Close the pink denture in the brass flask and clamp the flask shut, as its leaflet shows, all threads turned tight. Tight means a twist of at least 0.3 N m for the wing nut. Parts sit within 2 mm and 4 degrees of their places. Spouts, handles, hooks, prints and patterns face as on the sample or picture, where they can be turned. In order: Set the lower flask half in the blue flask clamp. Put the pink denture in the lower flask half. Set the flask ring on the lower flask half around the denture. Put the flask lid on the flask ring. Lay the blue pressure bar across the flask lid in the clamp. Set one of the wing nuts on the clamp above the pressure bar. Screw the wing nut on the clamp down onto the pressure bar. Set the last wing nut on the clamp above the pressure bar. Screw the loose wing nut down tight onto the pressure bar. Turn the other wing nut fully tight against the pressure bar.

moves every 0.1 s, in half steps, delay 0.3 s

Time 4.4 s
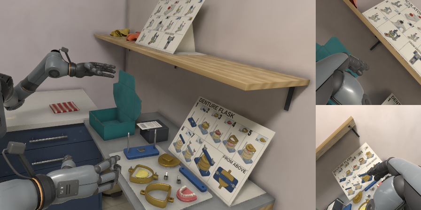C519 R467585379501522598600503498096t517487622i529606624m506607625r482607621e369622315 L446559521595511471471497404096t517513622i529394624m506393625r482393621e327606536

hold
B501500505
B503500517
B507500534
R503500503 L500502504 B510500550
B512501561
R502500505 L500502504 B514501568
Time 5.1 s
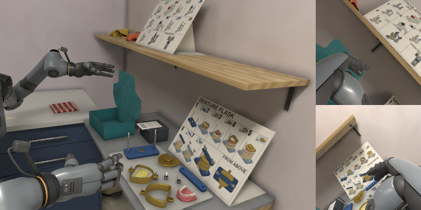C519 R469585382498522598600502501096t517487622i529606624m506607625r482607621e371622316 L444558524596511474474498403096t517513622i529394624m506393625r482393621e325606536

R499500504 B514501570
L498498499 B514501568
B513501562
B511501553
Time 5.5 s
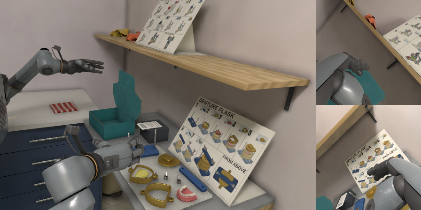C519 R479585409480522596598503520096t517487622i529606624m506607625r482607621e394622324 L428559543599511492492497400096t517513622i529394624m506393625r482393621e310606532

R501500498 B508500539
B505500523
R498498495 L500498496
R498498493 L502498494
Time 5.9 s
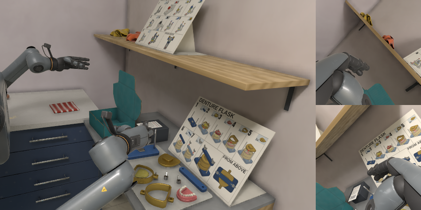C519 R484585435463522590593503537096t517487622i529606624m506607625r482607621e416622337 L410559558599511510510497401096t517513622i529394623m506393625r482393621e295606525

hold
hold
L501502503
hold
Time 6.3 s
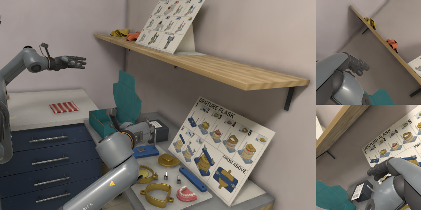C519 R484585438461522590592503539096t517487622i529606624m506607625r482607621e421622340 L407558559599511512513497401096t517513622i529394623m506393625r482393621e292606524

hold
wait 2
Rm500491501r500497501
Rm500466493r502477499
Rm500445472r505443481
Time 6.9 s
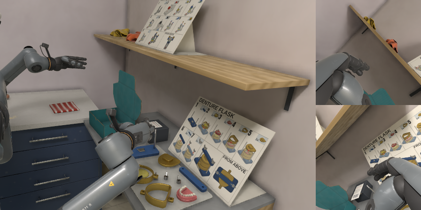C519 R484585437461522590592503539096t517487622i529606624m506607625r482607621e420622340 L408559559599511512512497401096t517513622i529394623m506393625r482393621e292606524

Ri500499500m500451458r504441456
Rm500473463r502462451
hold
Rm500497492
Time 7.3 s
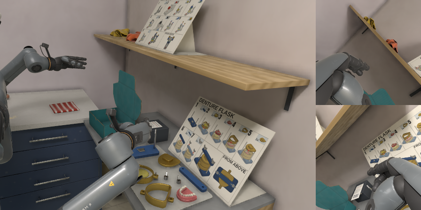C519 R484585438461522590592503539079t517487622i529606624m506559607r486562612e420622340 L408559559599511512513497401096t517513622i529394623m506393625r482393621e292606524

Rm500500495r500500495
Rm500500496r500501496
R495490507503498503500
R485474522511494511500m500500499e515492499
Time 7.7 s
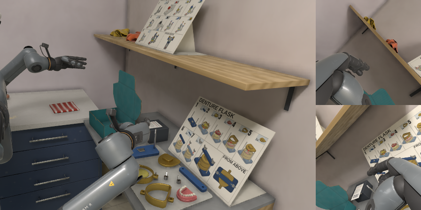C519 R484585438461522590592503539070t517487622i529605624m506543578r487539570e420622340 L408559559599511512513497401096t517513622i529394623m506393625r482393621e292606524

R472454541520490520500e526482495
R462434554526484533500e538474495
R452420563531480548500e548468499
R448418568531478563500e553460497
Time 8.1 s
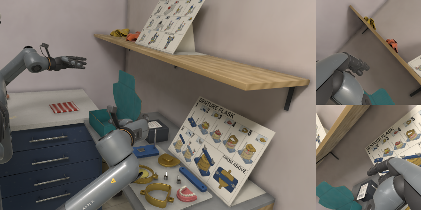C519 R482581441458515589591505542071t517487622i529605624m506544575r487540567e422621340 L408559559599511512513497401096t517513622i529394623m506393625r482393621e292606524

R451422567528476579500e557450496
R464436566522478594500e557440496
R483458566512482608500e555432497
R505492564503490617500e549424495
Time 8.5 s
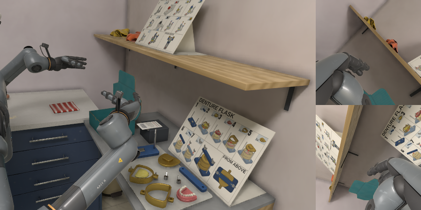C519 R471563455447475581576528559071t517487622i529605624m506544575r487540567e432614339 L408559559599511512513497401096t517513622i529394623m506393625r482393621e292606524

R529528558491500623500e543418493
R550568547481512628500e535416492
R563600531476524624500e527412491
R569626505473536616500
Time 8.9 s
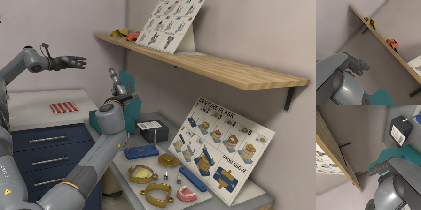C519 R471555468477435573528567569071t517487622i529605624m506544575r487540567e444600338 L408559559599511512513497401096t517513622i529394623m506393625r482393621e292606524

R569642477470546606500
R561638453471550592500
R550626438475550576500
R538608433478548562500e497446492
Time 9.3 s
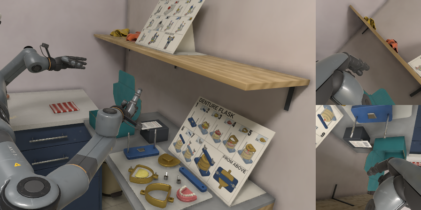C519 R487579473546458578473577557071t517487622i529605624m506544575r487540567e450582336 L408559559599511512513497401096t517513622i529394623m506393625r482393621e292606524

R525580439482540547500
R515550454487528529500
R506528474492514514500
R501508492498504506500
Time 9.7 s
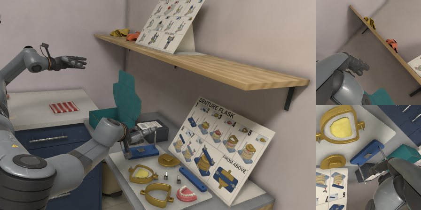C519 R498606459582505557455566559071t517487622i529605624m506544575r487540567e449569334 L408558559599511512513497401096t517513622i529394623m506393625r482393621e292606524

hold
R499498502500500500500
hold
R499500502502504501500
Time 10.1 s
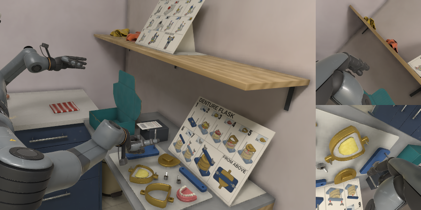C519 R499612453586516549454564561071t517487622i529605624m506544575r487540567e449566334 L408559559599511512513497401096t517513622i529394623m506393625r482393621e292606524

R497502501502514505500
R497506501504526512500
R497506503505536519500
R497508503507544522500
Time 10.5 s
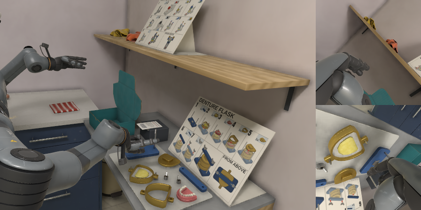C519 R499612453587516546455563563071t517487622i529605624m506544575r487540567e449566334 L408559559599511512513497401096t517513622i529394623m506393625r482393621e292606524

R497508503508552524500e530554539
R496510505509554527500
R498510506509554527500
R499508504510554525500
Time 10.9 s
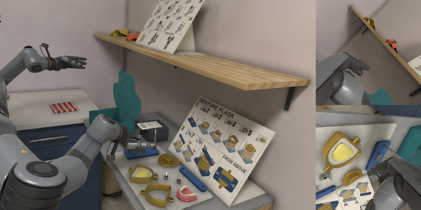C519 R499614453594528521467555577071t517487622i529605624m506544575r487540567e452575338 L408559559599511512513497401096t517513622i529394623m506393625r482393621e292606524

R499508502509554527500
R500510500509554527500
R502510501508554524500
R504510501510554523500
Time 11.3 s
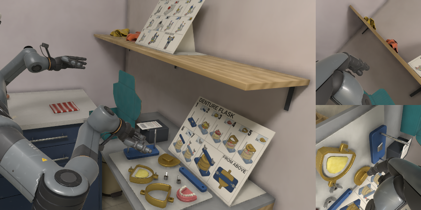C519 R498616453588546486491544589071t517487622i529605624m506544575r487540567e459586349 L408559559599511512513497401096t517513622i529394623m506393625r482393621e292606524

R504510501514556520500
R503510499518556515500
R501510498522554510500
R501510496525554507500
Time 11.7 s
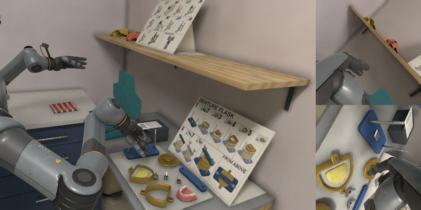C519 R498619452566563459521538590071t517487622i529605624m506544575r487540567e463594362 L408559559599511512513497401096t517513622i529394623m506393625r482393621e292606524

R501512496525554501500
R501510496527554497500
R502512494527554495500
R502512494527554495500e490524515
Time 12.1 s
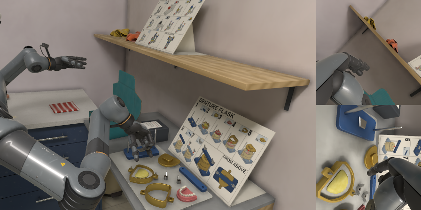C519 R497622451541575448554526580071t517487622i529605624m506544575r487540567e463600370 L408559559599511512513497401096t517513622i529394623m506393625r482393621e292606524

R502512494527554495500
R500510494527554495500
R500512494527554497500
R500510496525550497500e502498505
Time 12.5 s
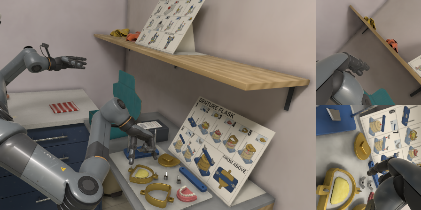C519 R497625450523584451583509555071t517487622i529605624m506544575r487540567e461606374 L408559559599511512513497401096t517513622i529394623m506393625r482393621e292606524

R500508496523546496500e529452485
R500506494519540496500e536436479
R500506494516530498500e523452485
R501504496511518500500e512472492
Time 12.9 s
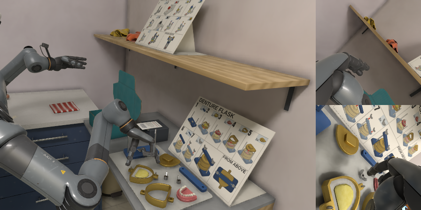C519 R496627450508592463598499520071t517487622i529605624m506544575r487540567e459610377 L407559559599511512513497401096t517513622i529394623m506393625r482393621e292606524

R501500498504508500500
hold
hold
R499518504
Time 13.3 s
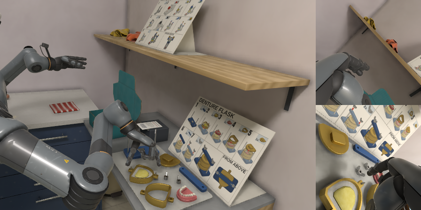C519 R497629449504596471600496501071t517487622i529605624m506544575r487540567e464600373 L408559559599511512513497401096t517513622i529394623m506393625r482393621e292606524

R499534508499498502500
R499542508497498501500
R500542506
R499536502
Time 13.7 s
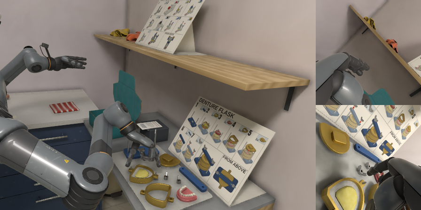C519 R496631449504596471600496500071t517487622i529605624m506544575r487540567e464600373 L407559559599511512513497401096t517513622i529394623m506393625r482393621e292606524

R498528499
R498516499
R500506500
hold
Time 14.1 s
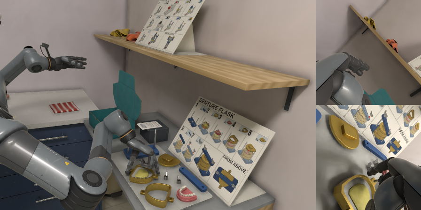C519 R496639450504595470600497501071t517487622i529605624m506544575r487540567e463603374 L408559559599511512513497401096t517513622i529394623m506393625r482393621e292606524

hold
Rt500505501i499490501
hold
Rt500504501i499492501
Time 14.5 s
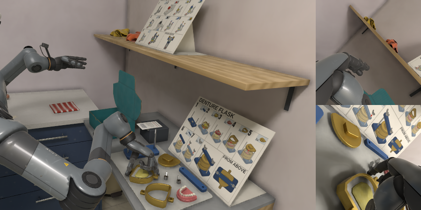C519 R496641450504595470600497501071t517487622i529605624m506544575r487540567e462604374 L408559559599511512513497401096t517513622i529394623m506393625r482393621e292606524

Rt500507501i500497501
Rt500508501i500499501
Rt500504500i500499500
Rt500511502i499486501m500500499r500500499
Rt500524502i498473500m500500497r500500497
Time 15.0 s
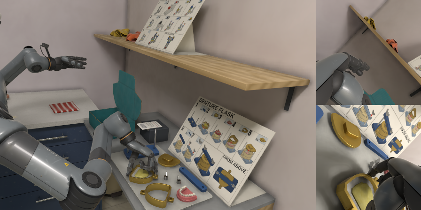C519 R496641450504595470600497501060t517493623i528596625m506544575r487540567e462604374 L408559559599511512513497401096t517513622i529394623m506393625r482393621e292606524

Rt501535501i497463497
Rt502536500i497465497m500500497r500500497
Ri497465497m500500497r500500497
Rt504535500m500500497r500500497
Rt505535500m500500497r500500497
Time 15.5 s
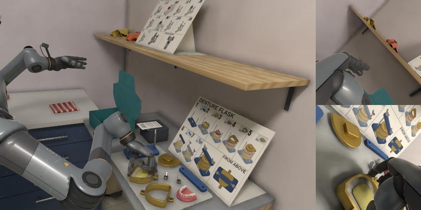C519 R496641450504595470600496501056t515496624i528593625m506544573r487540564e462604374 L408559559599511512513497401096t517513622i529394623m506393625r482393621e292606524

hold
Rm500500497r500501497
R499492504499494502500e505488498
R498478510499486502500m500500497r500501498
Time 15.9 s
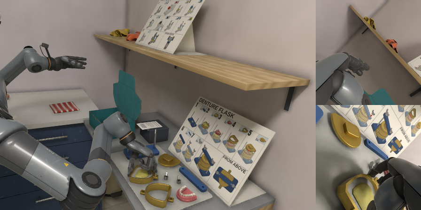C519 R496641450504595470600496501055t515497624i528593625m506544569r487540560e462604374 L408559559599511512513497401096t517513622i529394623m506393625r482393621e292606524

R497472520500472500500
R495478530500456500500
R494484538500442500500t505535500m500501498r500501499
R492488542502438501500
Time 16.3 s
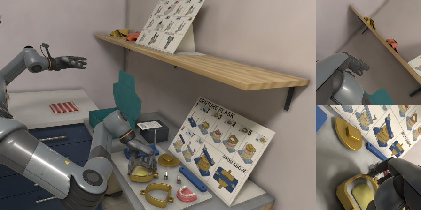C519 R496638452505595470600497509055t515497624i528593625m506544565r487542558e463602373 L408559559599511512513497401096t517513622i529394623m506393625r482393621e292606524

R492490544502436501500e504476472
R492490542502434501500e504474474
R494490543503434499500e503474475
R494490543503436499500
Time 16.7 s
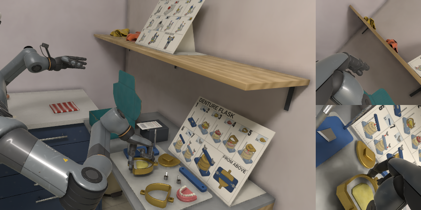C519 R495636460517595475587498549056t516497624i528593625m506545563r486543557e464598370 L408559559599511512513497401096t517513622i529394623m506393625r482393621e292606524

R492488542502436501500
R494488543502434501500
R494490543502434501500
R497488542502434501500
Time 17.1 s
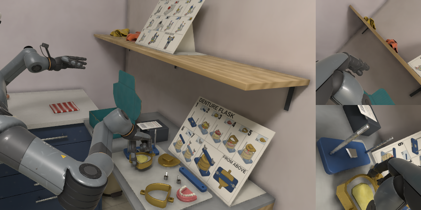C519 R494635470527595486554497584056t516497624i528593625m506545563r486543556e465593366 L408559559599511512513497401096t517513622i529394623m506393625r482393621e292606524

R496488544501434503500
R496488544501436503500
R494490543502436501500
R496488544502434501500
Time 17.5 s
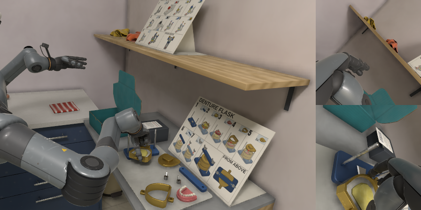C519 R494633479529596500508498600056t516497624i528593625m506545563r486543556e467588366 L408559559599511512513497401096t517513622i529394623m506393625r482393621e292606524

R497488542502438501500
R496488537502442501500
R496498528500454500500t506535500i497464497
R497510520500470500500
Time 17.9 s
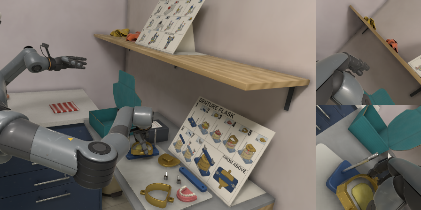C519 R493632489525596514460497592056t516497624i528593625m506545563r486543556e470583374 L408559559599511512513497401096t517513622i529394623m506393625r482393621e292606524

R496514509500484500500
R497508501
hold
hold
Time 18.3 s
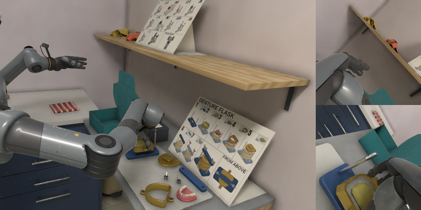C519 R492633496519596521435496576056t518497624i528593625m506545563r486543556e471584385 L408559559599511512513497401096t517513622i529394623m506393625r482393621e292606524

hold
Rt503535500
R500498500
R499498502498498499500
R499500504496494499500
R499504504
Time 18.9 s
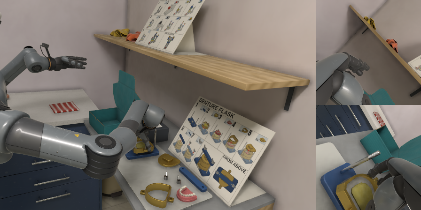C519 R492634495519596521435497576056t518497624i528593625m506545563r486543556e471584386 L408559559599511512513497401096t517513622i529394623m506393625r482393621e292606524

R499508502498498499500
R500508500
R498508499
R498508499
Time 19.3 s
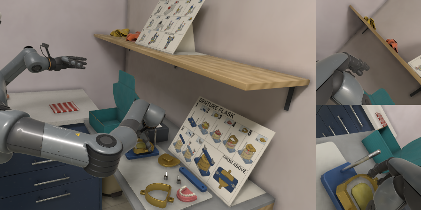C519 R492635496519596520433498574056t517497624i528593625m506545563r486543556e471584388 L408559559599511512513497401096t517513622i529394623m506393625r482393621e292606524

R498506499
R500502500
hold
hold
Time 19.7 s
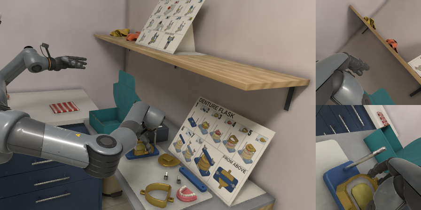C519 R492637496519596519432499574056t517497624i528593625m506545563r486543556e471585388 L408559559599511512513497401096t517513622i529394623m506393625r482393621e292606524

hold
Rt501518502i498482501
Rt499500500i500499500
Rt500499500i500501500
Rt500499500i500501500
Rt500499500i500501500
Rt500498500i500502500
Rt500493498i501510498m500499504r500499504
Rt501493498i501509499m500500506r500498506
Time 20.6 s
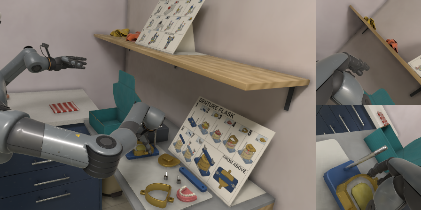C519 R492637496519596519432498574060t517494624i528596625m506545563r486543556e471586389 L408559559599511512513497401096t517513622i529394623m506393625r482393621e292606524

Rm500501507r500498507
Rt500499500m500500506r500499505
Ri500498501m500499506r500500505
R500486500t499506502i499489501r500500503
R499464497t500512502i499484501e506478496
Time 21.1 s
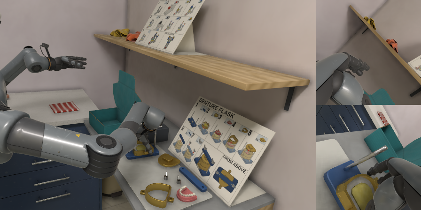C519 R492637496519596519432499574072t517487622i529605624m506545569r487541562e471586389 L408559559599511512513497401096t517513622i529394623m506393625r482393621e292606524

R511456483499502502500t500513501i499487500
R529460458499506502500t500511501i500501500
R547472434499510504500t500506499
R559484418497510503500t500505499
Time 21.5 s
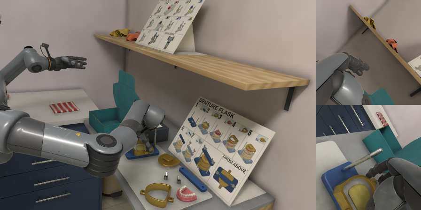C519 R492634496519596519432499574061t517491623i528595625m506544575r487540567e471584388 L408559559599511512513497401096t517513622i529394623m506393625r482393621e292606524

R563492413497510503500t500504501i499486500m500500499r500500499e497482447
R564494411497510503500t500501500i500498500m500500501r500499500
R565496414497510503500t500501500i500497500r500500501
R563500413497510503500t500499499i500499499m500500501r500500501
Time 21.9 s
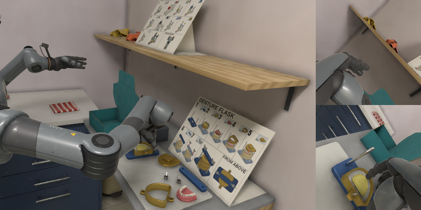C519 R501628483518597517437498578050t517503624i528595625m506544575r487540567e471580379 L407559559599511512513497401096t517513622i529394623m506393625r482393621e292606524

R563506413497510503500t500501499i500497499
R563512413496510505500t500504500i500495500m500500499r500500499
R566518412496510505500t501521499i499481499m500500497r500500497e493496480
R563520413499510504500t499500500i500500501m500500499r500500499e497496486
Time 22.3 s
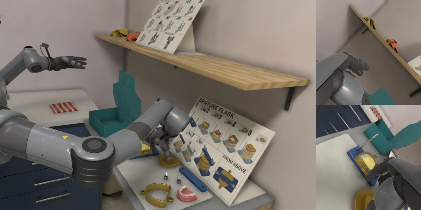C519 R513627466517597514442499582045t517505624i527590625m506544575r487540567e470578369 L408559559599511512513497401096t517513622i529394623m506393625r482393621e292606524

R559518418499510504500i501506500m500500501r500500501e498500493
R555518425497510503500t499489500i501510500
R544514442497508501500
R533510459
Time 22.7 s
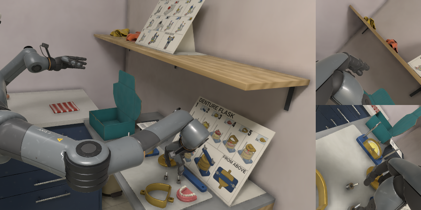C519 R528630444515598511450498586026t517517624i526576625m506544573r487540565e468577364 L408559559599511512513497401096t517513622i529394623m506393625r482393621e292606524

R517506477498502499500
R505502491
R501500498
hold
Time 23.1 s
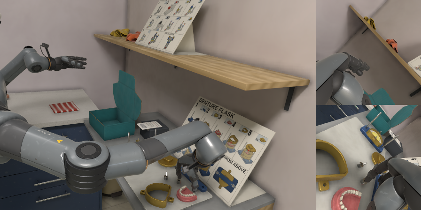C519 R538634431514599509454498589042t516506624i527586625m506544575r487540567e468578365 L408559559599511512513497401096t517513622i529394623m506393625r482393621e292606524

hold
R500508500
R500522500499502502500
R500532500
R502532501
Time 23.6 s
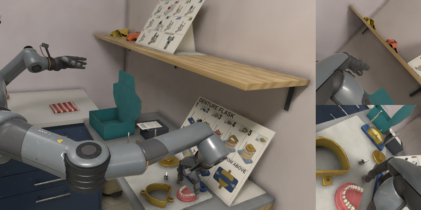C519 R538634430514599508455499589042t516506624i527586625m506544575r487540567e469578365 L408559559599511512513497401096t517513622i529394623m506393625r482393621e292606524

R502522501
hold
hold
hold
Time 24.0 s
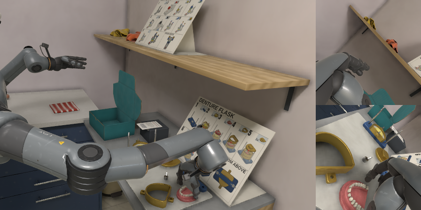C519 R539640430513599508455499590042t516506624i527586625m506544575r487540567e469581366 L408559559599511512513497401096t517513622i529394623m506393625r482393621e292606524

hold
Rt501503500i500497500
Rt501505500i500495500
hold
R498500499t500503500i500495500
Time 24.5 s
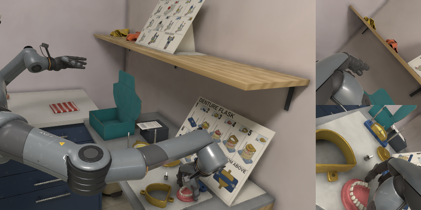C519 R539641430513599508456499590042t516506624i527586625m506544575r487540567e469581367 L408559559599511512513497401096t517513622i529394623m506393625r482393621e292606524

Ri500495500
Rt500498500
Rt500501500i500498500
Rt501506500i500495500m500500498r500500498
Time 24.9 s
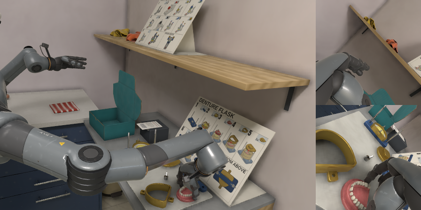C519 R538641430513599508456499590036t517510624i527581625m506544575r487540567e469581367 L408559559599511512513497401096t517513622i529394623m506393625r482393621e292606524

Rt500510500i499491499m500500497r500500497
Rt500510500i499490499m500500497
Rt501511499i499489498m500500497r500500497
Rm500500497r500500497
Rt502511499m500500497r500500497
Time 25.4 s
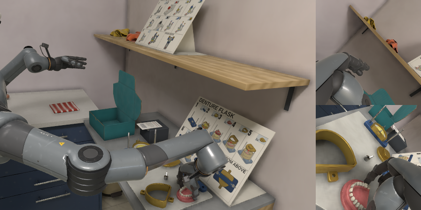C519 R538641430513599508456499590035t517510624i526579625m506544573r487540565e469581366 L408559559599511512513497401096t517513622i529394623m506393625r482393621e292606524

Rt502507500i500494500m500500497r500500497
hold
R500496500m500500498r500501499
R500480500500504500500e501484492
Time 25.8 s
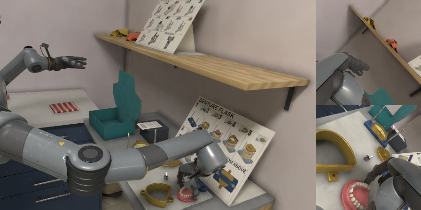C519 R538641430513599508456499590034t516510623i526578625m506544570r487540562e469581366 L408559559599511512513497401096t517513622i529394623m506393625r482393621e292606524

R498462506500512500500
R485456522500528500500
R466464543500544500500t501508500i500492499m500500501
R453472561500554500500t501509499i499491498
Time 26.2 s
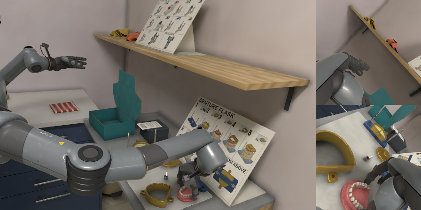C519 R538639430513599508457499590035t517510624i526579625m506544567r487541560e469580366 L408559559599511512513497401096t517513622i529394623m506393625r482393621e292606524

R444476573502558501500t501510499i499490498m500501499r500501499
R443478577502560501500t501512499i499489498m500501498r500501498
R442480579502560501500m500500497
R441482580502560501500
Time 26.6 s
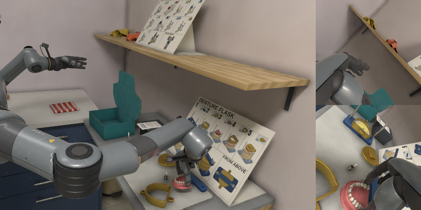C519 R533631438515599503485500599032t517512624i526577625m506544567r487541560e465575356 L408558559599511512513497401096t517513622i529394623m506393625r482393621e292606524

R442484579502560501500
R445490577502560501500m500501499r500501499
R446494580502560501500
R446498580501562498500e524534584
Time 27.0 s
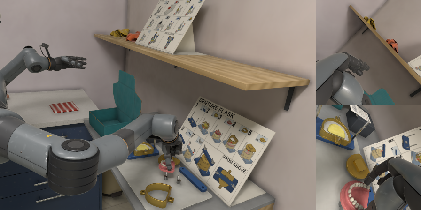C519 R521627455515599496529499596032t516512624i526577625m506544565r487542558e465571355 L408559559599511512513497401096t517513622i529394623m506393625r482393621e292606524

R446500580501562498500e520530598
R444502579500560500500
R445504577500558500500
R450504569500554500500
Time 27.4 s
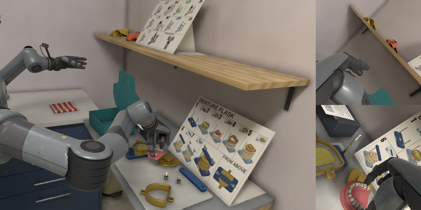C519 R510626469513599491563499578032t516512624i526577625m506545564r486543557e470578368 L408559559599511512513497401096t517513622i529394623m506393625r482393621e292606524

R459506557500544500500
R473514537500528500500
R487520518498514499500
R497514503500506500500
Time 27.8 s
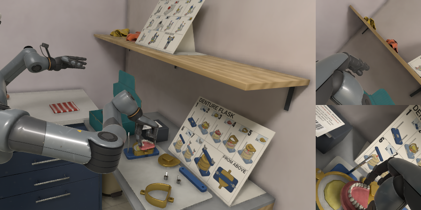C519 R497626488508599486592498539032t516512624i526577625m506545564r486543557e471584393 L408559559599511512513497401096t517513622i529394623m506393625r482393621e292606524

R501506498
R501502498500500500500 L501500498
L500500500
hold
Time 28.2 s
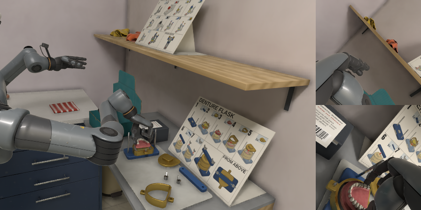C519 R493629494506599485597498525032t516512624i526577625m506545564r486543557e469587403 L407559559599511512513497401096t517513622i529394623m506393625r482393621e292606524

R501500498504500500500
R501502496508500501500
R502504494511500500500
R502502494511500500500
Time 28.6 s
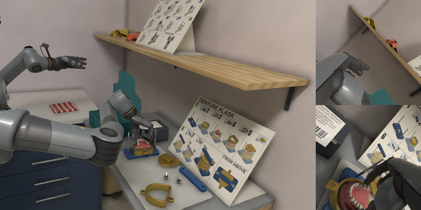C519 R493629493506599485597498525032t516512624i526577625m506545564r486543557e469587403 L408559559599511512513497401096t517513622i529394623m506393625r482393621e292606524

R502504494511500500500e503500480
R501506496508500501500
R499510497
R500512500
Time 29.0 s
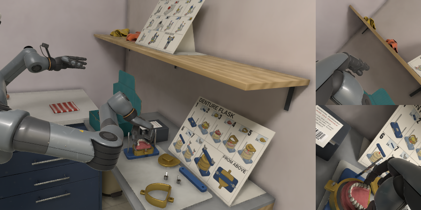C519 R494630493506599491597496525032t516512624i526577625m506545564r486543557e469588399 L408559559599511512513497401096t517513622i529394623m506393625r482393621e292606524

R500512500
R500510500
hold
R500500500
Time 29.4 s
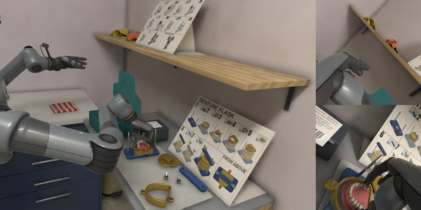C519 R494632492506600495597495525032t516512624i526577625m506545564r486543557e470589397 L408559559599511512513497401096t517513622i529394623m506393625r482393621e292606524

R501500498
hold
hold
hold
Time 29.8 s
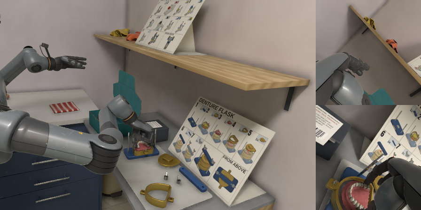C519 R494632493506600495597496525032t516512624i526577625m506545564r486543557e470589397 L407559559599511512513497401096t517513622i529394623m506393625r482393621e292606524

hold
Rt502509500i499492499
R500498500t501503500i500497500
R500496500t500499500i500501500
R500494500t500499500i500501500
Rt500498500i500502500
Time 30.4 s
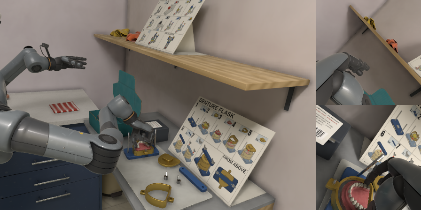C519 R494632492506600495597496525032t516512624i526577625m506545564r486543557e470589397 L408559559599511512513497401096t517513622i529394623m506393625r482393621e292606524

Rt500498500i500502500
Rt500495500i501506500m500500502r500499501
Rt500497500m500499505r500499505
R500498500t501500500i500503500m500498507r500497507
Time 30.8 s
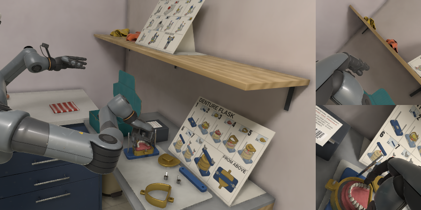C519 R494632492506600495597496525035t516510624i526579625m506545564r486543557e470589397 L408559559599511512513497401096t517513622i529394623m506393625r482393621e292606524

R500482500t501496500i501506500m500499507r500498507
R501458498t501491500i501511500m500500506
R500434494501494498500t500486500i501515500r500500503
R501418485499486497500t500484498i501514499
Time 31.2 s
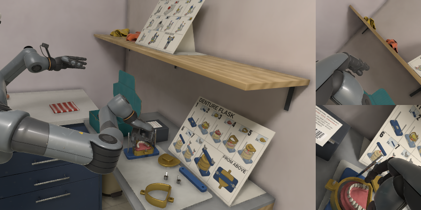C519 R494632492506600495597495525041t516507624i527584625m506544568r487541561e470589397 L408559559599511512513497401096t517513622i529394623m506393625r482393621e292606524

R507438466497468497500i501510499m500500501
R515476444495448496500e508472407
R518500430495438496500
R519508428495436496500
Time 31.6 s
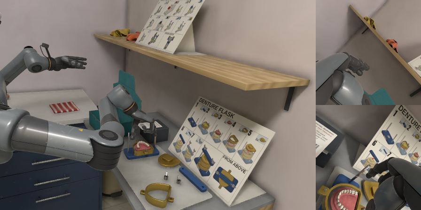C519 R494621492507600496596494528059t517495624i528598625m506544574r487540566e471584395 L408559559599511512513497401096t517513622i529394623m506393625r482393621e292606524

R518512430493436495500
R518512432493436495500
R518510432495436496500
R518510430496434494500
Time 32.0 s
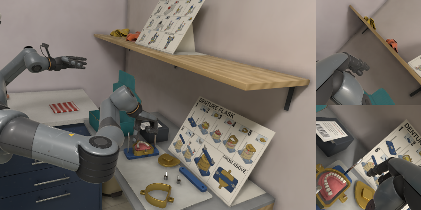C519 R498616478512599496575494566069t517487622i529603624m506544575r487540567e470579372 L408559559599511512512497401096t517513622i529394623m506393625r482393621e292606524

R519512428496434494500
R519512428498436495500
R518512430500436494500
R520510431500436494500
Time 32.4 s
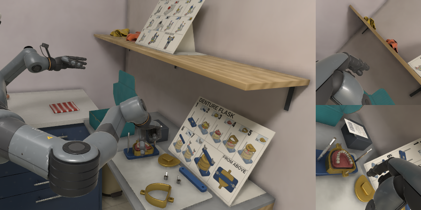C519 R501619463518598498535495594069t517487622i529603624m506544575r487540567e464572353 L408559559599511512512497401096t517513622i529394623m506393625r482393621e292606524

R520512431498436493500
R521512429500434494500
R518512430500434494500e502508501
R518512432500434494500e504510506
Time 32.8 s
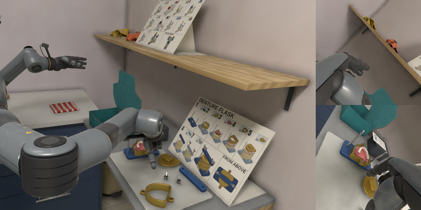C519 R505621448521597507488495599069t517487622i529603624m506544575r487540567e457564343 L408559559599511512513497401096t517513622i529394623m506393625r482393621e292606524

R516522435500440494500
R513534443500446496500
R511542461499462497500
R506540483498482499500
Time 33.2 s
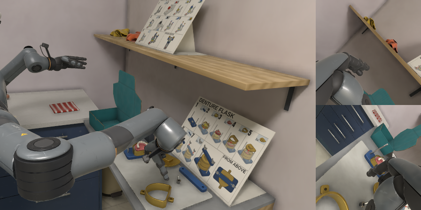C519 R509623433521596519443496582069t517487622i529603624m506544575r487540567e457565342 L408559559599511512513497401096t517513622i529394623m506393625r482393621e292606524

R500528494
hold
R498502499
hold
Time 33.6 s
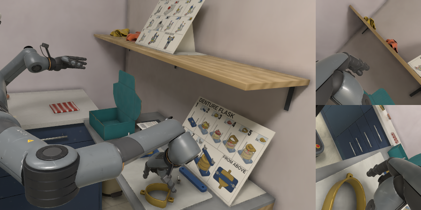C519 R511631425517595525422498563069t517487622i529603624m506544575r487540567e458570344 L408559559599511512513497401096t517513622i529394623m506393625r482393621e292606524

hold
R499508502499500502500
R499518504
R499524504
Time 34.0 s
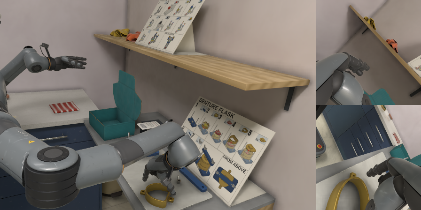C519 R511633424517596524422498563069t517487622i529603624m506544575r487540567e458571344 L407559559599511512513497401096t517513622i529394623m506393625r482393621e292606524

R499526502
R500524500500502500500
R500520500
R500512500
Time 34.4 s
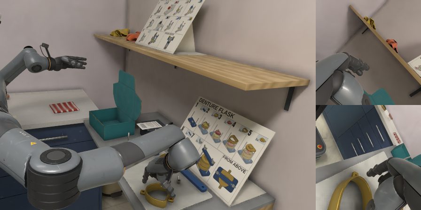C519 R511635425516596524422497563069t517487622i529603624m506544575r487540567e459572345 L408559559599511512513497401096t517513622i529394623m506393625r482393621e292606524

hold
hold
Rt500501500i500499500
Rt500504501i499496500
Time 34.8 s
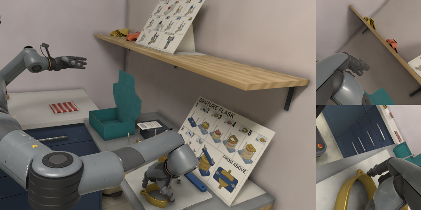C519 R511640425516596524423497563069t517487622i529603624m506544575r487540567e459574346 L408559559599511512513497401096t517513622i529394623m506393625r482393621e292606524

Rt500505501
Rt500510501i500503499
Rt500511503i500497501
Rt500520503i499485502m500500497r500500497
Rt501528503i498473503
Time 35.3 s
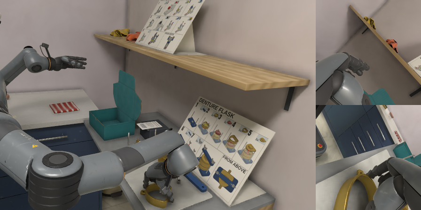C519 R511640425516596524423497563064t517490622i528598626m506544575r487540567e459574346 L408559559599511512513497401096t517513622i529394623m506393625r482393621e292606524

Rt502528502i498474502m500500497r500500497
Ri498475501m500500497r500500497
Ri498475501m500500497r500500497
Rt503527501i498476501m500500497r500500497
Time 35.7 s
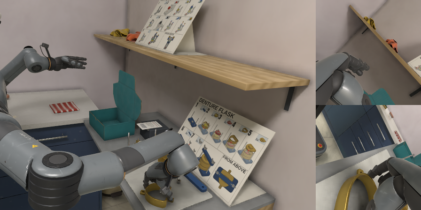C519 R511640425516596524423497563057t515496624i528595627m506544572r487540564e459574346 L408559559599511512513497401096t517513622i529394623m506393625r482393621e292606524

R500500500i498477501m500500497r500500497
R498488506498502499500
R494472515498506499500t504526501m500500497r500501498
R489462539500514500500e502480501
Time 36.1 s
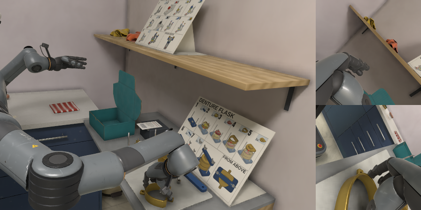C519 R511640425516596524423497563055t515497624i528594627m506544568r487540560e459574346 L408559559599511512513497401096t517513622i529394623m506393625r482393621e292606524

R480462563500522500500
R475464582501530498500m500501498r500501499
R472466590501534498500
R472466590502534501500
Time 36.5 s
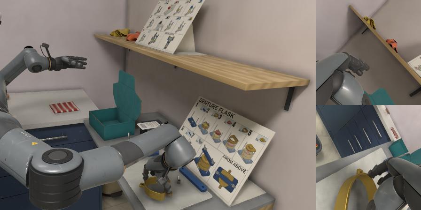C519 R509635430517596522428497569055t516498624i528594627m506544565r487541558e459572345 L408558559599511512513497401096t517513622i529394623m506393625r482393621e292606524

R474466591502534501500
R472470594502534501500e519498533
R472476596503534499500e523496541
R472482596501534498500e525506552
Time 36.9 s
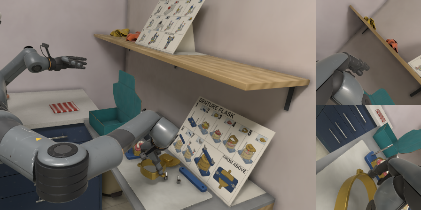C519 R504628450523596517447498585055t516498624i528594627m506545564r487542557e461571348 L408559559599511512513497401096t517513622i529394623m506393625r482393621e292606524

R472488596500534500500e526516561
R472488596503534499500
R472494596503532499500
R475492589501530498500
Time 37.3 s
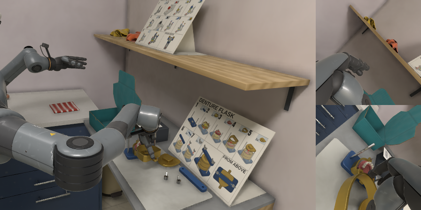C519 R499624470527596510470498595055t516498624i528594627m506545564r487542557e466571357 L408558559599511512513497401096t517513622i529394623m506393625r482393621e292606524

R479494578501528498500
R486504554501520498500
R492516527500510500500
R497514507500504500500
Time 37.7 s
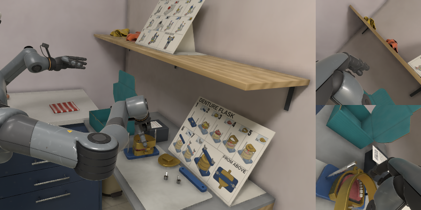C519 R494623490529596504493498600055t516498624i528594627m506545564r487542557e471576373 L408559559599511512513497401096t517513622i529394623m506393625r482393621e292606524

hold
hold
R500498500
hold
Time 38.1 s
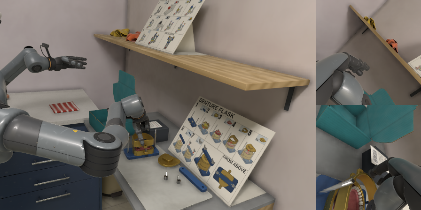C519 R492625496529596502500498600055t516498624i528594627m506545564r487542557e472580381 L408559559599511512513497401096t517513622i529394623m506393625r482393621e292606524

R502500501
R504502501501500498500
R504504501
R502506501
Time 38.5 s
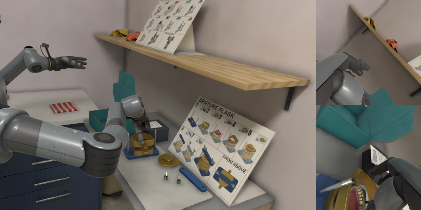C519 R493625496529596502500498600055t516498624i528594627m506545564r487542557e472580381 L408559559599511512513497401096t517513622i529394623m506393625r482393621e292606524

R500508500
R498508499
R498508499
R500506500
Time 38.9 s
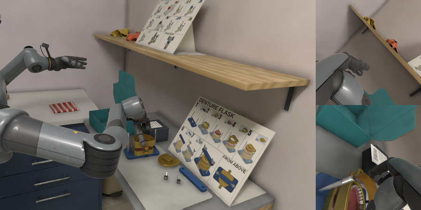C519 R494627496530595503500497600055t516498624i528594627m506545564r487542557e472581381 L408559559599511512513497401096t517513622i529394623m506393625r482393621e292606524

R500506500
R498506499
R498508499
R500508500
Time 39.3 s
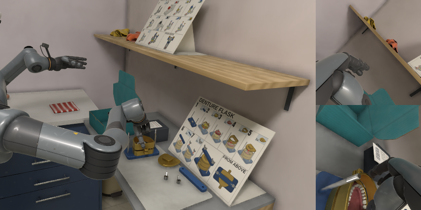C519 R493629496530595503500497600055t516498624i528594627m506545564r487542557e471582381 L408559559599511512513497401096t517513622i529394623m506393625r482393621e292606524

hold
hold
Rt504524501r500501499
hold
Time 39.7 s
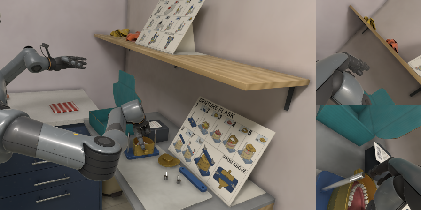C519 R493630496530595503500497600055t516498624i528594627m506545564r487542557e471583381 L408559559599511512513497401096t517513622i529394623m506393625r482393621e292606524

R501506498t503521502i498480502
R501504498t501509501i499492501
Rt499500500i500499500r500499501
R500504500t500499500i500500501
R500502500t500499500i500501500
Rt501499500i500501500
Rt501497500i500501500m500500501
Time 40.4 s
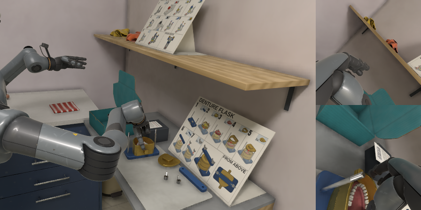C519 R493630496530595503500497600057t516497624i528596626m506545564r486543556e471583381 L407559559599511512513497401096t517513622i529394623m506393625r482393621e292606524

Rt501493499i500504499m500499505r500499504
Rt502493498i501506498m500500506r500499505
Ri501507498m500500506r500499505
Rt501499500m500500506r500499505
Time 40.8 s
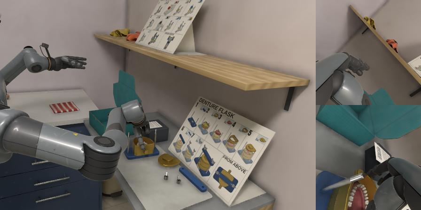C519 R493630496530595503500497600064t516492623i528599626m506545564r487542557e471583381 L407559559599511512513497401096t517513622i529394623m506393625r482393621e292606524

Ri500502499m500499505r500499504
Rr500500503
hold
R500496500t499503501i499492502r500500501
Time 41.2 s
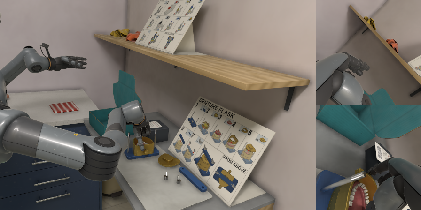C519 R493631496530595502500497600072t517486622i529606623m506544572r487540564e471583381 L408559559599511512513497401096t517513622i529394623m506393625r482393621e292606524

R503482499500498500500t500508502i499486502
R511468494500494500500t500511501i499484501
R532464482500482500500t500510501i499489500
R556466470500470500500t499511500i500502500
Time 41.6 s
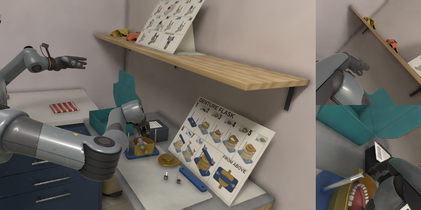C519 R493630496530595503500497600067t517489622i529601625m506543574r487540566e471583381 L408559559599511512513497401096t517513622i529394623m506393625r482393621e292606524

R576476458502462501500t499511500
R584488455502456501500t500508500i500502500
R584504459502454501500t501507501i499485501m500500499r500500499
R576518465499456502500t500501500i500498500m500500501r500501500
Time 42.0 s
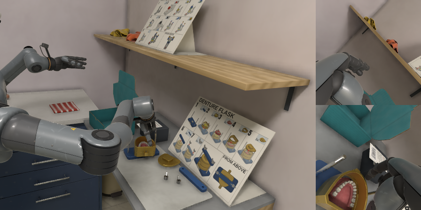C519 R500624493530595506487498599051t517501624i528592625m506543574r487540567e472577379 L407559560599511512513497401096t517513622i529394623m506393625r482393621e292606524

R558536473499458502500t500502500i500496500r500500501
R539544483500462500500t500500499i500495499r500500501
R519542490501472498500i499492499
R507528494501484498500t500501500i500497500
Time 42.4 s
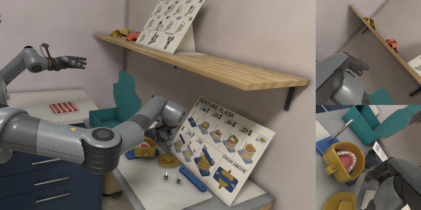C519 R519625483524596516453496588040t517510624i527589626m506543575r487540566e472576380 L408559559599511512513497401096t517513622i529394623m506393625r482393621e292606524

R501516496500492500500t500505500i500494500m500500499r500500499
R500504500t501519498i499481498m500500497r500500497
Rt499500500i500499500m500501500r500500499
Rt500495500r500500501
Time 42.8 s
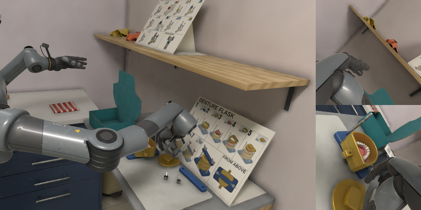C519 R522633481520596521438496578036t517511624i527583625m506543575r487540567e472581388 L408559559599511512513497401096t517513622i529394623m506393625r482393621e292606524

hold
hold
R501506498
R501512498498498499500
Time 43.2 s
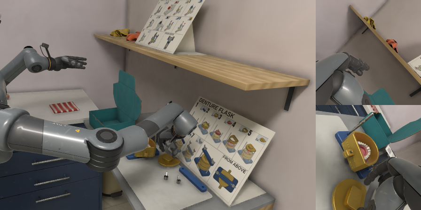C519 R522633481520596521437496578031t517514624i526579625m506544575r487540566e472581389 L408559559599511512513497401096t517513622i529394623m506393625r482393621e292606524

R499516497
R499516497
R501520498
R500520500
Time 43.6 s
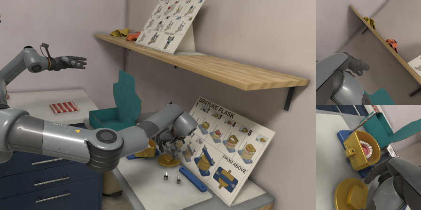C519 R522635481520596521437496577034t517512623i527581625m506544575r487540567e472582389 L408559559599511512513497401096t517513622i529394623m506393625r482393621e292606524

R500514500
hold
hold
hold
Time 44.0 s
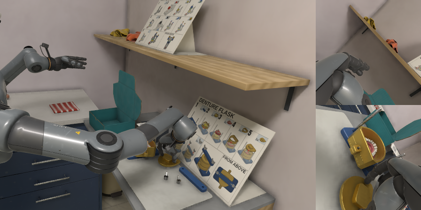C519 R522639481520596521436496577034t517512623i527581625m506544575r487540567e471583390 L408559559599511512513497401096t517513622i529394623m506393625r482393621e292606524

Rt500506500i500495500
hold
Rt500506500
Rt500504500i500495500
Rt500503500i500495500
Rt500498500i499494500
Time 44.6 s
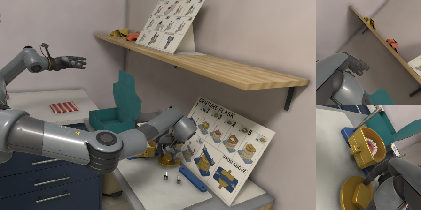C519 R522639481520596521436496577031t517514623i527580625m506544575r487540567e471583390 L408559559599511512513497401096t517513622i529394623m506393625r482393621e292606524

Ri499494500
Ri499494500
Ri499493500
Ri499493499
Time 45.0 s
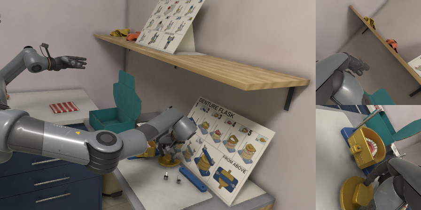C519 R522639481520596521436496577026t517518624i526575625m506544575r487540567e471583390 L407559559599511512513497401096t517513622i529394623m506393625r482393621e292606524

Rt500506499i499493498
Rt501517498i499483495m500499497r500500498
Rt502527494i498475491r500500497
Rt503529493i498472489m500500497
Rt503529493i497471489m500500497r500500497
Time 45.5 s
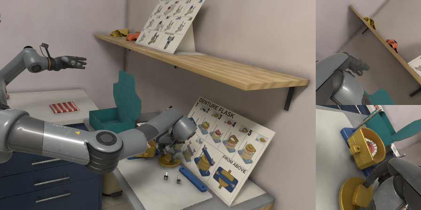C519 R522639481520596521436496577024t517516623i526569625m506544575r487540567e471583390 L407559559599511512513497401096t517513622i529394623m506393625r482393621e292606524

Rm500500497r500500497
Rm500500497r500500497
Rt504529492m500500497r500500497
hold
R501494498499502497500m500500497r500501497
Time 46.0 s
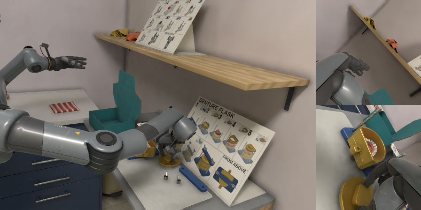C519 R522639481520596521437496577021t516518623i525569625m506544570r487540562e471583390 L407559559599511512513497401096t517513622i529394623m506393625r482393621e292606524

R501476498499508497500e505482481
R500454500500522500500m500500497r500501498
R499438502502538501500
R493432502501548498500
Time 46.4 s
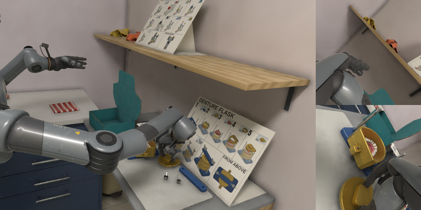C519 R522639481520596520437497578021t515519623i526569625m506544567r487541559e471583389 L408559559599511512513497401096t517513622i529394623m506393625r482393621e292606524

R489436500501554498500t507529492m500501499r500501499
R486444503502558501500
R479456505502560501500
R470466506502560501500
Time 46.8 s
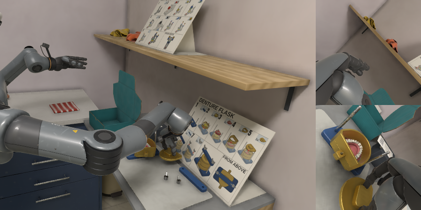C519 R523631481524596516455497589021t514519623i525568625m506544564r487542557e472578380 L408559559599511512513497401096t517513622i529394623m506393625r482393621e293606524

R459476506502560501500
R450486507502560501500
R446490507503560499500
R444494506501560498500
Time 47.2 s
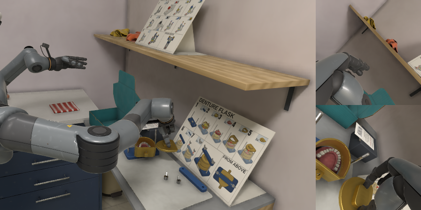C519 R519620481530595503501497600022t516518624i525568625m506545563r486542556e472571373 L408559559599511512513497401096t517513622i529394623m506393625r482393621e292606524

R443494508500560500500
R446494512500560500500
R450494517500560500500
R460496527500560500500
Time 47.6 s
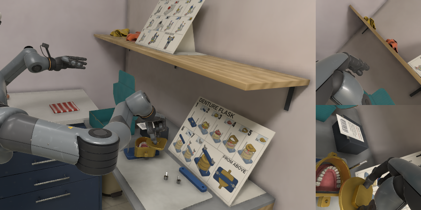C519 R507618482529595491544495589022t516518624i525568625m506545563r486542556e472574375 L408559559599511512513497401096t517513622i529394623m506393625r482393621e292606524

R470496538500560500500e496504601
R477494543498558499500
R484494543498552499500
R488502536500540500500
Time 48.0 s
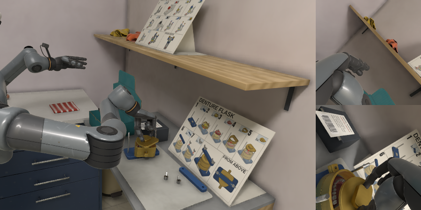C519 R497618486522595480579495562022t516518624i525568625m506545563r486542556e473578389 L408559559599511512513497401096t517513622i529394623m506393625r482393621e292606524

R493512523500524500500
R496514509500512500500
hold
hold
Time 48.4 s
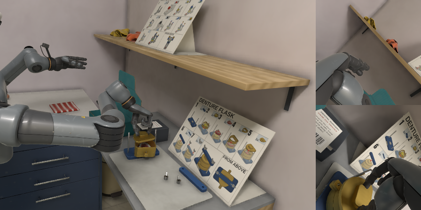C519 R493618495514595473596494528022t516518624i525568625m506545563r486542556e469579409 L408559560599511512513497401096t517513622i529394623m506393625r482393621e292606524

hold
R500500500
R501500498496500499500
R503500497491502495500
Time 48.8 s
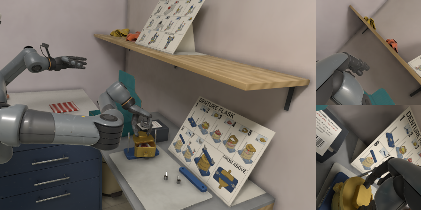C519 R493620496512595472597494523022t515518623i525568625m506545563r486542556e468580412 L408559559599511512513497401096t517513622i529394623m506393625r482393621e292606524

R503500497490504494500
R503500497490504494500
R503500497493502497500
R501500498496500499500
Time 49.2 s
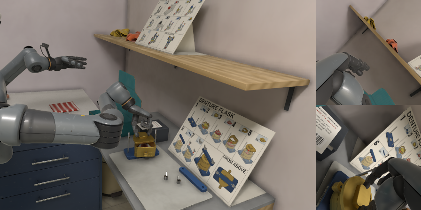C519 R493620495514594468597493522022t515518623i525568625m506545563r486542556e468580413 L408559559599511512513497401096t517513622i529394623m506393625r482393621e292606524

hold
hold
hold
R500500500498500499500
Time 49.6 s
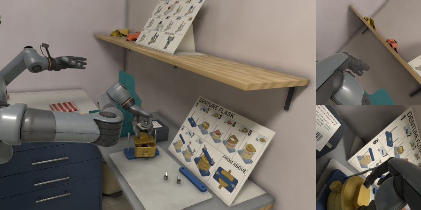C519 R494620495515592464597493521022t515518623i525568625m506545563r486542556e467579415 L408559559599511512513497401096t517513622i529394623m506393625r482393621e292606524

R500502500494500498500
R498502499493500495500t507530492
R498504499491500495500
R498506499491500496500
R500510500493500497500
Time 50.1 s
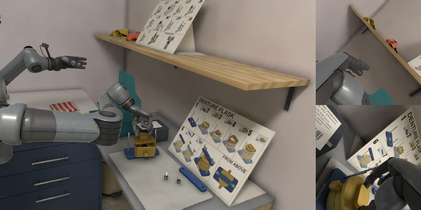C519 R494620495516591462597492521022t515518623i525568625m506545563r486542556e467579416 L408559559599511512513497401096t517513622i529394623m506393625r482393621e292606524

R500514500
R500518500
R500498500
hold
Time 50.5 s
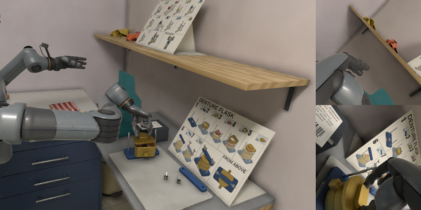C519 R494621495519588457597490522022t515518623i525568625m506545563r486542556e466578418 L407558559599511512513497401096t517513622i529394623m506393625r482393621e292606524

hold
hold
hold
hold
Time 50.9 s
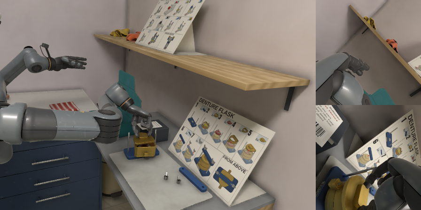C519 R494620495518588457597491522022t516518624i525568625m506545563r486542556e466579418 L408559559599511512513497401096t517513622i529394623m506393625r482393621e292606524

R500498500
hold
Rt508530492
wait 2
R500500500499500497500
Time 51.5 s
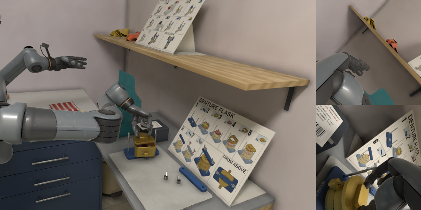C519 R494620494518588457597491522022t516518624i525568625m506545563r486542556e466578418 L408559559599511512513497401096t517513622i529394623m506393625r482393621e292606524

R499500502495500496500
R499502502493500497500
R499504504491502496500
R499506502491502495500
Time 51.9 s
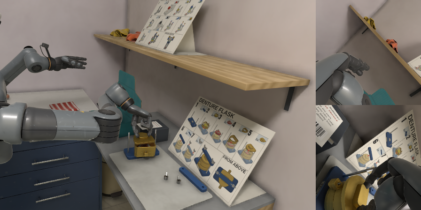C519 R494620494518588457597491522022t517518624i525568625m506545563r486542556e466578418 L408559559599511512513497401096t517513622i529394623m506393625r482393621e292606524

R499508502
R502512501496500499500
R502516501
R502498501500500500500
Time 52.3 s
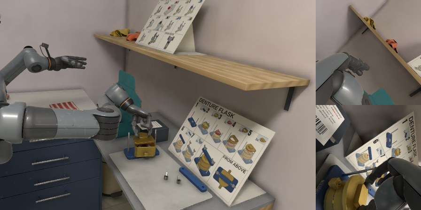C519 R494620495520585451597490522022t517518624i525569625m506545563r486542556e465578421 L407559559599511512513497401096t517513622i529394623m506393625r482393621e292606524

hold
hold
hold
hold
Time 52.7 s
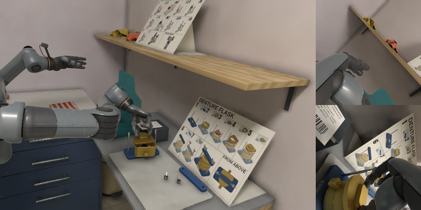C519 R493620495521584450597489522022t516518624i525569625m506545563r486542556e464578422 L407558559599511512513497401096t517513622i529394623m506393625r482393621e292606524

hold
R498498499498500499500
hold
R500498500
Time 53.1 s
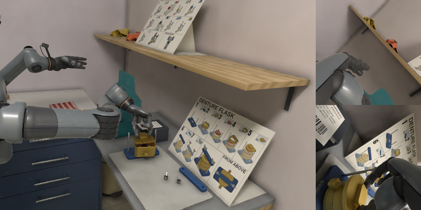C519 R494620495520585451597489522022t517518624i525569625m506545563r486542556e464578422 L408559559599511512513497401096t517513622i529394623m506393625r482393621e292606524

hold
hold
R500498500
R498500499497500497500
R498500499493500495500
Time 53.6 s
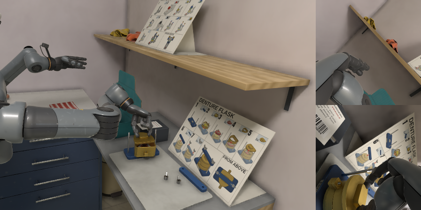C519 R494620495520584450597490522022t517518624i525569625m506545563r486542556e464578422 L408559559599511512513497401096t517513622i529394623m506393625r482393621e292606524

R498502499491500495500
R497504501490500494500
R496506500491500496500
R496508499494500498500
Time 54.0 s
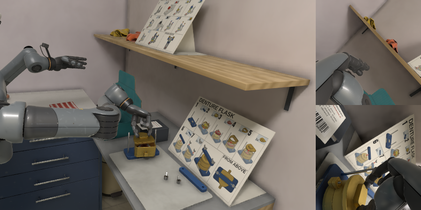C519 R494620495521583448597489522022t517518624i525569625m506545563r486542556e464578423 L408559559599511512513497401096t517513622i529394623m506393625r482393621e292606524

R498512499
R500516500
R502498501
hold
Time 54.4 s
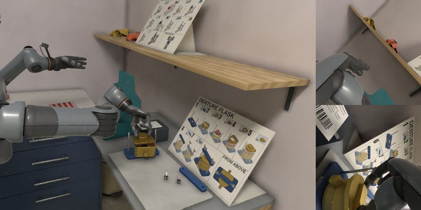C519 R493621495524579443597488523022t516518624i525569625m506545563r486542556e463578425 L407559559599511512513497401096t517513622i529394623m506393625r482393621e292606524

R502500501
hold
hold
hold
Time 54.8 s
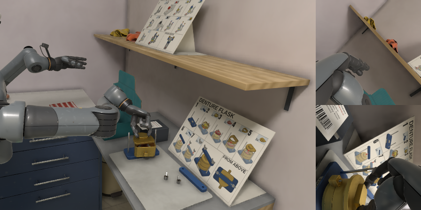C519 R493620495523579443597488523022t517518624i525569625m506545563r486542556e463578425 L408559559599511512513497401096t517513622i529394623m506393625r482393621e292606524

Rt506530492
hold
R500498500
hold
R500498500
R500498500
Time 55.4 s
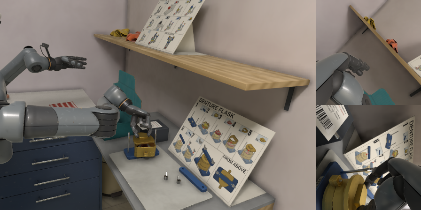C519 R493620495523579443597488523022t517518624i525569625m506545563r486542556e463578425 L408559559599511512513497401096t517513622i529394623m506393625r482393621e292606524

hold
hold
hold
R500486496499496497500
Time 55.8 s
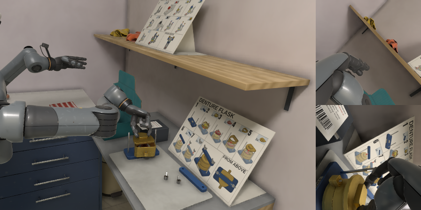C519 R493620495523579443597488523022t517518624i525569625m506545563r486542556e463578425 L408559559599511512513497401096t517513622i529394623m506393625r482393621e292606524

R500476489499492497500
R502474479499488497500
R501478468498480499500t503530491
R504484456496472499500
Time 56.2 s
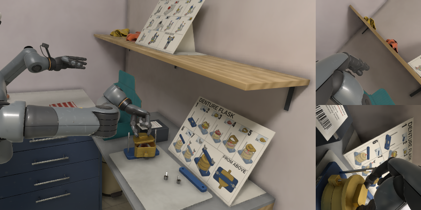C519 R493619494525579444596488525022t518518624i525568625m506545563r486542556e463577425 L408559559599511512513497401096t517513622i529394623m506393625r482393621e292606524

R505492448496468499500t501528492i498473489
R505508442496464499500t499512496i499488495
R505512442494462498500t497488505i501514506m500500503r500499502e523484406
R504510463496476499500t498494504i501509505m500499512r500498510
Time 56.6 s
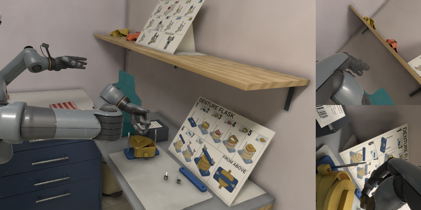C519 R494615487535577447590487541000t520538619i524549619m506545563r486542556e468575414 L408559559599511512512497401096t517513622i529394623m506393625r482393621e292606524

Rt498497503i500506504m500499511
Rt500504501r500499507
R499500504500500500500t500506500i500496500
Rt500506500i499495500
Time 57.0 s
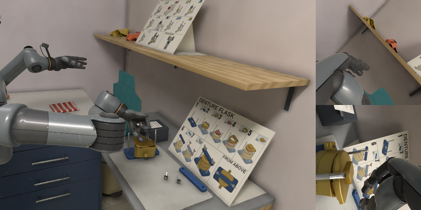C519 R495616477547576454579487560002t517532623i524558624m506544571r487540562e473573396 L408558559599511512512498401096t517513622i529394623m506393625r482393621e292606524

Rt500505500i500495500
R501492498500498500500t500493500i501508500
R500476500501494503500t500486500i501515500
R500470504506482507500t500482500i502519500
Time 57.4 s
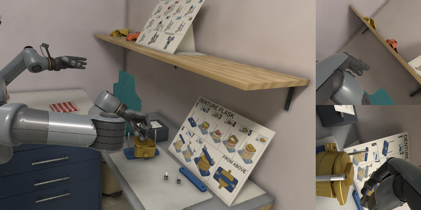C519 R495617478547576454579487560000t517538624i524554625m506544575r487540566e473573396 L408559559599511512513497401096t517513622i529394623m506393625r482393621e292606524

R500482506511468511500t500483500i502518500
R500496504513456516500i501511500
R502502505516450519500
R503502508518448520500t500497500e493488418
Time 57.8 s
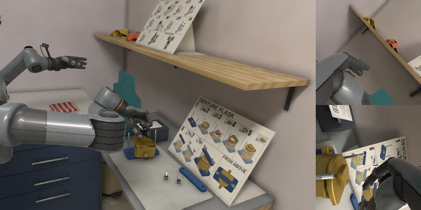C519 R495612479548579461573488567016t517524624i526569625m506544575r487540566e473571393 L408559560599511512513497401096t517513622i529394623m506393625r482393621e292606524

R503504510516448519500
R503506510514446520500
R505506510513446522500
R506504511510446525500
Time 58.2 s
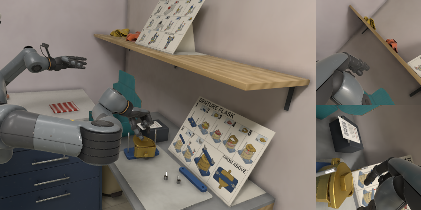C519 R496613481546588488546487588028t517515624i526577625m506544575r487540566e472569377 L408558559599511512513497401096t517513622i529394623m506393625r482393621e292606524

R508506512507446526500
R510504512506448524500
R510502514504452523500e505508519
R505502515502454522500e509542531
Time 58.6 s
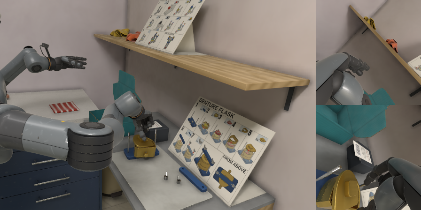C519 R496615484530595511511486598029t517515624i526577625m506544575r487540566e470566366 L408559559599511512513497401096t517513622i529394623m506393625r482393621e292606524

R502506511500456522500
R503504510502462518500
R499504508501472513500
R498502506501482509500
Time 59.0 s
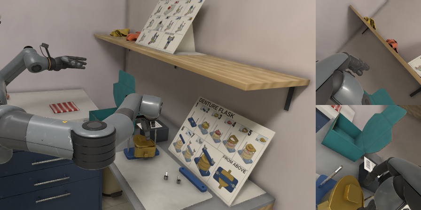C519 R497616488508598520479482596029t517515624i526577625m506544575r487540566e471567370 L408558559599511512513497401096t517513622i529394623m506393625r482393621e292606524

hold
hold
R501498498500500500500
hold
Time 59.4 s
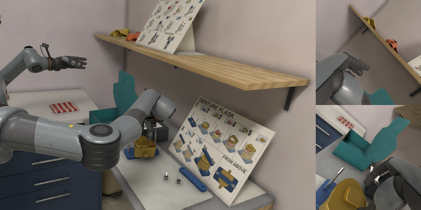C519 R497617489496598522464479591029t517515624i526577625m506544575r487540566e472573377 L408559559599511512513497401096t517513622i529394623m506393625r482393621e292606524

hold
hold
R494512504499502497500
R492522505498506495500
R490526505
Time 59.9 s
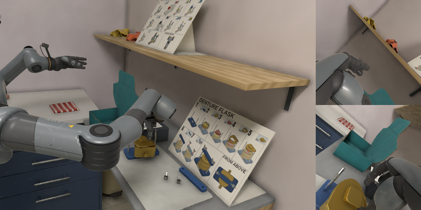C519 R497616489495598522463478590029t517515624i526577625m506544575r487540566e472573378 L408559559599511512513497401096t517513622i529394623m506393625r482393621e292606524

R493522502498502499500
R493520502
R495516502
R497510501
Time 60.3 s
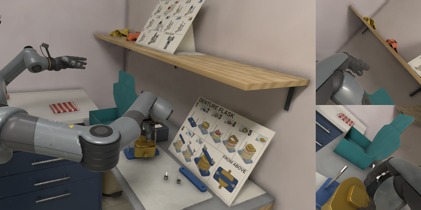C519 R495619490498598521465480591029t517515624i526577625m506544575r487540566e472573377 L408559559599511512513497401096t517513622i529394623m506393625r482393621e292606524

hold
Ri500501500
hold
Rt500504500i500497500
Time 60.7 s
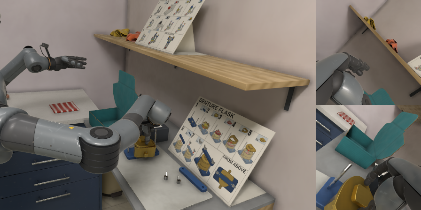C519 R494622490498598520465480592029t517515624i526577625m506544575r487540566e472575378 L407558559599511512513497401096t517513622i529394623m506393625r482393621e292606524

Rt500506500i499495500
hold
Rt501505500i500495500
Rt501505500i500494500
hold
R499510497498500499500t501505500i500494500
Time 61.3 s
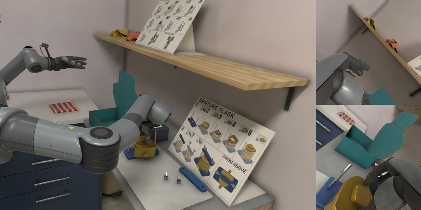C519 R494622490498598521465480592025t516518624i526576625m506544575r487540566e472575378 L407559559599511512513497401096t517513622i529394623m506393625r482393621e292606524

Rt501500500i499493500
hold
Ri499492499
Ri499491499
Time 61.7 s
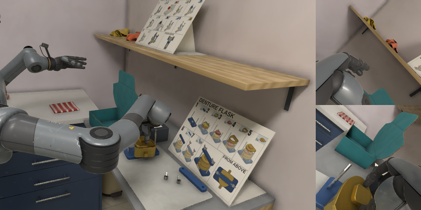C519 R494622490499598521465480592021t516521624i526572625m506544575r487540566e472575377 L407558559599511512513497401096t517513622i529394623m506393625r482393621e292606524

hold
R499510497t501503499i500497499
Rt501514497i499488496m500500498r500500499
Rt502525494i498478492m500500497r500500497
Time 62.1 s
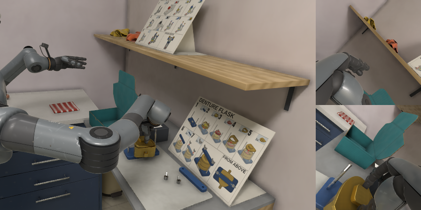C519 R494622490499598521466480592019t516520624i525567626m506544575r487540566e472575377 L407559559599511512513497401096t517513622i529394623m506393625r482393621e292606524

Rt503530491i498471488m500500497
Rm500500497r500500497
Rm500500497r500500497
Rm500500497r500500497
Rm500500497r500500497
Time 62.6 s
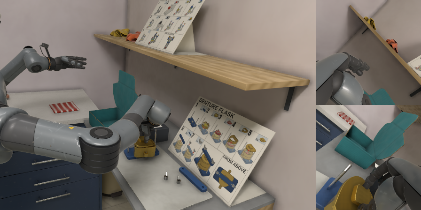C519 R494622490498598521466480592015t515523623i525566625m506544572r487540564e472575377 L407559559599511512513497401096t517513622i529394623m506393625r482393621e292606524

hold
R501506498m500500497r500501497
R501494498
R500482494m500500497
R501474481500502496500t505528491m500501498r500501499
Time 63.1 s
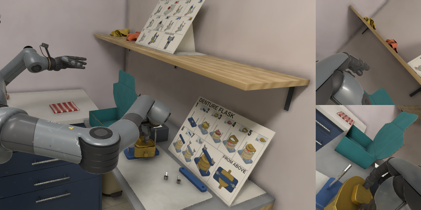C519 R494622490498598521466480592015t515523623i525566625m506544568r487540560e472575377 L407559559599511512513497401096t517513622i529394623m506393625r482393621e292606524

R502470467499506491500e495470462
R503476448498508489500e490468447
R505486438498510489500e485472439
R504504433498512489500t508528491i498471487m500500499r500501499e480476435
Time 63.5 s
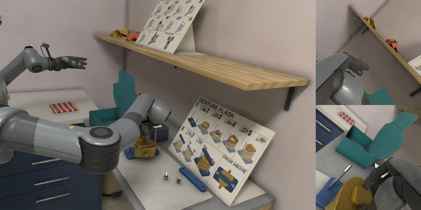C519 R494621489499598520466481592015t513523623i525565625m506544564r487541557e472573375 L408559560599511512513497401096t517513622i529394623m506393625r482393621e292606524

R505516431496514488500
R506526434495514485500
R505532438495512485500
R503538448496512488500
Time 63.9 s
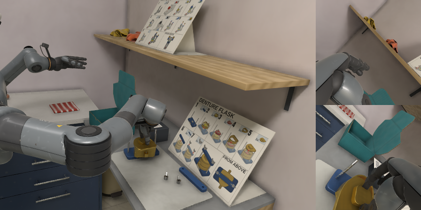C519 R496619476510598518472485595015t514523623i525565625m506545564r487542557e468567362 L408558559599511512513497401096t517513622i529394623m506393625r482393621e293606524

R503540458495512490500
R501538470497510490500
R500534478498506493500
R498528489498504495500
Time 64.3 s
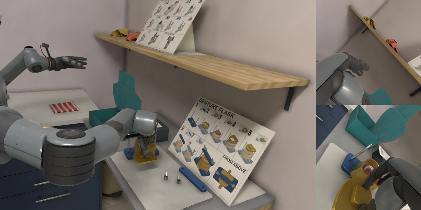C519 R497626463521597513480491598016t515523623i525565625m506545563r486543556e463564351 L408559559599511512512497401096t517513622i529394623m506393625r482393621e292606524

R499520497
R497510501
hold
hold
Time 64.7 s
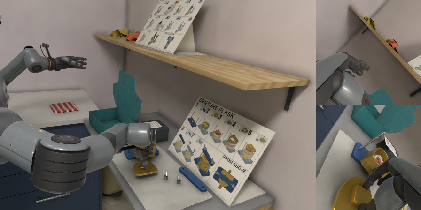C519 R498635458527596510485494599016t515523623i525565625m506545563r486543556e461566348 L408559559599511512513497401096t517513622i529394623m506393625r482393621e292606524

hold
R498496499
hold
R500496500499502502500
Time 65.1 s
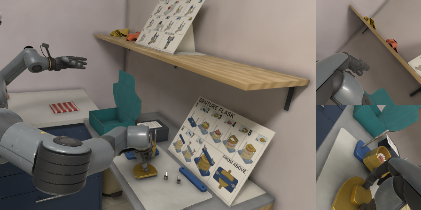C519 R498637458527596510485494599016t515523623i525565625m506545563r486543556e461567348 L408559559599511512513497401096t517513622i529394623m506393625r482393621e292606524

R500496500497504503500
R499498502497504503500
R499500502497504503500
R499502502497504503500
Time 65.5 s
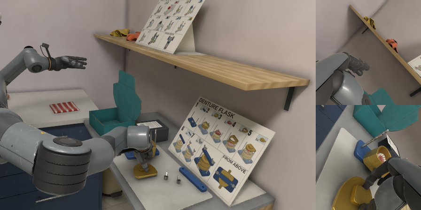C519 R498637458527596510486494599016t515523623i525565625m506545563r486543556e461567348 L408559559599511512513497401096t517513622i529394623m506393625r482393621e292606524

R499504502
R498506499
R498506499
hold
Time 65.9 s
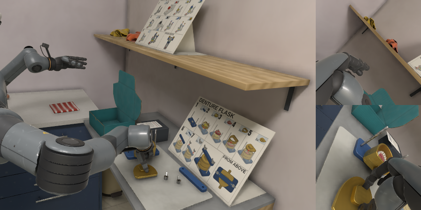C519 R498638458525597506489496599016t515523623i525565625m506545563r486543556e462568350 L408559559599511512513497401096t517513622i529394623m506393625r482393621e292606524

hold
hold
R498504499t506522494i498478492
Rt502508499i499492498
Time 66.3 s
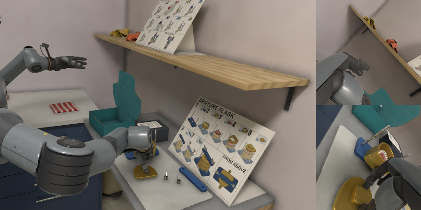C519 R498639458525597507489496599016t515523623i525565625m506545563r486543556e462569350 L408559559599511512513497401096t517513622i529394623m506393625r482393621e292606524

Rt500499500i500501500
Rt500499500i500501500
Rt500499500i500502500
Rt500499500i500503500
Rt501496500i501507500m500500502r500499502
Rt502494500i501511500m500500506r500499505
Rt502497500i501511500m500498507r500497506
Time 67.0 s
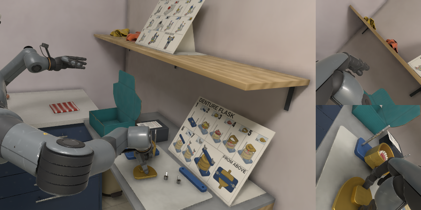C519 R498639458525597507489496599020t515520624i525567625m506545563r486543556e462569350 L408559559599511512513497401096t517513622i529394623m506393625r482393621e292606524

Rt502501500i501507500m500499507r500498506
R501488498t502497500i501508500m500500505r500499505
R501466498500502500500t502490500i501508500m500501504r500500504
R500448517502508501500t500485500i501511500
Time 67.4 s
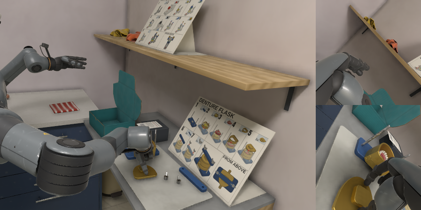C519 R498639458525597506489496599028t516516623i526577625m506543569r487540562e462569350 L408559559599511512513497401096t517513622i529394623m506393625r482393621e292606524

R495440545505514504500t499483500i501513500
R495444575507518503500t499483499i501515500m500500501
R495456592507522503500t500485498i501513499e531518563
R494472599507522503500i501509498
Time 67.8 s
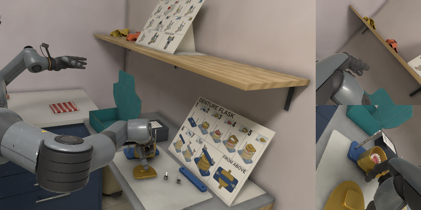C519 R498633459525597506492496600041t518508624i527586625m506544574r487540566e462567350 L408559559599511512513497401096t517513622i529394623m506393625r482393621e292606524

R496488595508520501500i500504499
R494500577506516500500
R496502554506510500500
R499504530504506500500
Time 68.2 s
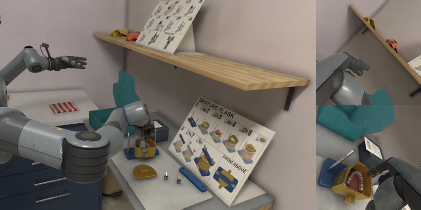C519 R497623480523597508509490599070t517488622i529604624m506544575r487540566e468570362 L408559559599511512513497401096t517513622i529394623m506393625r482393621e292606524

hold
hold
R498500499
hold
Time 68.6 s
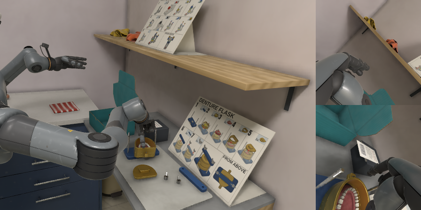C519 R497623491524597509516487598071t517487622i529605624m506544575r487540566e471576373 L408559559599511512513497401096t517513622i529394623m506393625r482393621e292606524

hold
hold
hold
hold
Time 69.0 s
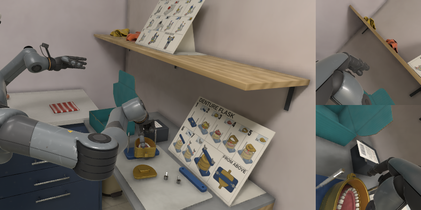C519 R497623491524597509516486598071t517487622i529605624m506544575r487540566e471576373 L408559559599511512513497401096t517513622i529394623m506393625r482393621e292606524

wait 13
R500510500497498501500
R500520500497498503500
R500524500
R500522500
R499520502
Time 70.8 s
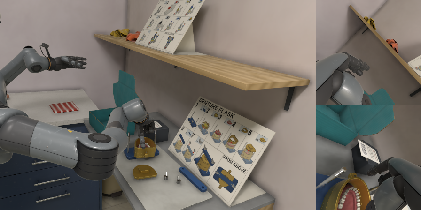C519 R496624491523597509515488598071t517487622i529605624m506544575r487540566e471576373 L408559559599511512513497401096t517513622i529394623m506393625r482393621e292606524

R499516502
hold
hold
R498500499
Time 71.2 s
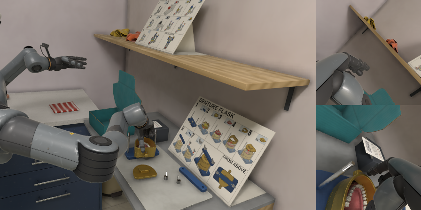C519 R496629491523597508515488598071t517487622i529605624m506544575r487540566e471579374 L408559559599511512513497401096t517513622i529394623m506393625r482393621e292606524

hold
hold
hold
hold
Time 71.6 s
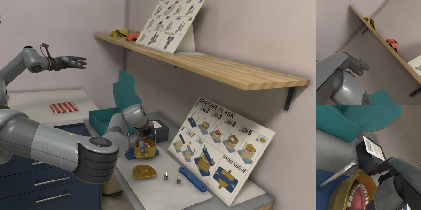C519 R496630491523597508515488598071t517487622i529605624m506544575r487540566e471579374 L408559559599511512513497401096t517513622i529394623m506393625r482393621e292606524

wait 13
Rt500511502i499492501
Ri499491501
Rt500509501i499493501
Rt500500501i500494500
Rt500499500i500495500
Rt500510501i499492501m500500499
Rt501523502i499484502m500500497r500500497
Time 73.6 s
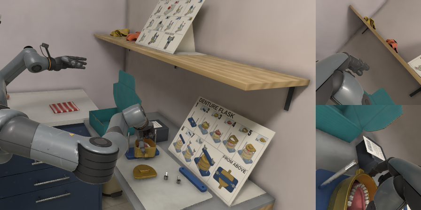C519 R496630491523597508515488598058t517496623i528597625m506544575r487540566e471579374 L408559559599511512513497401096t517513622i529394623m506393625r482393621e292606524

Rt501532500i498475500
Ri498473500m500500497r500500497
Ri498472499m500500497r500500497
Rt504526500m500500497r500500497
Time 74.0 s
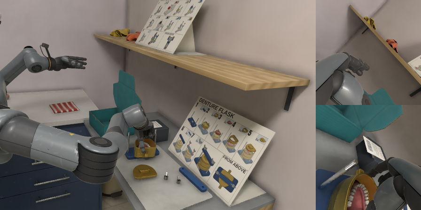C519 R496630491523597508515488598055t516497624i528594625m506544574r487540566e471579374 L408559559599511512513497401096t517513622i529394623m506393625r482393621e292606524

Rm500500497r500500497
hold
Rm500500497r500501497
R499500504498496499500
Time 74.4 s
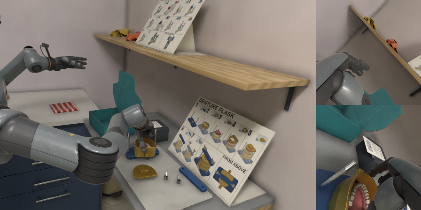C519 R496630491523597509515488598053t515500624i528594625m506544570r487540562e471580374 L408559559599511512513497401096t517513622i529394623m506393625r482393621e292606524

R498500506499494497500m500500497
R496500505499494497500m500500497r500501499
R495500507498494499500
R493500508498492499500
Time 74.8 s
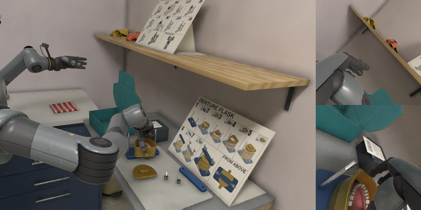C519 R496630491523597509515488598053t516500624i528594625m506544567r487541559e471579374 L408559559599511512513497401096t517513622i529394623m506393625r482393621e292606524

R493500508499492497500m500501500r500501499
R493500508499492497500
R495500509498490499500
R495500509498492499500
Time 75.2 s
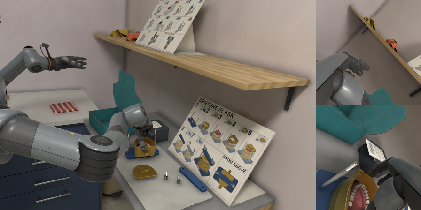C519 R495630492524597509509488599053t515500624i528594625m506544564r487542557e471579375 L408559559599511512513497401096t517513622i529394623m506393625r482393621e292606524

R495500507499494497500
R496500505499494497500
R496500505
Rt505527500
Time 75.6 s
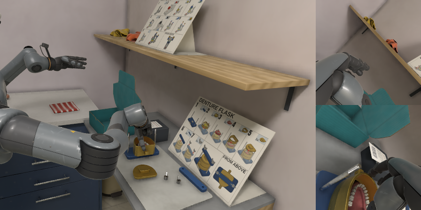C519 R494630494524596510503489599053t515500624i528594625m506545564r486543556e471578376 L408559559599511512513497401096t517513622i529394623m506393625r482393621e292606524

hold
hold
hold
hold
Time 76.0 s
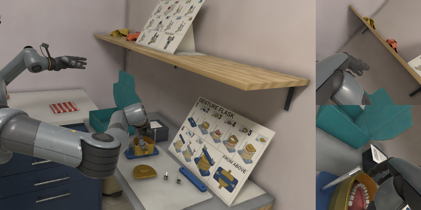C519 R493630495525596510500490599053t515500624i528594625m506545564r486543556e472578377 L408559559599511512513497401096t517513622i529394623m506393625r482393621e292606524

hold
R501498496
hold
R503500497500500500500 L501500498
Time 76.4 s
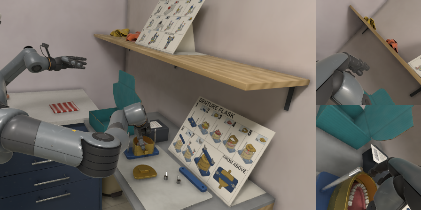C519 R493630495525596510500490599053t516500624i528594625m506545564r486543556e472578378 L408559559599511512513497401096t517513622i529394623m506393625r482393621e292606524

hold
R501498498
hold
hold
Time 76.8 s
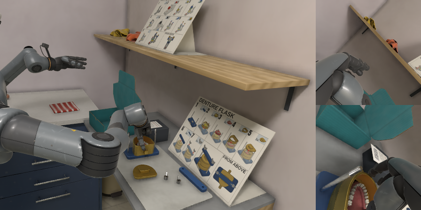C519 R494630495525596510499490600053t517500624i528594625m506545564r486543556e472578377 L408559559599511512513497401096t517513622i529394623m506393625r482393621e292606524

R499498502500498500500
R499500504498498499500
R497500503496498499500
R497500503494498498500
R499502504494500498500
R499502502496500499500
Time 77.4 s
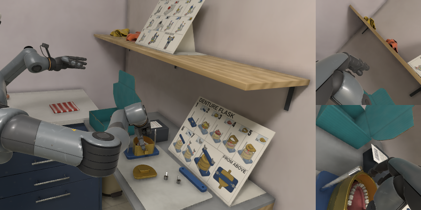C519 R494630495525596509498491600054t517500624i528594625m506545564r486543556e472578378 L408559559599511512513497401096t517513622i529394623m506393625r482393621e292606524

R500502500496500499500
R500502500
hold
hold
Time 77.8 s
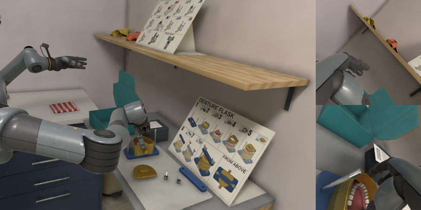C519 R493630496527596505498495600054t517500624i528594625m506545564r486543556e472577380 L408559559599511512513497401096t517513622i529394623m506393625r482393621e292606524

hold
hold
R498502499
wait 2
Rt503524501i497475500
R500500500t502510501i499489501e501492498
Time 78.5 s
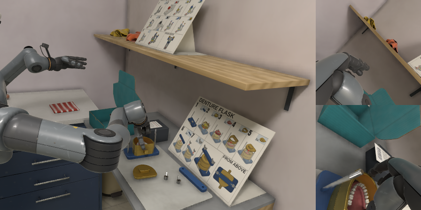C519 R493631496527596504498496600053t517500624i528594625m506545564r486543556e472577381 L408559559599511512513497401096t517513622i529394623m506393625r482393621e292606524

Rt500499500i500501500
hold
Rt500499500i500501500
Rt500499500i500501500
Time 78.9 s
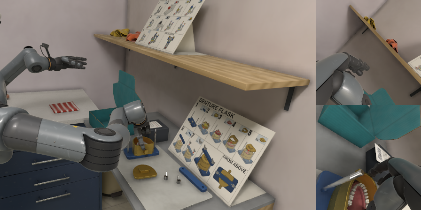C519 R493631496527596504498496600055t516499624i528595625m506545564r486543556e472576381 L408559559599511512513497401096t517513622i529394623m506393625r482393621e292606524

Rt500497500i500503500
Rt501490498i501509498m500499505r500498504
Ri501507499m500500506r500499505
Rm500500506r500500506
Rm500500506r500499506
Rt500499500
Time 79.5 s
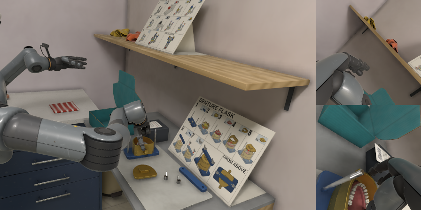C519 R493631496527596504498496600066t517491623i529603624m506544566r487541558e472576381 L408559559599511512513497401096t517513622i529394623m506393625r482393621e292606524

Rm500499503r500499503
Rm500499502
Rr500500501
hold
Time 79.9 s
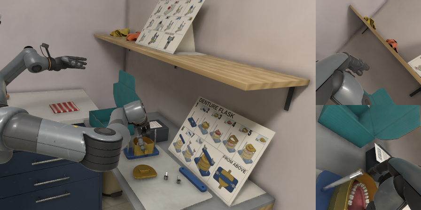C519 R493631496527596504498496600072t517487622i529606624m506544573r487540565e472576381 L408559559599511512513497401096t517513622i529394623m506393625r482393621e292606524

R500498500
R500488500
R500476500
R500468500
R500468500
R500478500
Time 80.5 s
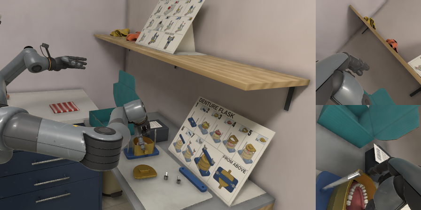C519 R493629496527596504498496600071t517487622i529606624m506543575r487540566e472576381 L408559559599511512513497401096t517513622i529394623m506393625r482393621e292606524

R500490500
hold
hold
R501492487t500504501i500496501
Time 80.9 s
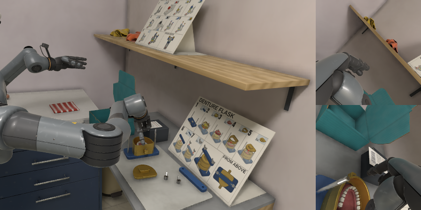C519 R493624496527596504498496600071t517487622i529606624m506543575r487540566e473573380 L408559559599511512513497401096t517513622i529394623m506393625r482393621e292606524

R503484471500498500500t500510502i499490501
R505488448501494498500t500511502i499489501
R508494428501492498500t500512501i499488500
R511504414500492500500t500511500i499488500
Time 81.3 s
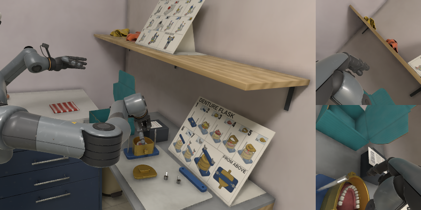C519 R493622494527596504498496600067t517489623i529603625m506543575r487540566e473572379 L408559559599511512513497401096t517513622i529394623m506393625r482393621e292606524

R513512409500492500500t500509500i499488500
R511526410501492498500t500510500i499489500
R511532416501492498500t500509500i500495500e468476432
R509536426500492500500t500499500i500499500
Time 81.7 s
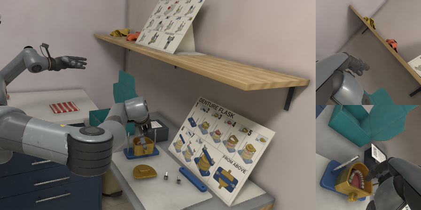C519 R495622478528596506492496600044t517504624i527586625m506543575r487540566e470569366 L408559559599511512512497401096t517513622i529394623m506393625r482393621e292606524

R510534442500494500500t500508499i499489498m500500499r500500499
R505534464498496499500t500498500i500498500m500501500r500500501
R502530484498496499500t500502499
R501518496t499501500r500500501
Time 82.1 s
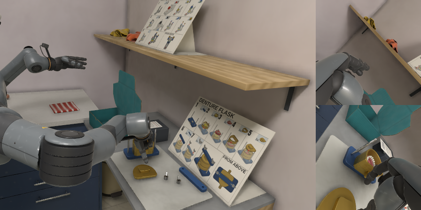C519 R497629461528595509486495599034t517511624i526579625m506543575r487540566e463564351 L408559559599511512513497401096t517513622i529394623m506393625r482393621e293606524

Rt500502500
hold
hold
hold
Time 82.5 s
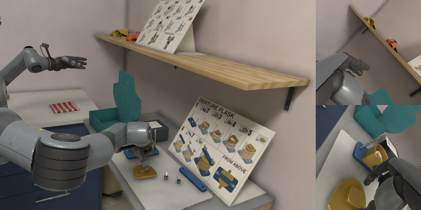C519 R498634458528595509484495599030t517514624i526577625m506544575r487540567e461565348 L408559559599511512513497401096t517513622i529394623m506393625r482393621e293606524

hold
R499500502
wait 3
R500512500
R500524500
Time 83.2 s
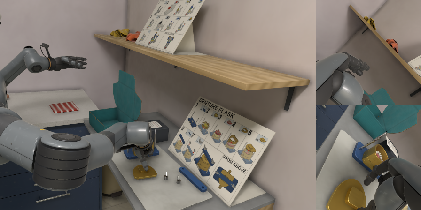C519 R497634458528596509484495599030t517515624i526577625m506544575r487540567e461565349 L408559559599511512513497401096t517513622i529394623m506393625r482393621e293606524

R500528500
R501524498
R500514500
hold
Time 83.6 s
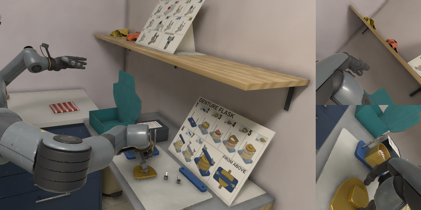C519 R497636458528595509484496599030t517515624i526577625m506544575r487540567e462566349 L408559559599511512513497401096t517513622i529394623m506393625r482393621e293606524

hold
Rt501501500 L502500501
Rt501503500i500497500
Rt501505500i500495500
hold
Rt501505500i500495500
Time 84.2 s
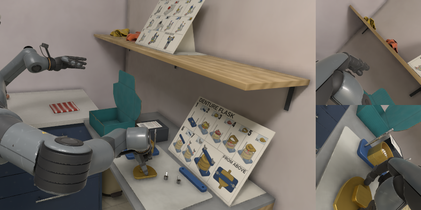C519 R497639458529595509484496599030t516514624i526577625m506544575r487540567e462568349 L407559559599511512513497401096t517513622i529394623m506393625r482393621e293606524

Rt501505500i500495500
Ri500494500
Rt500505500i499494500
R501506496499500502500t501500500i499494500
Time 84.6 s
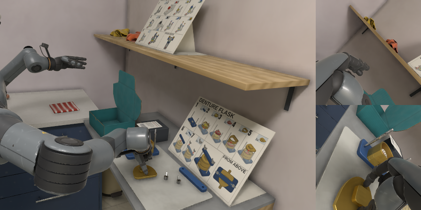C519 R497639458529595509483495599025t516517624i526573625m506544575r487540567e462568349 L407559559599511512513497401096t517513622i529394623m506393625r482393621e293606524

Ri499493500
Rt500499500i499492500
Ri499492499
Rt500502500i499495499
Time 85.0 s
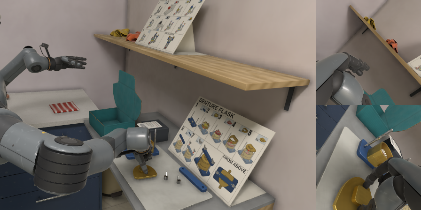C519 R497639458528596510483495598020t517520624i525568626m506544575r487540567e462568349 L407559559599511512513497401096t517513622i529394623m506393625r482393621e293606524

Rt501514497i499486495m500499499r500500498
Rt502524494i498477490m500500497r500500497
Rt503531491i497470486r500500497 L503500499
Rm500500497r500500497
Rm500500497r500500497
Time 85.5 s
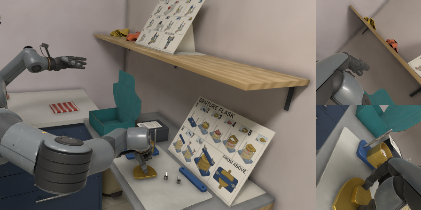C519 R497639458528596510483495598017t516520624i525564626m506544574r487540566e462568349 L407559559599511512513497401096t517513622i529394623m506393625r482393621e293606524

Rm500500497r500500497
Rm500500497r500500497 L500500500
R501502496
R501484496m500500497r500501497
R502460501
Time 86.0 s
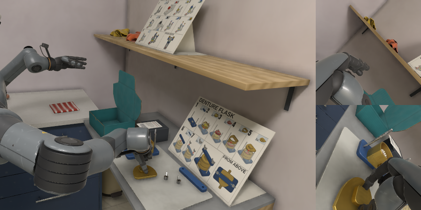C519 R497639458528596510484494599016t515521623i525564625m506544570r487540562e462568349 L408559559599511512513497401096t517513622i529394623m506393625r482393621e293606525

R498432523501498498500t506529491m500500497r500501498
R490416543501496498500
R485422572500496500500
R485440590500496500500t507530491m500501498r500501499e533502564 L497500501
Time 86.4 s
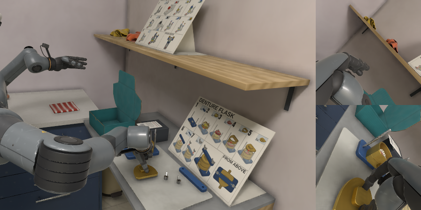C519 R498636458527596509484495599016t514521623i525563625m506544566r487541558e461566349 L408559559599511512513497401096t517513622i529394623m506393625r482393621e293606524

R485458601500496500500e536508585
R484468603502496501500e532514585
R484480597502496501500e527514587
R484488586e518512582
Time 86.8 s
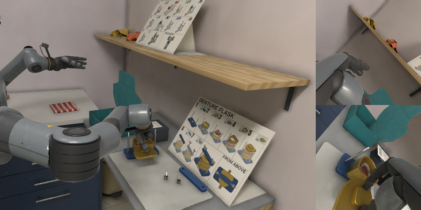C519 R496621472527596510481495598016t514521623i525563625m506544564r487542557e466565358 L408559559599511512513497401096t517513622i529394623m506393625r482393621e293606524

R489504558501498498500e509514555
R493514529e504512529
R499512508e501504509
hold
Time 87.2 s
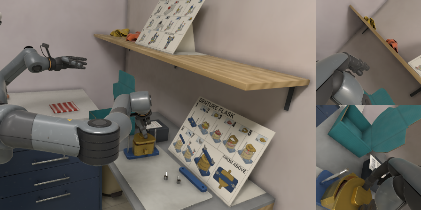C519 R493618493527596511479495598017t515521623i525563625m506545563r486542557e472568376 L408559559599511512513497401096t517513622i529394623m506393625r482393621e292606524

L499498497
Rt508530491
hold
hold
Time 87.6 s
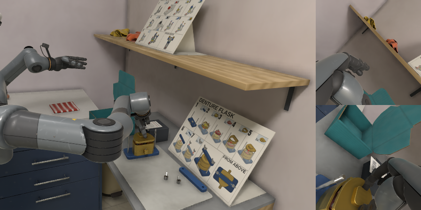C519 R493620497527596511478495597017t515521623i525563625m506545563r486542557e473570380 L408559559599511512513497401096t517513622i529394623m506393625r482393621e293606524

R498496499
R496498499497500501500
R496498500494502500500
R495498502494504500500
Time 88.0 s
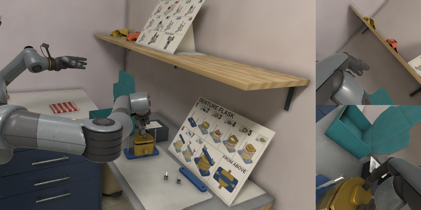C519 R493620497527596511478495597017t518520624i525563625m506545563r486542557e473569380 L408559559599511512513497401096t517513622i529394623m506393625r482393621e293606524

R496500500494504500500t504531490i498472487
R496504500
R498504499
R499506497
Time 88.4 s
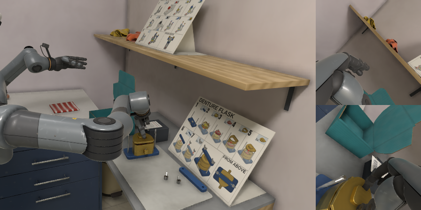C519 R492621497527596509479497598017t518520624i525563625m506545563r486542557e473569382 L408559559599511512513497401096t517513622i529394623m506393625r482393621e293606524

R499506497
R498506499
R497504501
hold
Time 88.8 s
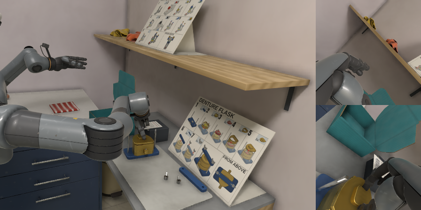C519 R492623497527596506480499598017t516521624i525563625m506545563r486542557e473570382 L408559559599511512513497401096t517513622i529394623m506393625r482393621e293606524

hold
R500506500t505523494i498478491
R500504500t501508499i499492498
Rt500499500i500501500
Ri500502500
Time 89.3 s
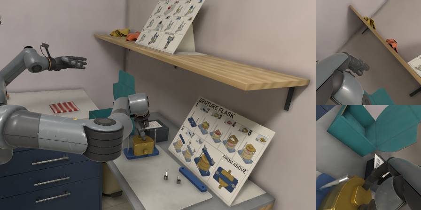C519 R492624497527596507480499598017t515521623i525563625m506545563r486542557e473570383 L408559559599511512513497401096t517513622i529394623m506393625r482393621e293606524

Rt500499500i500502500
Rt500499500i500503500
Rt501496499i501508500m500499502r500499502
Rt502494500i501513500m500499506r500499505
Rt501497500i501514500r500499505
Rt501504500i501509500m500500506r500499506
R503490497500502500500m500500506r500499505
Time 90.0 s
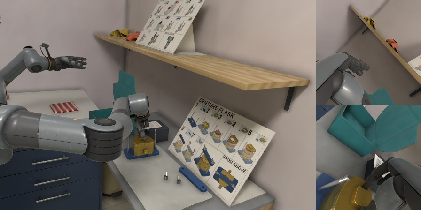C519 R492624497527596507480499598021t515517624i525565625m506545563r486542557e473570383 L408559559599511512513497401096t517513622i529394623m506393625r482393621e293606524

R507472494499506502500m500500505r500499504
R526472478500520504500t500502500i500497500
R553496456502540507500i500495500m500500502r500500501
R574518441500554511500t500501500m500500501
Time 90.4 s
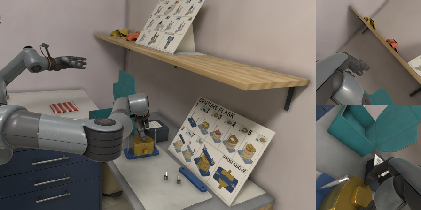C519 R492623497527596506481499598028t517517623i526578624m506544571r487540564e473570382 L408559559599511512513497401096t517513622i529394623m506393625r482393621e293606524

R581526435501558513500
R583528433502562511500
R584528431502562511500e494508472 L499500502
R581526433505562510500e494508476
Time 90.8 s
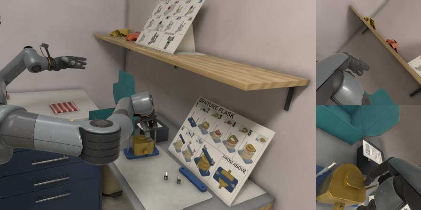C519 R500621491524597502502498600024t517519623i526575625m506544575r487540566e472570377 L407559559599511512513497401096t517513622i529394623m506393625r482393621e293606524

R582526431505562508500e493508478
R582530431507562509500
R584528431507562509500
R578526436508558507500
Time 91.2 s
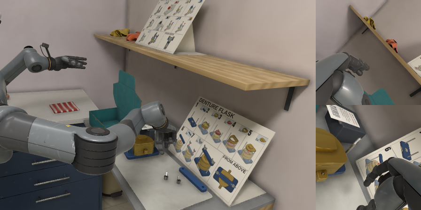C519 R519627474513599494551498586023t517519623i526574625m506544575r487540566e471572370 L408559559599511512513497401096t517513622i529394623m506393625r482393621e292606524

R572522442509554505500
R557520451507544505500
R541514466503530503500
R522508481502518501500
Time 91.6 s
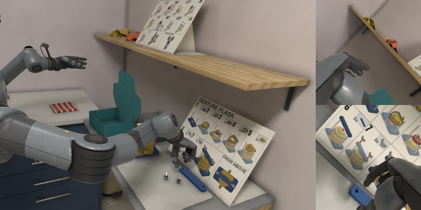C519 R536633459504600496584499555023t517519623i526574625m506544575r487540566e470575368 L408559559599511512513497401096t517513622i529394623m506393625r482393621e292605524

R507502492
hold
hold
R500502500
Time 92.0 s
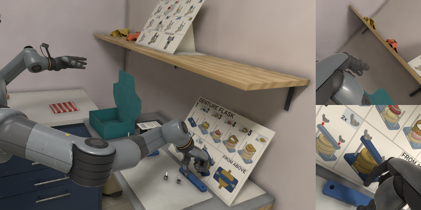C519 R546637451500600499595500532023t517519623i526574625m506544575r487540566e470578369 L408559559599511512513497401096t517513622i529394623m506393625r482393621e292605524

R500514500497500501500
R498526499e502502505
R497528501
R500522500
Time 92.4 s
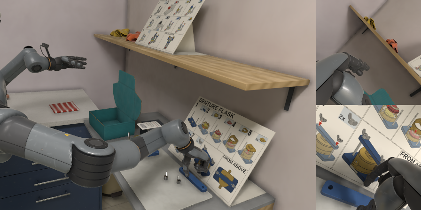C519 R546637450501600500595499532023t517519623i526574625m506544575r487540566e470578368 L408559559599511512513497401096t517513622i529394623m506393625r482393621e292605524

R500512500
hold
hold
R500502500t500504500i500496500
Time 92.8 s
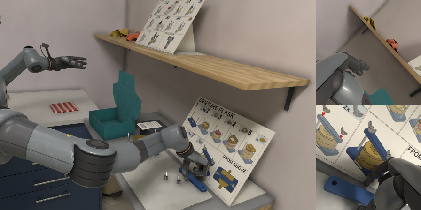C519 R545642451500600498595500531023t517519623i526574625m506544575r487540566e470579369 L408559559599511512513497401096t517513622i529394623m506393625r482393621e292606524

hold
Ri500496500
Rt500504500i500496500
Rt500504500
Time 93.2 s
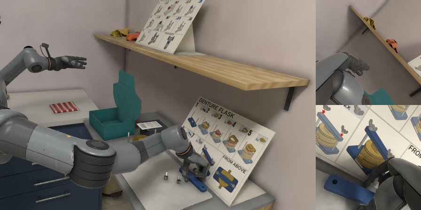C519 R545643450500600499595500532022t517520623i526572625m506544575r487540566e470579370 L408559559599511512513497401096t517513622i529394623m506393625r482393621e292606524

Rt500505500i500497500
Rt500505500i500497500
Rt500506500i500497501
Rt500506500i499496501
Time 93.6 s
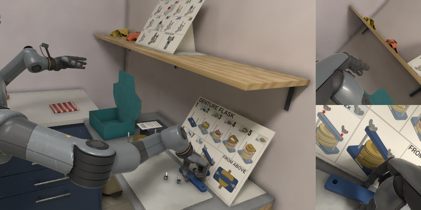C519 R545642450500600499595501532018t517521624i525568625m506544575r487540566e470579370 L407559559599511512513497401096t517513622i529394623m506393625r482393621e292606524

Rt500507500i500501500
Rt500507499
Rt501509498i499490498
Rt502520494i498478493m500500497r500500498
Rt504530488i498468486r500500497
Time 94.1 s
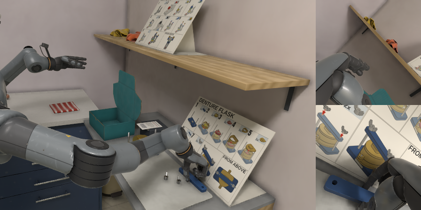C519 R545642450500600499595500532013t516525624i525565626m506544575r487540566e470579370 L407559559599511512513497401096t517513622i529394623m506393625r482393621e292606524

Rt504534486i497468484m500500497
Rt505534486m500500497r500500497
Rt506533487m500500497r500500497
Rm500500497
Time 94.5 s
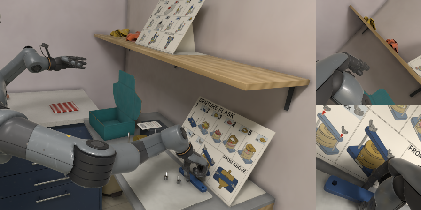C519 R545642451500600499595500532010t516527624i525563625m506544573r487540565e470579370 L407559559599511512513497401096t517513622i529394623m506393625r482393621e292606524

Rt508532487m500500497r500500497
R497492503500496500500
R491476507500492500500t509532487m500500497r500501497
R477462521500482500500
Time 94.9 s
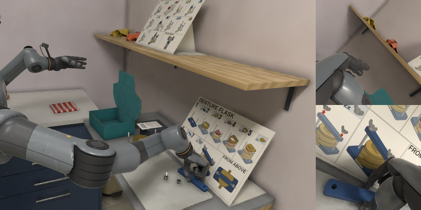C519 R545643451500600499595500531008t513528623i525562625m506544569r487540561e470579370 L407559559599511512513497401096t517513622i529394623m506393625r482393621e292606524

R456456537500468500500t510532487i497468484m500500497
R440452550500456500500m500501498r500501499
R431452557500450500500
R428454560500448500500
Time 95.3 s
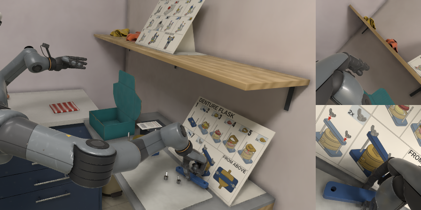C519 R543639452500600498593501538008t512529623i525562625m506544566r487541558e470578368 L408559559599511512513497401096t517513622i529394623m506393625r482393621e293606524

R428458560502448501500e505474508
R430456559502448501500t511532487r500501499
R428456558499446502500
R428456560499446502500
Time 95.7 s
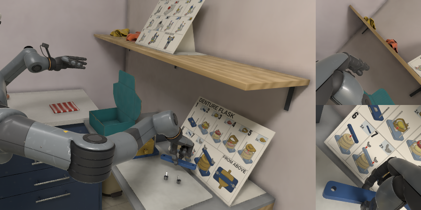C519 R529630464500600498574501568008t512529623i525562625m506545564r487542557e470574368 L408559559599511512513497401096t517513622i529394623m506393625r482393621e292606524

R428456560500448500500
R428456558500448500500
R428456560500448500500
R432460555499450502500
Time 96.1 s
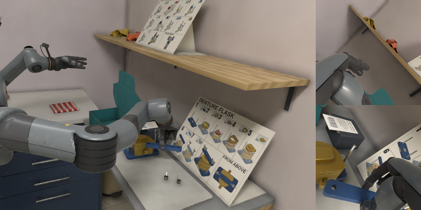C519 R514622477500600498542501591009t514529623i525563625m506545564r486543556e471570372 L408559559599511512513497401096t517513622i529394623m506393625r482393621e293606525

R438464549499456502500e504490546
R453478538500466500500e502492539
R472498522500478500500
R486510508502490501500t511532487
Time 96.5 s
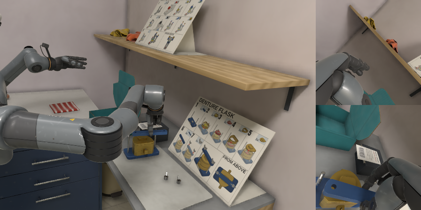C519 R499613490501600498504502600009t514529623i525563625m506545564r486543556e473569381 L408559559599511512513497401096t517513622i529394623m506393625r482393621e293606525

hold
R500498500500500500500
R500496500
hold
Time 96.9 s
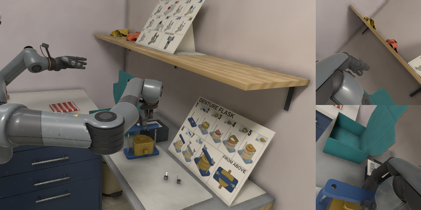C519 R492612496501600499486501599009t514528623i525563625m506545564r486543556e473568387 L408559559599511512513497401096t517513622i529394623m506393625r482393621e292606524

R500498500502500501500
R503500499504498501500
R503504497504496501500
R503506499
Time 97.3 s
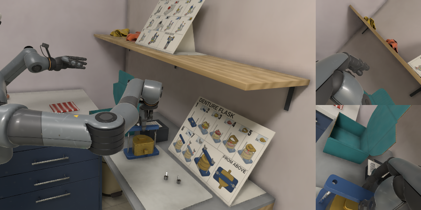C519 R492612496501600499486502599010t517528624i525563625m506545564r486543556e473569388 L408559559599511512513497401096t517513622i529394623m506393625r482393621e292606524

R500506500502498501500
R500508500
R498508499
R499510497t506532487i497467483
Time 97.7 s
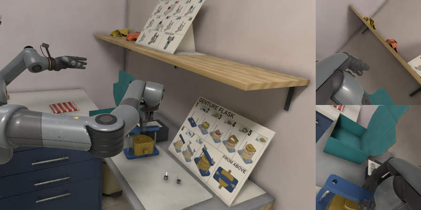C519 R493613496500600501484499599010t517528624i525563625m506545564r486543556e473570387 L408559559599511512513497401096t517513622i529394623m506393625r482393621e292606524

R501508498
R500510500
R500508500
R500508500
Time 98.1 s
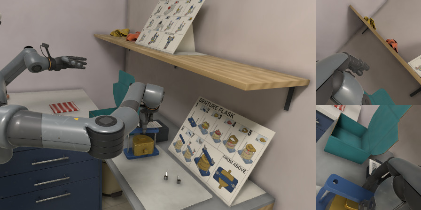C519 R493615496500600501483499599009t517528624i525563625m506545564r486543556e473571387 L408559559599511512513497401096t517513622i529394623m506393625r482393621e292606524

R500508500
R500508500
R500508500
R498508499
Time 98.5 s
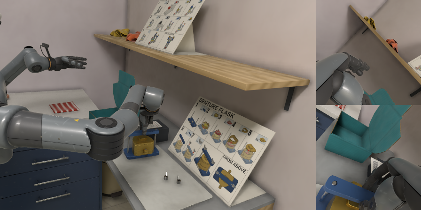C519 R493618496500600501483499599009t516528624i525563625m506545564r486543556e473572387 L408559559599511512513497401096t517513622i529394623m506393625r482393621e292606524

R498508499
R500508500
R500506500
hold
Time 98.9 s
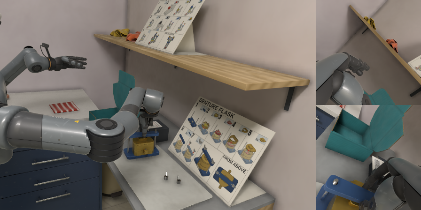C519 R493620496500600501483499599009t516528624i525563625m506545564r486543556e473573387 L408559559599511512513497401096t517513622i529394623m506393625r482393621e292606524

hold
hold
R501504498t504517495i498482493
Rt500501500i500499500
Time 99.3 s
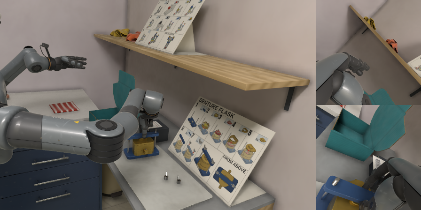C519 R493621496500600502483498599009t516528624i525563625m506545564r486543556e473574387 L408559559599511512513497401096t517513622i529394623m506393625r482393621e292606524

Rt500499500i500501500
Rt500499500i500501500
Rt500498500i500501500
R500502500t500498500i500502500
Rt501493499i501508499m500499504r500499504
Rt502494500i501508499m500500506r500497506
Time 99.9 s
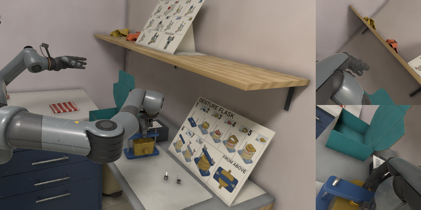C519 R493622496500600502483498599012t515526624i525565626m506545564r486543556e473574387 L408559559599511512513497401096t517513622i529394623m506393625r482393621e292606524

Rt501497500i500505500m500500506r500498507
R501492498500502500500t501504500i500497500m500500508r500499507
R505478493500506500500t502515497i499485497m500499504r500500503
R513472483500516500500t501504500i500497500m500499504r500500503
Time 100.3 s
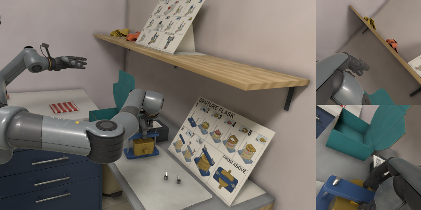C519 R493622496500600501483499599021t516521623i526571625m506544567r487541560e473574387 L408559559599511512513497401096t517513622i529394623m506393625r482393621e293606524

R524482466500532500500t500506499i499494499m500500501r500500501e500478461
R536498450500546500500m500500499r500500499
R544506442500556500500t499497501i500502501m500500501r500500501
R547510439499560502500m500500501r500500501
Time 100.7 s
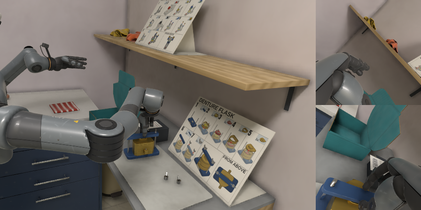C519 R494618495500600501489499599008t518529622i525564624m506544574r487540565e473572385 L408559559599511512513497401096t517513622i529394623m506393625r482393621e292606524

R546510441500558500500
R544514442498558499500
R544514442498560499500
R546516441500560500500
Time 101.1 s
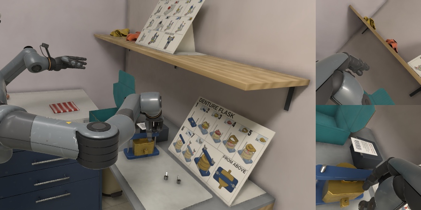C519 R503619483500600501528499596011t517527623i525566625m506544575r487540567e471569372 L408559559599511512512497401096t517513622i529394623m506393625r482393621e292606524

R543522444500560500500
R545526444500560500500
R542528445499560502500e495506490
R542530445499560502500e498506495
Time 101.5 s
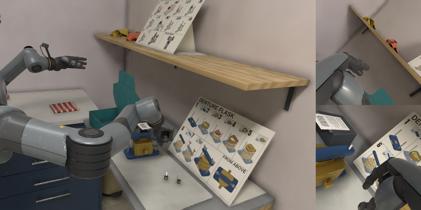C519 R512622470501600500566499575014t516525624i525567625m506544575r487540567e469570364 L408559559599511512513497401096t517513622i529394623m506393625r482393621e292606524

R542530445498558499500
R542530447498556499500
R537524454500552500500
R530522462500542500500
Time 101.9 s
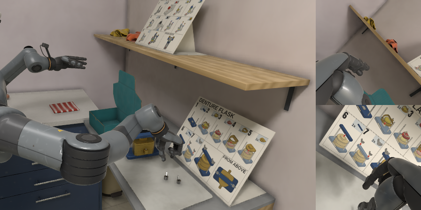C519 R522628458500600500592500538014t516525624i525567625m506544575r487540567e468572362 L408559559599511512513497401096t517513622i529394623m506393625r482393621e292606524

R521516472498530499500
R513510482498520499500
R505504491
R501500498500502500500
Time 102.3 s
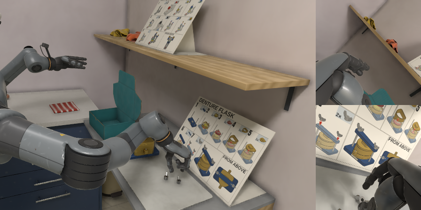C519 R529633447501600500600499501014t516525624i525567625m506544575r487540567e468575363 L408559559599511512513497401096t517513622i529394623m506393625r482393621e292606524

hold
hold
R501512498
R503524499
R503528499
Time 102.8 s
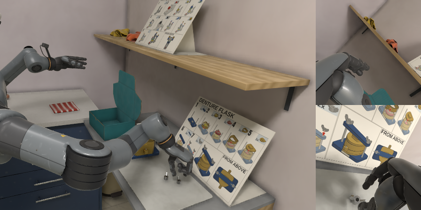C519 R531635445501600499600499492014t516525624i525567625m506544575r487540567e468576364 L408559559599511512513497401096t517513622i529394623m506393625r482393621e292606524

R501528498
R498526499e499506502
R500520500e502500505
R500510500e501500503
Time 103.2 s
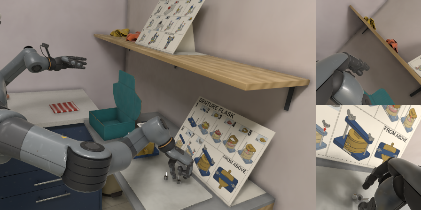C519 R532638445501600499600499492014t516525624i525567625m506544575r487540567e468578364 L408559559599511512513497401096t517513622i529394623m506393625r482393621e292606524

hold
R500506500
hold
Rt501503500i500496500
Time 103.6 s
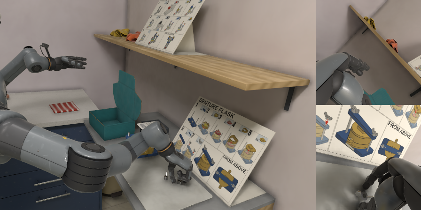C519 R532642445501600499600499492014t516525624i525567625m506544575r487540567e468578365 L407559559599511512513497401096t517513622i529394623m506393625r482393621e292606524

Rt501505500i500494500
Ri499493500
Rt500505500i499492499
Rt500504500i499491499
Rt500504500i499490499
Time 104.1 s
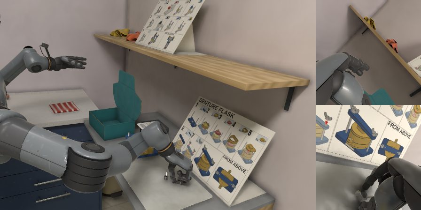C519 R532642445501600499600499492010t517528624i525565626m506544575r487540567e468579365 L407559559599511512513497401096t517513622i529394623m506393625r482393621e292606524

Rt500505500i499491499
Rt500502500i499493498
Rt501506498i499488496m500500498r500500498
Rt502511496i499484494m500500497r500500497
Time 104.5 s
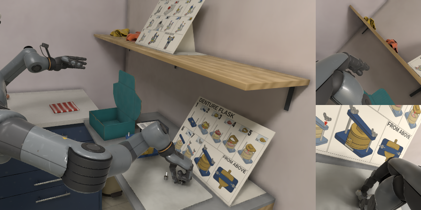C519 R532642445502600499600498492004t517532624i525561627m506544575r487540567e468579365 L408559559599511512513497401096t517513622i529394623m506393625r482393621e292606524

Rt502514495i499484493m500500497
Rt502514496i498483493m500500497r500500497
Rm500500497r500500497
Rt504513496m500500497r500500497
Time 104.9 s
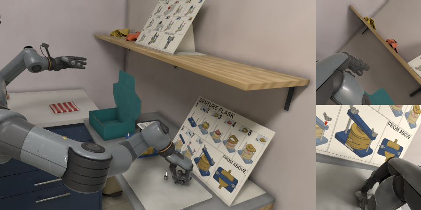C519 R532642445502600499600498492002t516533623i525559626m506544573r487540565e468579365 L408559559599511512513497401096t517513622i529394623m506393625r482393621e292606524

Rm500500497r500500497
R496502500
R493488508499496502500t505512497m500500497r500501497
R488470519499492502500
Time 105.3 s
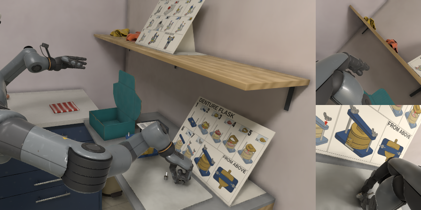C519 R532642445502600499600498492001t514534623i525559626m506544569r487540561e468579365 L408559559599511512513497401096t517513622i529394623m506393625r482393621e292606524

R480456542500484500500t506513496m500500497r500501498
R469454565500474500500
R465452581500468500500
R463452585500466500500m500501499r500501499
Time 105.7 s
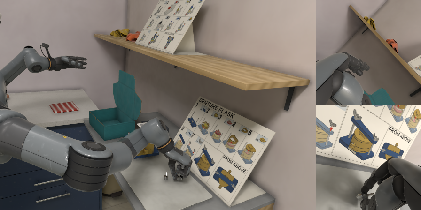C519 R531639447501600499600499495001t514533623i524558625m506544566r487541558e469578365 L408559559599511512513497401096t517513622i529394623m506393625r482393621e292606524

R461452586500464500500e510486540
R461452586500464500500e511480545
R462450584500466500500
R462452584500466500500
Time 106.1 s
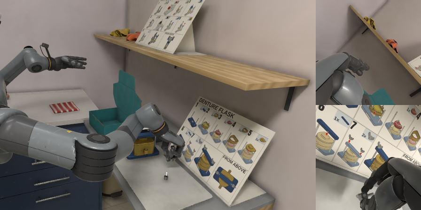C519 R523628465501600499598499520002t515533623i524558625m506545564r486542557e471576371 L408559559599511512513497401096t517513622i529394623m506393625r482393621e292606524

R461450586502466501500
R461452586502466501500
R464454576500470500500
R471462566500474500500e499478547
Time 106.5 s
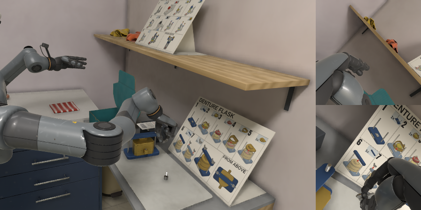C519 R515618484501600499589499545002t515533623i524558625m506545564r486543556e473572381 L408559559599511512513497401096t517513622i529394623m506393625r482393621e292606524

R478486545502482501500e500488534
R487504527502488501500
R496510511
hold
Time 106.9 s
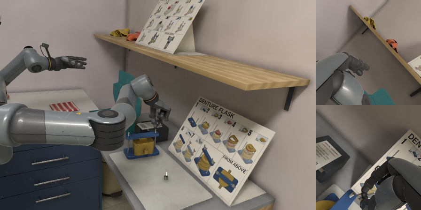C519 R508609500501600499578500563002t515533623i524558625m506545564r486543556e473569393 L408559559599511512513497401096t517513622i529394623m506393625r482393621e293606525

hold
hold
hold
R501502498503500499500
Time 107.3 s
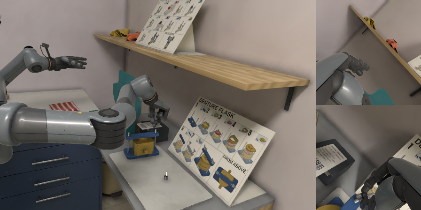C519 R507610502501600500576500565002t515533623i524558625m506545564r486543556e473569396 L408559559599511512513497401096t517513622i529394623m506393625r482393621e292606524

R503506497503500497500t506514496
R503508497
R501510498
R498512499
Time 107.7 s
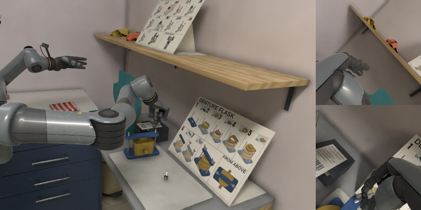C519 R507611502501600501576498565002t515533623i524558625m506545564r486543556e473570395 L408559559599511512513497401096t517513622i529394623m506393625r482393621e292606524

R497512501
R500510500
R500510500
R500510500
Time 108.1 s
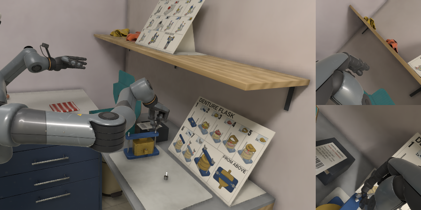C519 R507613502502600501576498565002t516532624i524558625m506545564r486543556e473571394 L408559559599511512513497401096t517513622i529394623m506393625r482393621e292606524

R500510500
R500510500
R500508500
R500504500
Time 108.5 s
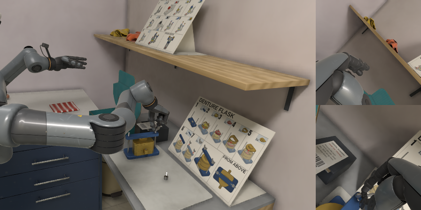C519 R507615502502600501576498565002t517532624i524558625m506545564r486543556e473572394 L408559559599511512513497401096t517513622i529394623m506393625r482393621e292606524

hold
R498500499
hold
Rt504511497i499489496
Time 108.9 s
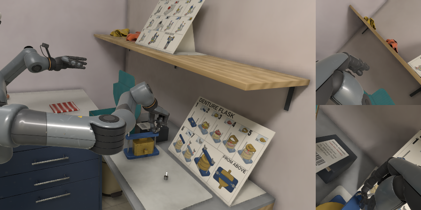C519 R508617502502600501576498565002t517533623i524558625m506545564r486543556e473573394 L408559559599511512513497401096t517513622i529394623m506393625r482393621e292606524

Rt501504499i499496499
Rt500499500i500501500
Rt500498500i500501500
Rt501498500i500501499
Rt501497500i500502500
Rt501495500i501506500m500500502r500499502
Rt500490500i501511500m500499505r500499505
Rt500487500i501514499m500498507r500498506
Rt500491500i501510499m500499507r500498506
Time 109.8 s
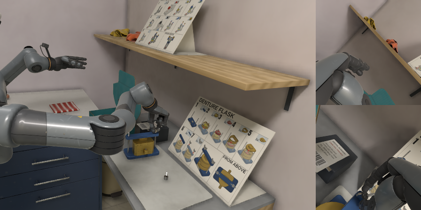C519 R507617502502600501576498565006t516530624i525561625m506545564r486543556e473573394 L408559559599511512513497401096t517513622i529394623m506393625r482393621e292606524

Rm500500506r500499505
Rt500499500
Rr500500502
hold
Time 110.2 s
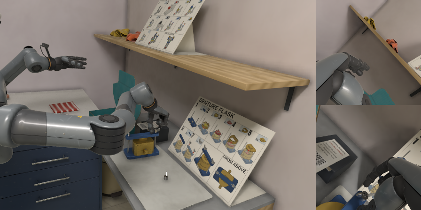C519 R507617502502600501576498565025t517518624i526575625m506543571r487540563e473573394 L408559559599511512513497401096t517513622i529394623m506393625r482393621e292606524

Rm500500501r500500501
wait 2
R500496489497500501500
R499494476495500502500
R498494461497500503500
R494498453
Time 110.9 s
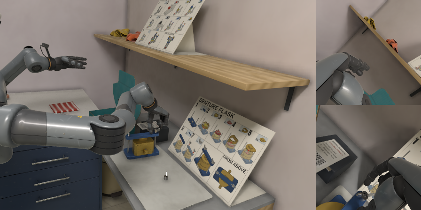C519 R507617502502600501576498565027t517517624i526576625m506544575r487540567e473573394 L408559559599511512513497401096t517513622i529394623m506393625r482393621e292606524

R482500459
R466500470i500497500
R457502490i499494500
R456502513i499492500e501496513
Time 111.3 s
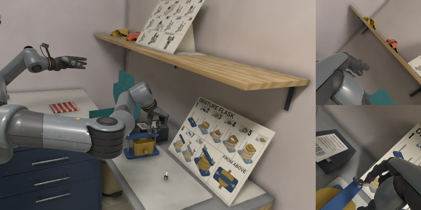C519 R506616494501600499575500566028t517517624i526579625m506544575r487540567e473572388 L408559559599511512513497401096t517513622i529394623m506393625r482393621e292606524

R464502538i499491500
R483500551i499493500
R507500550
R529502537
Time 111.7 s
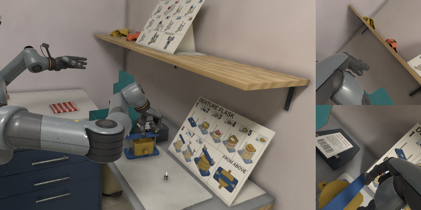C519 R499616493501600499576500565028t517517624i526578625m506544575r487540567e473572385 L408559559599511512512498401096t517513622i529394623m506393625r482393621e293606524

R546504509i500503500
R548502486i500505500
R535502464i501507500
R515500450i501507500
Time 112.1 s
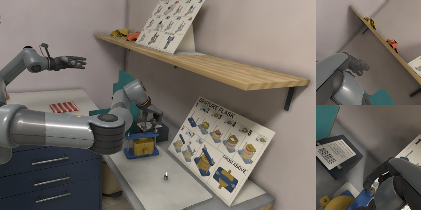C519 R501616501500600499576500565023t517517624i526569625m506544575r487540567e473572394 L407559560599511512513497401096t517513622i529394623m506393625r482393621e293606525

R491502450i500505500 L503500497
R473500460e499492457
R460502482i500497500 L501498496
R454500508i499493500
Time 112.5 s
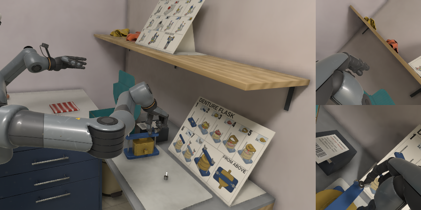C519 R506616496500600499575500566027t517517624i526577625m506544575r487540567e473572389 L407559560599511512513497401096t517513622i529394623m506393625r482393621e292606524

R462502533i499491500
R473500554i499492500 L495500502
R500500551i499494500
R520502544 L496502505
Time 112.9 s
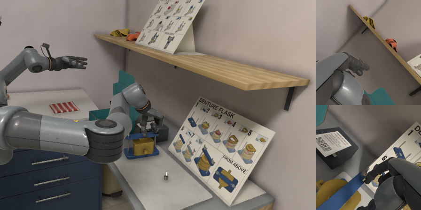C519 R500616492501600499576500565029t517517624i527580625m506544575r487540567e473572384 L409558558599511512512498401096t517513622i529394623m506393625r482393621e293606525

R537506521i500502500 L498502506
R547504494i500505500
R539500466i501506501 L506500496
R519500450i501507501e503492454
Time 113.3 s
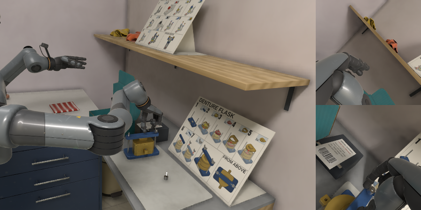C519 R501616501500600499576500565023t517517624i526569624m506544575r487540567e473573393 L407559559599511512513497401096t517513622i529394623m506393625r482393621e293606524

R497500447i500506501
R476500457i500502500 L501498496
R461502479i500498499
R454502504i499494499
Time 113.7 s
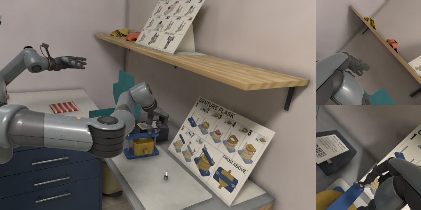C519 R506616495500600499575500566027t517517624i526578625m506544575r487540567e473572390 L407559559599511512513497401096t517513622i529394623m506393625r482393621e292606524

R460500527i499492499 L499500502
R468500550i499492500 L495500502
R495498554i499494500
R514500548 L496502505
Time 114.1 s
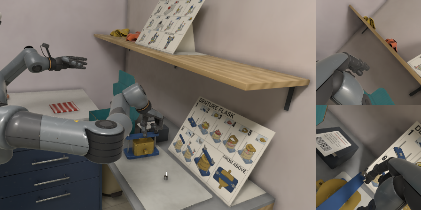C519 R501617491501600499576500565030t517517624i527582625m506544575r487540567e473572384 L408559559599511512512497401096t517513622i529394623m506393625r482393621e293606524

R530506527i500502500 L498502506
R547504501i500505501
R541502471i500506501e503492480 L505500498
R524500454i501507501e503490458
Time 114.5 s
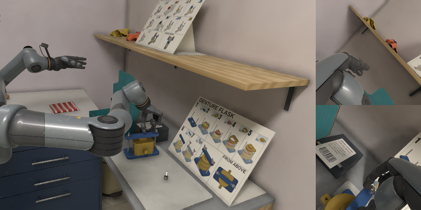C519 R500616500500600499576500565023t517517624i526570624m506544575r487540567e473573393 L407558559599511512512498401096t517513622i529394623m506393625r482393621e293606524

R501500447 L504498495
R479500454i500503500
R463502473
R454502497i500495499
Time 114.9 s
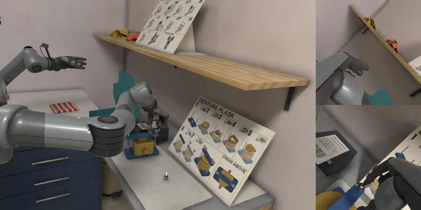C519 R507617497500600499575500566026t517517624i526575625m506544575r487540567e473572390 L407559560599511512513497401096t517513622i529394623m506393625r482393621e292606524

R457500522i499492499
R466500545i499491499
R490498554i499494500 L494500504
R510500551i500497500
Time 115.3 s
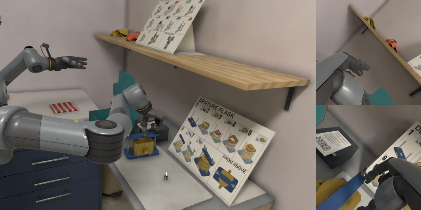C519 R501617491501600499576500565029t517517624i527581625m506544575r487540567e473572384 L408559559599511512512497401096t517513622i529394623m506393625r482393621e293606525

R526504532 L496502505
R543504506i500504501
R543502478i500506501e502492484 L504500500
R530502456i501506501
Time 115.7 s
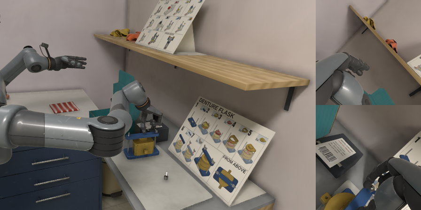C519 R500617500500600499576500565023t517517624i526570624m506544575r487540567e473573392 L407558559599511512512497401096t517513622i529394623m506393625r482393621e293606524

R507500447i501506501 L504498495
R484502451i500504500 L503500497
R465502469
R454502491i500496500
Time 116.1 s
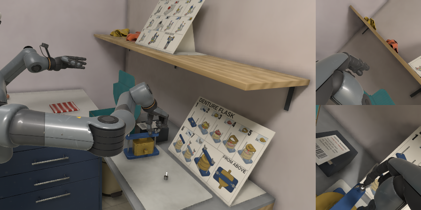C519 R507617496500600499575500566027t517517624i526576625m506544575r487540567e473572391 L407559560599511512513497401096t517513622i529394623m506393625r482393621e292606524

R457500518i499493500
R464500538i499491500
R473500537 L494500504
Ri500496499
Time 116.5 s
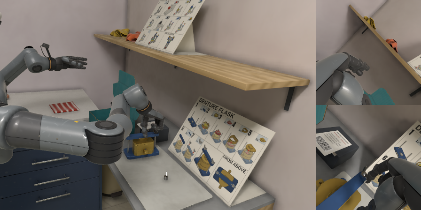C519 R501617491501600499576500565030t517517624i527582625m506544575r487540567e473573384 L408559559599511512512497401096t517513622i529394623m506393625r482393621e293606524

R490502509
L498500499
R501500498i500502500 L503500497
L503500499
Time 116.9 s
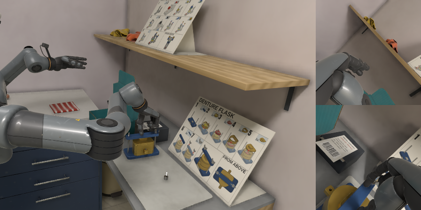C519 R497617496500600499576500565025t517517624i526573625m506544575r487540567e473573388 L408559559599511512512497401096t517513622i529394623m506393625r482393621e293606524

Ri500503501
R501500498i500503501 L500500500
R504498491t500505500i500497501
R507496481i499495500
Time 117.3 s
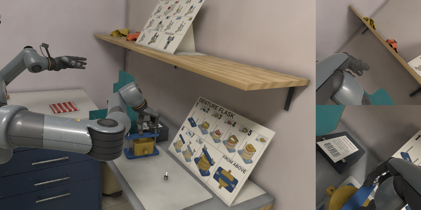C519 R497617496500600499576500566025t517517624i526573624m506544575r487540567e473573389 L407559559599511512513497401096t517513622i529394623m506393625r482393621e292606524

R509486478t500505500i499494500e502486484
R508474484t500505500i500496500e501480485
R508474484500506500500t500503499i499495499
R510488480500514500500t501511498i499488497m500500497r500500498 L497500501
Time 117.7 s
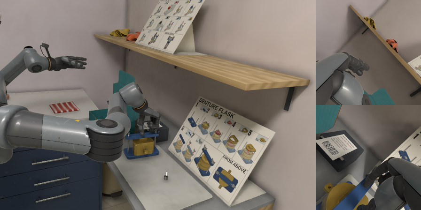C519 R497617494500600499576500565020t517521624i526571625m506544575r487540567e473573387 L408559559599511512513497401096t517513622i529394623m506393625r482393621e292606524

R517506468500526500500t500501500i500498500m500501500r500501500
R526524450500538500500i501504501m500500501r500500501
R533534436500548500500r500500501
R538538429500554500500
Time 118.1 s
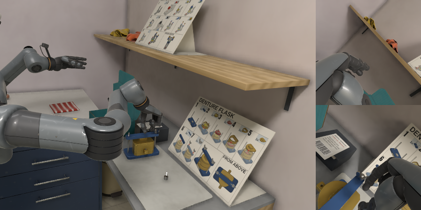C519 R500613490501600499580500560008t517528623i525561624m506544574r487540566e473570384 L407559559599511512513497401096t517513622i529394623m506393625r482393621e293606524

R536542428498556499500
R536542428498556499500e496510481
R537542426500556500500e496508481
R539542425500556500500e496512483
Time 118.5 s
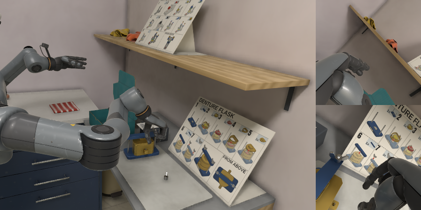C519 R507620475500600500596500527014t517525623i525567625m506544575r487540567e472573378 L408559559599511512513497401096t517513622i529394623m506393625r482393621e292606524

R535538430498554499500
R531534441498548499500
R524528454500538500500
R517520466500526500500 L499500502
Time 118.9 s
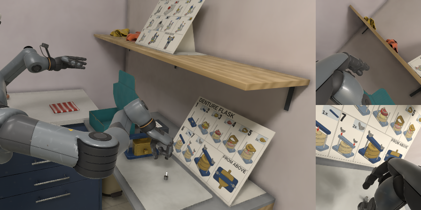C519 R514629459500600500599500485014t517525623i525568625m506544575r487540567e471576373 L408559559599511512513497401096t517513622i529394623m506393625r482393621e292606524

R510510480500516500500
R504504491
hold
hold
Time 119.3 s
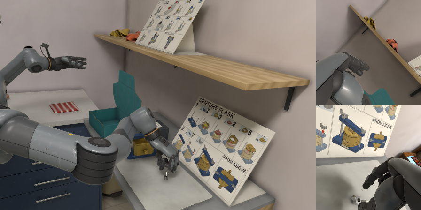C519 R519634450500600499592499461014t517525623i525568625m506544575r487540567e471579372 L408559559599511512513497401096t517513622i529394623m506393625r482393621e292606524

hold
R497510501498498499500
R496522500497498501500
R498528499
R501526498
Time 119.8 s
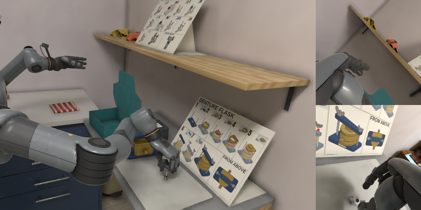C519 R519635450501600499591499459014t517525623i525568625m506544575r487540567e470579372 L408559559599511512513497401096t517513622i529394623m506393625r482393621e292606524

R501526498
R500522500
R500512500
R498506499500498500500
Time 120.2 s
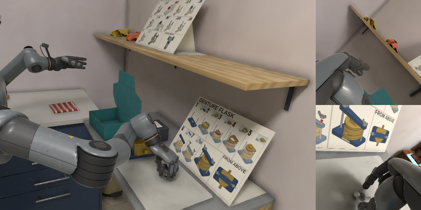C519 R519640449500600498592499460014t517525623i525568625m506544575r487540567e470581373 L408559559599511512513497401096t517513622i529394623m506393625r482393621e292606524

hold
hold
Rt500505500i500495500
hold
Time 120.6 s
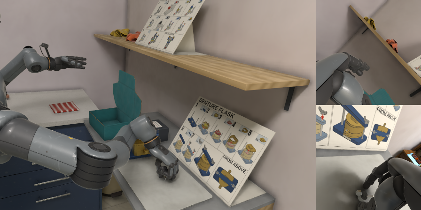C519 R519642449501600499592499460014t517525623i525568625m506544575r487540567e470582373 L407559559599511512513497401096t517513622i529394623m506393625r482393621e292606524

R500506500i500494500
Rt500504500i499493499
R497506501t500504500i499492499
Rt500504500i499492499
Rt500504500i499492499
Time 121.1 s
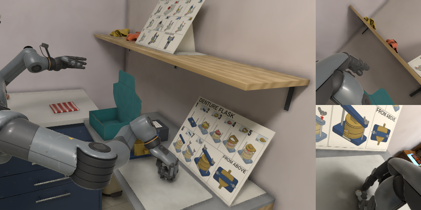C519 R519642449501600499592499460008t517530623i525565626m506544575r487540567e470582373 L407559559599511512513497401096t517513622i529394623m506393625r482393621e292606524

Rt500504500i499491499
Rt500502499i499492498m500500499
Rt501507498i499488496m500500497r500500498
Rt502511496i499484493r500500497
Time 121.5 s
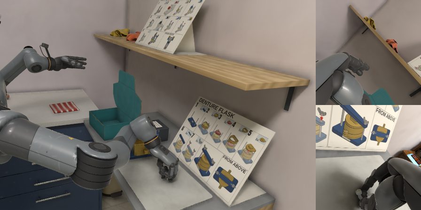C519 R519642449501600498592498460003t517533624i525563626m506544575r487540567e470582373 L407559559599511512513497401096t517513622i529394623m506393625r482393621e292606524

Rt502513496m500500497r500500497
Rt503514496i499484495m500500497r500500497
Rt503513496i499485495m500500497r500500497
Rm500500497r500500497
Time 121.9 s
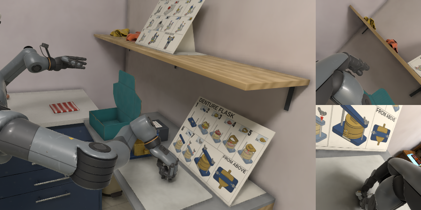C519 R519642449501600498592498460002t516534623i525560626m506544573r487540565e470582373 L408559559599511512513497401096t517513622i529394623m506393625r482393621e292606524

Ri499484494m500500497r500500497
hold
R494496504499496502500m500500497r500501497e502492501
R488480508499492502500e503480497
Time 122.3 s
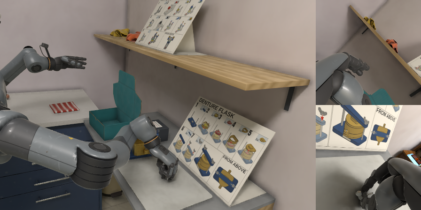C519 R519642449501600498592499460001t515535623i525560626m506544569r487540561e470582373 L407559559599511512513497401096t517513622i529394623m506393625r482393621e292606524

R477462521500480500500t504510497i499487495m500500497e502478490
R460454536500462500500t503506499i499491497m500501498r500501499
R447452548500448500500i499492498
R441452554499442502500m500501501r500501500
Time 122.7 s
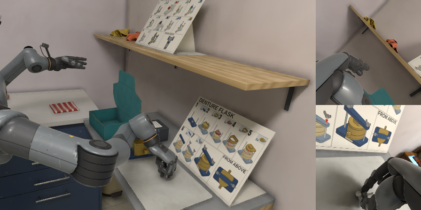C519 R518639451500600498594499465001t515535623i525560626m506544566r487541558e470581372 L408559559599511512513497401096t517513622i529394623m506393625r482393621e292606524

R437452557499440502500i499493498r500500501
R437450559502440501500
R439450558502440501500t503508498i499492497e503474503
R440452556500440500500t503507498e503474508
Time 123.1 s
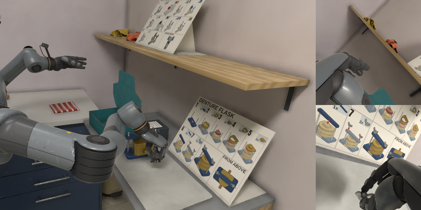C519 R508630460501600498600499497003t516533624i525560626m506545564r487542557e470576370 L407559559599511512513497401096t517513622i529394623m506393625r482393621e292606524

R437452557499440502500t503509497i499491497e504480512
R437452557501440503500t502508498i499492498e504482517
R441454554502442501500e505482519
R447456548500448500500t502509497i499490496m500500499
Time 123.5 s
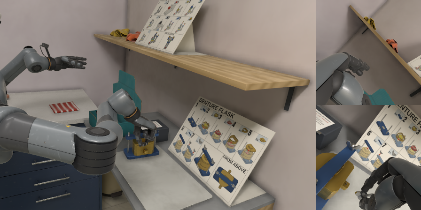C519 R493619474501600498589500546003t517533624i525560626m506545565r487542558e471572371 L408558559599511512513497401096t517513622i529394623m506393625r482393621e292606524

R458474537499460502500t502510497i499489496r500501499
R474496524501474503500t502512496i499488495
R489510511502488501500t502508498i499492498m500500499
Ri499493498m500499500
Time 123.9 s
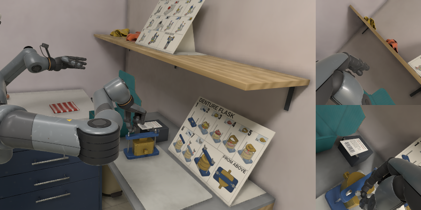C519 R481609486501600498563501578002t517533624i525560626m506545565r487542558e472568375 L408559559599511512513497401096t517513622i529394623m506393625r482393621e292606524

R500502500m500499501r500499501
R500500500500500500500t502507498
Rm500500501
hold
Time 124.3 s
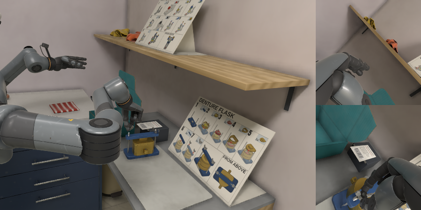C519 R479610488501600499556500583002t516534623i525560626m506545564r486543557e472568377 L408559559599511512513497401096t517513622i529394623m506393625r482393621e292606524

R500500500502500501500
R500502500504500500500
R498504499506500500500
R498508499506500500500
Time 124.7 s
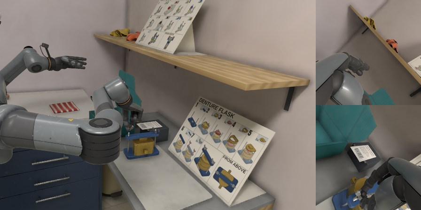C519 R479610488501600499556500583002t516534623i525560626m506544565r487542558e472568377 L408559559599511512513497401096t517513622i529394623m506393625r482393621e292606524

R500510500504500500500
R500510500
R500510500
R500512500
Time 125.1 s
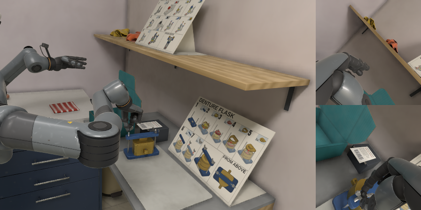C519 R479612489501600503556497583002t516534623i525560626m506544565r487542558e472570375 L408559559599511512513497401096t517513622i529394623m506393625r482393621e292606524

R500512500
R500510500
R500510500
R500512500
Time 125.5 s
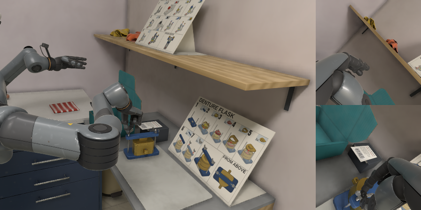C519 R479614489501600504556496583002t516534623i525560626m506544565r487542558e472571375 L408559559599511512513497401096t517513622i529394623m506393625r482393621e292606524

R500510500
hold
R498500499
hold
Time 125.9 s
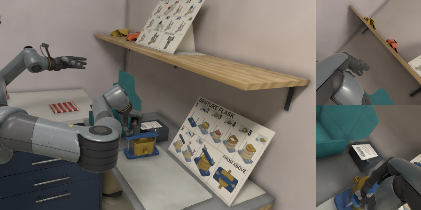C519 R479616489501600504556496583002t516534623i525560626m506544565r487542558e472572375 L408559559599511512513497401096t517513622i529394623m506393625r482393621e292606524

hold
Rt502503499i500496499
Rt501500500i500499500
Rt500499500i500501500
Rt500498500i500501500
Rt500498500i500502500
Rt500497500i500503500
Rt500492500i501508499m500499504r500499503
Rt500487500i501512499m500500506r500499505
Rt500488500i501511499m500500506r500499506
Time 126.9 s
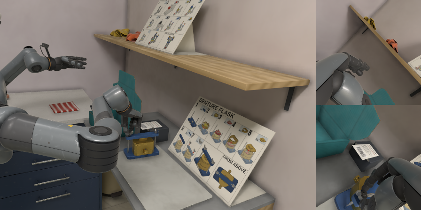C519 R478617489501600504556496583005t516531623i525562626m506544565r487542558e472573375 L408559559599511512513497401096t517513622i529394623m506393625r482393621e292606524

Rm500500505r500499505
Ri500502500m500500504
Rr500500502
hold
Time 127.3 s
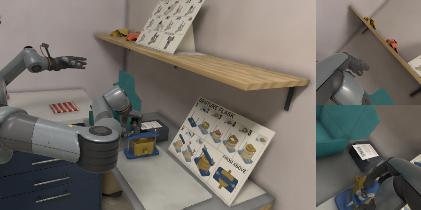C519 R478617489501600504556497583022t516520623i526574625m506544571r487541563e472573375 L408559559599511512513497401096t517513622i529394623m506393625r482393621e292606524

Rr500500501
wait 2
R504498491496500500500
R507496481491500501500
R510496468
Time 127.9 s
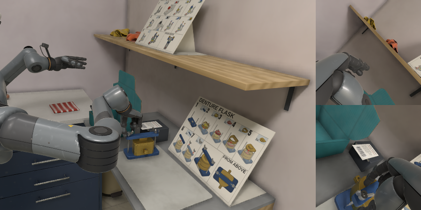C519 R478617489501600504556496583027t516517623i526576625m506544575r487540566e472573375 L408559559599511512513497401096t517513622i529394623m506393625r482393621e292606524

R506498455496500499500
R491500456e490482458
R474500462e492486469
R460500481i500496499
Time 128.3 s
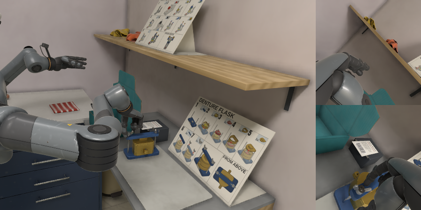C519 R480616485500600500556500583027t516517623i526576625m506544575r487540567e471571373 L408559559599511512513497401096t517513622i529394623m506393625r482393621e292606524

R454502502i499493499 L501500498
R458502527i499493499
R472500545i500495500
R494502549i500497500
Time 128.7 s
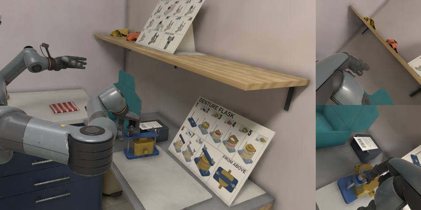C519 R476616478502600499556500583029t516517623i527581625m506544575r487540567e470569366 L408559559599511512513497401096t517513622i529394623m506393625r482393621e292606524

R515504544499498502500
R540504524i500504500
R549504500
R542502473i501506501
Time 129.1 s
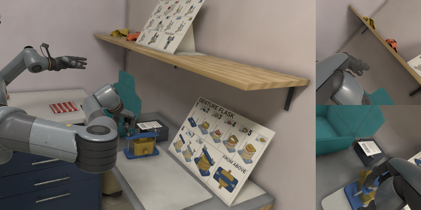C519 R471615483501600499557500582024t516516623i526571624m506544575r487540567e472571374 L408559559599511512512498401096t517513622i529394623m506393625r482393621e293606524

R525500458
R503500452i501505501 L501498498
R480502456e490488460
R465502474i500498500e495488479
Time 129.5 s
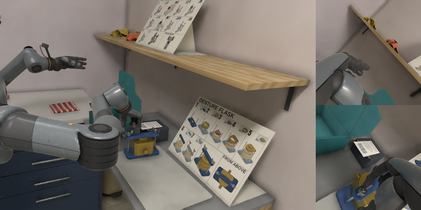C519 R479616486500600499556501583025t516517623i526573624m506544575r487540567e472571374 L407559559599511512513497401096t517513622i529394623m506393625r482393621e292606524

R455502495i500494500
R455502521i499492499
R459502544i499492499
R484500552 L494502504
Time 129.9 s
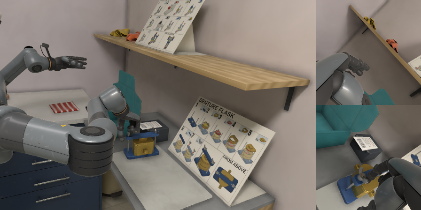C519 R476616478501600499556500583030t516517623i527583625m506544575r487540567e470569366 L408559559599511512513497401096t517513622i529394623m506393625r482393621e293606524

R507502548 L494502504
R529504530i500504501
R547502507i501505501
R546500479i501506501 L505500498
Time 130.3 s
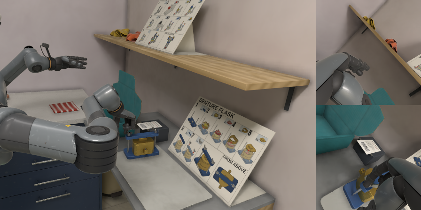C519 R472616483501600499557500582024t516516623i526570624m506544575r487540567e472571373 L408558559599511512512498401096t517513622i529394623m506393625r482393621e293606525

R532500461i501506501
R510502450i501506500 L503498497
R486502454i500502500
R466502470 L503500499
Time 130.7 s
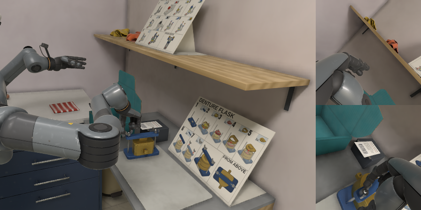C519 R478616486501600499556501583025t516517623i526573625m506544575r487540567e472571375 L407559560599511512513497401096t517513622i529394623m506393625r482393621e292606524

R455502489i500495500
R454502514i499492499e505498519
R458502537i499492499e511506545 L496500500
R480498552i500495499e511512549 L492502505
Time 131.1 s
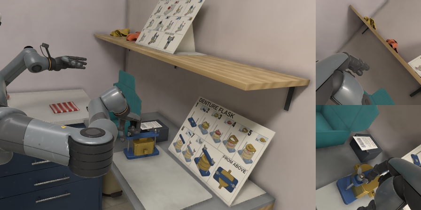C519 R477617478501600499556500583030t516517623i527583625m506544575r487540567e470570366 L408559559599511512513497401096t517513622i529394623m506393625r482393621e293606525

R502502550i500498500e509510544 L493502506
R522506536i500503501e506504530
R546504515i500505501 L501500503
R548500486i501505501 L504500500
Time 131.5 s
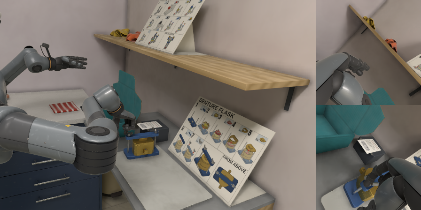C519 R472616483501600499558500582024t516516623i526571624m506544575r487540567e471571373 L408558559599511512512498401096t517513622i529394623m506393625r482393621e293606524

R538500463i501506501
R514500452 L501498496
R493500452i500503500 L501498496
R470502465i500499500 L503500499
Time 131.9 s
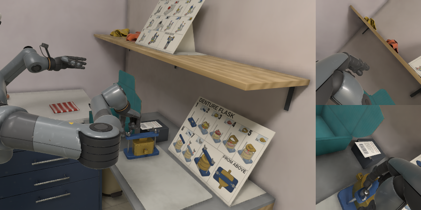C519 R478617487501600499556501583025t516517623i526572624m506544575r487540567e472571375 L407559560599511512513497401096t517513622i529394623m506393625r482393621e292606524

R457502484i500496500
R455502506i499493500
R456502530i499492499
R473500549i500494499 L492500503
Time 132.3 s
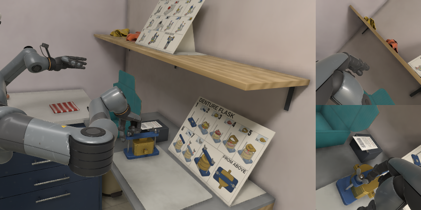C519 R477617478501600499556500583030t516517623i527583625m506544575r487540567e470570367 L408559559599511512513497401096t517513622i529394623m506393625r482393621e293606524

R495500554e510502551
R516502542 L496502505
R533504525i501509502
R544504502i502518504
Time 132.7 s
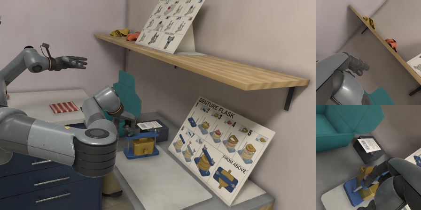C519 R472617482501600499558500582024t516516623i526571624m506544575r487540567e471572372 L408558558599511512512498401096t517513622i529394623m506393625r482393621e293606524

R548502482i502526505
R537508460i503529505
R524508449i503533504 L513502499
R497510456i503532503 L517500494
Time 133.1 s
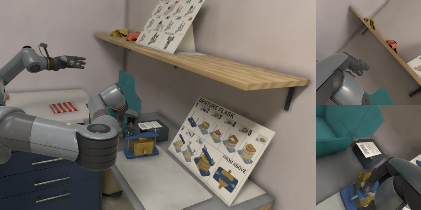C519 R475616486500600500555500583017t516517623i524556620m506544575r487540567e472571375 L406558559599510512513498401096t517513622i529394623m506393625r482393621e292606524

R475512475i502525500
R460510508
R456510530i501508499 L496502509
R460510532i500505500 L495502509
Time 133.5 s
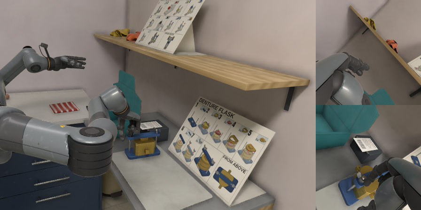C519 R477616478501600500555499583028t516517623i527580625m506544575r487540567e470570366 L407558558599511512513498401096t517513622i529394623m506393625r482393621e292606524

R483504521i500505500 L494504510
Ri499490500 L499502504
R501500498i499486500
R502500494i499488500 L503496493
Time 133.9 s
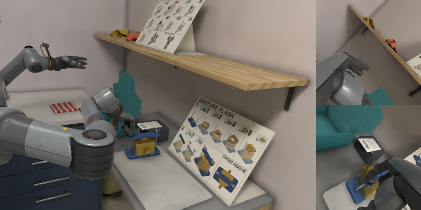C519 R470617480501600500557500582034t516516623i528591625m506544575r487540567e471572369 L408558559599511512512498401096t517513622i529394623m506393625r482393621e293606524

R501500496 L503498497
hold
R500500506i500499500e502494507
R498500510
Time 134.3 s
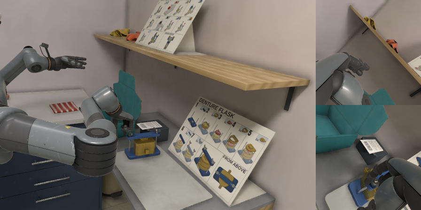C519 R470617481501600499556500583028t516516623i526579625m506544575r487540567e471572371 L407558559599511512513497401096t517513622i529394623m506393625r482393621e292606524

R498500510
R500500511
R502500511
R502500511 L497502501
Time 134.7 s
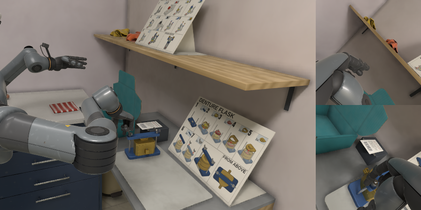C519 R470617482501600499556500583027t516517623i526576625m506544575r487540567e471571371 L408559559599511512513497401096t517513622i529394623m506393625r482393621e293606524

R503500510
R505498508
R505498508
R505500508
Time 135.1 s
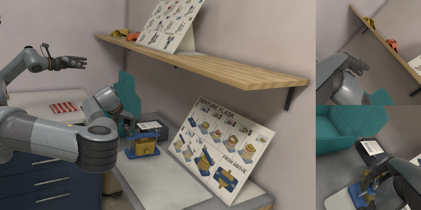C519 R470617484501600499556501583027t516517623i526576625m506544575r487540567e472572374 L408559559599511512513497401096t517513622i529394623m506393625r482393621e293606524

R508500507
R508500507
R509500505
R509500504
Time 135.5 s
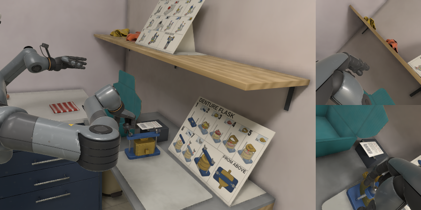C519 R471617486501600499556501583027t516517623i526576625m506544575r487540567e472572376 L408559559599511512513497401096t517513622i529394623m506393625r482393621e292606524

hold
Ri500502500
R503500499
hold
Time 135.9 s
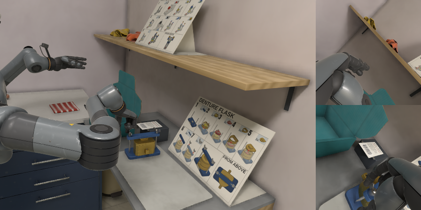C519 R473617487501600499556501583026t516517623i526574625m506544575r487540567e472572377 L407559559599511512513497401096t517513622i529394623m506393625r482393621e292606524

Ri500501500
R495498496t501505500i500496500
R485496488
R482486485i499495500
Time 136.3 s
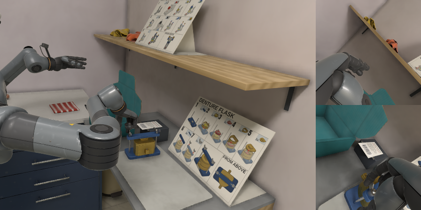C519 R473617487501600499556500583026t516517623i526575625m506544575r487540567e472572377 L407559559599511512513497401096t517513622i529394623m506393625r482393621e292606524

R486474486t500504500i500495500
R494472493500494500500t500504500
R502480501500484500500
R509488505500470500500t500507499i499492498m500500499r500500499
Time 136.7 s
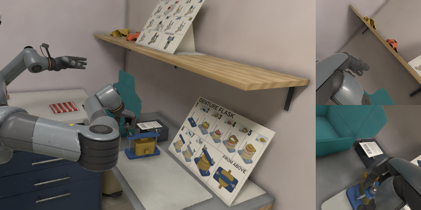C519 R471616486501600499556500583020t517521623i526571625m506544575r487540567e472572375 L408559559599511512513497401096t517513622i529394623m506393625r482393621e292606524

R514496509499458502500t500501500i500499500m500500501r500500501
R515500510499448502500t500505499i499495499m500500499r500500499e500488496
R517500513500442500500t500498500i501504501m500500501r500500501e501488503
R518500513500440500500
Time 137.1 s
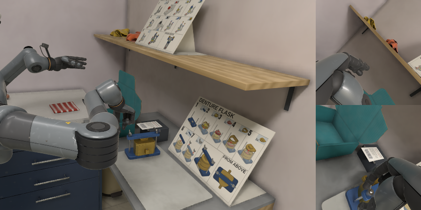C519 R471612485501600499546500589013t517526623i525566624m506544575r487540566e472569373 L408559559599511512513497401096t517513622i529394623m506393625r482393621e292606524

R518502513500442500500t500497501
R517502513502446501500
R514500509502450501500
R510500506500460500500
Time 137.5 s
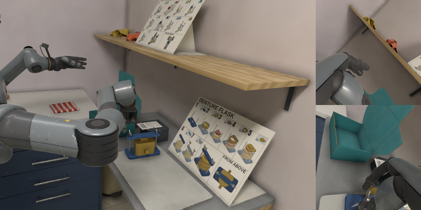C519 R475612488501600498506501600012t517527623i525566625m506544575r487540567e472567374 L408559559599511512513497401096t517513622i529394623m506393625r482393621e292606524

R509500505500470500500
R505500504501482498500
hold
hold
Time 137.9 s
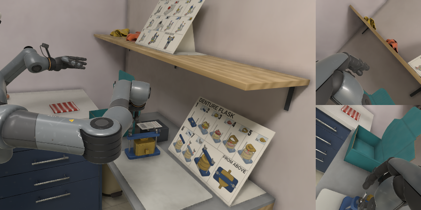C519 R478612490500600499470501596014t517525624i525567625m506544575r487540567e473569380 L408559559599511512513497401096t517513622i529394623m506393625r482393621e292606524

hold
hold
hold
R501500498
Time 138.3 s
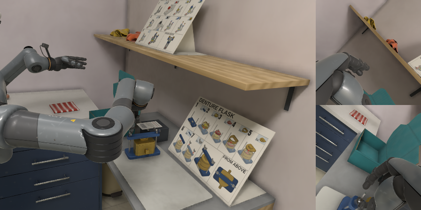C519 R478612490501600500463501593014t517525624i525567625m506544575r487540567e473570382 L408559559599511512513497401096t517513622i529394623m506393625r482393621e292606524

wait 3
Rt500494500i501506500
Rt500492500i501509500
hold
Rt500496500
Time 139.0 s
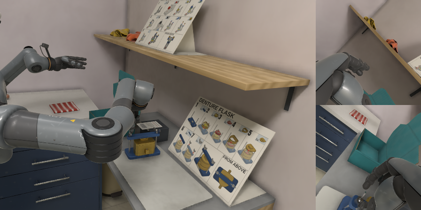C519 R479612490501600500463501593014t517525624i525567625m506544575r487540567e473570382 L408559559599511512513497401096t517513622i529394623m506393625r482393621e292606524

Ri500501500
hold
hold
hold
R499502485497500501500
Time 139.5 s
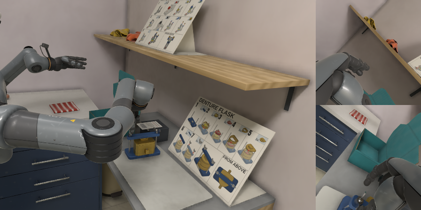C519 R479612490501600500463501593026t517517624i526576625m506544575r487540567e473570382 L408559559599511512513497401096t517513622i529394623m506393625r482393621e292606524

R498504471
R496508464
R497514469
R498520482
R500522496
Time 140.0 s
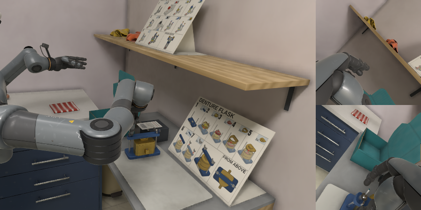C519 R478613486500600498463502593026t517517624i526576625m506544575r487540567e473570379 L408559559599511512513497401096t517513622i529394623m506393625r482393621e292606524

R499514508
R502506518
R512500524e505496527
R526500527
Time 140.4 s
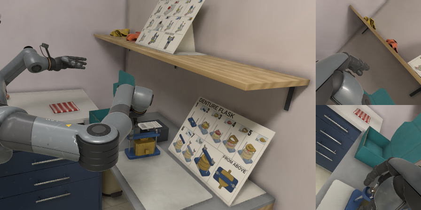C519 R478617483500600499463502593026t517517624i526576625m506544575r487540567e472571375 L408559559599511512513497401096t517513622i529394623m506393625r482393621e292606524

R536498518
R542500501
R541500483
R534500468
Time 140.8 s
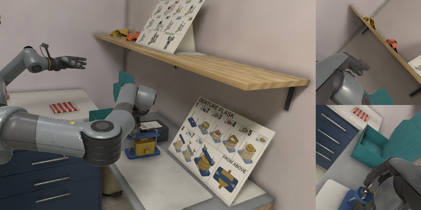C519 R481617488500600498463502593026t517517624i526575625m506544575r487540567e473571380 L407559559599511512513497401096t517513622i529394623m506393625r482393621e293606524

R516500459
R497500456i500495500
R478500462i499493500 L501498496
R461502474i499492500
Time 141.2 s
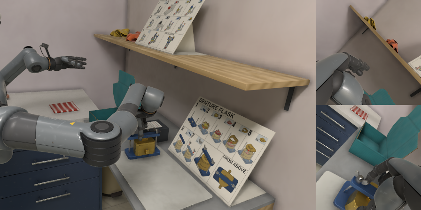C519 R488617484500600498463501593029t517517624i527580625m506544575r487540567e473572380 L407559559599511512513497401096t517513622i529394623m506393625r482393621e292606524

R457502494 L499498497
R458502510i500496499e501492503
R473502515e502496507 L497500503
Ri500503500e500502504
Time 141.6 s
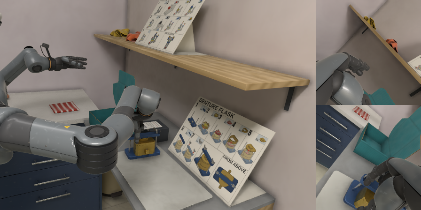C519 R485617479501600499464501593027t517517624i526576625m506544575r487540567e471571372 L408559559599511512513497401096t517513622i529394623m506393625r482393621e293606524

Ri501505501
Ri501506501
Ri501506501
R499502504i501506500
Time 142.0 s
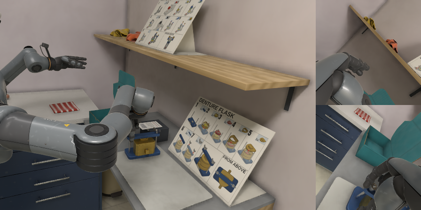C519 R479617480500600499463501593024t517517624i526570624m506544575r487540567e471570372 L408559559599511512512497401096t517513622i529394623m506393625r482393621e292606524

R496502509
R496502511
R496502511i500504500
R498500510
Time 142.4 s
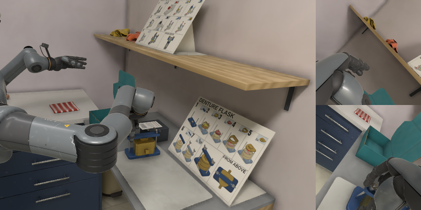C519 R479617480500600499463501593025t517517624i526574625m506544575r487540567e471571373 L408559559599511512513497401096t517513622i529394623m506393625r482393621e292606523

R500500511
R500500511
R500500511
R502500511i500503501
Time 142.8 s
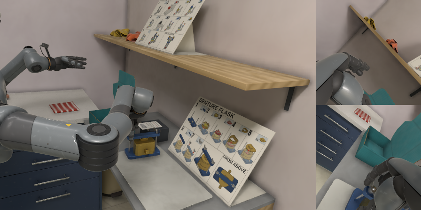C519 R478617483500600498463501593026t517517624i526576625m506544575r487540567e472571375 L407559559599511512513497401096t517513622i529394623m506393625r482393621e292606523

R505500510
R505500510i500502501
R505500510i500501500
R505500510
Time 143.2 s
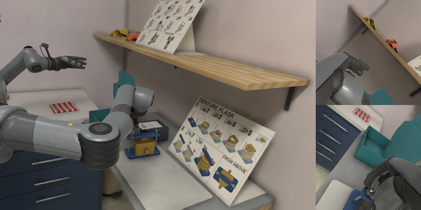C519 R479617485500600498463502593027t517517624i526577625m506544575r487540567e472571377 L407559559599511512513497401096t517513622i529394623m506393625r482393621e292606523

R507500509
R508500507
R509500505i500499500
R507500503
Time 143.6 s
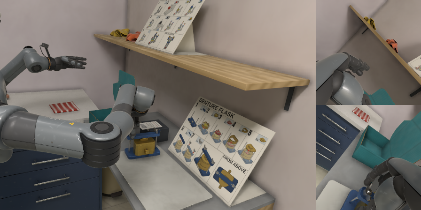C519 R479617487500600498463502593027t517517624i526577625m506544575r487540567e472572379 L407559559599511512513497401096t517513622i529394623m506393625r482393621e292606523

R506500502
hold
hold
R493496491t500502500i500497500
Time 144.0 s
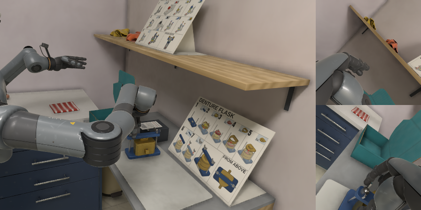C519 R481617488500600498463502593027t517517624i526577625m506544575r487540567e473572380 L407559559599511512513497401096t517513622i529394623m506393625r482393621e292606523

R485492484t500505500i499494500
R486482482t500505500i499494500
R492472488t500505500i499493500
R498476506500490500500t500504500
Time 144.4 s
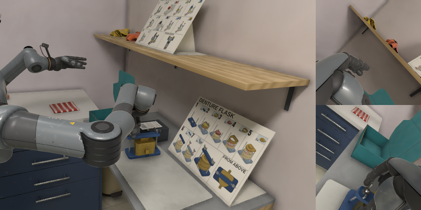C519 R480617487501600498463502593025t517518624i526576625m506544575r487540567e473572380 L408559559599511512513497401096t517513622i529394623m506393625r482393621e292606523

R503486520499482502500t500503499i500495499m500500499r500500499
R504498529499478502500t500511498i499489497m500500497r500500497
R506502528500480500500t500501500i500500499m500500499r500500499
R503502514500488500500i500503501m500500501r500500501
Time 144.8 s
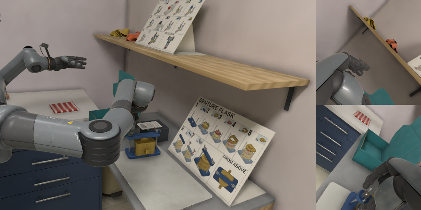C519 R479612486501600499459501591016t517524624i525568625m506544575r487540567e472570378 L407558559599511512513497401096t517513622i529394623m506393625r482393621e292606524

hold
hold
hold
R501502503500490500500e501494509
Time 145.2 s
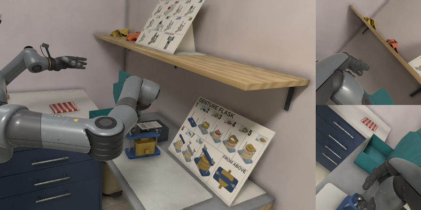C519 R480613491500600498448501586012t517526623i525566625m506544574r487540566e473571386 L408559560599511512513497401096t517513622i529394623m506393625r482393621e292606523

R500504504501480498500
R500506506501476498500
R500512504500478500500
R500520500500486500500
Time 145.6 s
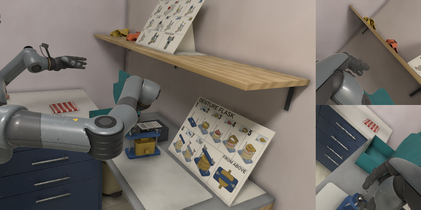C519 R480613490500600499444501583014t517525624i525567625m506544575r487540567e473571387 L408559559599511512513497401096t517513622i529394623m506393625r482393621e292606524

R500526500
hold
R500506500
L500500500
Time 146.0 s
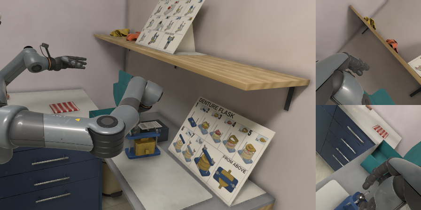C519 R480616491501600499434501575014t517525624i525567625m506544575r487540567e473572391 L408559559599511512513497401096t517513622i529394623m506393625r482393621e293606524

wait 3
R501500498500504500500t500506500i500494500
R500500500500508500500
R500500500500512500500
R501498498500518500500t500507499i499492498m500500499r500500499
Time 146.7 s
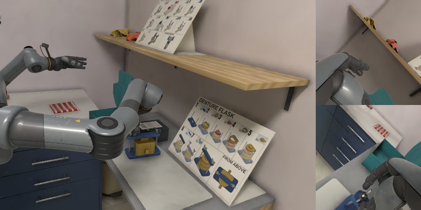C519 R480618491501600499434501575014t517525624i525567625m506544575r487540567e473574391 L408559559599511512513497401096t517513622i529394623m506393625r482393621e293606524

R501498498500524500500t500502500i500499500m500499500r500500499
R501500498502530501500m500500501r500500499
R501500498502540501500m500500501r500500501
R501500498500548500500i500500499r500500501
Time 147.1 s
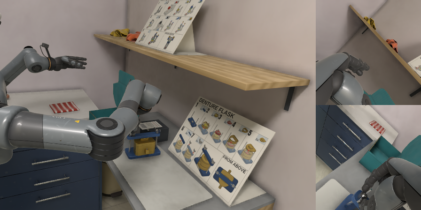C519 R480618491501600499441502581005t517531624i525561625m506544575r487540567e473573389 L408559559599511512513497401096t517513622i529394623m506393625r482393621e293606524

R501500498500550500500e499482470
R501500498501552498500
R501500498501552498500t502501500i500499500
R501500498502552501500
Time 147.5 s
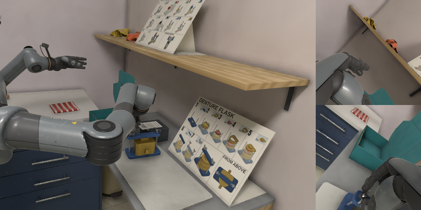C519 R480617491500600499466501594005t516531624i525562625m506544575r487540567e473572382 L408559559599511512513497401096t517513622i529394623m506393625r482393621e293606524

R501500498502552501500i500498500
R501500498500550500500t502501499
R501500498500552500500
R501502498500552500500i500498499
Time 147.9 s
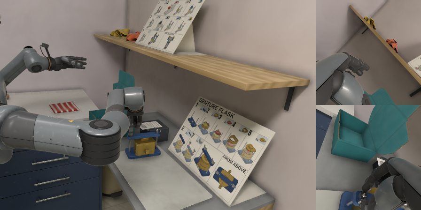C519 R480617491501600499504501600005t516531624i525562625m506544575r487540567e472570377 L408559559599511512513497401096t517513622i529394623m506393625r482393621e292606524

R501500498500552500500i500498499
R501500498500552500500t503502500i500498499
R499500497500552500500t502502500i500496499m500500499
R499500497500550500500t501507499i499492498m500500497r500500498e503500527
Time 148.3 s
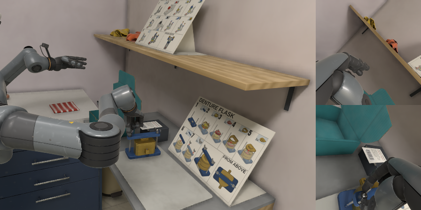C519 R480617490501600499541500591005t516531623i525562625m506544575r487540567e472571377 L408559559599511512513497401096t517513622i529394623m506393625r482393621e292606524

R499500497500552500500t502512497i499487496r500500497
R499502497500552500500m500500497
R499502497500552500500t502509498i499490497m500500497r500500497
R499500497500552500500t503506499i500493498m500500497r500500497
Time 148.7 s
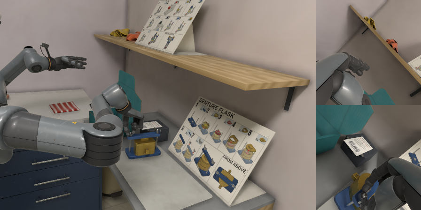C519 R480617490501600499572500569004t516531623i525561625m506544574r487540567e473572382 L408559559599511512513497401096t517513622i529394623m506393625r482393621e293606524

R499502497500552500500t503505499i500494498m500500497r500500497
R499502497498552499500t503504499i500495498m500500497r500500497
R498502499498550499500t503503499i500496499r500501498e494502549
R498502499500550500500m500501500r500501500e494488549
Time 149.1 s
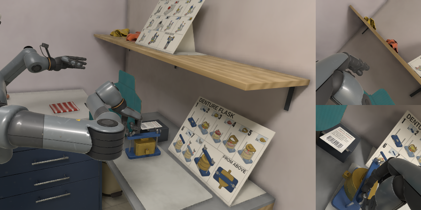C519 R479617490501600500593500537003t514532623i525560625m506544570r487540562e473574390 L407559559599511512513497401096t517513622i529394623m506393625r482393621e293606524

R498502499500552500500t503502500i500497500m500500502r500500502e494472543
R496502499500550500500m500500503r500500503e494464545
R498502499500538500500t503502500e494472532
R498502499500524500500i500499499m500500502r500500502e496480522
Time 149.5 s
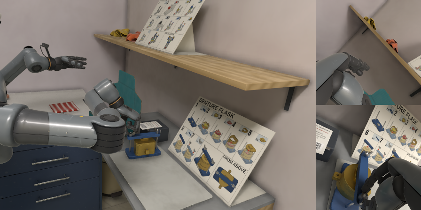C519 R479617490501600499600499500004t514532623i525561625m506544568r487541560e472574400 L408559559599511512513497401096t517513622i529394623m506393625r482393621e292606524

R499502497499518502500t504501500m500500502
R499502497499518502500r500500502e498488516
R498502499500518500500
R498502499500518500500t504502500i500498500e494486515
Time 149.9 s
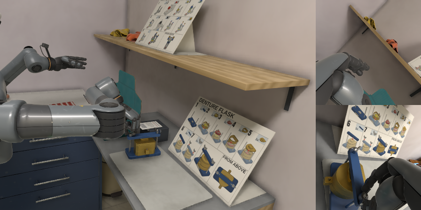C519 R479617490501600500596499472004t513532623i525561625m506544571r487541563e471568407 L408559559599511512513497401096t517513622i529394623m506393625r482393621e293606524

R498500499500518500500t504504500i500496499r500500499
R498502499500518500500m500500498r500500498e494486515
R498502499499518502500t504503500
R498500499499518502500t505502500i500497500e494488517
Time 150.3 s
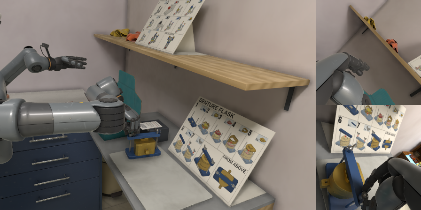C519 R479617490501600500591499460004t513532623i525562625m506544572r487541565e470565410 L408559559599511512513497401096t517513622i529394623m506393625r482393621e292606524

R498502499499518502500i500498500e494486517
R498502499500518500500t505501500m500500501r500500501e494486517
R499502497500518500500i500498499e492488514 Le499502502
R498502499500518500500m500500502
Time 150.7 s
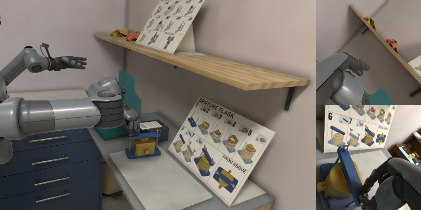C519 R479617490501600499586499448004t512532623i525561625m506544570r487541563e469563413 L408559559599511512513497401096t517513622i529394623m506393625r482393621e293606524

R496502499499518502500e493488512
R500500500500494500500r500500501e503500493
Rm500500501
hold
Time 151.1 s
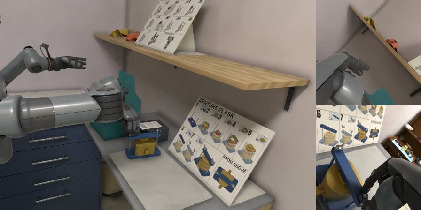C519 R479617490501600499578499438004t512532623i525561625m506544571r487541564e468560416 L408559559599511512513497401096t517513622i529394623m506393625r482393621e292606524

Rt503502500i500496500 L500502500
hold
R500500500499508502500t503502500e497496507
R499502497499520502500t503501500i500499499e492484514
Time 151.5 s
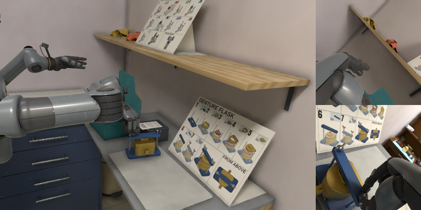C519 R479617489501600500580499441004t514532623i525561625m506544573r487541565e468560415 L408558559599511512513498401096t517513622i529394623m506393625r482393621e292606524

R499502497499534502500e487474523
R498502499499546502500e481470533
R496502499499552502500e477468538
R496502499500552500500r500499501e476470536
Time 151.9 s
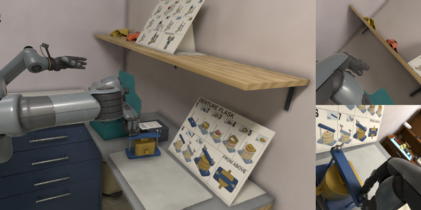C519 R479617489501600499576499435005t513531624i525561625m506544573r487541565e468559417 L408559559599511512513497401096t517513622i529394623m506393625r482393621e292606523

R496502500498552499500e470470538
R493504502497552501500e448436553
R494502500499542502500e440424552
R496500500502524501500
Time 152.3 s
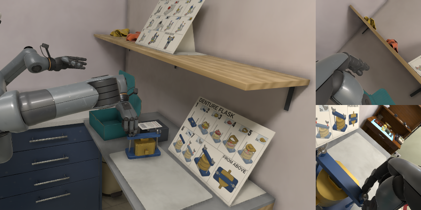C519 R479617490500600499550499413004t511531623i525561625m506544573r487541565e463552424 L408559559599511512513497401096t517513622i529394623m506393625r482393621e292606524

hold
hold
hold
hold
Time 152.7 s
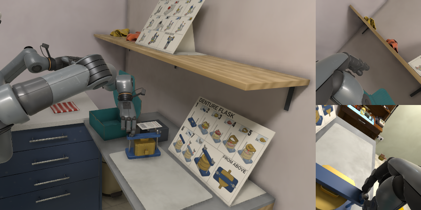C519 R479617490501600499524499403004t511532623i525561625m506544573r487540566e454540432 L408559560599511512513497401096t517513622i529394623m506393625r482393621e292606524

R496500499499468502500e481460499
R498498495499438502500t506500500i500501500m500500501e471432491
R498496493500454500500t504497500i500503500r500500501
R500498496500484500500t502495500i500505500m500500502
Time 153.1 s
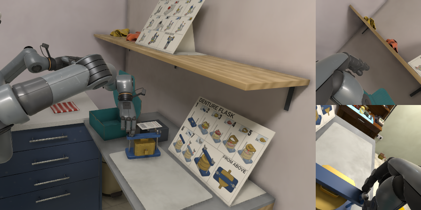C519 R479617490501600499523499403004t511531623i525561625m506544573r487540566e454540432 L408559559599511512513497401096t517513622i529394623m506393625r482393621e292606524

Rt501495500i501506500
L503500499
Ri500502500
hold
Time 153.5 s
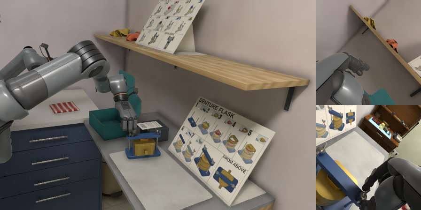C519 R478617489500600499551499414008t516529623i525563625m506544574r487540566e451531431 L407559559599511512513497401096t517513622i529394623m506393625r482393621e292606524

hold
R504480500500494500500
R511464500500486500500
R523468500500470500500
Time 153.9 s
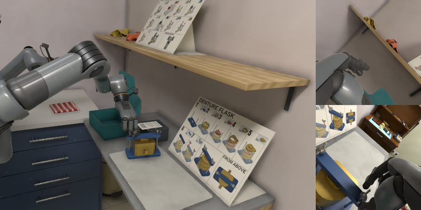C519 R478617489500600499551499414013t517526623i525568625m506544575r487540566e451531431 L408559559599511512513497401096t517513622i529394623m506393625r482393621e292606524

R533484502500452500500e509480471
R542494501500442500500e512480464
R546496503502440501500e516484457
R542498501503444499500e518488458
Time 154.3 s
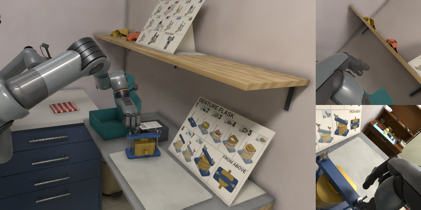C519 R481612489500600499561499421014t517525623i525568625m506544575r487540566e451528428 L408559559599511512513497401096t517513622i529394623m506393625r482393621e292606524

R536498501501450498500
R527498502500462500500
R519498501500474500500
hold
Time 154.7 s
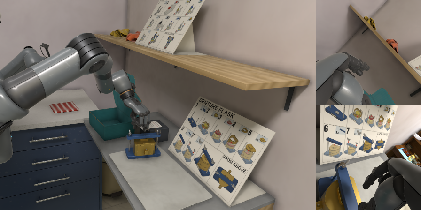C519 R490611489500600499588500453014t517525623i525568625m506544575r487540566e454525419 L408559559599511512513497401096t517513622i529394623m506393625r482393621e292606524

R503500499
R500500500
hold
hold
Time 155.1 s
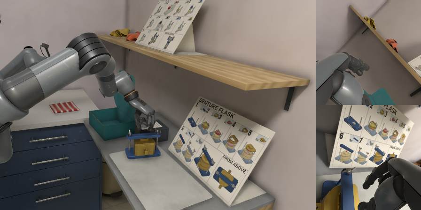C519 R495611490500600498596500473014t517525623i525568625m506544575r487540566e456525414 L408559559599511512513497401096t517513622i529394623m506393625r482393621e292606524

hold
hold
R499498502
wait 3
B504500500
B517500500
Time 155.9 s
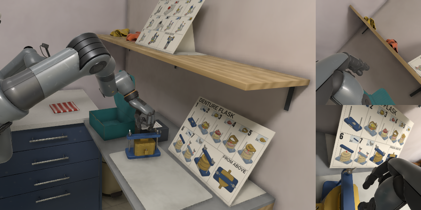C519 R494611490500600498596499472014t517525623i525568625m506544575r487540566e456525415 L408559559599511512513497401096t517513622i529394623m506393625r482393621e292606524

B531500500
B540500501
R512510507499498502500 B537500502
B526500502
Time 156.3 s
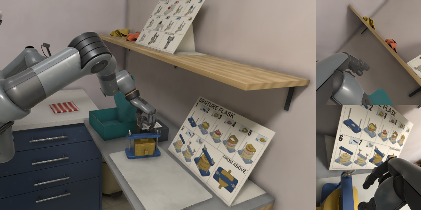C519 R497609491501600499596499472014t517525623i525568625m506544575r487540566e459525416 L410558560599510512512498401096t517513622i529394623m506393625r482393621e295606525

hold
hold
hold
hold
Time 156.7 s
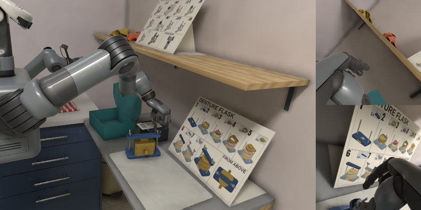C519 R512612500499600498596500473014t517525623i525568625m506544575r487540566e471525423 L426560570599512512512497401096t517513622i529394623m506393625r482393621e307606533

hold
hold
hold
hold
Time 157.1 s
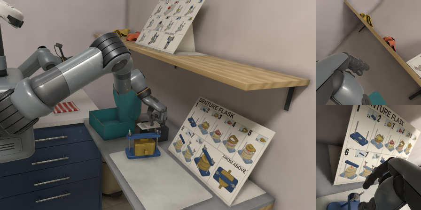C519 R508609499501600499596499473014t517525623i525568625m506544575r487540566e471524424 L420558567599510513513498401096t517513622i529394623m506393625r482393621e307606532

hold
hold
R501506498500502500500
R498510495503504499500
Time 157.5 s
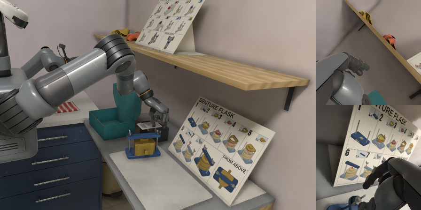C519 R509611499500600499596500473014t517525623i525568625m506544575r487540566e471525423 L423559568599511512512497401096t517513622i529394623m506393625r482393621e307606533

R496506494503504499500
hold
hold
hold
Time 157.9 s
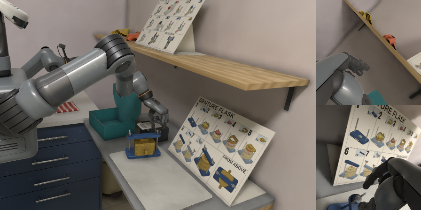C519 R509612498501600500596499471014t517525623i525568625m506544575r487540566e471524423 L423559569599511512512497401096t517513622i529394623m506393625r482393621e307606533

hold
hold
R502510501
R505522504497500501500
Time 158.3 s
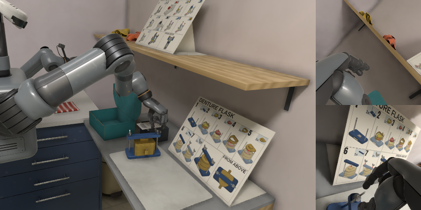C519 R509612498501600500596499471014t517525623i525568625m506544575r487540566e471524423 L423559568599511512512497401096t517513622i529394623m506393625r482393621e307606533

R505528504
R503526503
R500514500
R499504497
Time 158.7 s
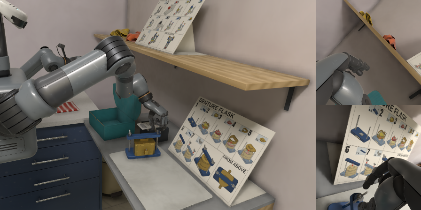C519 R509615499500600499596500471014t517525623i525568625m506544575r487540566e472526424 L423559568599511512513497401096t517513622i529394623m506393625r482393621e307606533

R499500497
hold
Rt500503500i500498500
R500500500500504500500t500505500i500495500
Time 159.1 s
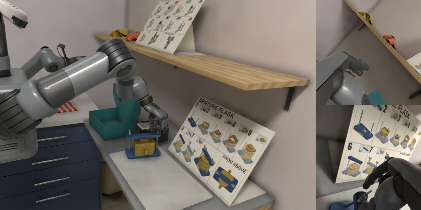C519 R509617499500600499596499471014t517525623i525568625m506544575r487540566e473528425 L423559568599511512512497401096t517513622i529394623m506393625r482393621e307606533

R500500500500508500500t500505500
R500500500500512500500t500502500
R498500499500518500500t501508498i500492498m500500499r500500499
R498500499500524500500t502518494i499483493m500500497r500500497
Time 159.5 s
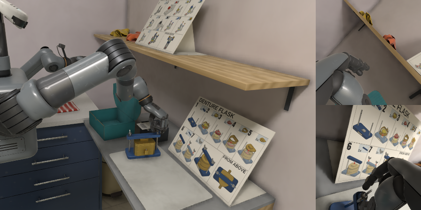C519 R510617499500600499595499469009t517529623i525565625m506544575r487540566e473528425 L423559568599511512512497401096t517513622i529394623m506393625r482393621e307606533

R499500502500530500500t502524491i498478490
R500500500500540500500t502517494i499485493m500500497r500500497e487512534
R498498499500548500500t504518494i499484493m500500497r500500497
R498498499500552500500t505511497i499491497m500500497r500500497
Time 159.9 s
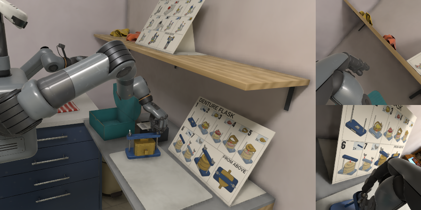C519 R509618499500600499591499458003t517532623i525560624m506544574r487540565e472529428 L423559568599511512513497401096t517513622i529394623m506393625r482393621e307606533

R498498499500552500500t507512496i499490496m500500497r500500497
R496498499500552500500t509513496i499489495m500500497r500500497
R496500499498548499500t510515496i499486495m500500497
R496498499498538499500m500500497r500501498
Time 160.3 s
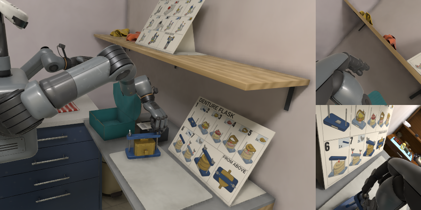C519 R509618499500600499568499427001t512534622i525559623m506544569r487540561e470533436 L423559569599511512513497401096t517513622i529394623m506393625r482393621e307606533

R498498499499524502500
R498500499499518502500t510514496m500501497r500501499
R498500499500518500500t510511497i499489496r500501499
R498500499500520500500t510509498i499491497r500501499
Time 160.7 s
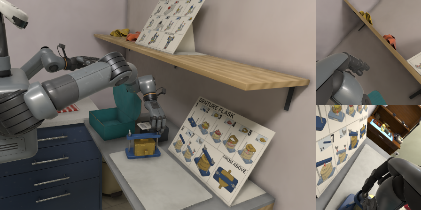C519 R509617499500600499543499410001t512534622i525559624m506544566r487541558e468539442 L423559569599511512513497401096t517513622i529394623m506393625r482393621e307606533

R497500501500520500500t509507499i499493498r500501499
R497500501500518500500t508506499i499494498e490508515
R498500499502518501500t507505499i499494498
R497500501500518500500t505503500i500496499m500500501r500500501
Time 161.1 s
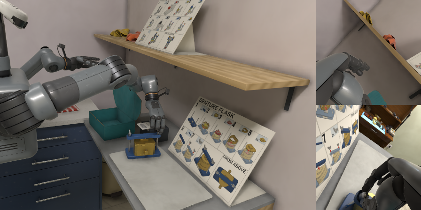C519 R509617499500600498531498405002t513534622i525559624m506545563r487542557e468542444 L423559568599511512512497401096t517513622i529394623m506393625r482393621e307606533

R497500501499518502500t504502500i500497500m500499503r500500502
R497500501499518502500i500498500m500499504r500499503
R497502501500522500500t505501500i500498499m500499504r500499503e489516517
R497502501500534500500t506500500i500499499m500500503r500499503
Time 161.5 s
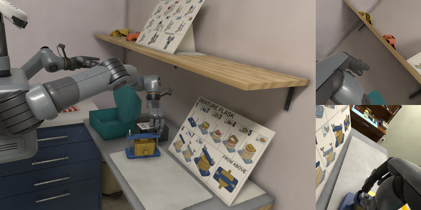C519 R509617499501600499519499402002t512534623i525560624m506545564r486542557e466544446 L423559568599511512512497401096t517513622i529394623m506393625r482393621e307606533

R497500501500542500500m500500503r500499503
R497500501499530502500m500500503r500499503
Rt506503500i500497499r500500502
R497500501500504500500t506506499i499493498m500500498r500501499
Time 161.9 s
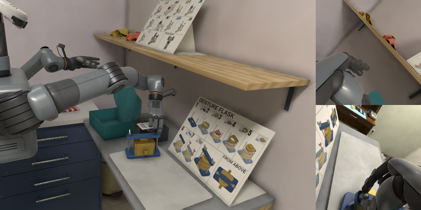C519 R509617499501600499499499400002t511533622i525560624m506544569r487541561e465548450 L423559568599511512513497401096t517513622i529394623m506393625r482393621e307606533

Rt506507499i499492498r500500497
R498500499500496500500e497490501
R497498497502466501500t506503500i500496499m500500501r500499500e509452482
R496496494502440501500t506497501i500503500m500500504r500500504
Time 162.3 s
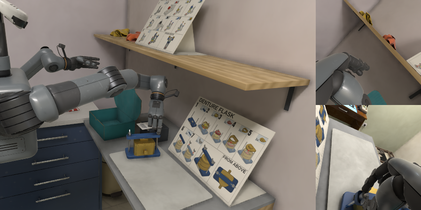C519 R509617499500600498491498400001t511534622i525560624m506544569r487541562e463552452 L423559568599511512512497401096t517513622i529394623m506393625r482393621e307606533

R497496492500454500500t505492501i501507500m500500506r500500506
Rt502493500i500507500m500500505r500500505
Rt501494500i501507501
Rt500498500i500503501
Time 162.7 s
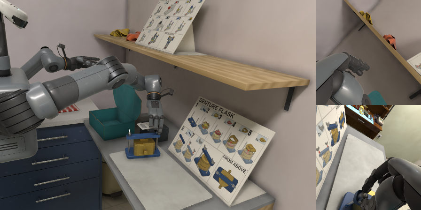C519 R508617499500600499514499401003t515532623i525561624m506544570r487540562e465544448 L423559569599511512512497401096t517513622i529394623m506393625r482393621e307606533

R500500500i500500501
Ri500499500
R500488500500496500500
R500470500500490500500
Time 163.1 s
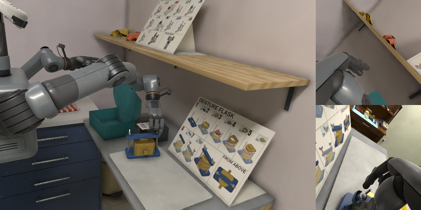C519 R508617499500600499521499402015t517525624i525569625m506544575r487540567e465542446 L423559569599511512513497401096t517513622i529394623m506393625r482393621e307606533

R500468500500478500500
R500482500500458500500
R500492500502444501500e501454468
R503498499502438501500
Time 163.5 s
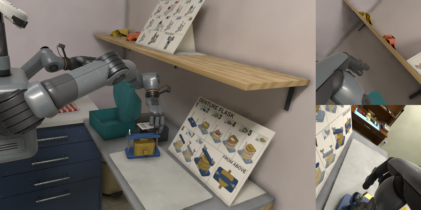C519 R508613499500600499526499404014t517525624i525567625m506544575r487540567e465539446 L423559568599511512512497401096t517513622i529394623m506393625r482393621e307606533

R503498499501436498500
R500500500501436498500
R500500500502438501500
R502500501502438501500e510470452
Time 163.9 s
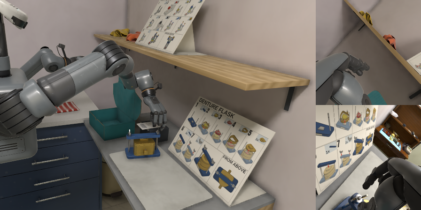C519 R509612499500600499564499423014t517525624i525567625m506544575r487540567e466531439 L423559568599511512512497401096t517513622i529394623m506393625r482393621e307606533

R503500499500436500500
R502498501500436500500
R502498501502436501500e512484447
R503500499502438501500
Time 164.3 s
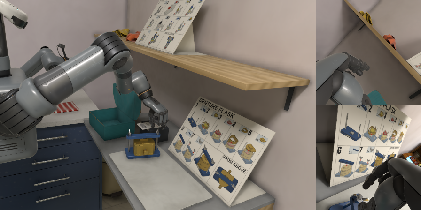C519 R509612499500600500589500455014t517525624i525567625m506544575r487540567e468524429 L423559568599511512512497401096t517513622i529394623m506393625r482393621e307606533

R503500499502438501500
R502500501502436501500
R503500499501436498500e516502448
R503500499501438498500e521514446
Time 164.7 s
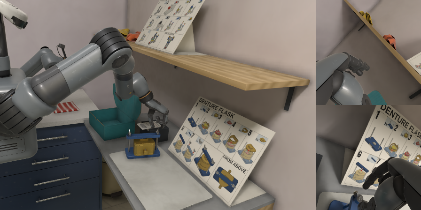C519 R509612499500600499600500508014t517525624i525567625m506544575r487540567e470520418 L423559568599511512512497401096t517513622i529394623m506393625r482393621e307606533

R502498501502438501500
R503500499502436501500
R504500501500436500500
R504500501500436500500
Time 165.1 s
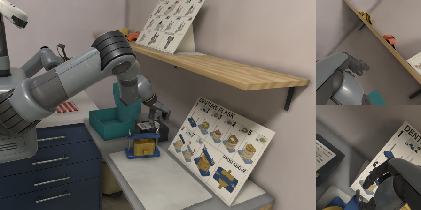C519 R509612499500600499588500548014t517525624i525567625m506544575r487540567e474522406 L423559568599511512512497401096t517513622i529394623m506393625r482393621e307606533

R502498501500438500500
R502498501500438500500e519534479
R502500501500438500500
R503502497500436500500
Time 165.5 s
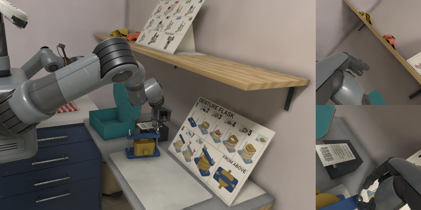C519 R510612499500600499550501586014t517525624i525567625m506544575r487540567e477525399 L423559568599511512512497401096t517513622i529394623m506393625r482393621e307606533

R503500499501436498500
R500500500501442498500
R497500501498452499500
R498500499498464499500
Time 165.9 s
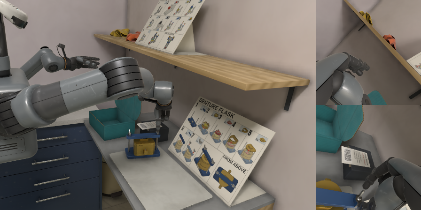C519 R510612499500600499506501600014t517525624i525567625m506544575r487540567e482535395 L423559568599511512512497401096t517513622i529394623m506393625r482393621e307606533

R500500500500478500500
R500500500500490500500
hold
hold
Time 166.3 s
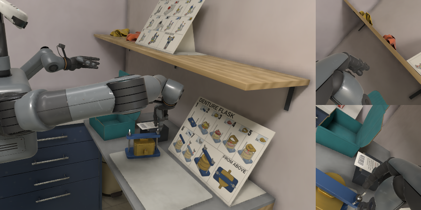C519 R510612499500600499474501597014t517525624i525567625m506544575r487540567e485545396 L423559569599511512513497401096t517513622i529394623m506393625r482393621e307606533

hold
R499510502501496498500
R500522504501492498500e503508514
R501528503500492500500
R502526501
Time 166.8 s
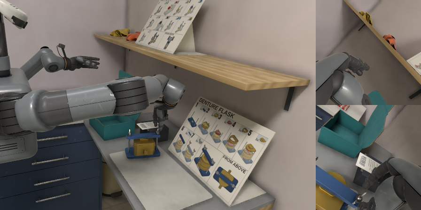C519 R510612499500600499472501596014t517525624i525567625m506544575r487540567e486546397 L423559568599511512512497401096t517513622i529394623m506393625r482393621e307606533

R500516500
hold
hold
R498500499500504500500t500503500i500496500
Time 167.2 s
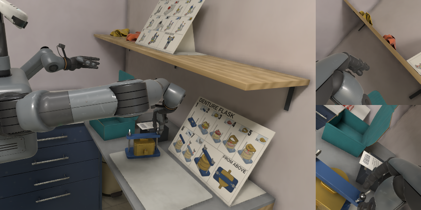C519 R510616500500600499468501595014t517525624i525567625m506544575r487540567e486548399 L423559568599511512513497401096t517513622i529394623m506393625r482393621e307606533

R500500500500510500500t500505500i500494500
R501500498498514499500
R501498498500518500500t500502500i500498500
R500498500500524500500t500506499i499493498m500500499r500500499
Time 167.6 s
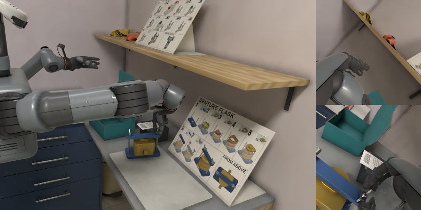C519 R510618500501600499469501595013t517526624i525567625m506544575r487540567e486548399 L423559568599511512512497401096t517513622i529394623m506393625r482393621e307606533

R500500500500530500500t501512496i499486495m500500497r500500497
R501500498501540498500t500508498i499491497e485454494
R503498499501548498500t501505499i499494498m500500497r500500497
R503498499500552500500t503506499i500493498m500500497r500500497
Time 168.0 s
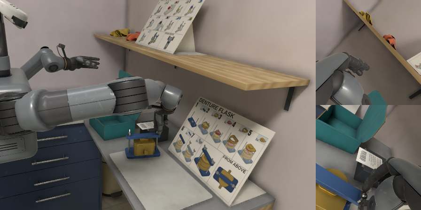C519 R510618500500600499482502598006t517530624i525562625m506544575r487540566e486545397 L423559568599511512512497401096t517513622i529394623m506393625r482393621e307606533

R503500499500552500500m500500497r500500497
R503500497502552501500t506507499m500500497r500500497e481458510
R503500497502552501500i500495498m500500497r500500497
R503500499500540500500t507505500i500496499m500500497r500501498
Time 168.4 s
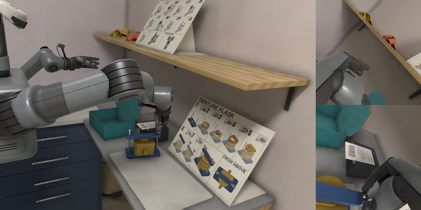C519 R510618500501600498515502599004t511531623i525560624m506544571r487540562e482535397 L422559568599511512513497401096t517513622i529394623m506393625r482393621e307606533

R501500498501528498500t507503500i500498499
R503500499501522498500m500501500r500501501
R503500499500520500500t508502500i500499499m500500502r500500502
R500500500500520500500i500499500m500500503r500500503
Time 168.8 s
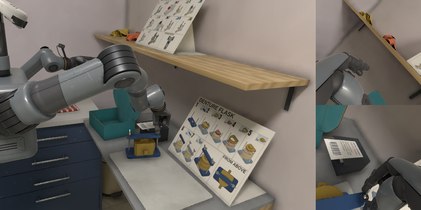C519 R510618499500600499544501590004t510531623i525559624m506544567r487540559e479529399 L423559568599511512513497401096t517513622i529394623m506393625r482393621e307606533

R500498500500520500500t508504500i500497499
R500498500500518500500t508507499i499494498m500500501r500501500
R500500500500520500500m500500498r500501498
R500500500500520500500m500500497r500500497
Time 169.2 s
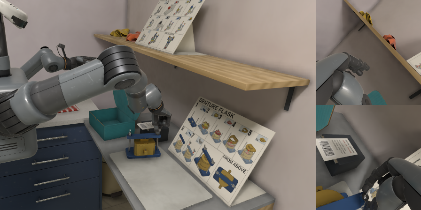C519 R510618499501600499558500582004t509531623i525560624m506544568r487541561e479529399 L423559568599511512512497401096t517513622i529394623m506393625r482393621e307606533

R500498500500520500500m500500497r500500498
R500498500501520498500
R497500501501522498500m500501498r500501498
R497500501500534500500
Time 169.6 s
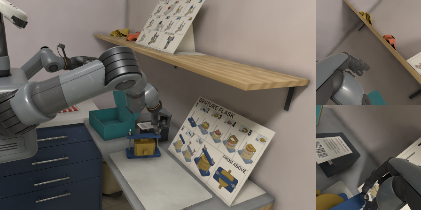C519 R510618499500600499568500574003t508532622i525559624m506544567r487542560e480530400 L423559568599511512512497401096t517513622i529394623m506393625r482393621e307606533

R497500501498544499500
R497500501498538499500
R496500500500528500500
R496500500500522500500e493492519
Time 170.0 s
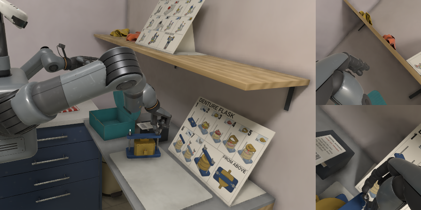C519 R510618499501600499579500561004t508532622i525559624m506545565r486543557e480530401 L423559568599511512512497401096t517513622i529394623m506393625r482393621e307606533

R500500500500498500500
hold
hold
hold
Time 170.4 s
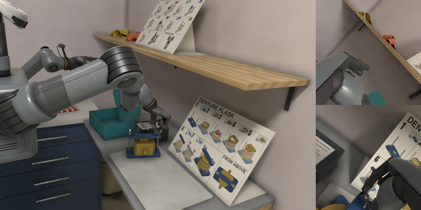C519 R510618498501600499590500543003t507532622i525559624m506545564r486543557e479530405 L423559568599511512512497401096t517513622i529394623m506393625r482393621e307606533

hold
R503498499498470499500t508506500
R505496498498442499500t508503500i500497499m500499502r500499502
R503496497500456500500t506498500i500503500m500499506r500498506
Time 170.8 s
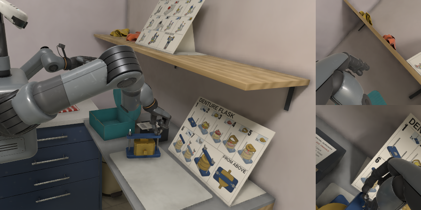C519 R510618498501600499588500548003t508532622i525559624m506545564r486543557e479530404 L423559568599511512512497401096t517513622i529394623m506393625r482393621e307606533

Rt505495501i501507501m500499509r500498508
Rt503494501i501508501m500499508
Rt503494501i501507501m500500505r500500504
Rt502495500i500505500
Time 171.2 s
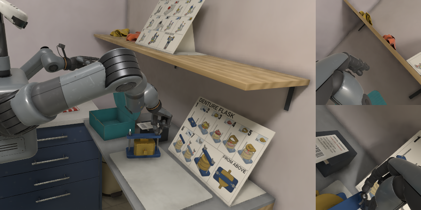C519 R511618498500600499570501571005t514531623i525561624m506544568r487541561e480531399 L423559568599511512512497401096t517513622i529394623m506393625r482393621e307606533

Rt502495500i500501500 Lt517491502i501493497m500497500
R498500499i500499500 Lt548462497i502482491m500484497r499493497
Lt559432480i503470480m500468489r498480491
Lt538413460i503472478m500468486r497475487
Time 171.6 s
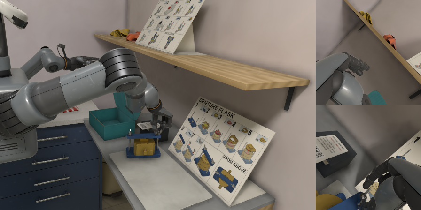C519 R511617498501600499571500571014t516526623i525569625m506544575r487541566e480531399 L423559568599511512512497401096t518512622i529394623m506393625r482393621e307606533

Lt496419455m500473481r497474482
Rt501499501 Lt478449470i501494494r498486489
Rt501500501 Lt484481490i500497496m500493493r499491491
Lt494499502i499509509m500506506r500497497
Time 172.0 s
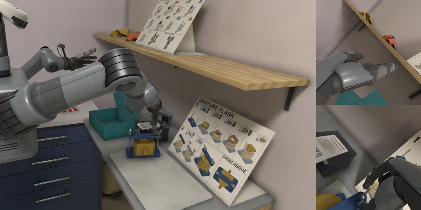C519 R511617498501600499571500571015t517524623i525567625m506544575r487541566e480531399 L423559568599511512512497401056t583434595i533363603m506359613r480370610e307606533

Lt496514511i496537525m500546523r502520513
Rt501500500 Lt487527513i493568526m500590506r507571516
Lt475538508i492576513m500592467r508595482
Rt501501500 Lt467541496i495550500m500555452r506573455
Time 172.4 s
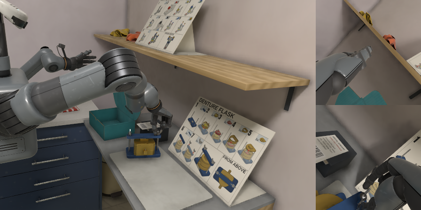C519 R511617498501600499571500571015t517524624i525567625m506544575r487541566e480531399 L423559568599511512512497401025t563402578i532366606m506354608r478359600e307606533

Lt474530493m500518466r502530454
Lt487515494i500504499
Lt490507494i500498501m500502495r500500492
Rt501501499 Lt490505495r500500497
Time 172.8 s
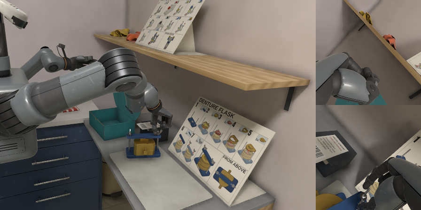C519 R511617498500600499571501571014t517525624i525567625m506544575r487541566e480531399 L423559568599511512512497401000t536445587i524451624m506454582r487458581e307606533

L503502499t491506494
L511508498499504502500t491505495
Rt500501500 L524516494500508506500t492505494i501489504e514504509
L536524490501512509500t492506495e523510513
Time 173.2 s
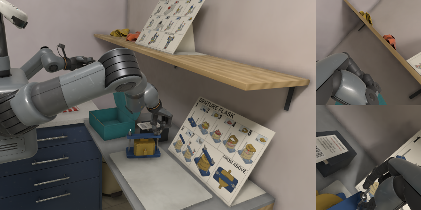C519 R511617498500600499571501571014t517525624i525567625m506544575r487541566e480531399 L423559568599511512513497401000t535452586i523464619m506457575r487460567e307606533

L549532484501516509500t493506494i501488505e528512515
L561540476501520513500t493506495i501486506e535512522
L570546467504522517500t494506495e541510526
L578554457506526517500t494506495e546510526
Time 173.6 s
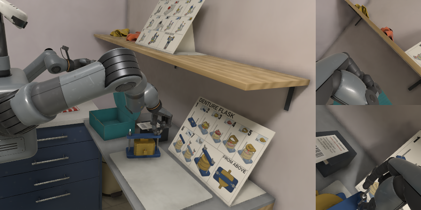C519 R511617498501600499571500571014t517525623i525567625m506544575r487541566e480531399 L429563566599515505506498400000t535454586i522465618m506457575r487460567e310607535

L584560449507530520500t495507495i501485506e549508527
L586564437510534523500e555506530
L588570427514536525500t495506495e559502531
L584574421517536524500e560500529
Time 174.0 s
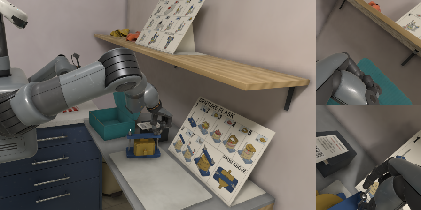C519 R511617498501600499571500571014t517525623i525567625m506544575r487541566e480531399 L445574557596527489488501401000t535455585i522465618m506457575r487460567e319609540

Rt501502500 L576578413520538525500t495505495e558496527
L567580410522538526500e558492527
L557582413523538524500
L547582417526538523500
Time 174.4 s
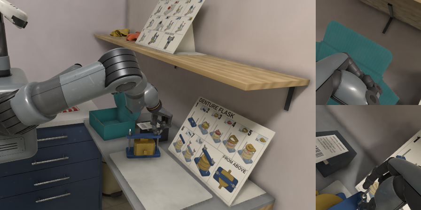C519 R511617498501600499571500571014t517525623i525567625m506544575r487541566e480531399 L462590540584545469461508408000t535456585i522465618m506457575r487460567e332610546

L536582424526536523500
L524576432524532520500e543482516
Rt501501500 L517570440523528517500e539480517
L509562454522524515500e533482515
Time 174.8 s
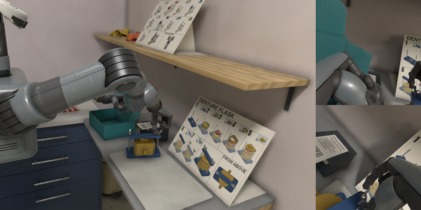C519 R511617498501600499571500571013t517526624i525567625m506544575r487541566e480531399 L473608520564565458436515425000t535456585i522465618m506457575r487460567e344608551

L505552465518520513500e526486510
L501540475514516509500e519488507
L500528483509512505500e513492505
L499516491505506504500e507496503
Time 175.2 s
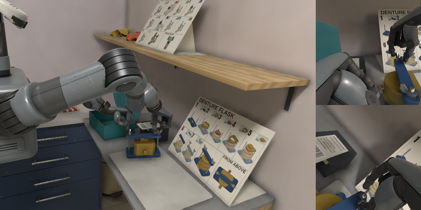C519 R511617498501600499571500571014t517525624i525567625m506544575r487541566e480531399 L475623509547579460420518442000t535456585i522465618m506457575r487460567e353605554

hold
hold
L501502498
L507510492
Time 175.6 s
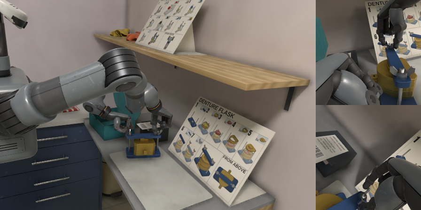C519 R511617498501600499571500571014t517525624i525567625m506544575r487541566e480531399 L475629505541583462416518449000t535456585i522465618m506457575r487460567e356603555

L516520487
L522528483502502501500
L522534481
L516530485
L508526490
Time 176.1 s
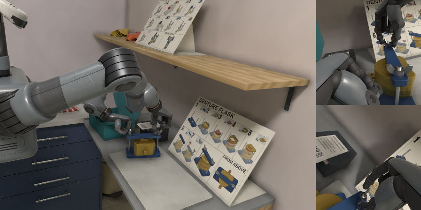C519 R511617498501600499571500571014t517525624i525567625m506544575r487541566e480531399 L477631504541583462416518449000t535456585i522465618m506457575r487460567e358605554

L503514497
hold
L500500500
hold
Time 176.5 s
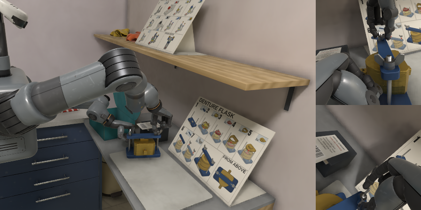C519 R511617498500600499571500571014t517525624i525567625m506544575r487541566e480531399 L480637500540583462415518450000t535456585i522465618m506457575r487460567e362609551

hold
L500504500
Rt501502499 L500510500
L500514500
L500514500
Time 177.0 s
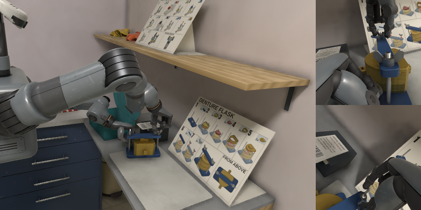C519 R511617498501600499571500571014t517525624i525567625m506544575r487541566e480531399 L480638500540583462415518450000t535456585i522465618m506457575r487460567e362609551

L500518500i501483507
L500520500i502481508
Rt501501500 L500522500i502480508
Rt501500500 Li502479508
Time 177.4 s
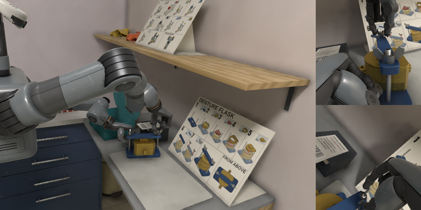C519 R511617498501600499571500571013t517526623i525567625m506544575r487541566e480531399 L481639500541583462415519450000t535456585i522465618m506457575r487460567e362609551

L498524499i502477509
Rt501500501 Li502476509
Li502474509
L500522500i502473509
Li502472510
Li503470510
Li503469510
Lt496503497i503469509
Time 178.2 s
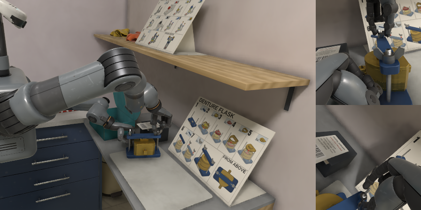C519 R511617498501600499571500571013t517526624i525567625m506544575r487541566e480531399 L480639500541583462415519450000t535456585i523465618m506457575r487460567e361609551

Lt498501498i503469508
Rt502498500 Lt497500498
R506502502 Lt497499498
L507526503
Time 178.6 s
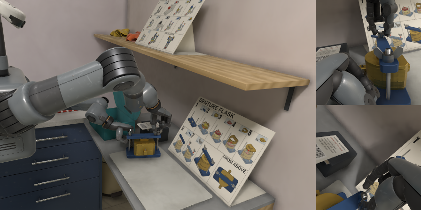C519 R510617498501600499571500571012t516527624i525567625m506544575r487541566e480531399 L479639500541583461415519450000t531459581i523459621m506457575r487460567e361609551

L503524503t498499498
L503524503t498498499
L504524506t498498499
Rt502499499 L506524507501498503500
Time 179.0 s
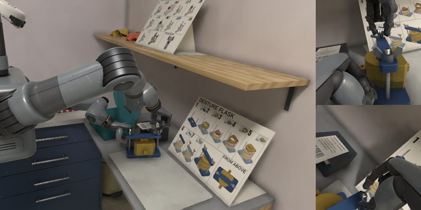C519 R510617497501600499571500571013t516526624i525567625m506544575r487541566e480531399 L479639500541583461415519451000t527459581i523456622m506457575r487460567e361609551

Lt499499499
Li502476505
Rt501500500 Lt499499500
Rt500502500i500497499
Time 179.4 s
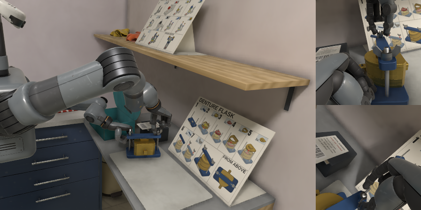C519 R510617497501600499571500571014t517525624i525567625m506544575r487541566e480531398 L478639499541583461415519451000t525457581i524452624m506457575r487460567e360609551

Rt500506499i500493498m500500497r500500498 Li502475505
R507506505t500507499i499492498r500500497
R510510506t501512498i499488497m500500497
R512514507t502516496i499486495m500500497r500500497 Li502476504
R513514505497504501500t503521494i499483493m500500497r500500497
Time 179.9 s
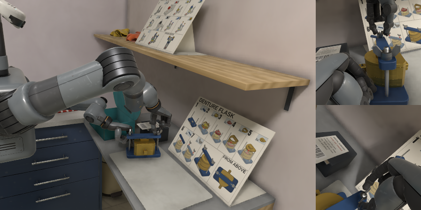C519 R510617497501600499571500571012t517526623i525564624m506544573r487541565e480531399 L478639499541582461415520451000t524456581i524451624m506457575r487460567e359609551

R509512504497510501500t503516496i499488496m500500497 Li502480503
R508510501499518502500t503509498i500494499m500500497r500500497
R506510500499526502500t504504500i500499501r500501499 L508524507i501486501
R506510500499532502500t504503500i500500501m500500501r500501501 Li501488501
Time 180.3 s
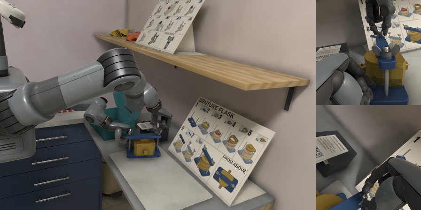C519 R511617498501600498572501569002t515532622i524556622m506544570r487541561e480531400 L478639499542582461415520451000t524456581i524443627m506457575r487460567e359609551

R508512501498536499500i500498500m500500502r500500502 Li501489501
R507512498498540499500t505505499i500497499m500500503r500499502e495496530 Li501491501
R507512498499540502500t506507499i500496499e492494531 Li501492501
R507512498499540502500t506508499i500495499m500500501 L507526509i501493501
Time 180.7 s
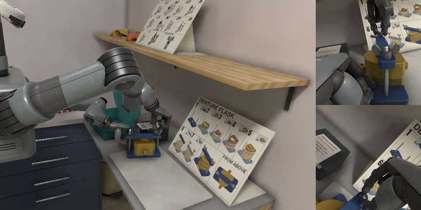C519 R510617498501600499584500555004t512531622i524558624m506544568r487541561e480531402 L478639499542582462415520451000t524456581i524443627m506457575r487460567e359610551

R507512498497540501500t507509499i500494499m500500499r500501499 Li501494501
R505512498497540501500t507510498i499493497m500500498 Li500496501
R505512498497540501500t507509499i499494498m500500497r500501498 Li500498500
R505514498497532501500t507506499i500496499 Li500498500
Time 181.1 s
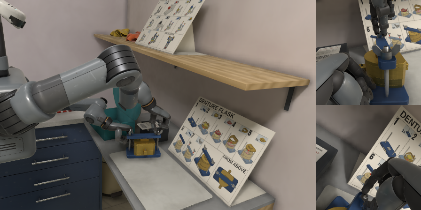C519 R510617498501600500595499530002t510531622i524557624m506544570r487540562e479530407 L478639499542582461415520451000t524456581i524445626m506457575r487460567e359610551

R505512498497522501500 L504526506i500500499
R505512498497516501500 Li500503499
R505514498497516501500t508504500i500497499r500500499 Li500504499
R505514498497516501500t508503500i500499500 Li500505499
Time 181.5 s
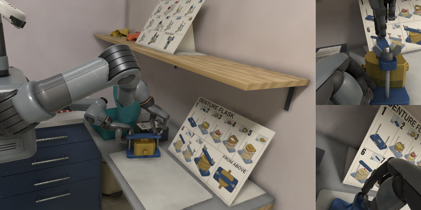C519 R510617498501600499600499507002t509532622i524557624m506544567r487542560e478530413 L479639500543582461416521451000t524456581i524444626m506457575r487460567e359610551

R505512498497516501500m500500501r500500501 Li500505499
R505514498499516502500t508502501i500500501m500500502r500499502 Li499506498
R505514498499516502500i500502501m500500503r500499503e496500516 Li499507497
R503514497497516501500t508502501 Li499508497
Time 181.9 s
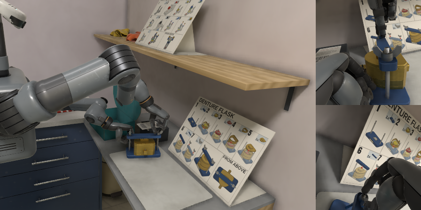C519 R510617498501600499600499498003t509531622i524557624m506544567r487542559e478531415 L479639500543582462416521450000t524456581i524446626m506457575r487460567e360610551

R503514497497516501500m500500502r500500502 Li499510497
R503514497497516501500i500502500m500500502r500500502 Li499511496
R505514498497516501500i500502500m500500502 Li499512495
R505514498497516503500 Li499511495
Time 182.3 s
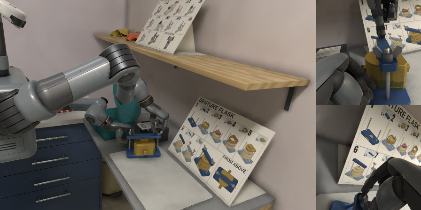C519 R510617498501600499599499489003t509531623i524558624m506544570r487541562e477530418 L479639500543582462416521450000t524456581i524447625m506457575r487460567e360610551

R503514497499516502500m500500501r500500501 Li499512495
R503514497499516502500 Li499514494
R503514497497516501500m500500501 Li499515494
R503514499497516501500i500502501r500500501 Li499516493
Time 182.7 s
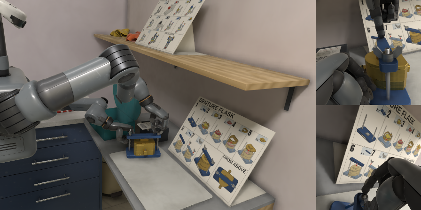C519 R510617498501600499598499480003t509531623i524558624m506544572r487541564e476531420 L479639500543582462416521450000t524456581i524448625m506457575r487460567e360610551

R503514499497518501500 Li499517493
R503514499497526501500 Li499516493
R503514499497534501500
R503502503500492500500 Li499517492
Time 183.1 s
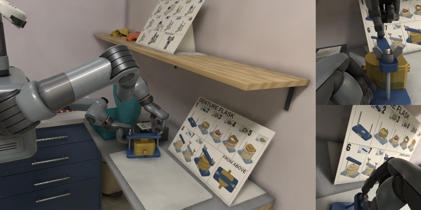C519 R510617498501600499596499471003t509531623i524558624m506544573r487541565e476532422 L480639500543582462416521450000t524456581i524449625m506457575r487460567e360610550

hold
hold
hold
R503504503
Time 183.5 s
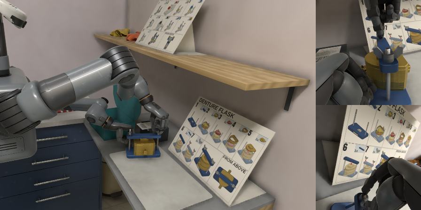C519 R510617498501600499595499468004t510531623i525559624m506544573r487541565e476532424 L480639500543582462416521450000t524456581i524451625m506457575r487460567e360610550

hold
R504504501500496500500
R505506498499472502500t506500500i500504500m500500501
R506508496499454502500t506497500i501507500r500500501e509490460
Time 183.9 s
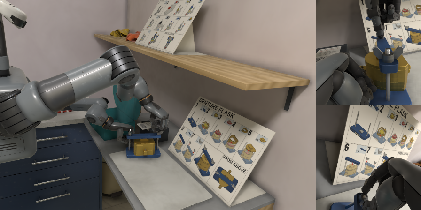C519 R510617498501600499595499469004t511531623i525558624m506544573r487541565e476532423 L480639500543582462416521450000t524456581i524451625m506457575r487460567e360610551

R506508496499468502500t505495500i501508501m500500501
R503506499i501507501m500500501
R501504503500498500500t502496500i501505501
Ri500502500
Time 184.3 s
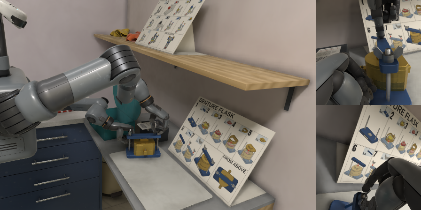C519 R511617497500600499600500490008t515529623i525562624m506544574r487541566e477531418 L480639500543582462416521450000t524456581i524451624m506457575r487460567e360610551

hold
Rt501503501i500496500
R499500502500502500500t500504500i500495500
R497502501500508500500t500505500i500495500
R499502502500518500500t500502499i500498499
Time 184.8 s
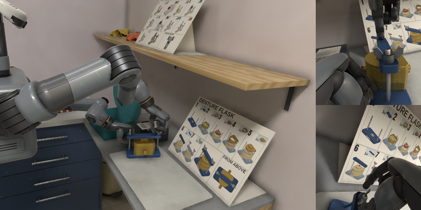C519 R511618497500600499600500492014t517525623i525568625m506544575r487541566e478531416 L480639500543582462416521450000t524456581i524451624m506457575r487460567e360610551

R499502502498526499500t501512497i499488496m500500498r500500499
R499502502498530499500t502519494i498481493m500500497r500500497
R499502502500532500500t504524492i498477491m500500497
R497502501500534500500t506526491i498475489m500500497r500500497
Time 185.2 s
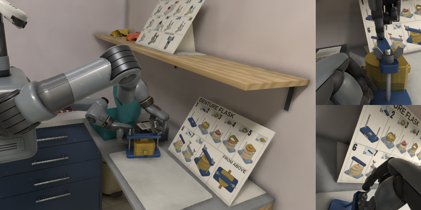C519 R510618497500600499599500486009t516528624i525564625m506544575r487541566e477531418 L480639500543582462416521450000t524456581i524451624m506457575r487460567e360610551

R498500499500536500500t508526490i498474488m500500497r500500497
R499500497497536501500t509527490i498473487m500500497 L491526501
R499500497497534501500t510525491m500500497r500500497e489506528
R497500497500522500500t510522492i498476489m500500497
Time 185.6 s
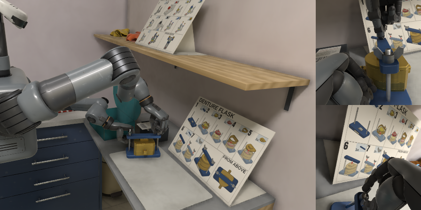C519 R510618498501600499593499464003t511533622i525561624m506544571r487541563e476533423 L480639500543582462416521450000t524456581i524452624m506457575r487460567e360610551

Rt511519494i498479491m500500497r500501497
Rt511516496i498482493m500500497
Rt511514497i499484494r500501498
R500500496497494501500t509513497i499485495 L491524501
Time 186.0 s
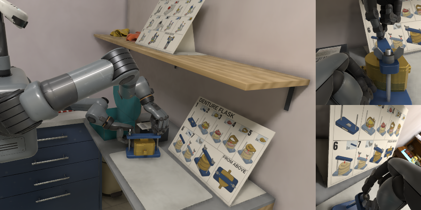C519 R510618498501600499584499445001t507534621i525560624m506544567r487541560e475534428 L480639500543582462416521450000t524456581i524452624m506457575r487460567e360610550

R500498494497456501500t508508499i499490497m500500502r500500502
R501496492499428502500t507499500i500500499m500500506r500499505
R500496494499448502500t506493501i501506500m500498508r500499505
R501496496500480500500t505493501i501507500m500500507r500499506
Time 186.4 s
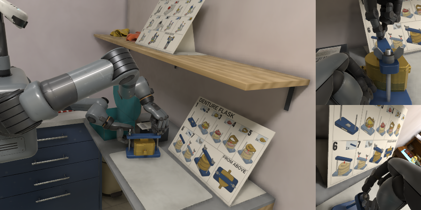C519 R510618498501600499585498447003t508533622i525561624m506544565r487542557e475534428 L480639500543582462416521450000t524456581i524452624m506457575r487460567e360610551

R500498500t504494501i501506501m500501505r500499505
R500498500500500500500t501497501i500505501
R500496500t500499500
R498480499500494500500t499501500i500499500e495484492
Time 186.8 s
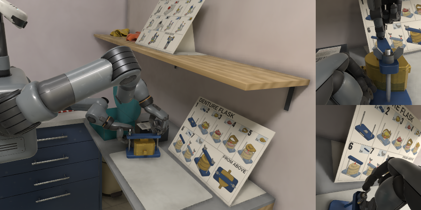C519 R510617497501600499598499480009t516528623i525565624m506542572r487541563e477531419 L480639500543582462416521450000t524456581i524452624m506457575r487460567e360610551

R494468500500484500500e495478481
R485474499500468500500e498480465
R479488498500454500500e505488455
R475498497500446500500e507492447
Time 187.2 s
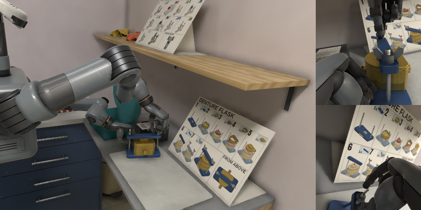C519 R510616496501600499598499481015t517525624i526569625m506544575r487540566e477530418 L480639500543582462416521450000t524456581i524452624m506457575r487460567e360610551

R474502496500440500500e509496443
R474502496499440502500e507500443
R474500496501440503500e506504445
R474500496502440501500e503504448
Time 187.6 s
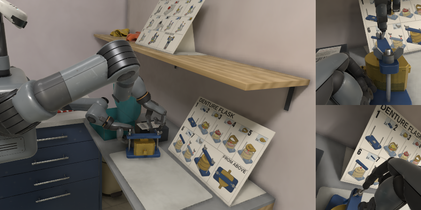C519 R506612496501600499599499512014t517526624i525568625m506544575r487540566e477527409 L480639500543582462416521450000t524456581i524452624m506457575r487460567e360610551

R474502496500440500500
R474502496500440500500
R474500496499440502500
R474500496499440502500e495496473
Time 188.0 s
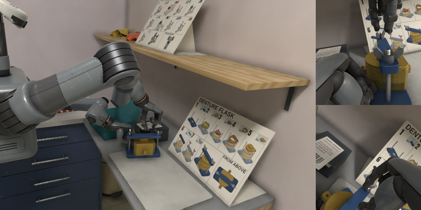C519 R500612495501600499584500555014t517526624i525567625m506544575r487540566e478527397 L480639500543582462416521450000t524456581i524452624m506457575r487460567e360610551

R473500498502438501500e492490482
R473500498500438500500
R473500498500440500500
R475502497500440500500
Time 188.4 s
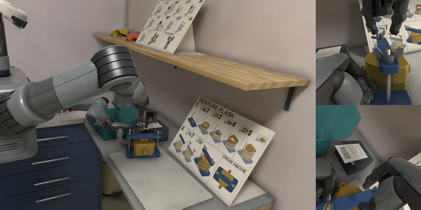C519 R494612494500600499551501586014t517526624i525567625m506544575r487540566e478528390 L480639500543582462416521450000t524456581i524452624m506457575r487460567e360610551

R475500497498440499500
R472502496498438499500
R472502496500440500500
R475502497500446500500
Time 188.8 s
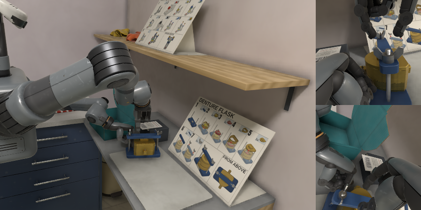C519 R488612493500600500508500600014t517526624i525567625m506544575r487540566e477526388 L480639500543582462416521450000t524456581i524452624m506457575r487460567e360610551

R479500498497452501500
R484500498497464501500e510520514
R489502500500476500500e505508510
R496502500500488500500
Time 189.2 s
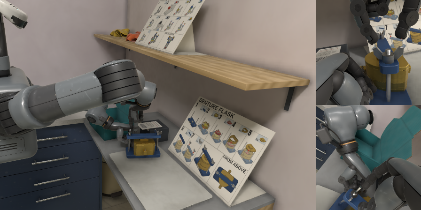C519 R483612493501600500470500595013t517526624i525567625m506544575r487540566e481536387 L480639500543582462416521450000t524456581i524452624m506457575r487460567e360610551

hold
hold
hold
hold
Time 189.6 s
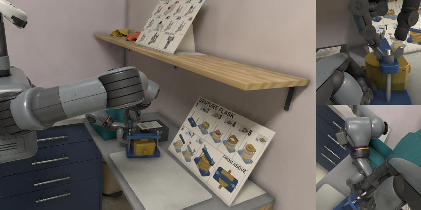C519 R480612492500600499448501585013t517526624i525567625m506544575r487540566e483539389 L480639500543582462416521450000t524456581i524452624m506457575r487460567e360610551

hold
hold
R501500503
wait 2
R499504502
R497512503500498500500
R494520504501496498500
R496524505
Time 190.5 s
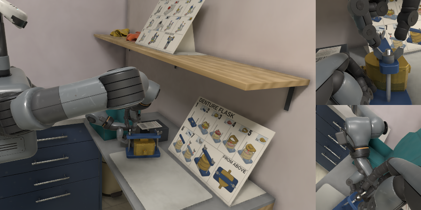C519 R480612492500600499448501585013t517526624i525567625m506544575r487540566e483539389 L480639500543582462416521450000t524456581i524452624m506457575r487460567e360610551

R499524504
R501516503
hold
hold
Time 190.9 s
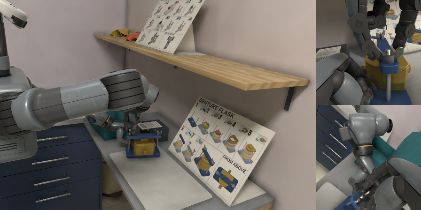C519 R479617493501600499446501584013t517526624i525567625m506544575r487540566e484540390 L480639500543582462416521450000t524456581i524452624m506457575r487460567e360610551

hold
R500498500500502500500t500505500i499495500
R503496499500506500500
R502498501500514500500t500505500i499495500
R500500500499524502500t501504499i500495499
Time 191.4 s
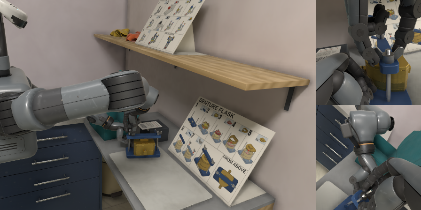C519 R479618493501600499447501584013t517526624i525567625m506544575r487540566e484541391 L480639500543582462416521450000t524456581i524452624m506457575r487460567e360610551

R500502500499530502500t501511497i499489496m500500497r500501498
R502500501500532500500t501509498i499491497r500500497e484464496
R502500501501532498500t501508498m500500497r500500497
R502500501501532498500t502509498i499490497m500500497r500500497
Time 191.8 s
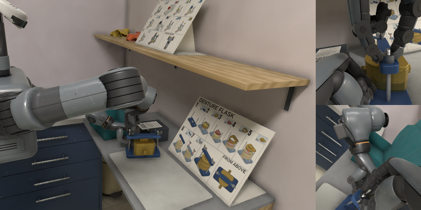C519 R479617493500600499456501590005t517531624i525562625m506544575r487540566e483539389 L480639500543582462416521450000t524456581i524452624m506457575r487460567e360610551

R504500501500534500500i499491497m500500497r500500497
R506500502500534500500t504508498i499492497m500500497r500500497 L493526502
R506500500500534500500t505506499i499494498m500500497r500500497e485472505
R506500500500534500500t506504500i499496499m500500497e496494494
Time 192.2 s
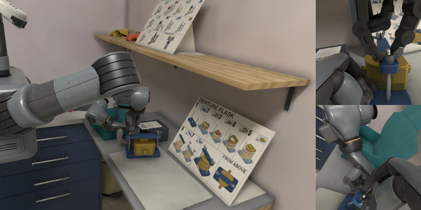C519 R479618492501600499481501598003t513533623i525560624m506544571r487540562e480531389 L480639500543582462416521450000t524456581i524451624m506457575r487460567e360610551

R508500501500536500500t508502500i500498499r500501499
R508500501500534500500i500498500m500500501r500501501
R508500501501524498500t510501501i500499500m500500502r500500502
Rm500500503r500500503
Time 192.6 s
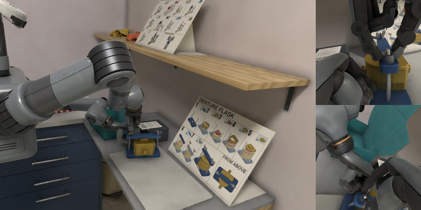C519 R478617492500600499504501600002t508533622i525560624m506544567r487540559e477526390 L480639500543582462416521450000t524456581i524451624m506457575r487460567e360610550

R511500500m500500503r500500503
Rt512500501i500501500m500500503
R511502500498502499500t509501501r500500502
R510502502498486499500t508499501i500502500m500500502r500499502e488476515
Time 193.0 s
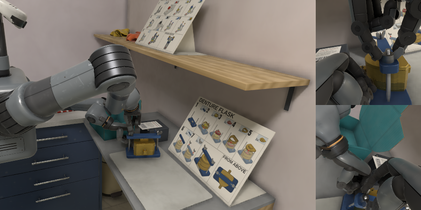C519 R478617492501600499515500599002t505533622i525559624m506544569r487541561e478528388 L480639500543582462416521450000t524456581i524451624m506457575r487460567e360610551

R512500502498470499500t508496501i501505500m500500503r500499503e486472520
R512498502498462499500t507494501i501507500m500500503e504504506
R509498504500458500500t507493501i501507501r500500502e524544488
R507498503500462500500t508492501i501508501e527554485
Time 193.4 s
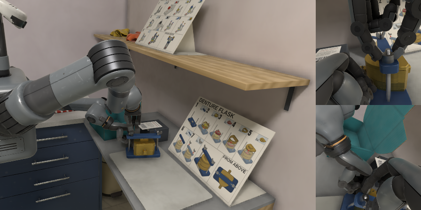C519 R478617492500600499505501600003t507533622i525560624m506544572r487540564e476525390 L480639500543582462416521450000t524456581i524451624m506457575r487460567e360610551

R506496502500480500500t508493502i501508502
R502498505500494500500t507495501i501508501
R502498507
Ri501506501
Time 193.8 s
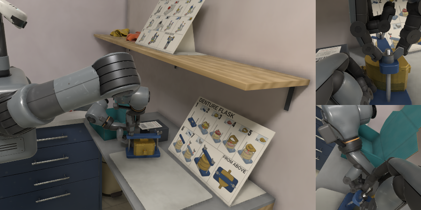C519 R479617492500600499477501597011t516526623i525564624m506544575r487540567e480531389 L480639500543582462416521450000t524456581i524452624m506457575r487460567e360610551

R501500503500496500500t501501500
R500498500500486500500t499508499i500494499r500500499 Li499516492
R499496502500480500500t499515497i499486497m500500497r500500497
R499498502t499521495i498480494
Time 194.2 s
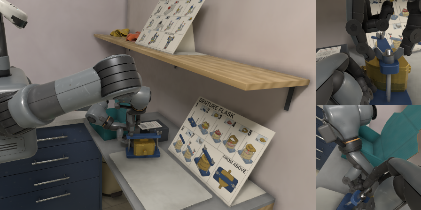C519 R480617492501600499476501597019t520522624i526572625m506544575r487540567e480533388 L480639500543582462416521450000t524456581i524452624m506457575r487460567e360610551

Rt500512497i499488497m500500497r500500497
Rt500505499i499493498m500500497r500500497
Rt501501500i500496499m500500497r500500497
Rt501500501i500498500m500500497r500500497
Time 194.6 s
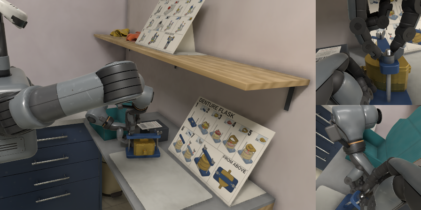C519 R479617493501600499467501594001t517535622i525562624m506544572r487540564e482536388 L480639500543582462416521450000t524456581i524452624m506457575r487460567e360610551

R502500501500498500500t501498501i500499500m500500497r500500497
R500498500500490500500i500499500r500501499
R500498500500480500500t500495501i500501500m500500501r500501501
R500498500500484500500t500493501i500502500m500500502r500501502
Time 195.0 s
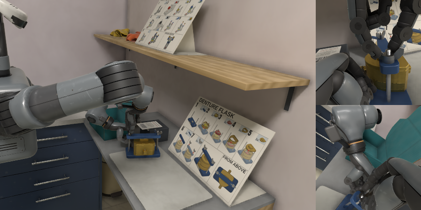C519 R479617493501600499466501594001t516535622i525562624m506544568r487540560e482536388 L480639500543582462416521450000t524456581i524452624m506457575r487460567e360610551

Rt500493501i500503500m500500503r500500503
R501498503500498500500i500502501m500500506r500500506
R501500503t500496500i500503500r500499505
Ri500502500m500500504r500499504
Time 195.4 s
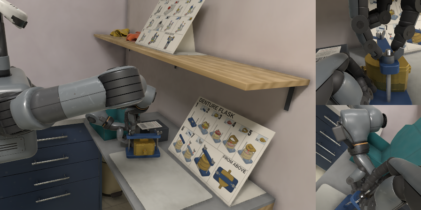C519 R479616492501600499457501590006t517531623i525563624m506544568r487541560e483538389 L480639500543582462416521450000t524456581i524452624m506457575r487460567e360610551

hold
hold
R499484502t500497500i500503500 L490510503
R501466498t500491500i501509500 L489492506
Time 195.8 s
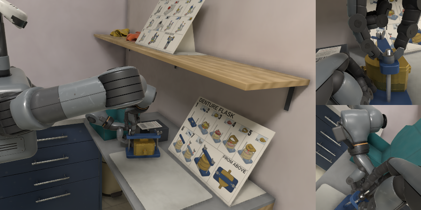C519 R479616493501600499456501590013t516526623i525567625m506544574r487540567e483539389 L480639500543582462416521450000t524456581i524452624m506457575r487460567e360610551

R500454478t500486500i501514500 L487466512i499514493
R498450454t500483500i501516500 L485440516i500503499
R499454431t500486500i501513500 L477430521i500496502
R499460418i501508500e471490420 L472426523i500497502
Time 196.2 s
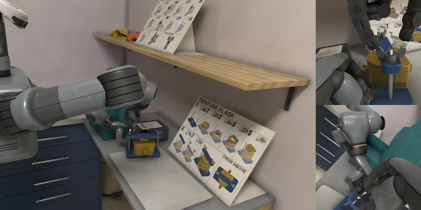C519 R480612492501600499456501590022t516520623i526573625m506544575r487540567e482538388 L479637501541583462415519450000t524457581i523462619m506457575r487460567e360609551

R500466421501500503500e467494423 L465420523i500498501
R500470434 L460418521i500498501
R500478451 L459426517
R500486468 L463436512e469462509
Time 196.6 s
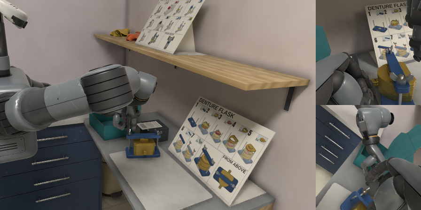C519 R479602477501600500457500590045t516504623i527588625m506544575r487540567e477535373 L473622506540583462415518450000t524457581i523455623m506457575r487460567e356600556

R500494483 L473450509
L483468506
L492484503
hold
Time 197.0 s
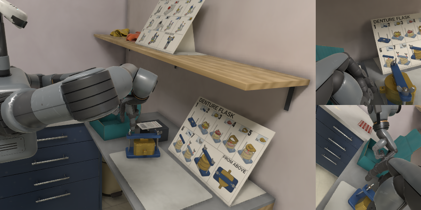C519 R479597468500600501457500590046t516503623i527589625m506544575r487540567e472536362 L465607510540583462415518450000t524456581i523453624m506457575r487460567e349589560

hold
L500502500
hold
R500500500
hold
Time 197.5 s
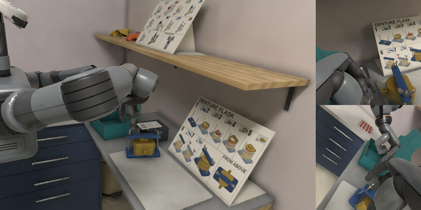C519 R479597467500600500457500590046t516503623i527589625m506544575r487540567e471536362 L463604510540583462415518450000t524456581i523453624m506457575r487460567e347586560

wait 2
Lt500499502i500497501m500500501
Lt499501515i502483505m500499512r500501505
Lt496517536i503462504m500486533r500497526
Lt494546539i504453500m500456546r498471550
Lt495551525i504459496m500442536r496443547
R501498498 Lt497538507m500451515r495443526
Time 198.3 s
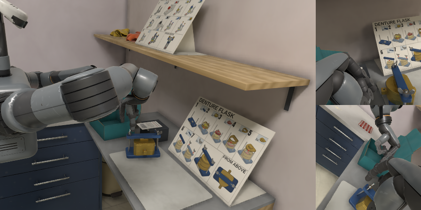C519 R479597467500600500457500590046t516503623i527589625m506544575r487540567e471536362 L463604510540584462415518450000t523456585i524447626m506457578r487460568e347586560

Lt499518498i501488497m500479501r497461504
Lt500508498m500491499r499485498
Lm500496499r499492498
hold
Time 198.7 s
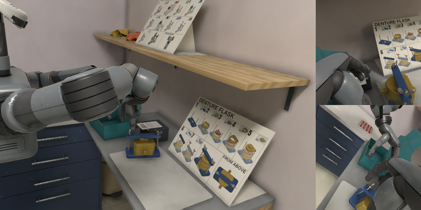C519 R479597467500600500457500590046t516503623i527589625m506544575r487540567e471536362 L463604510540583462415518450088t517505624i529399625m506402626r484411623e347586560

Lr500497500
hold
hold
hold
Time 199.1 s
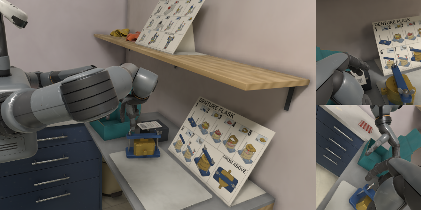C519 R479597467500600500457500590046t516503623i527589625m506544575r487540567e471536361 L463604510540583462415518450096t517513622i529394624m506393624r482394621e347586560

hold
hold
hold
hold
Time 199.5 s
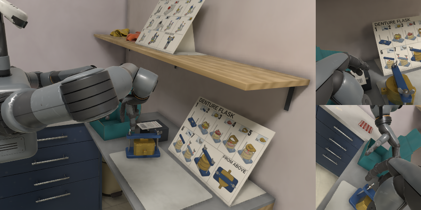C519 R479597467500600500457500590046t516503623i527589625m506544575r487540567e471536361 L463604510540583462415518450096t517513622i529394623m506393624r482393621e347586560

hold
hold
hold
hold
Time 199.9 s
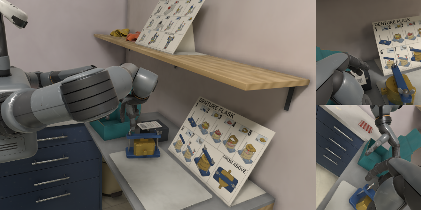C519 R479597467500600500457500590046t516503623i527589625m506544575r487540567e471536361 L463604510540583462415518450096t517513622i529394623m506393624r482393621e347586560

done
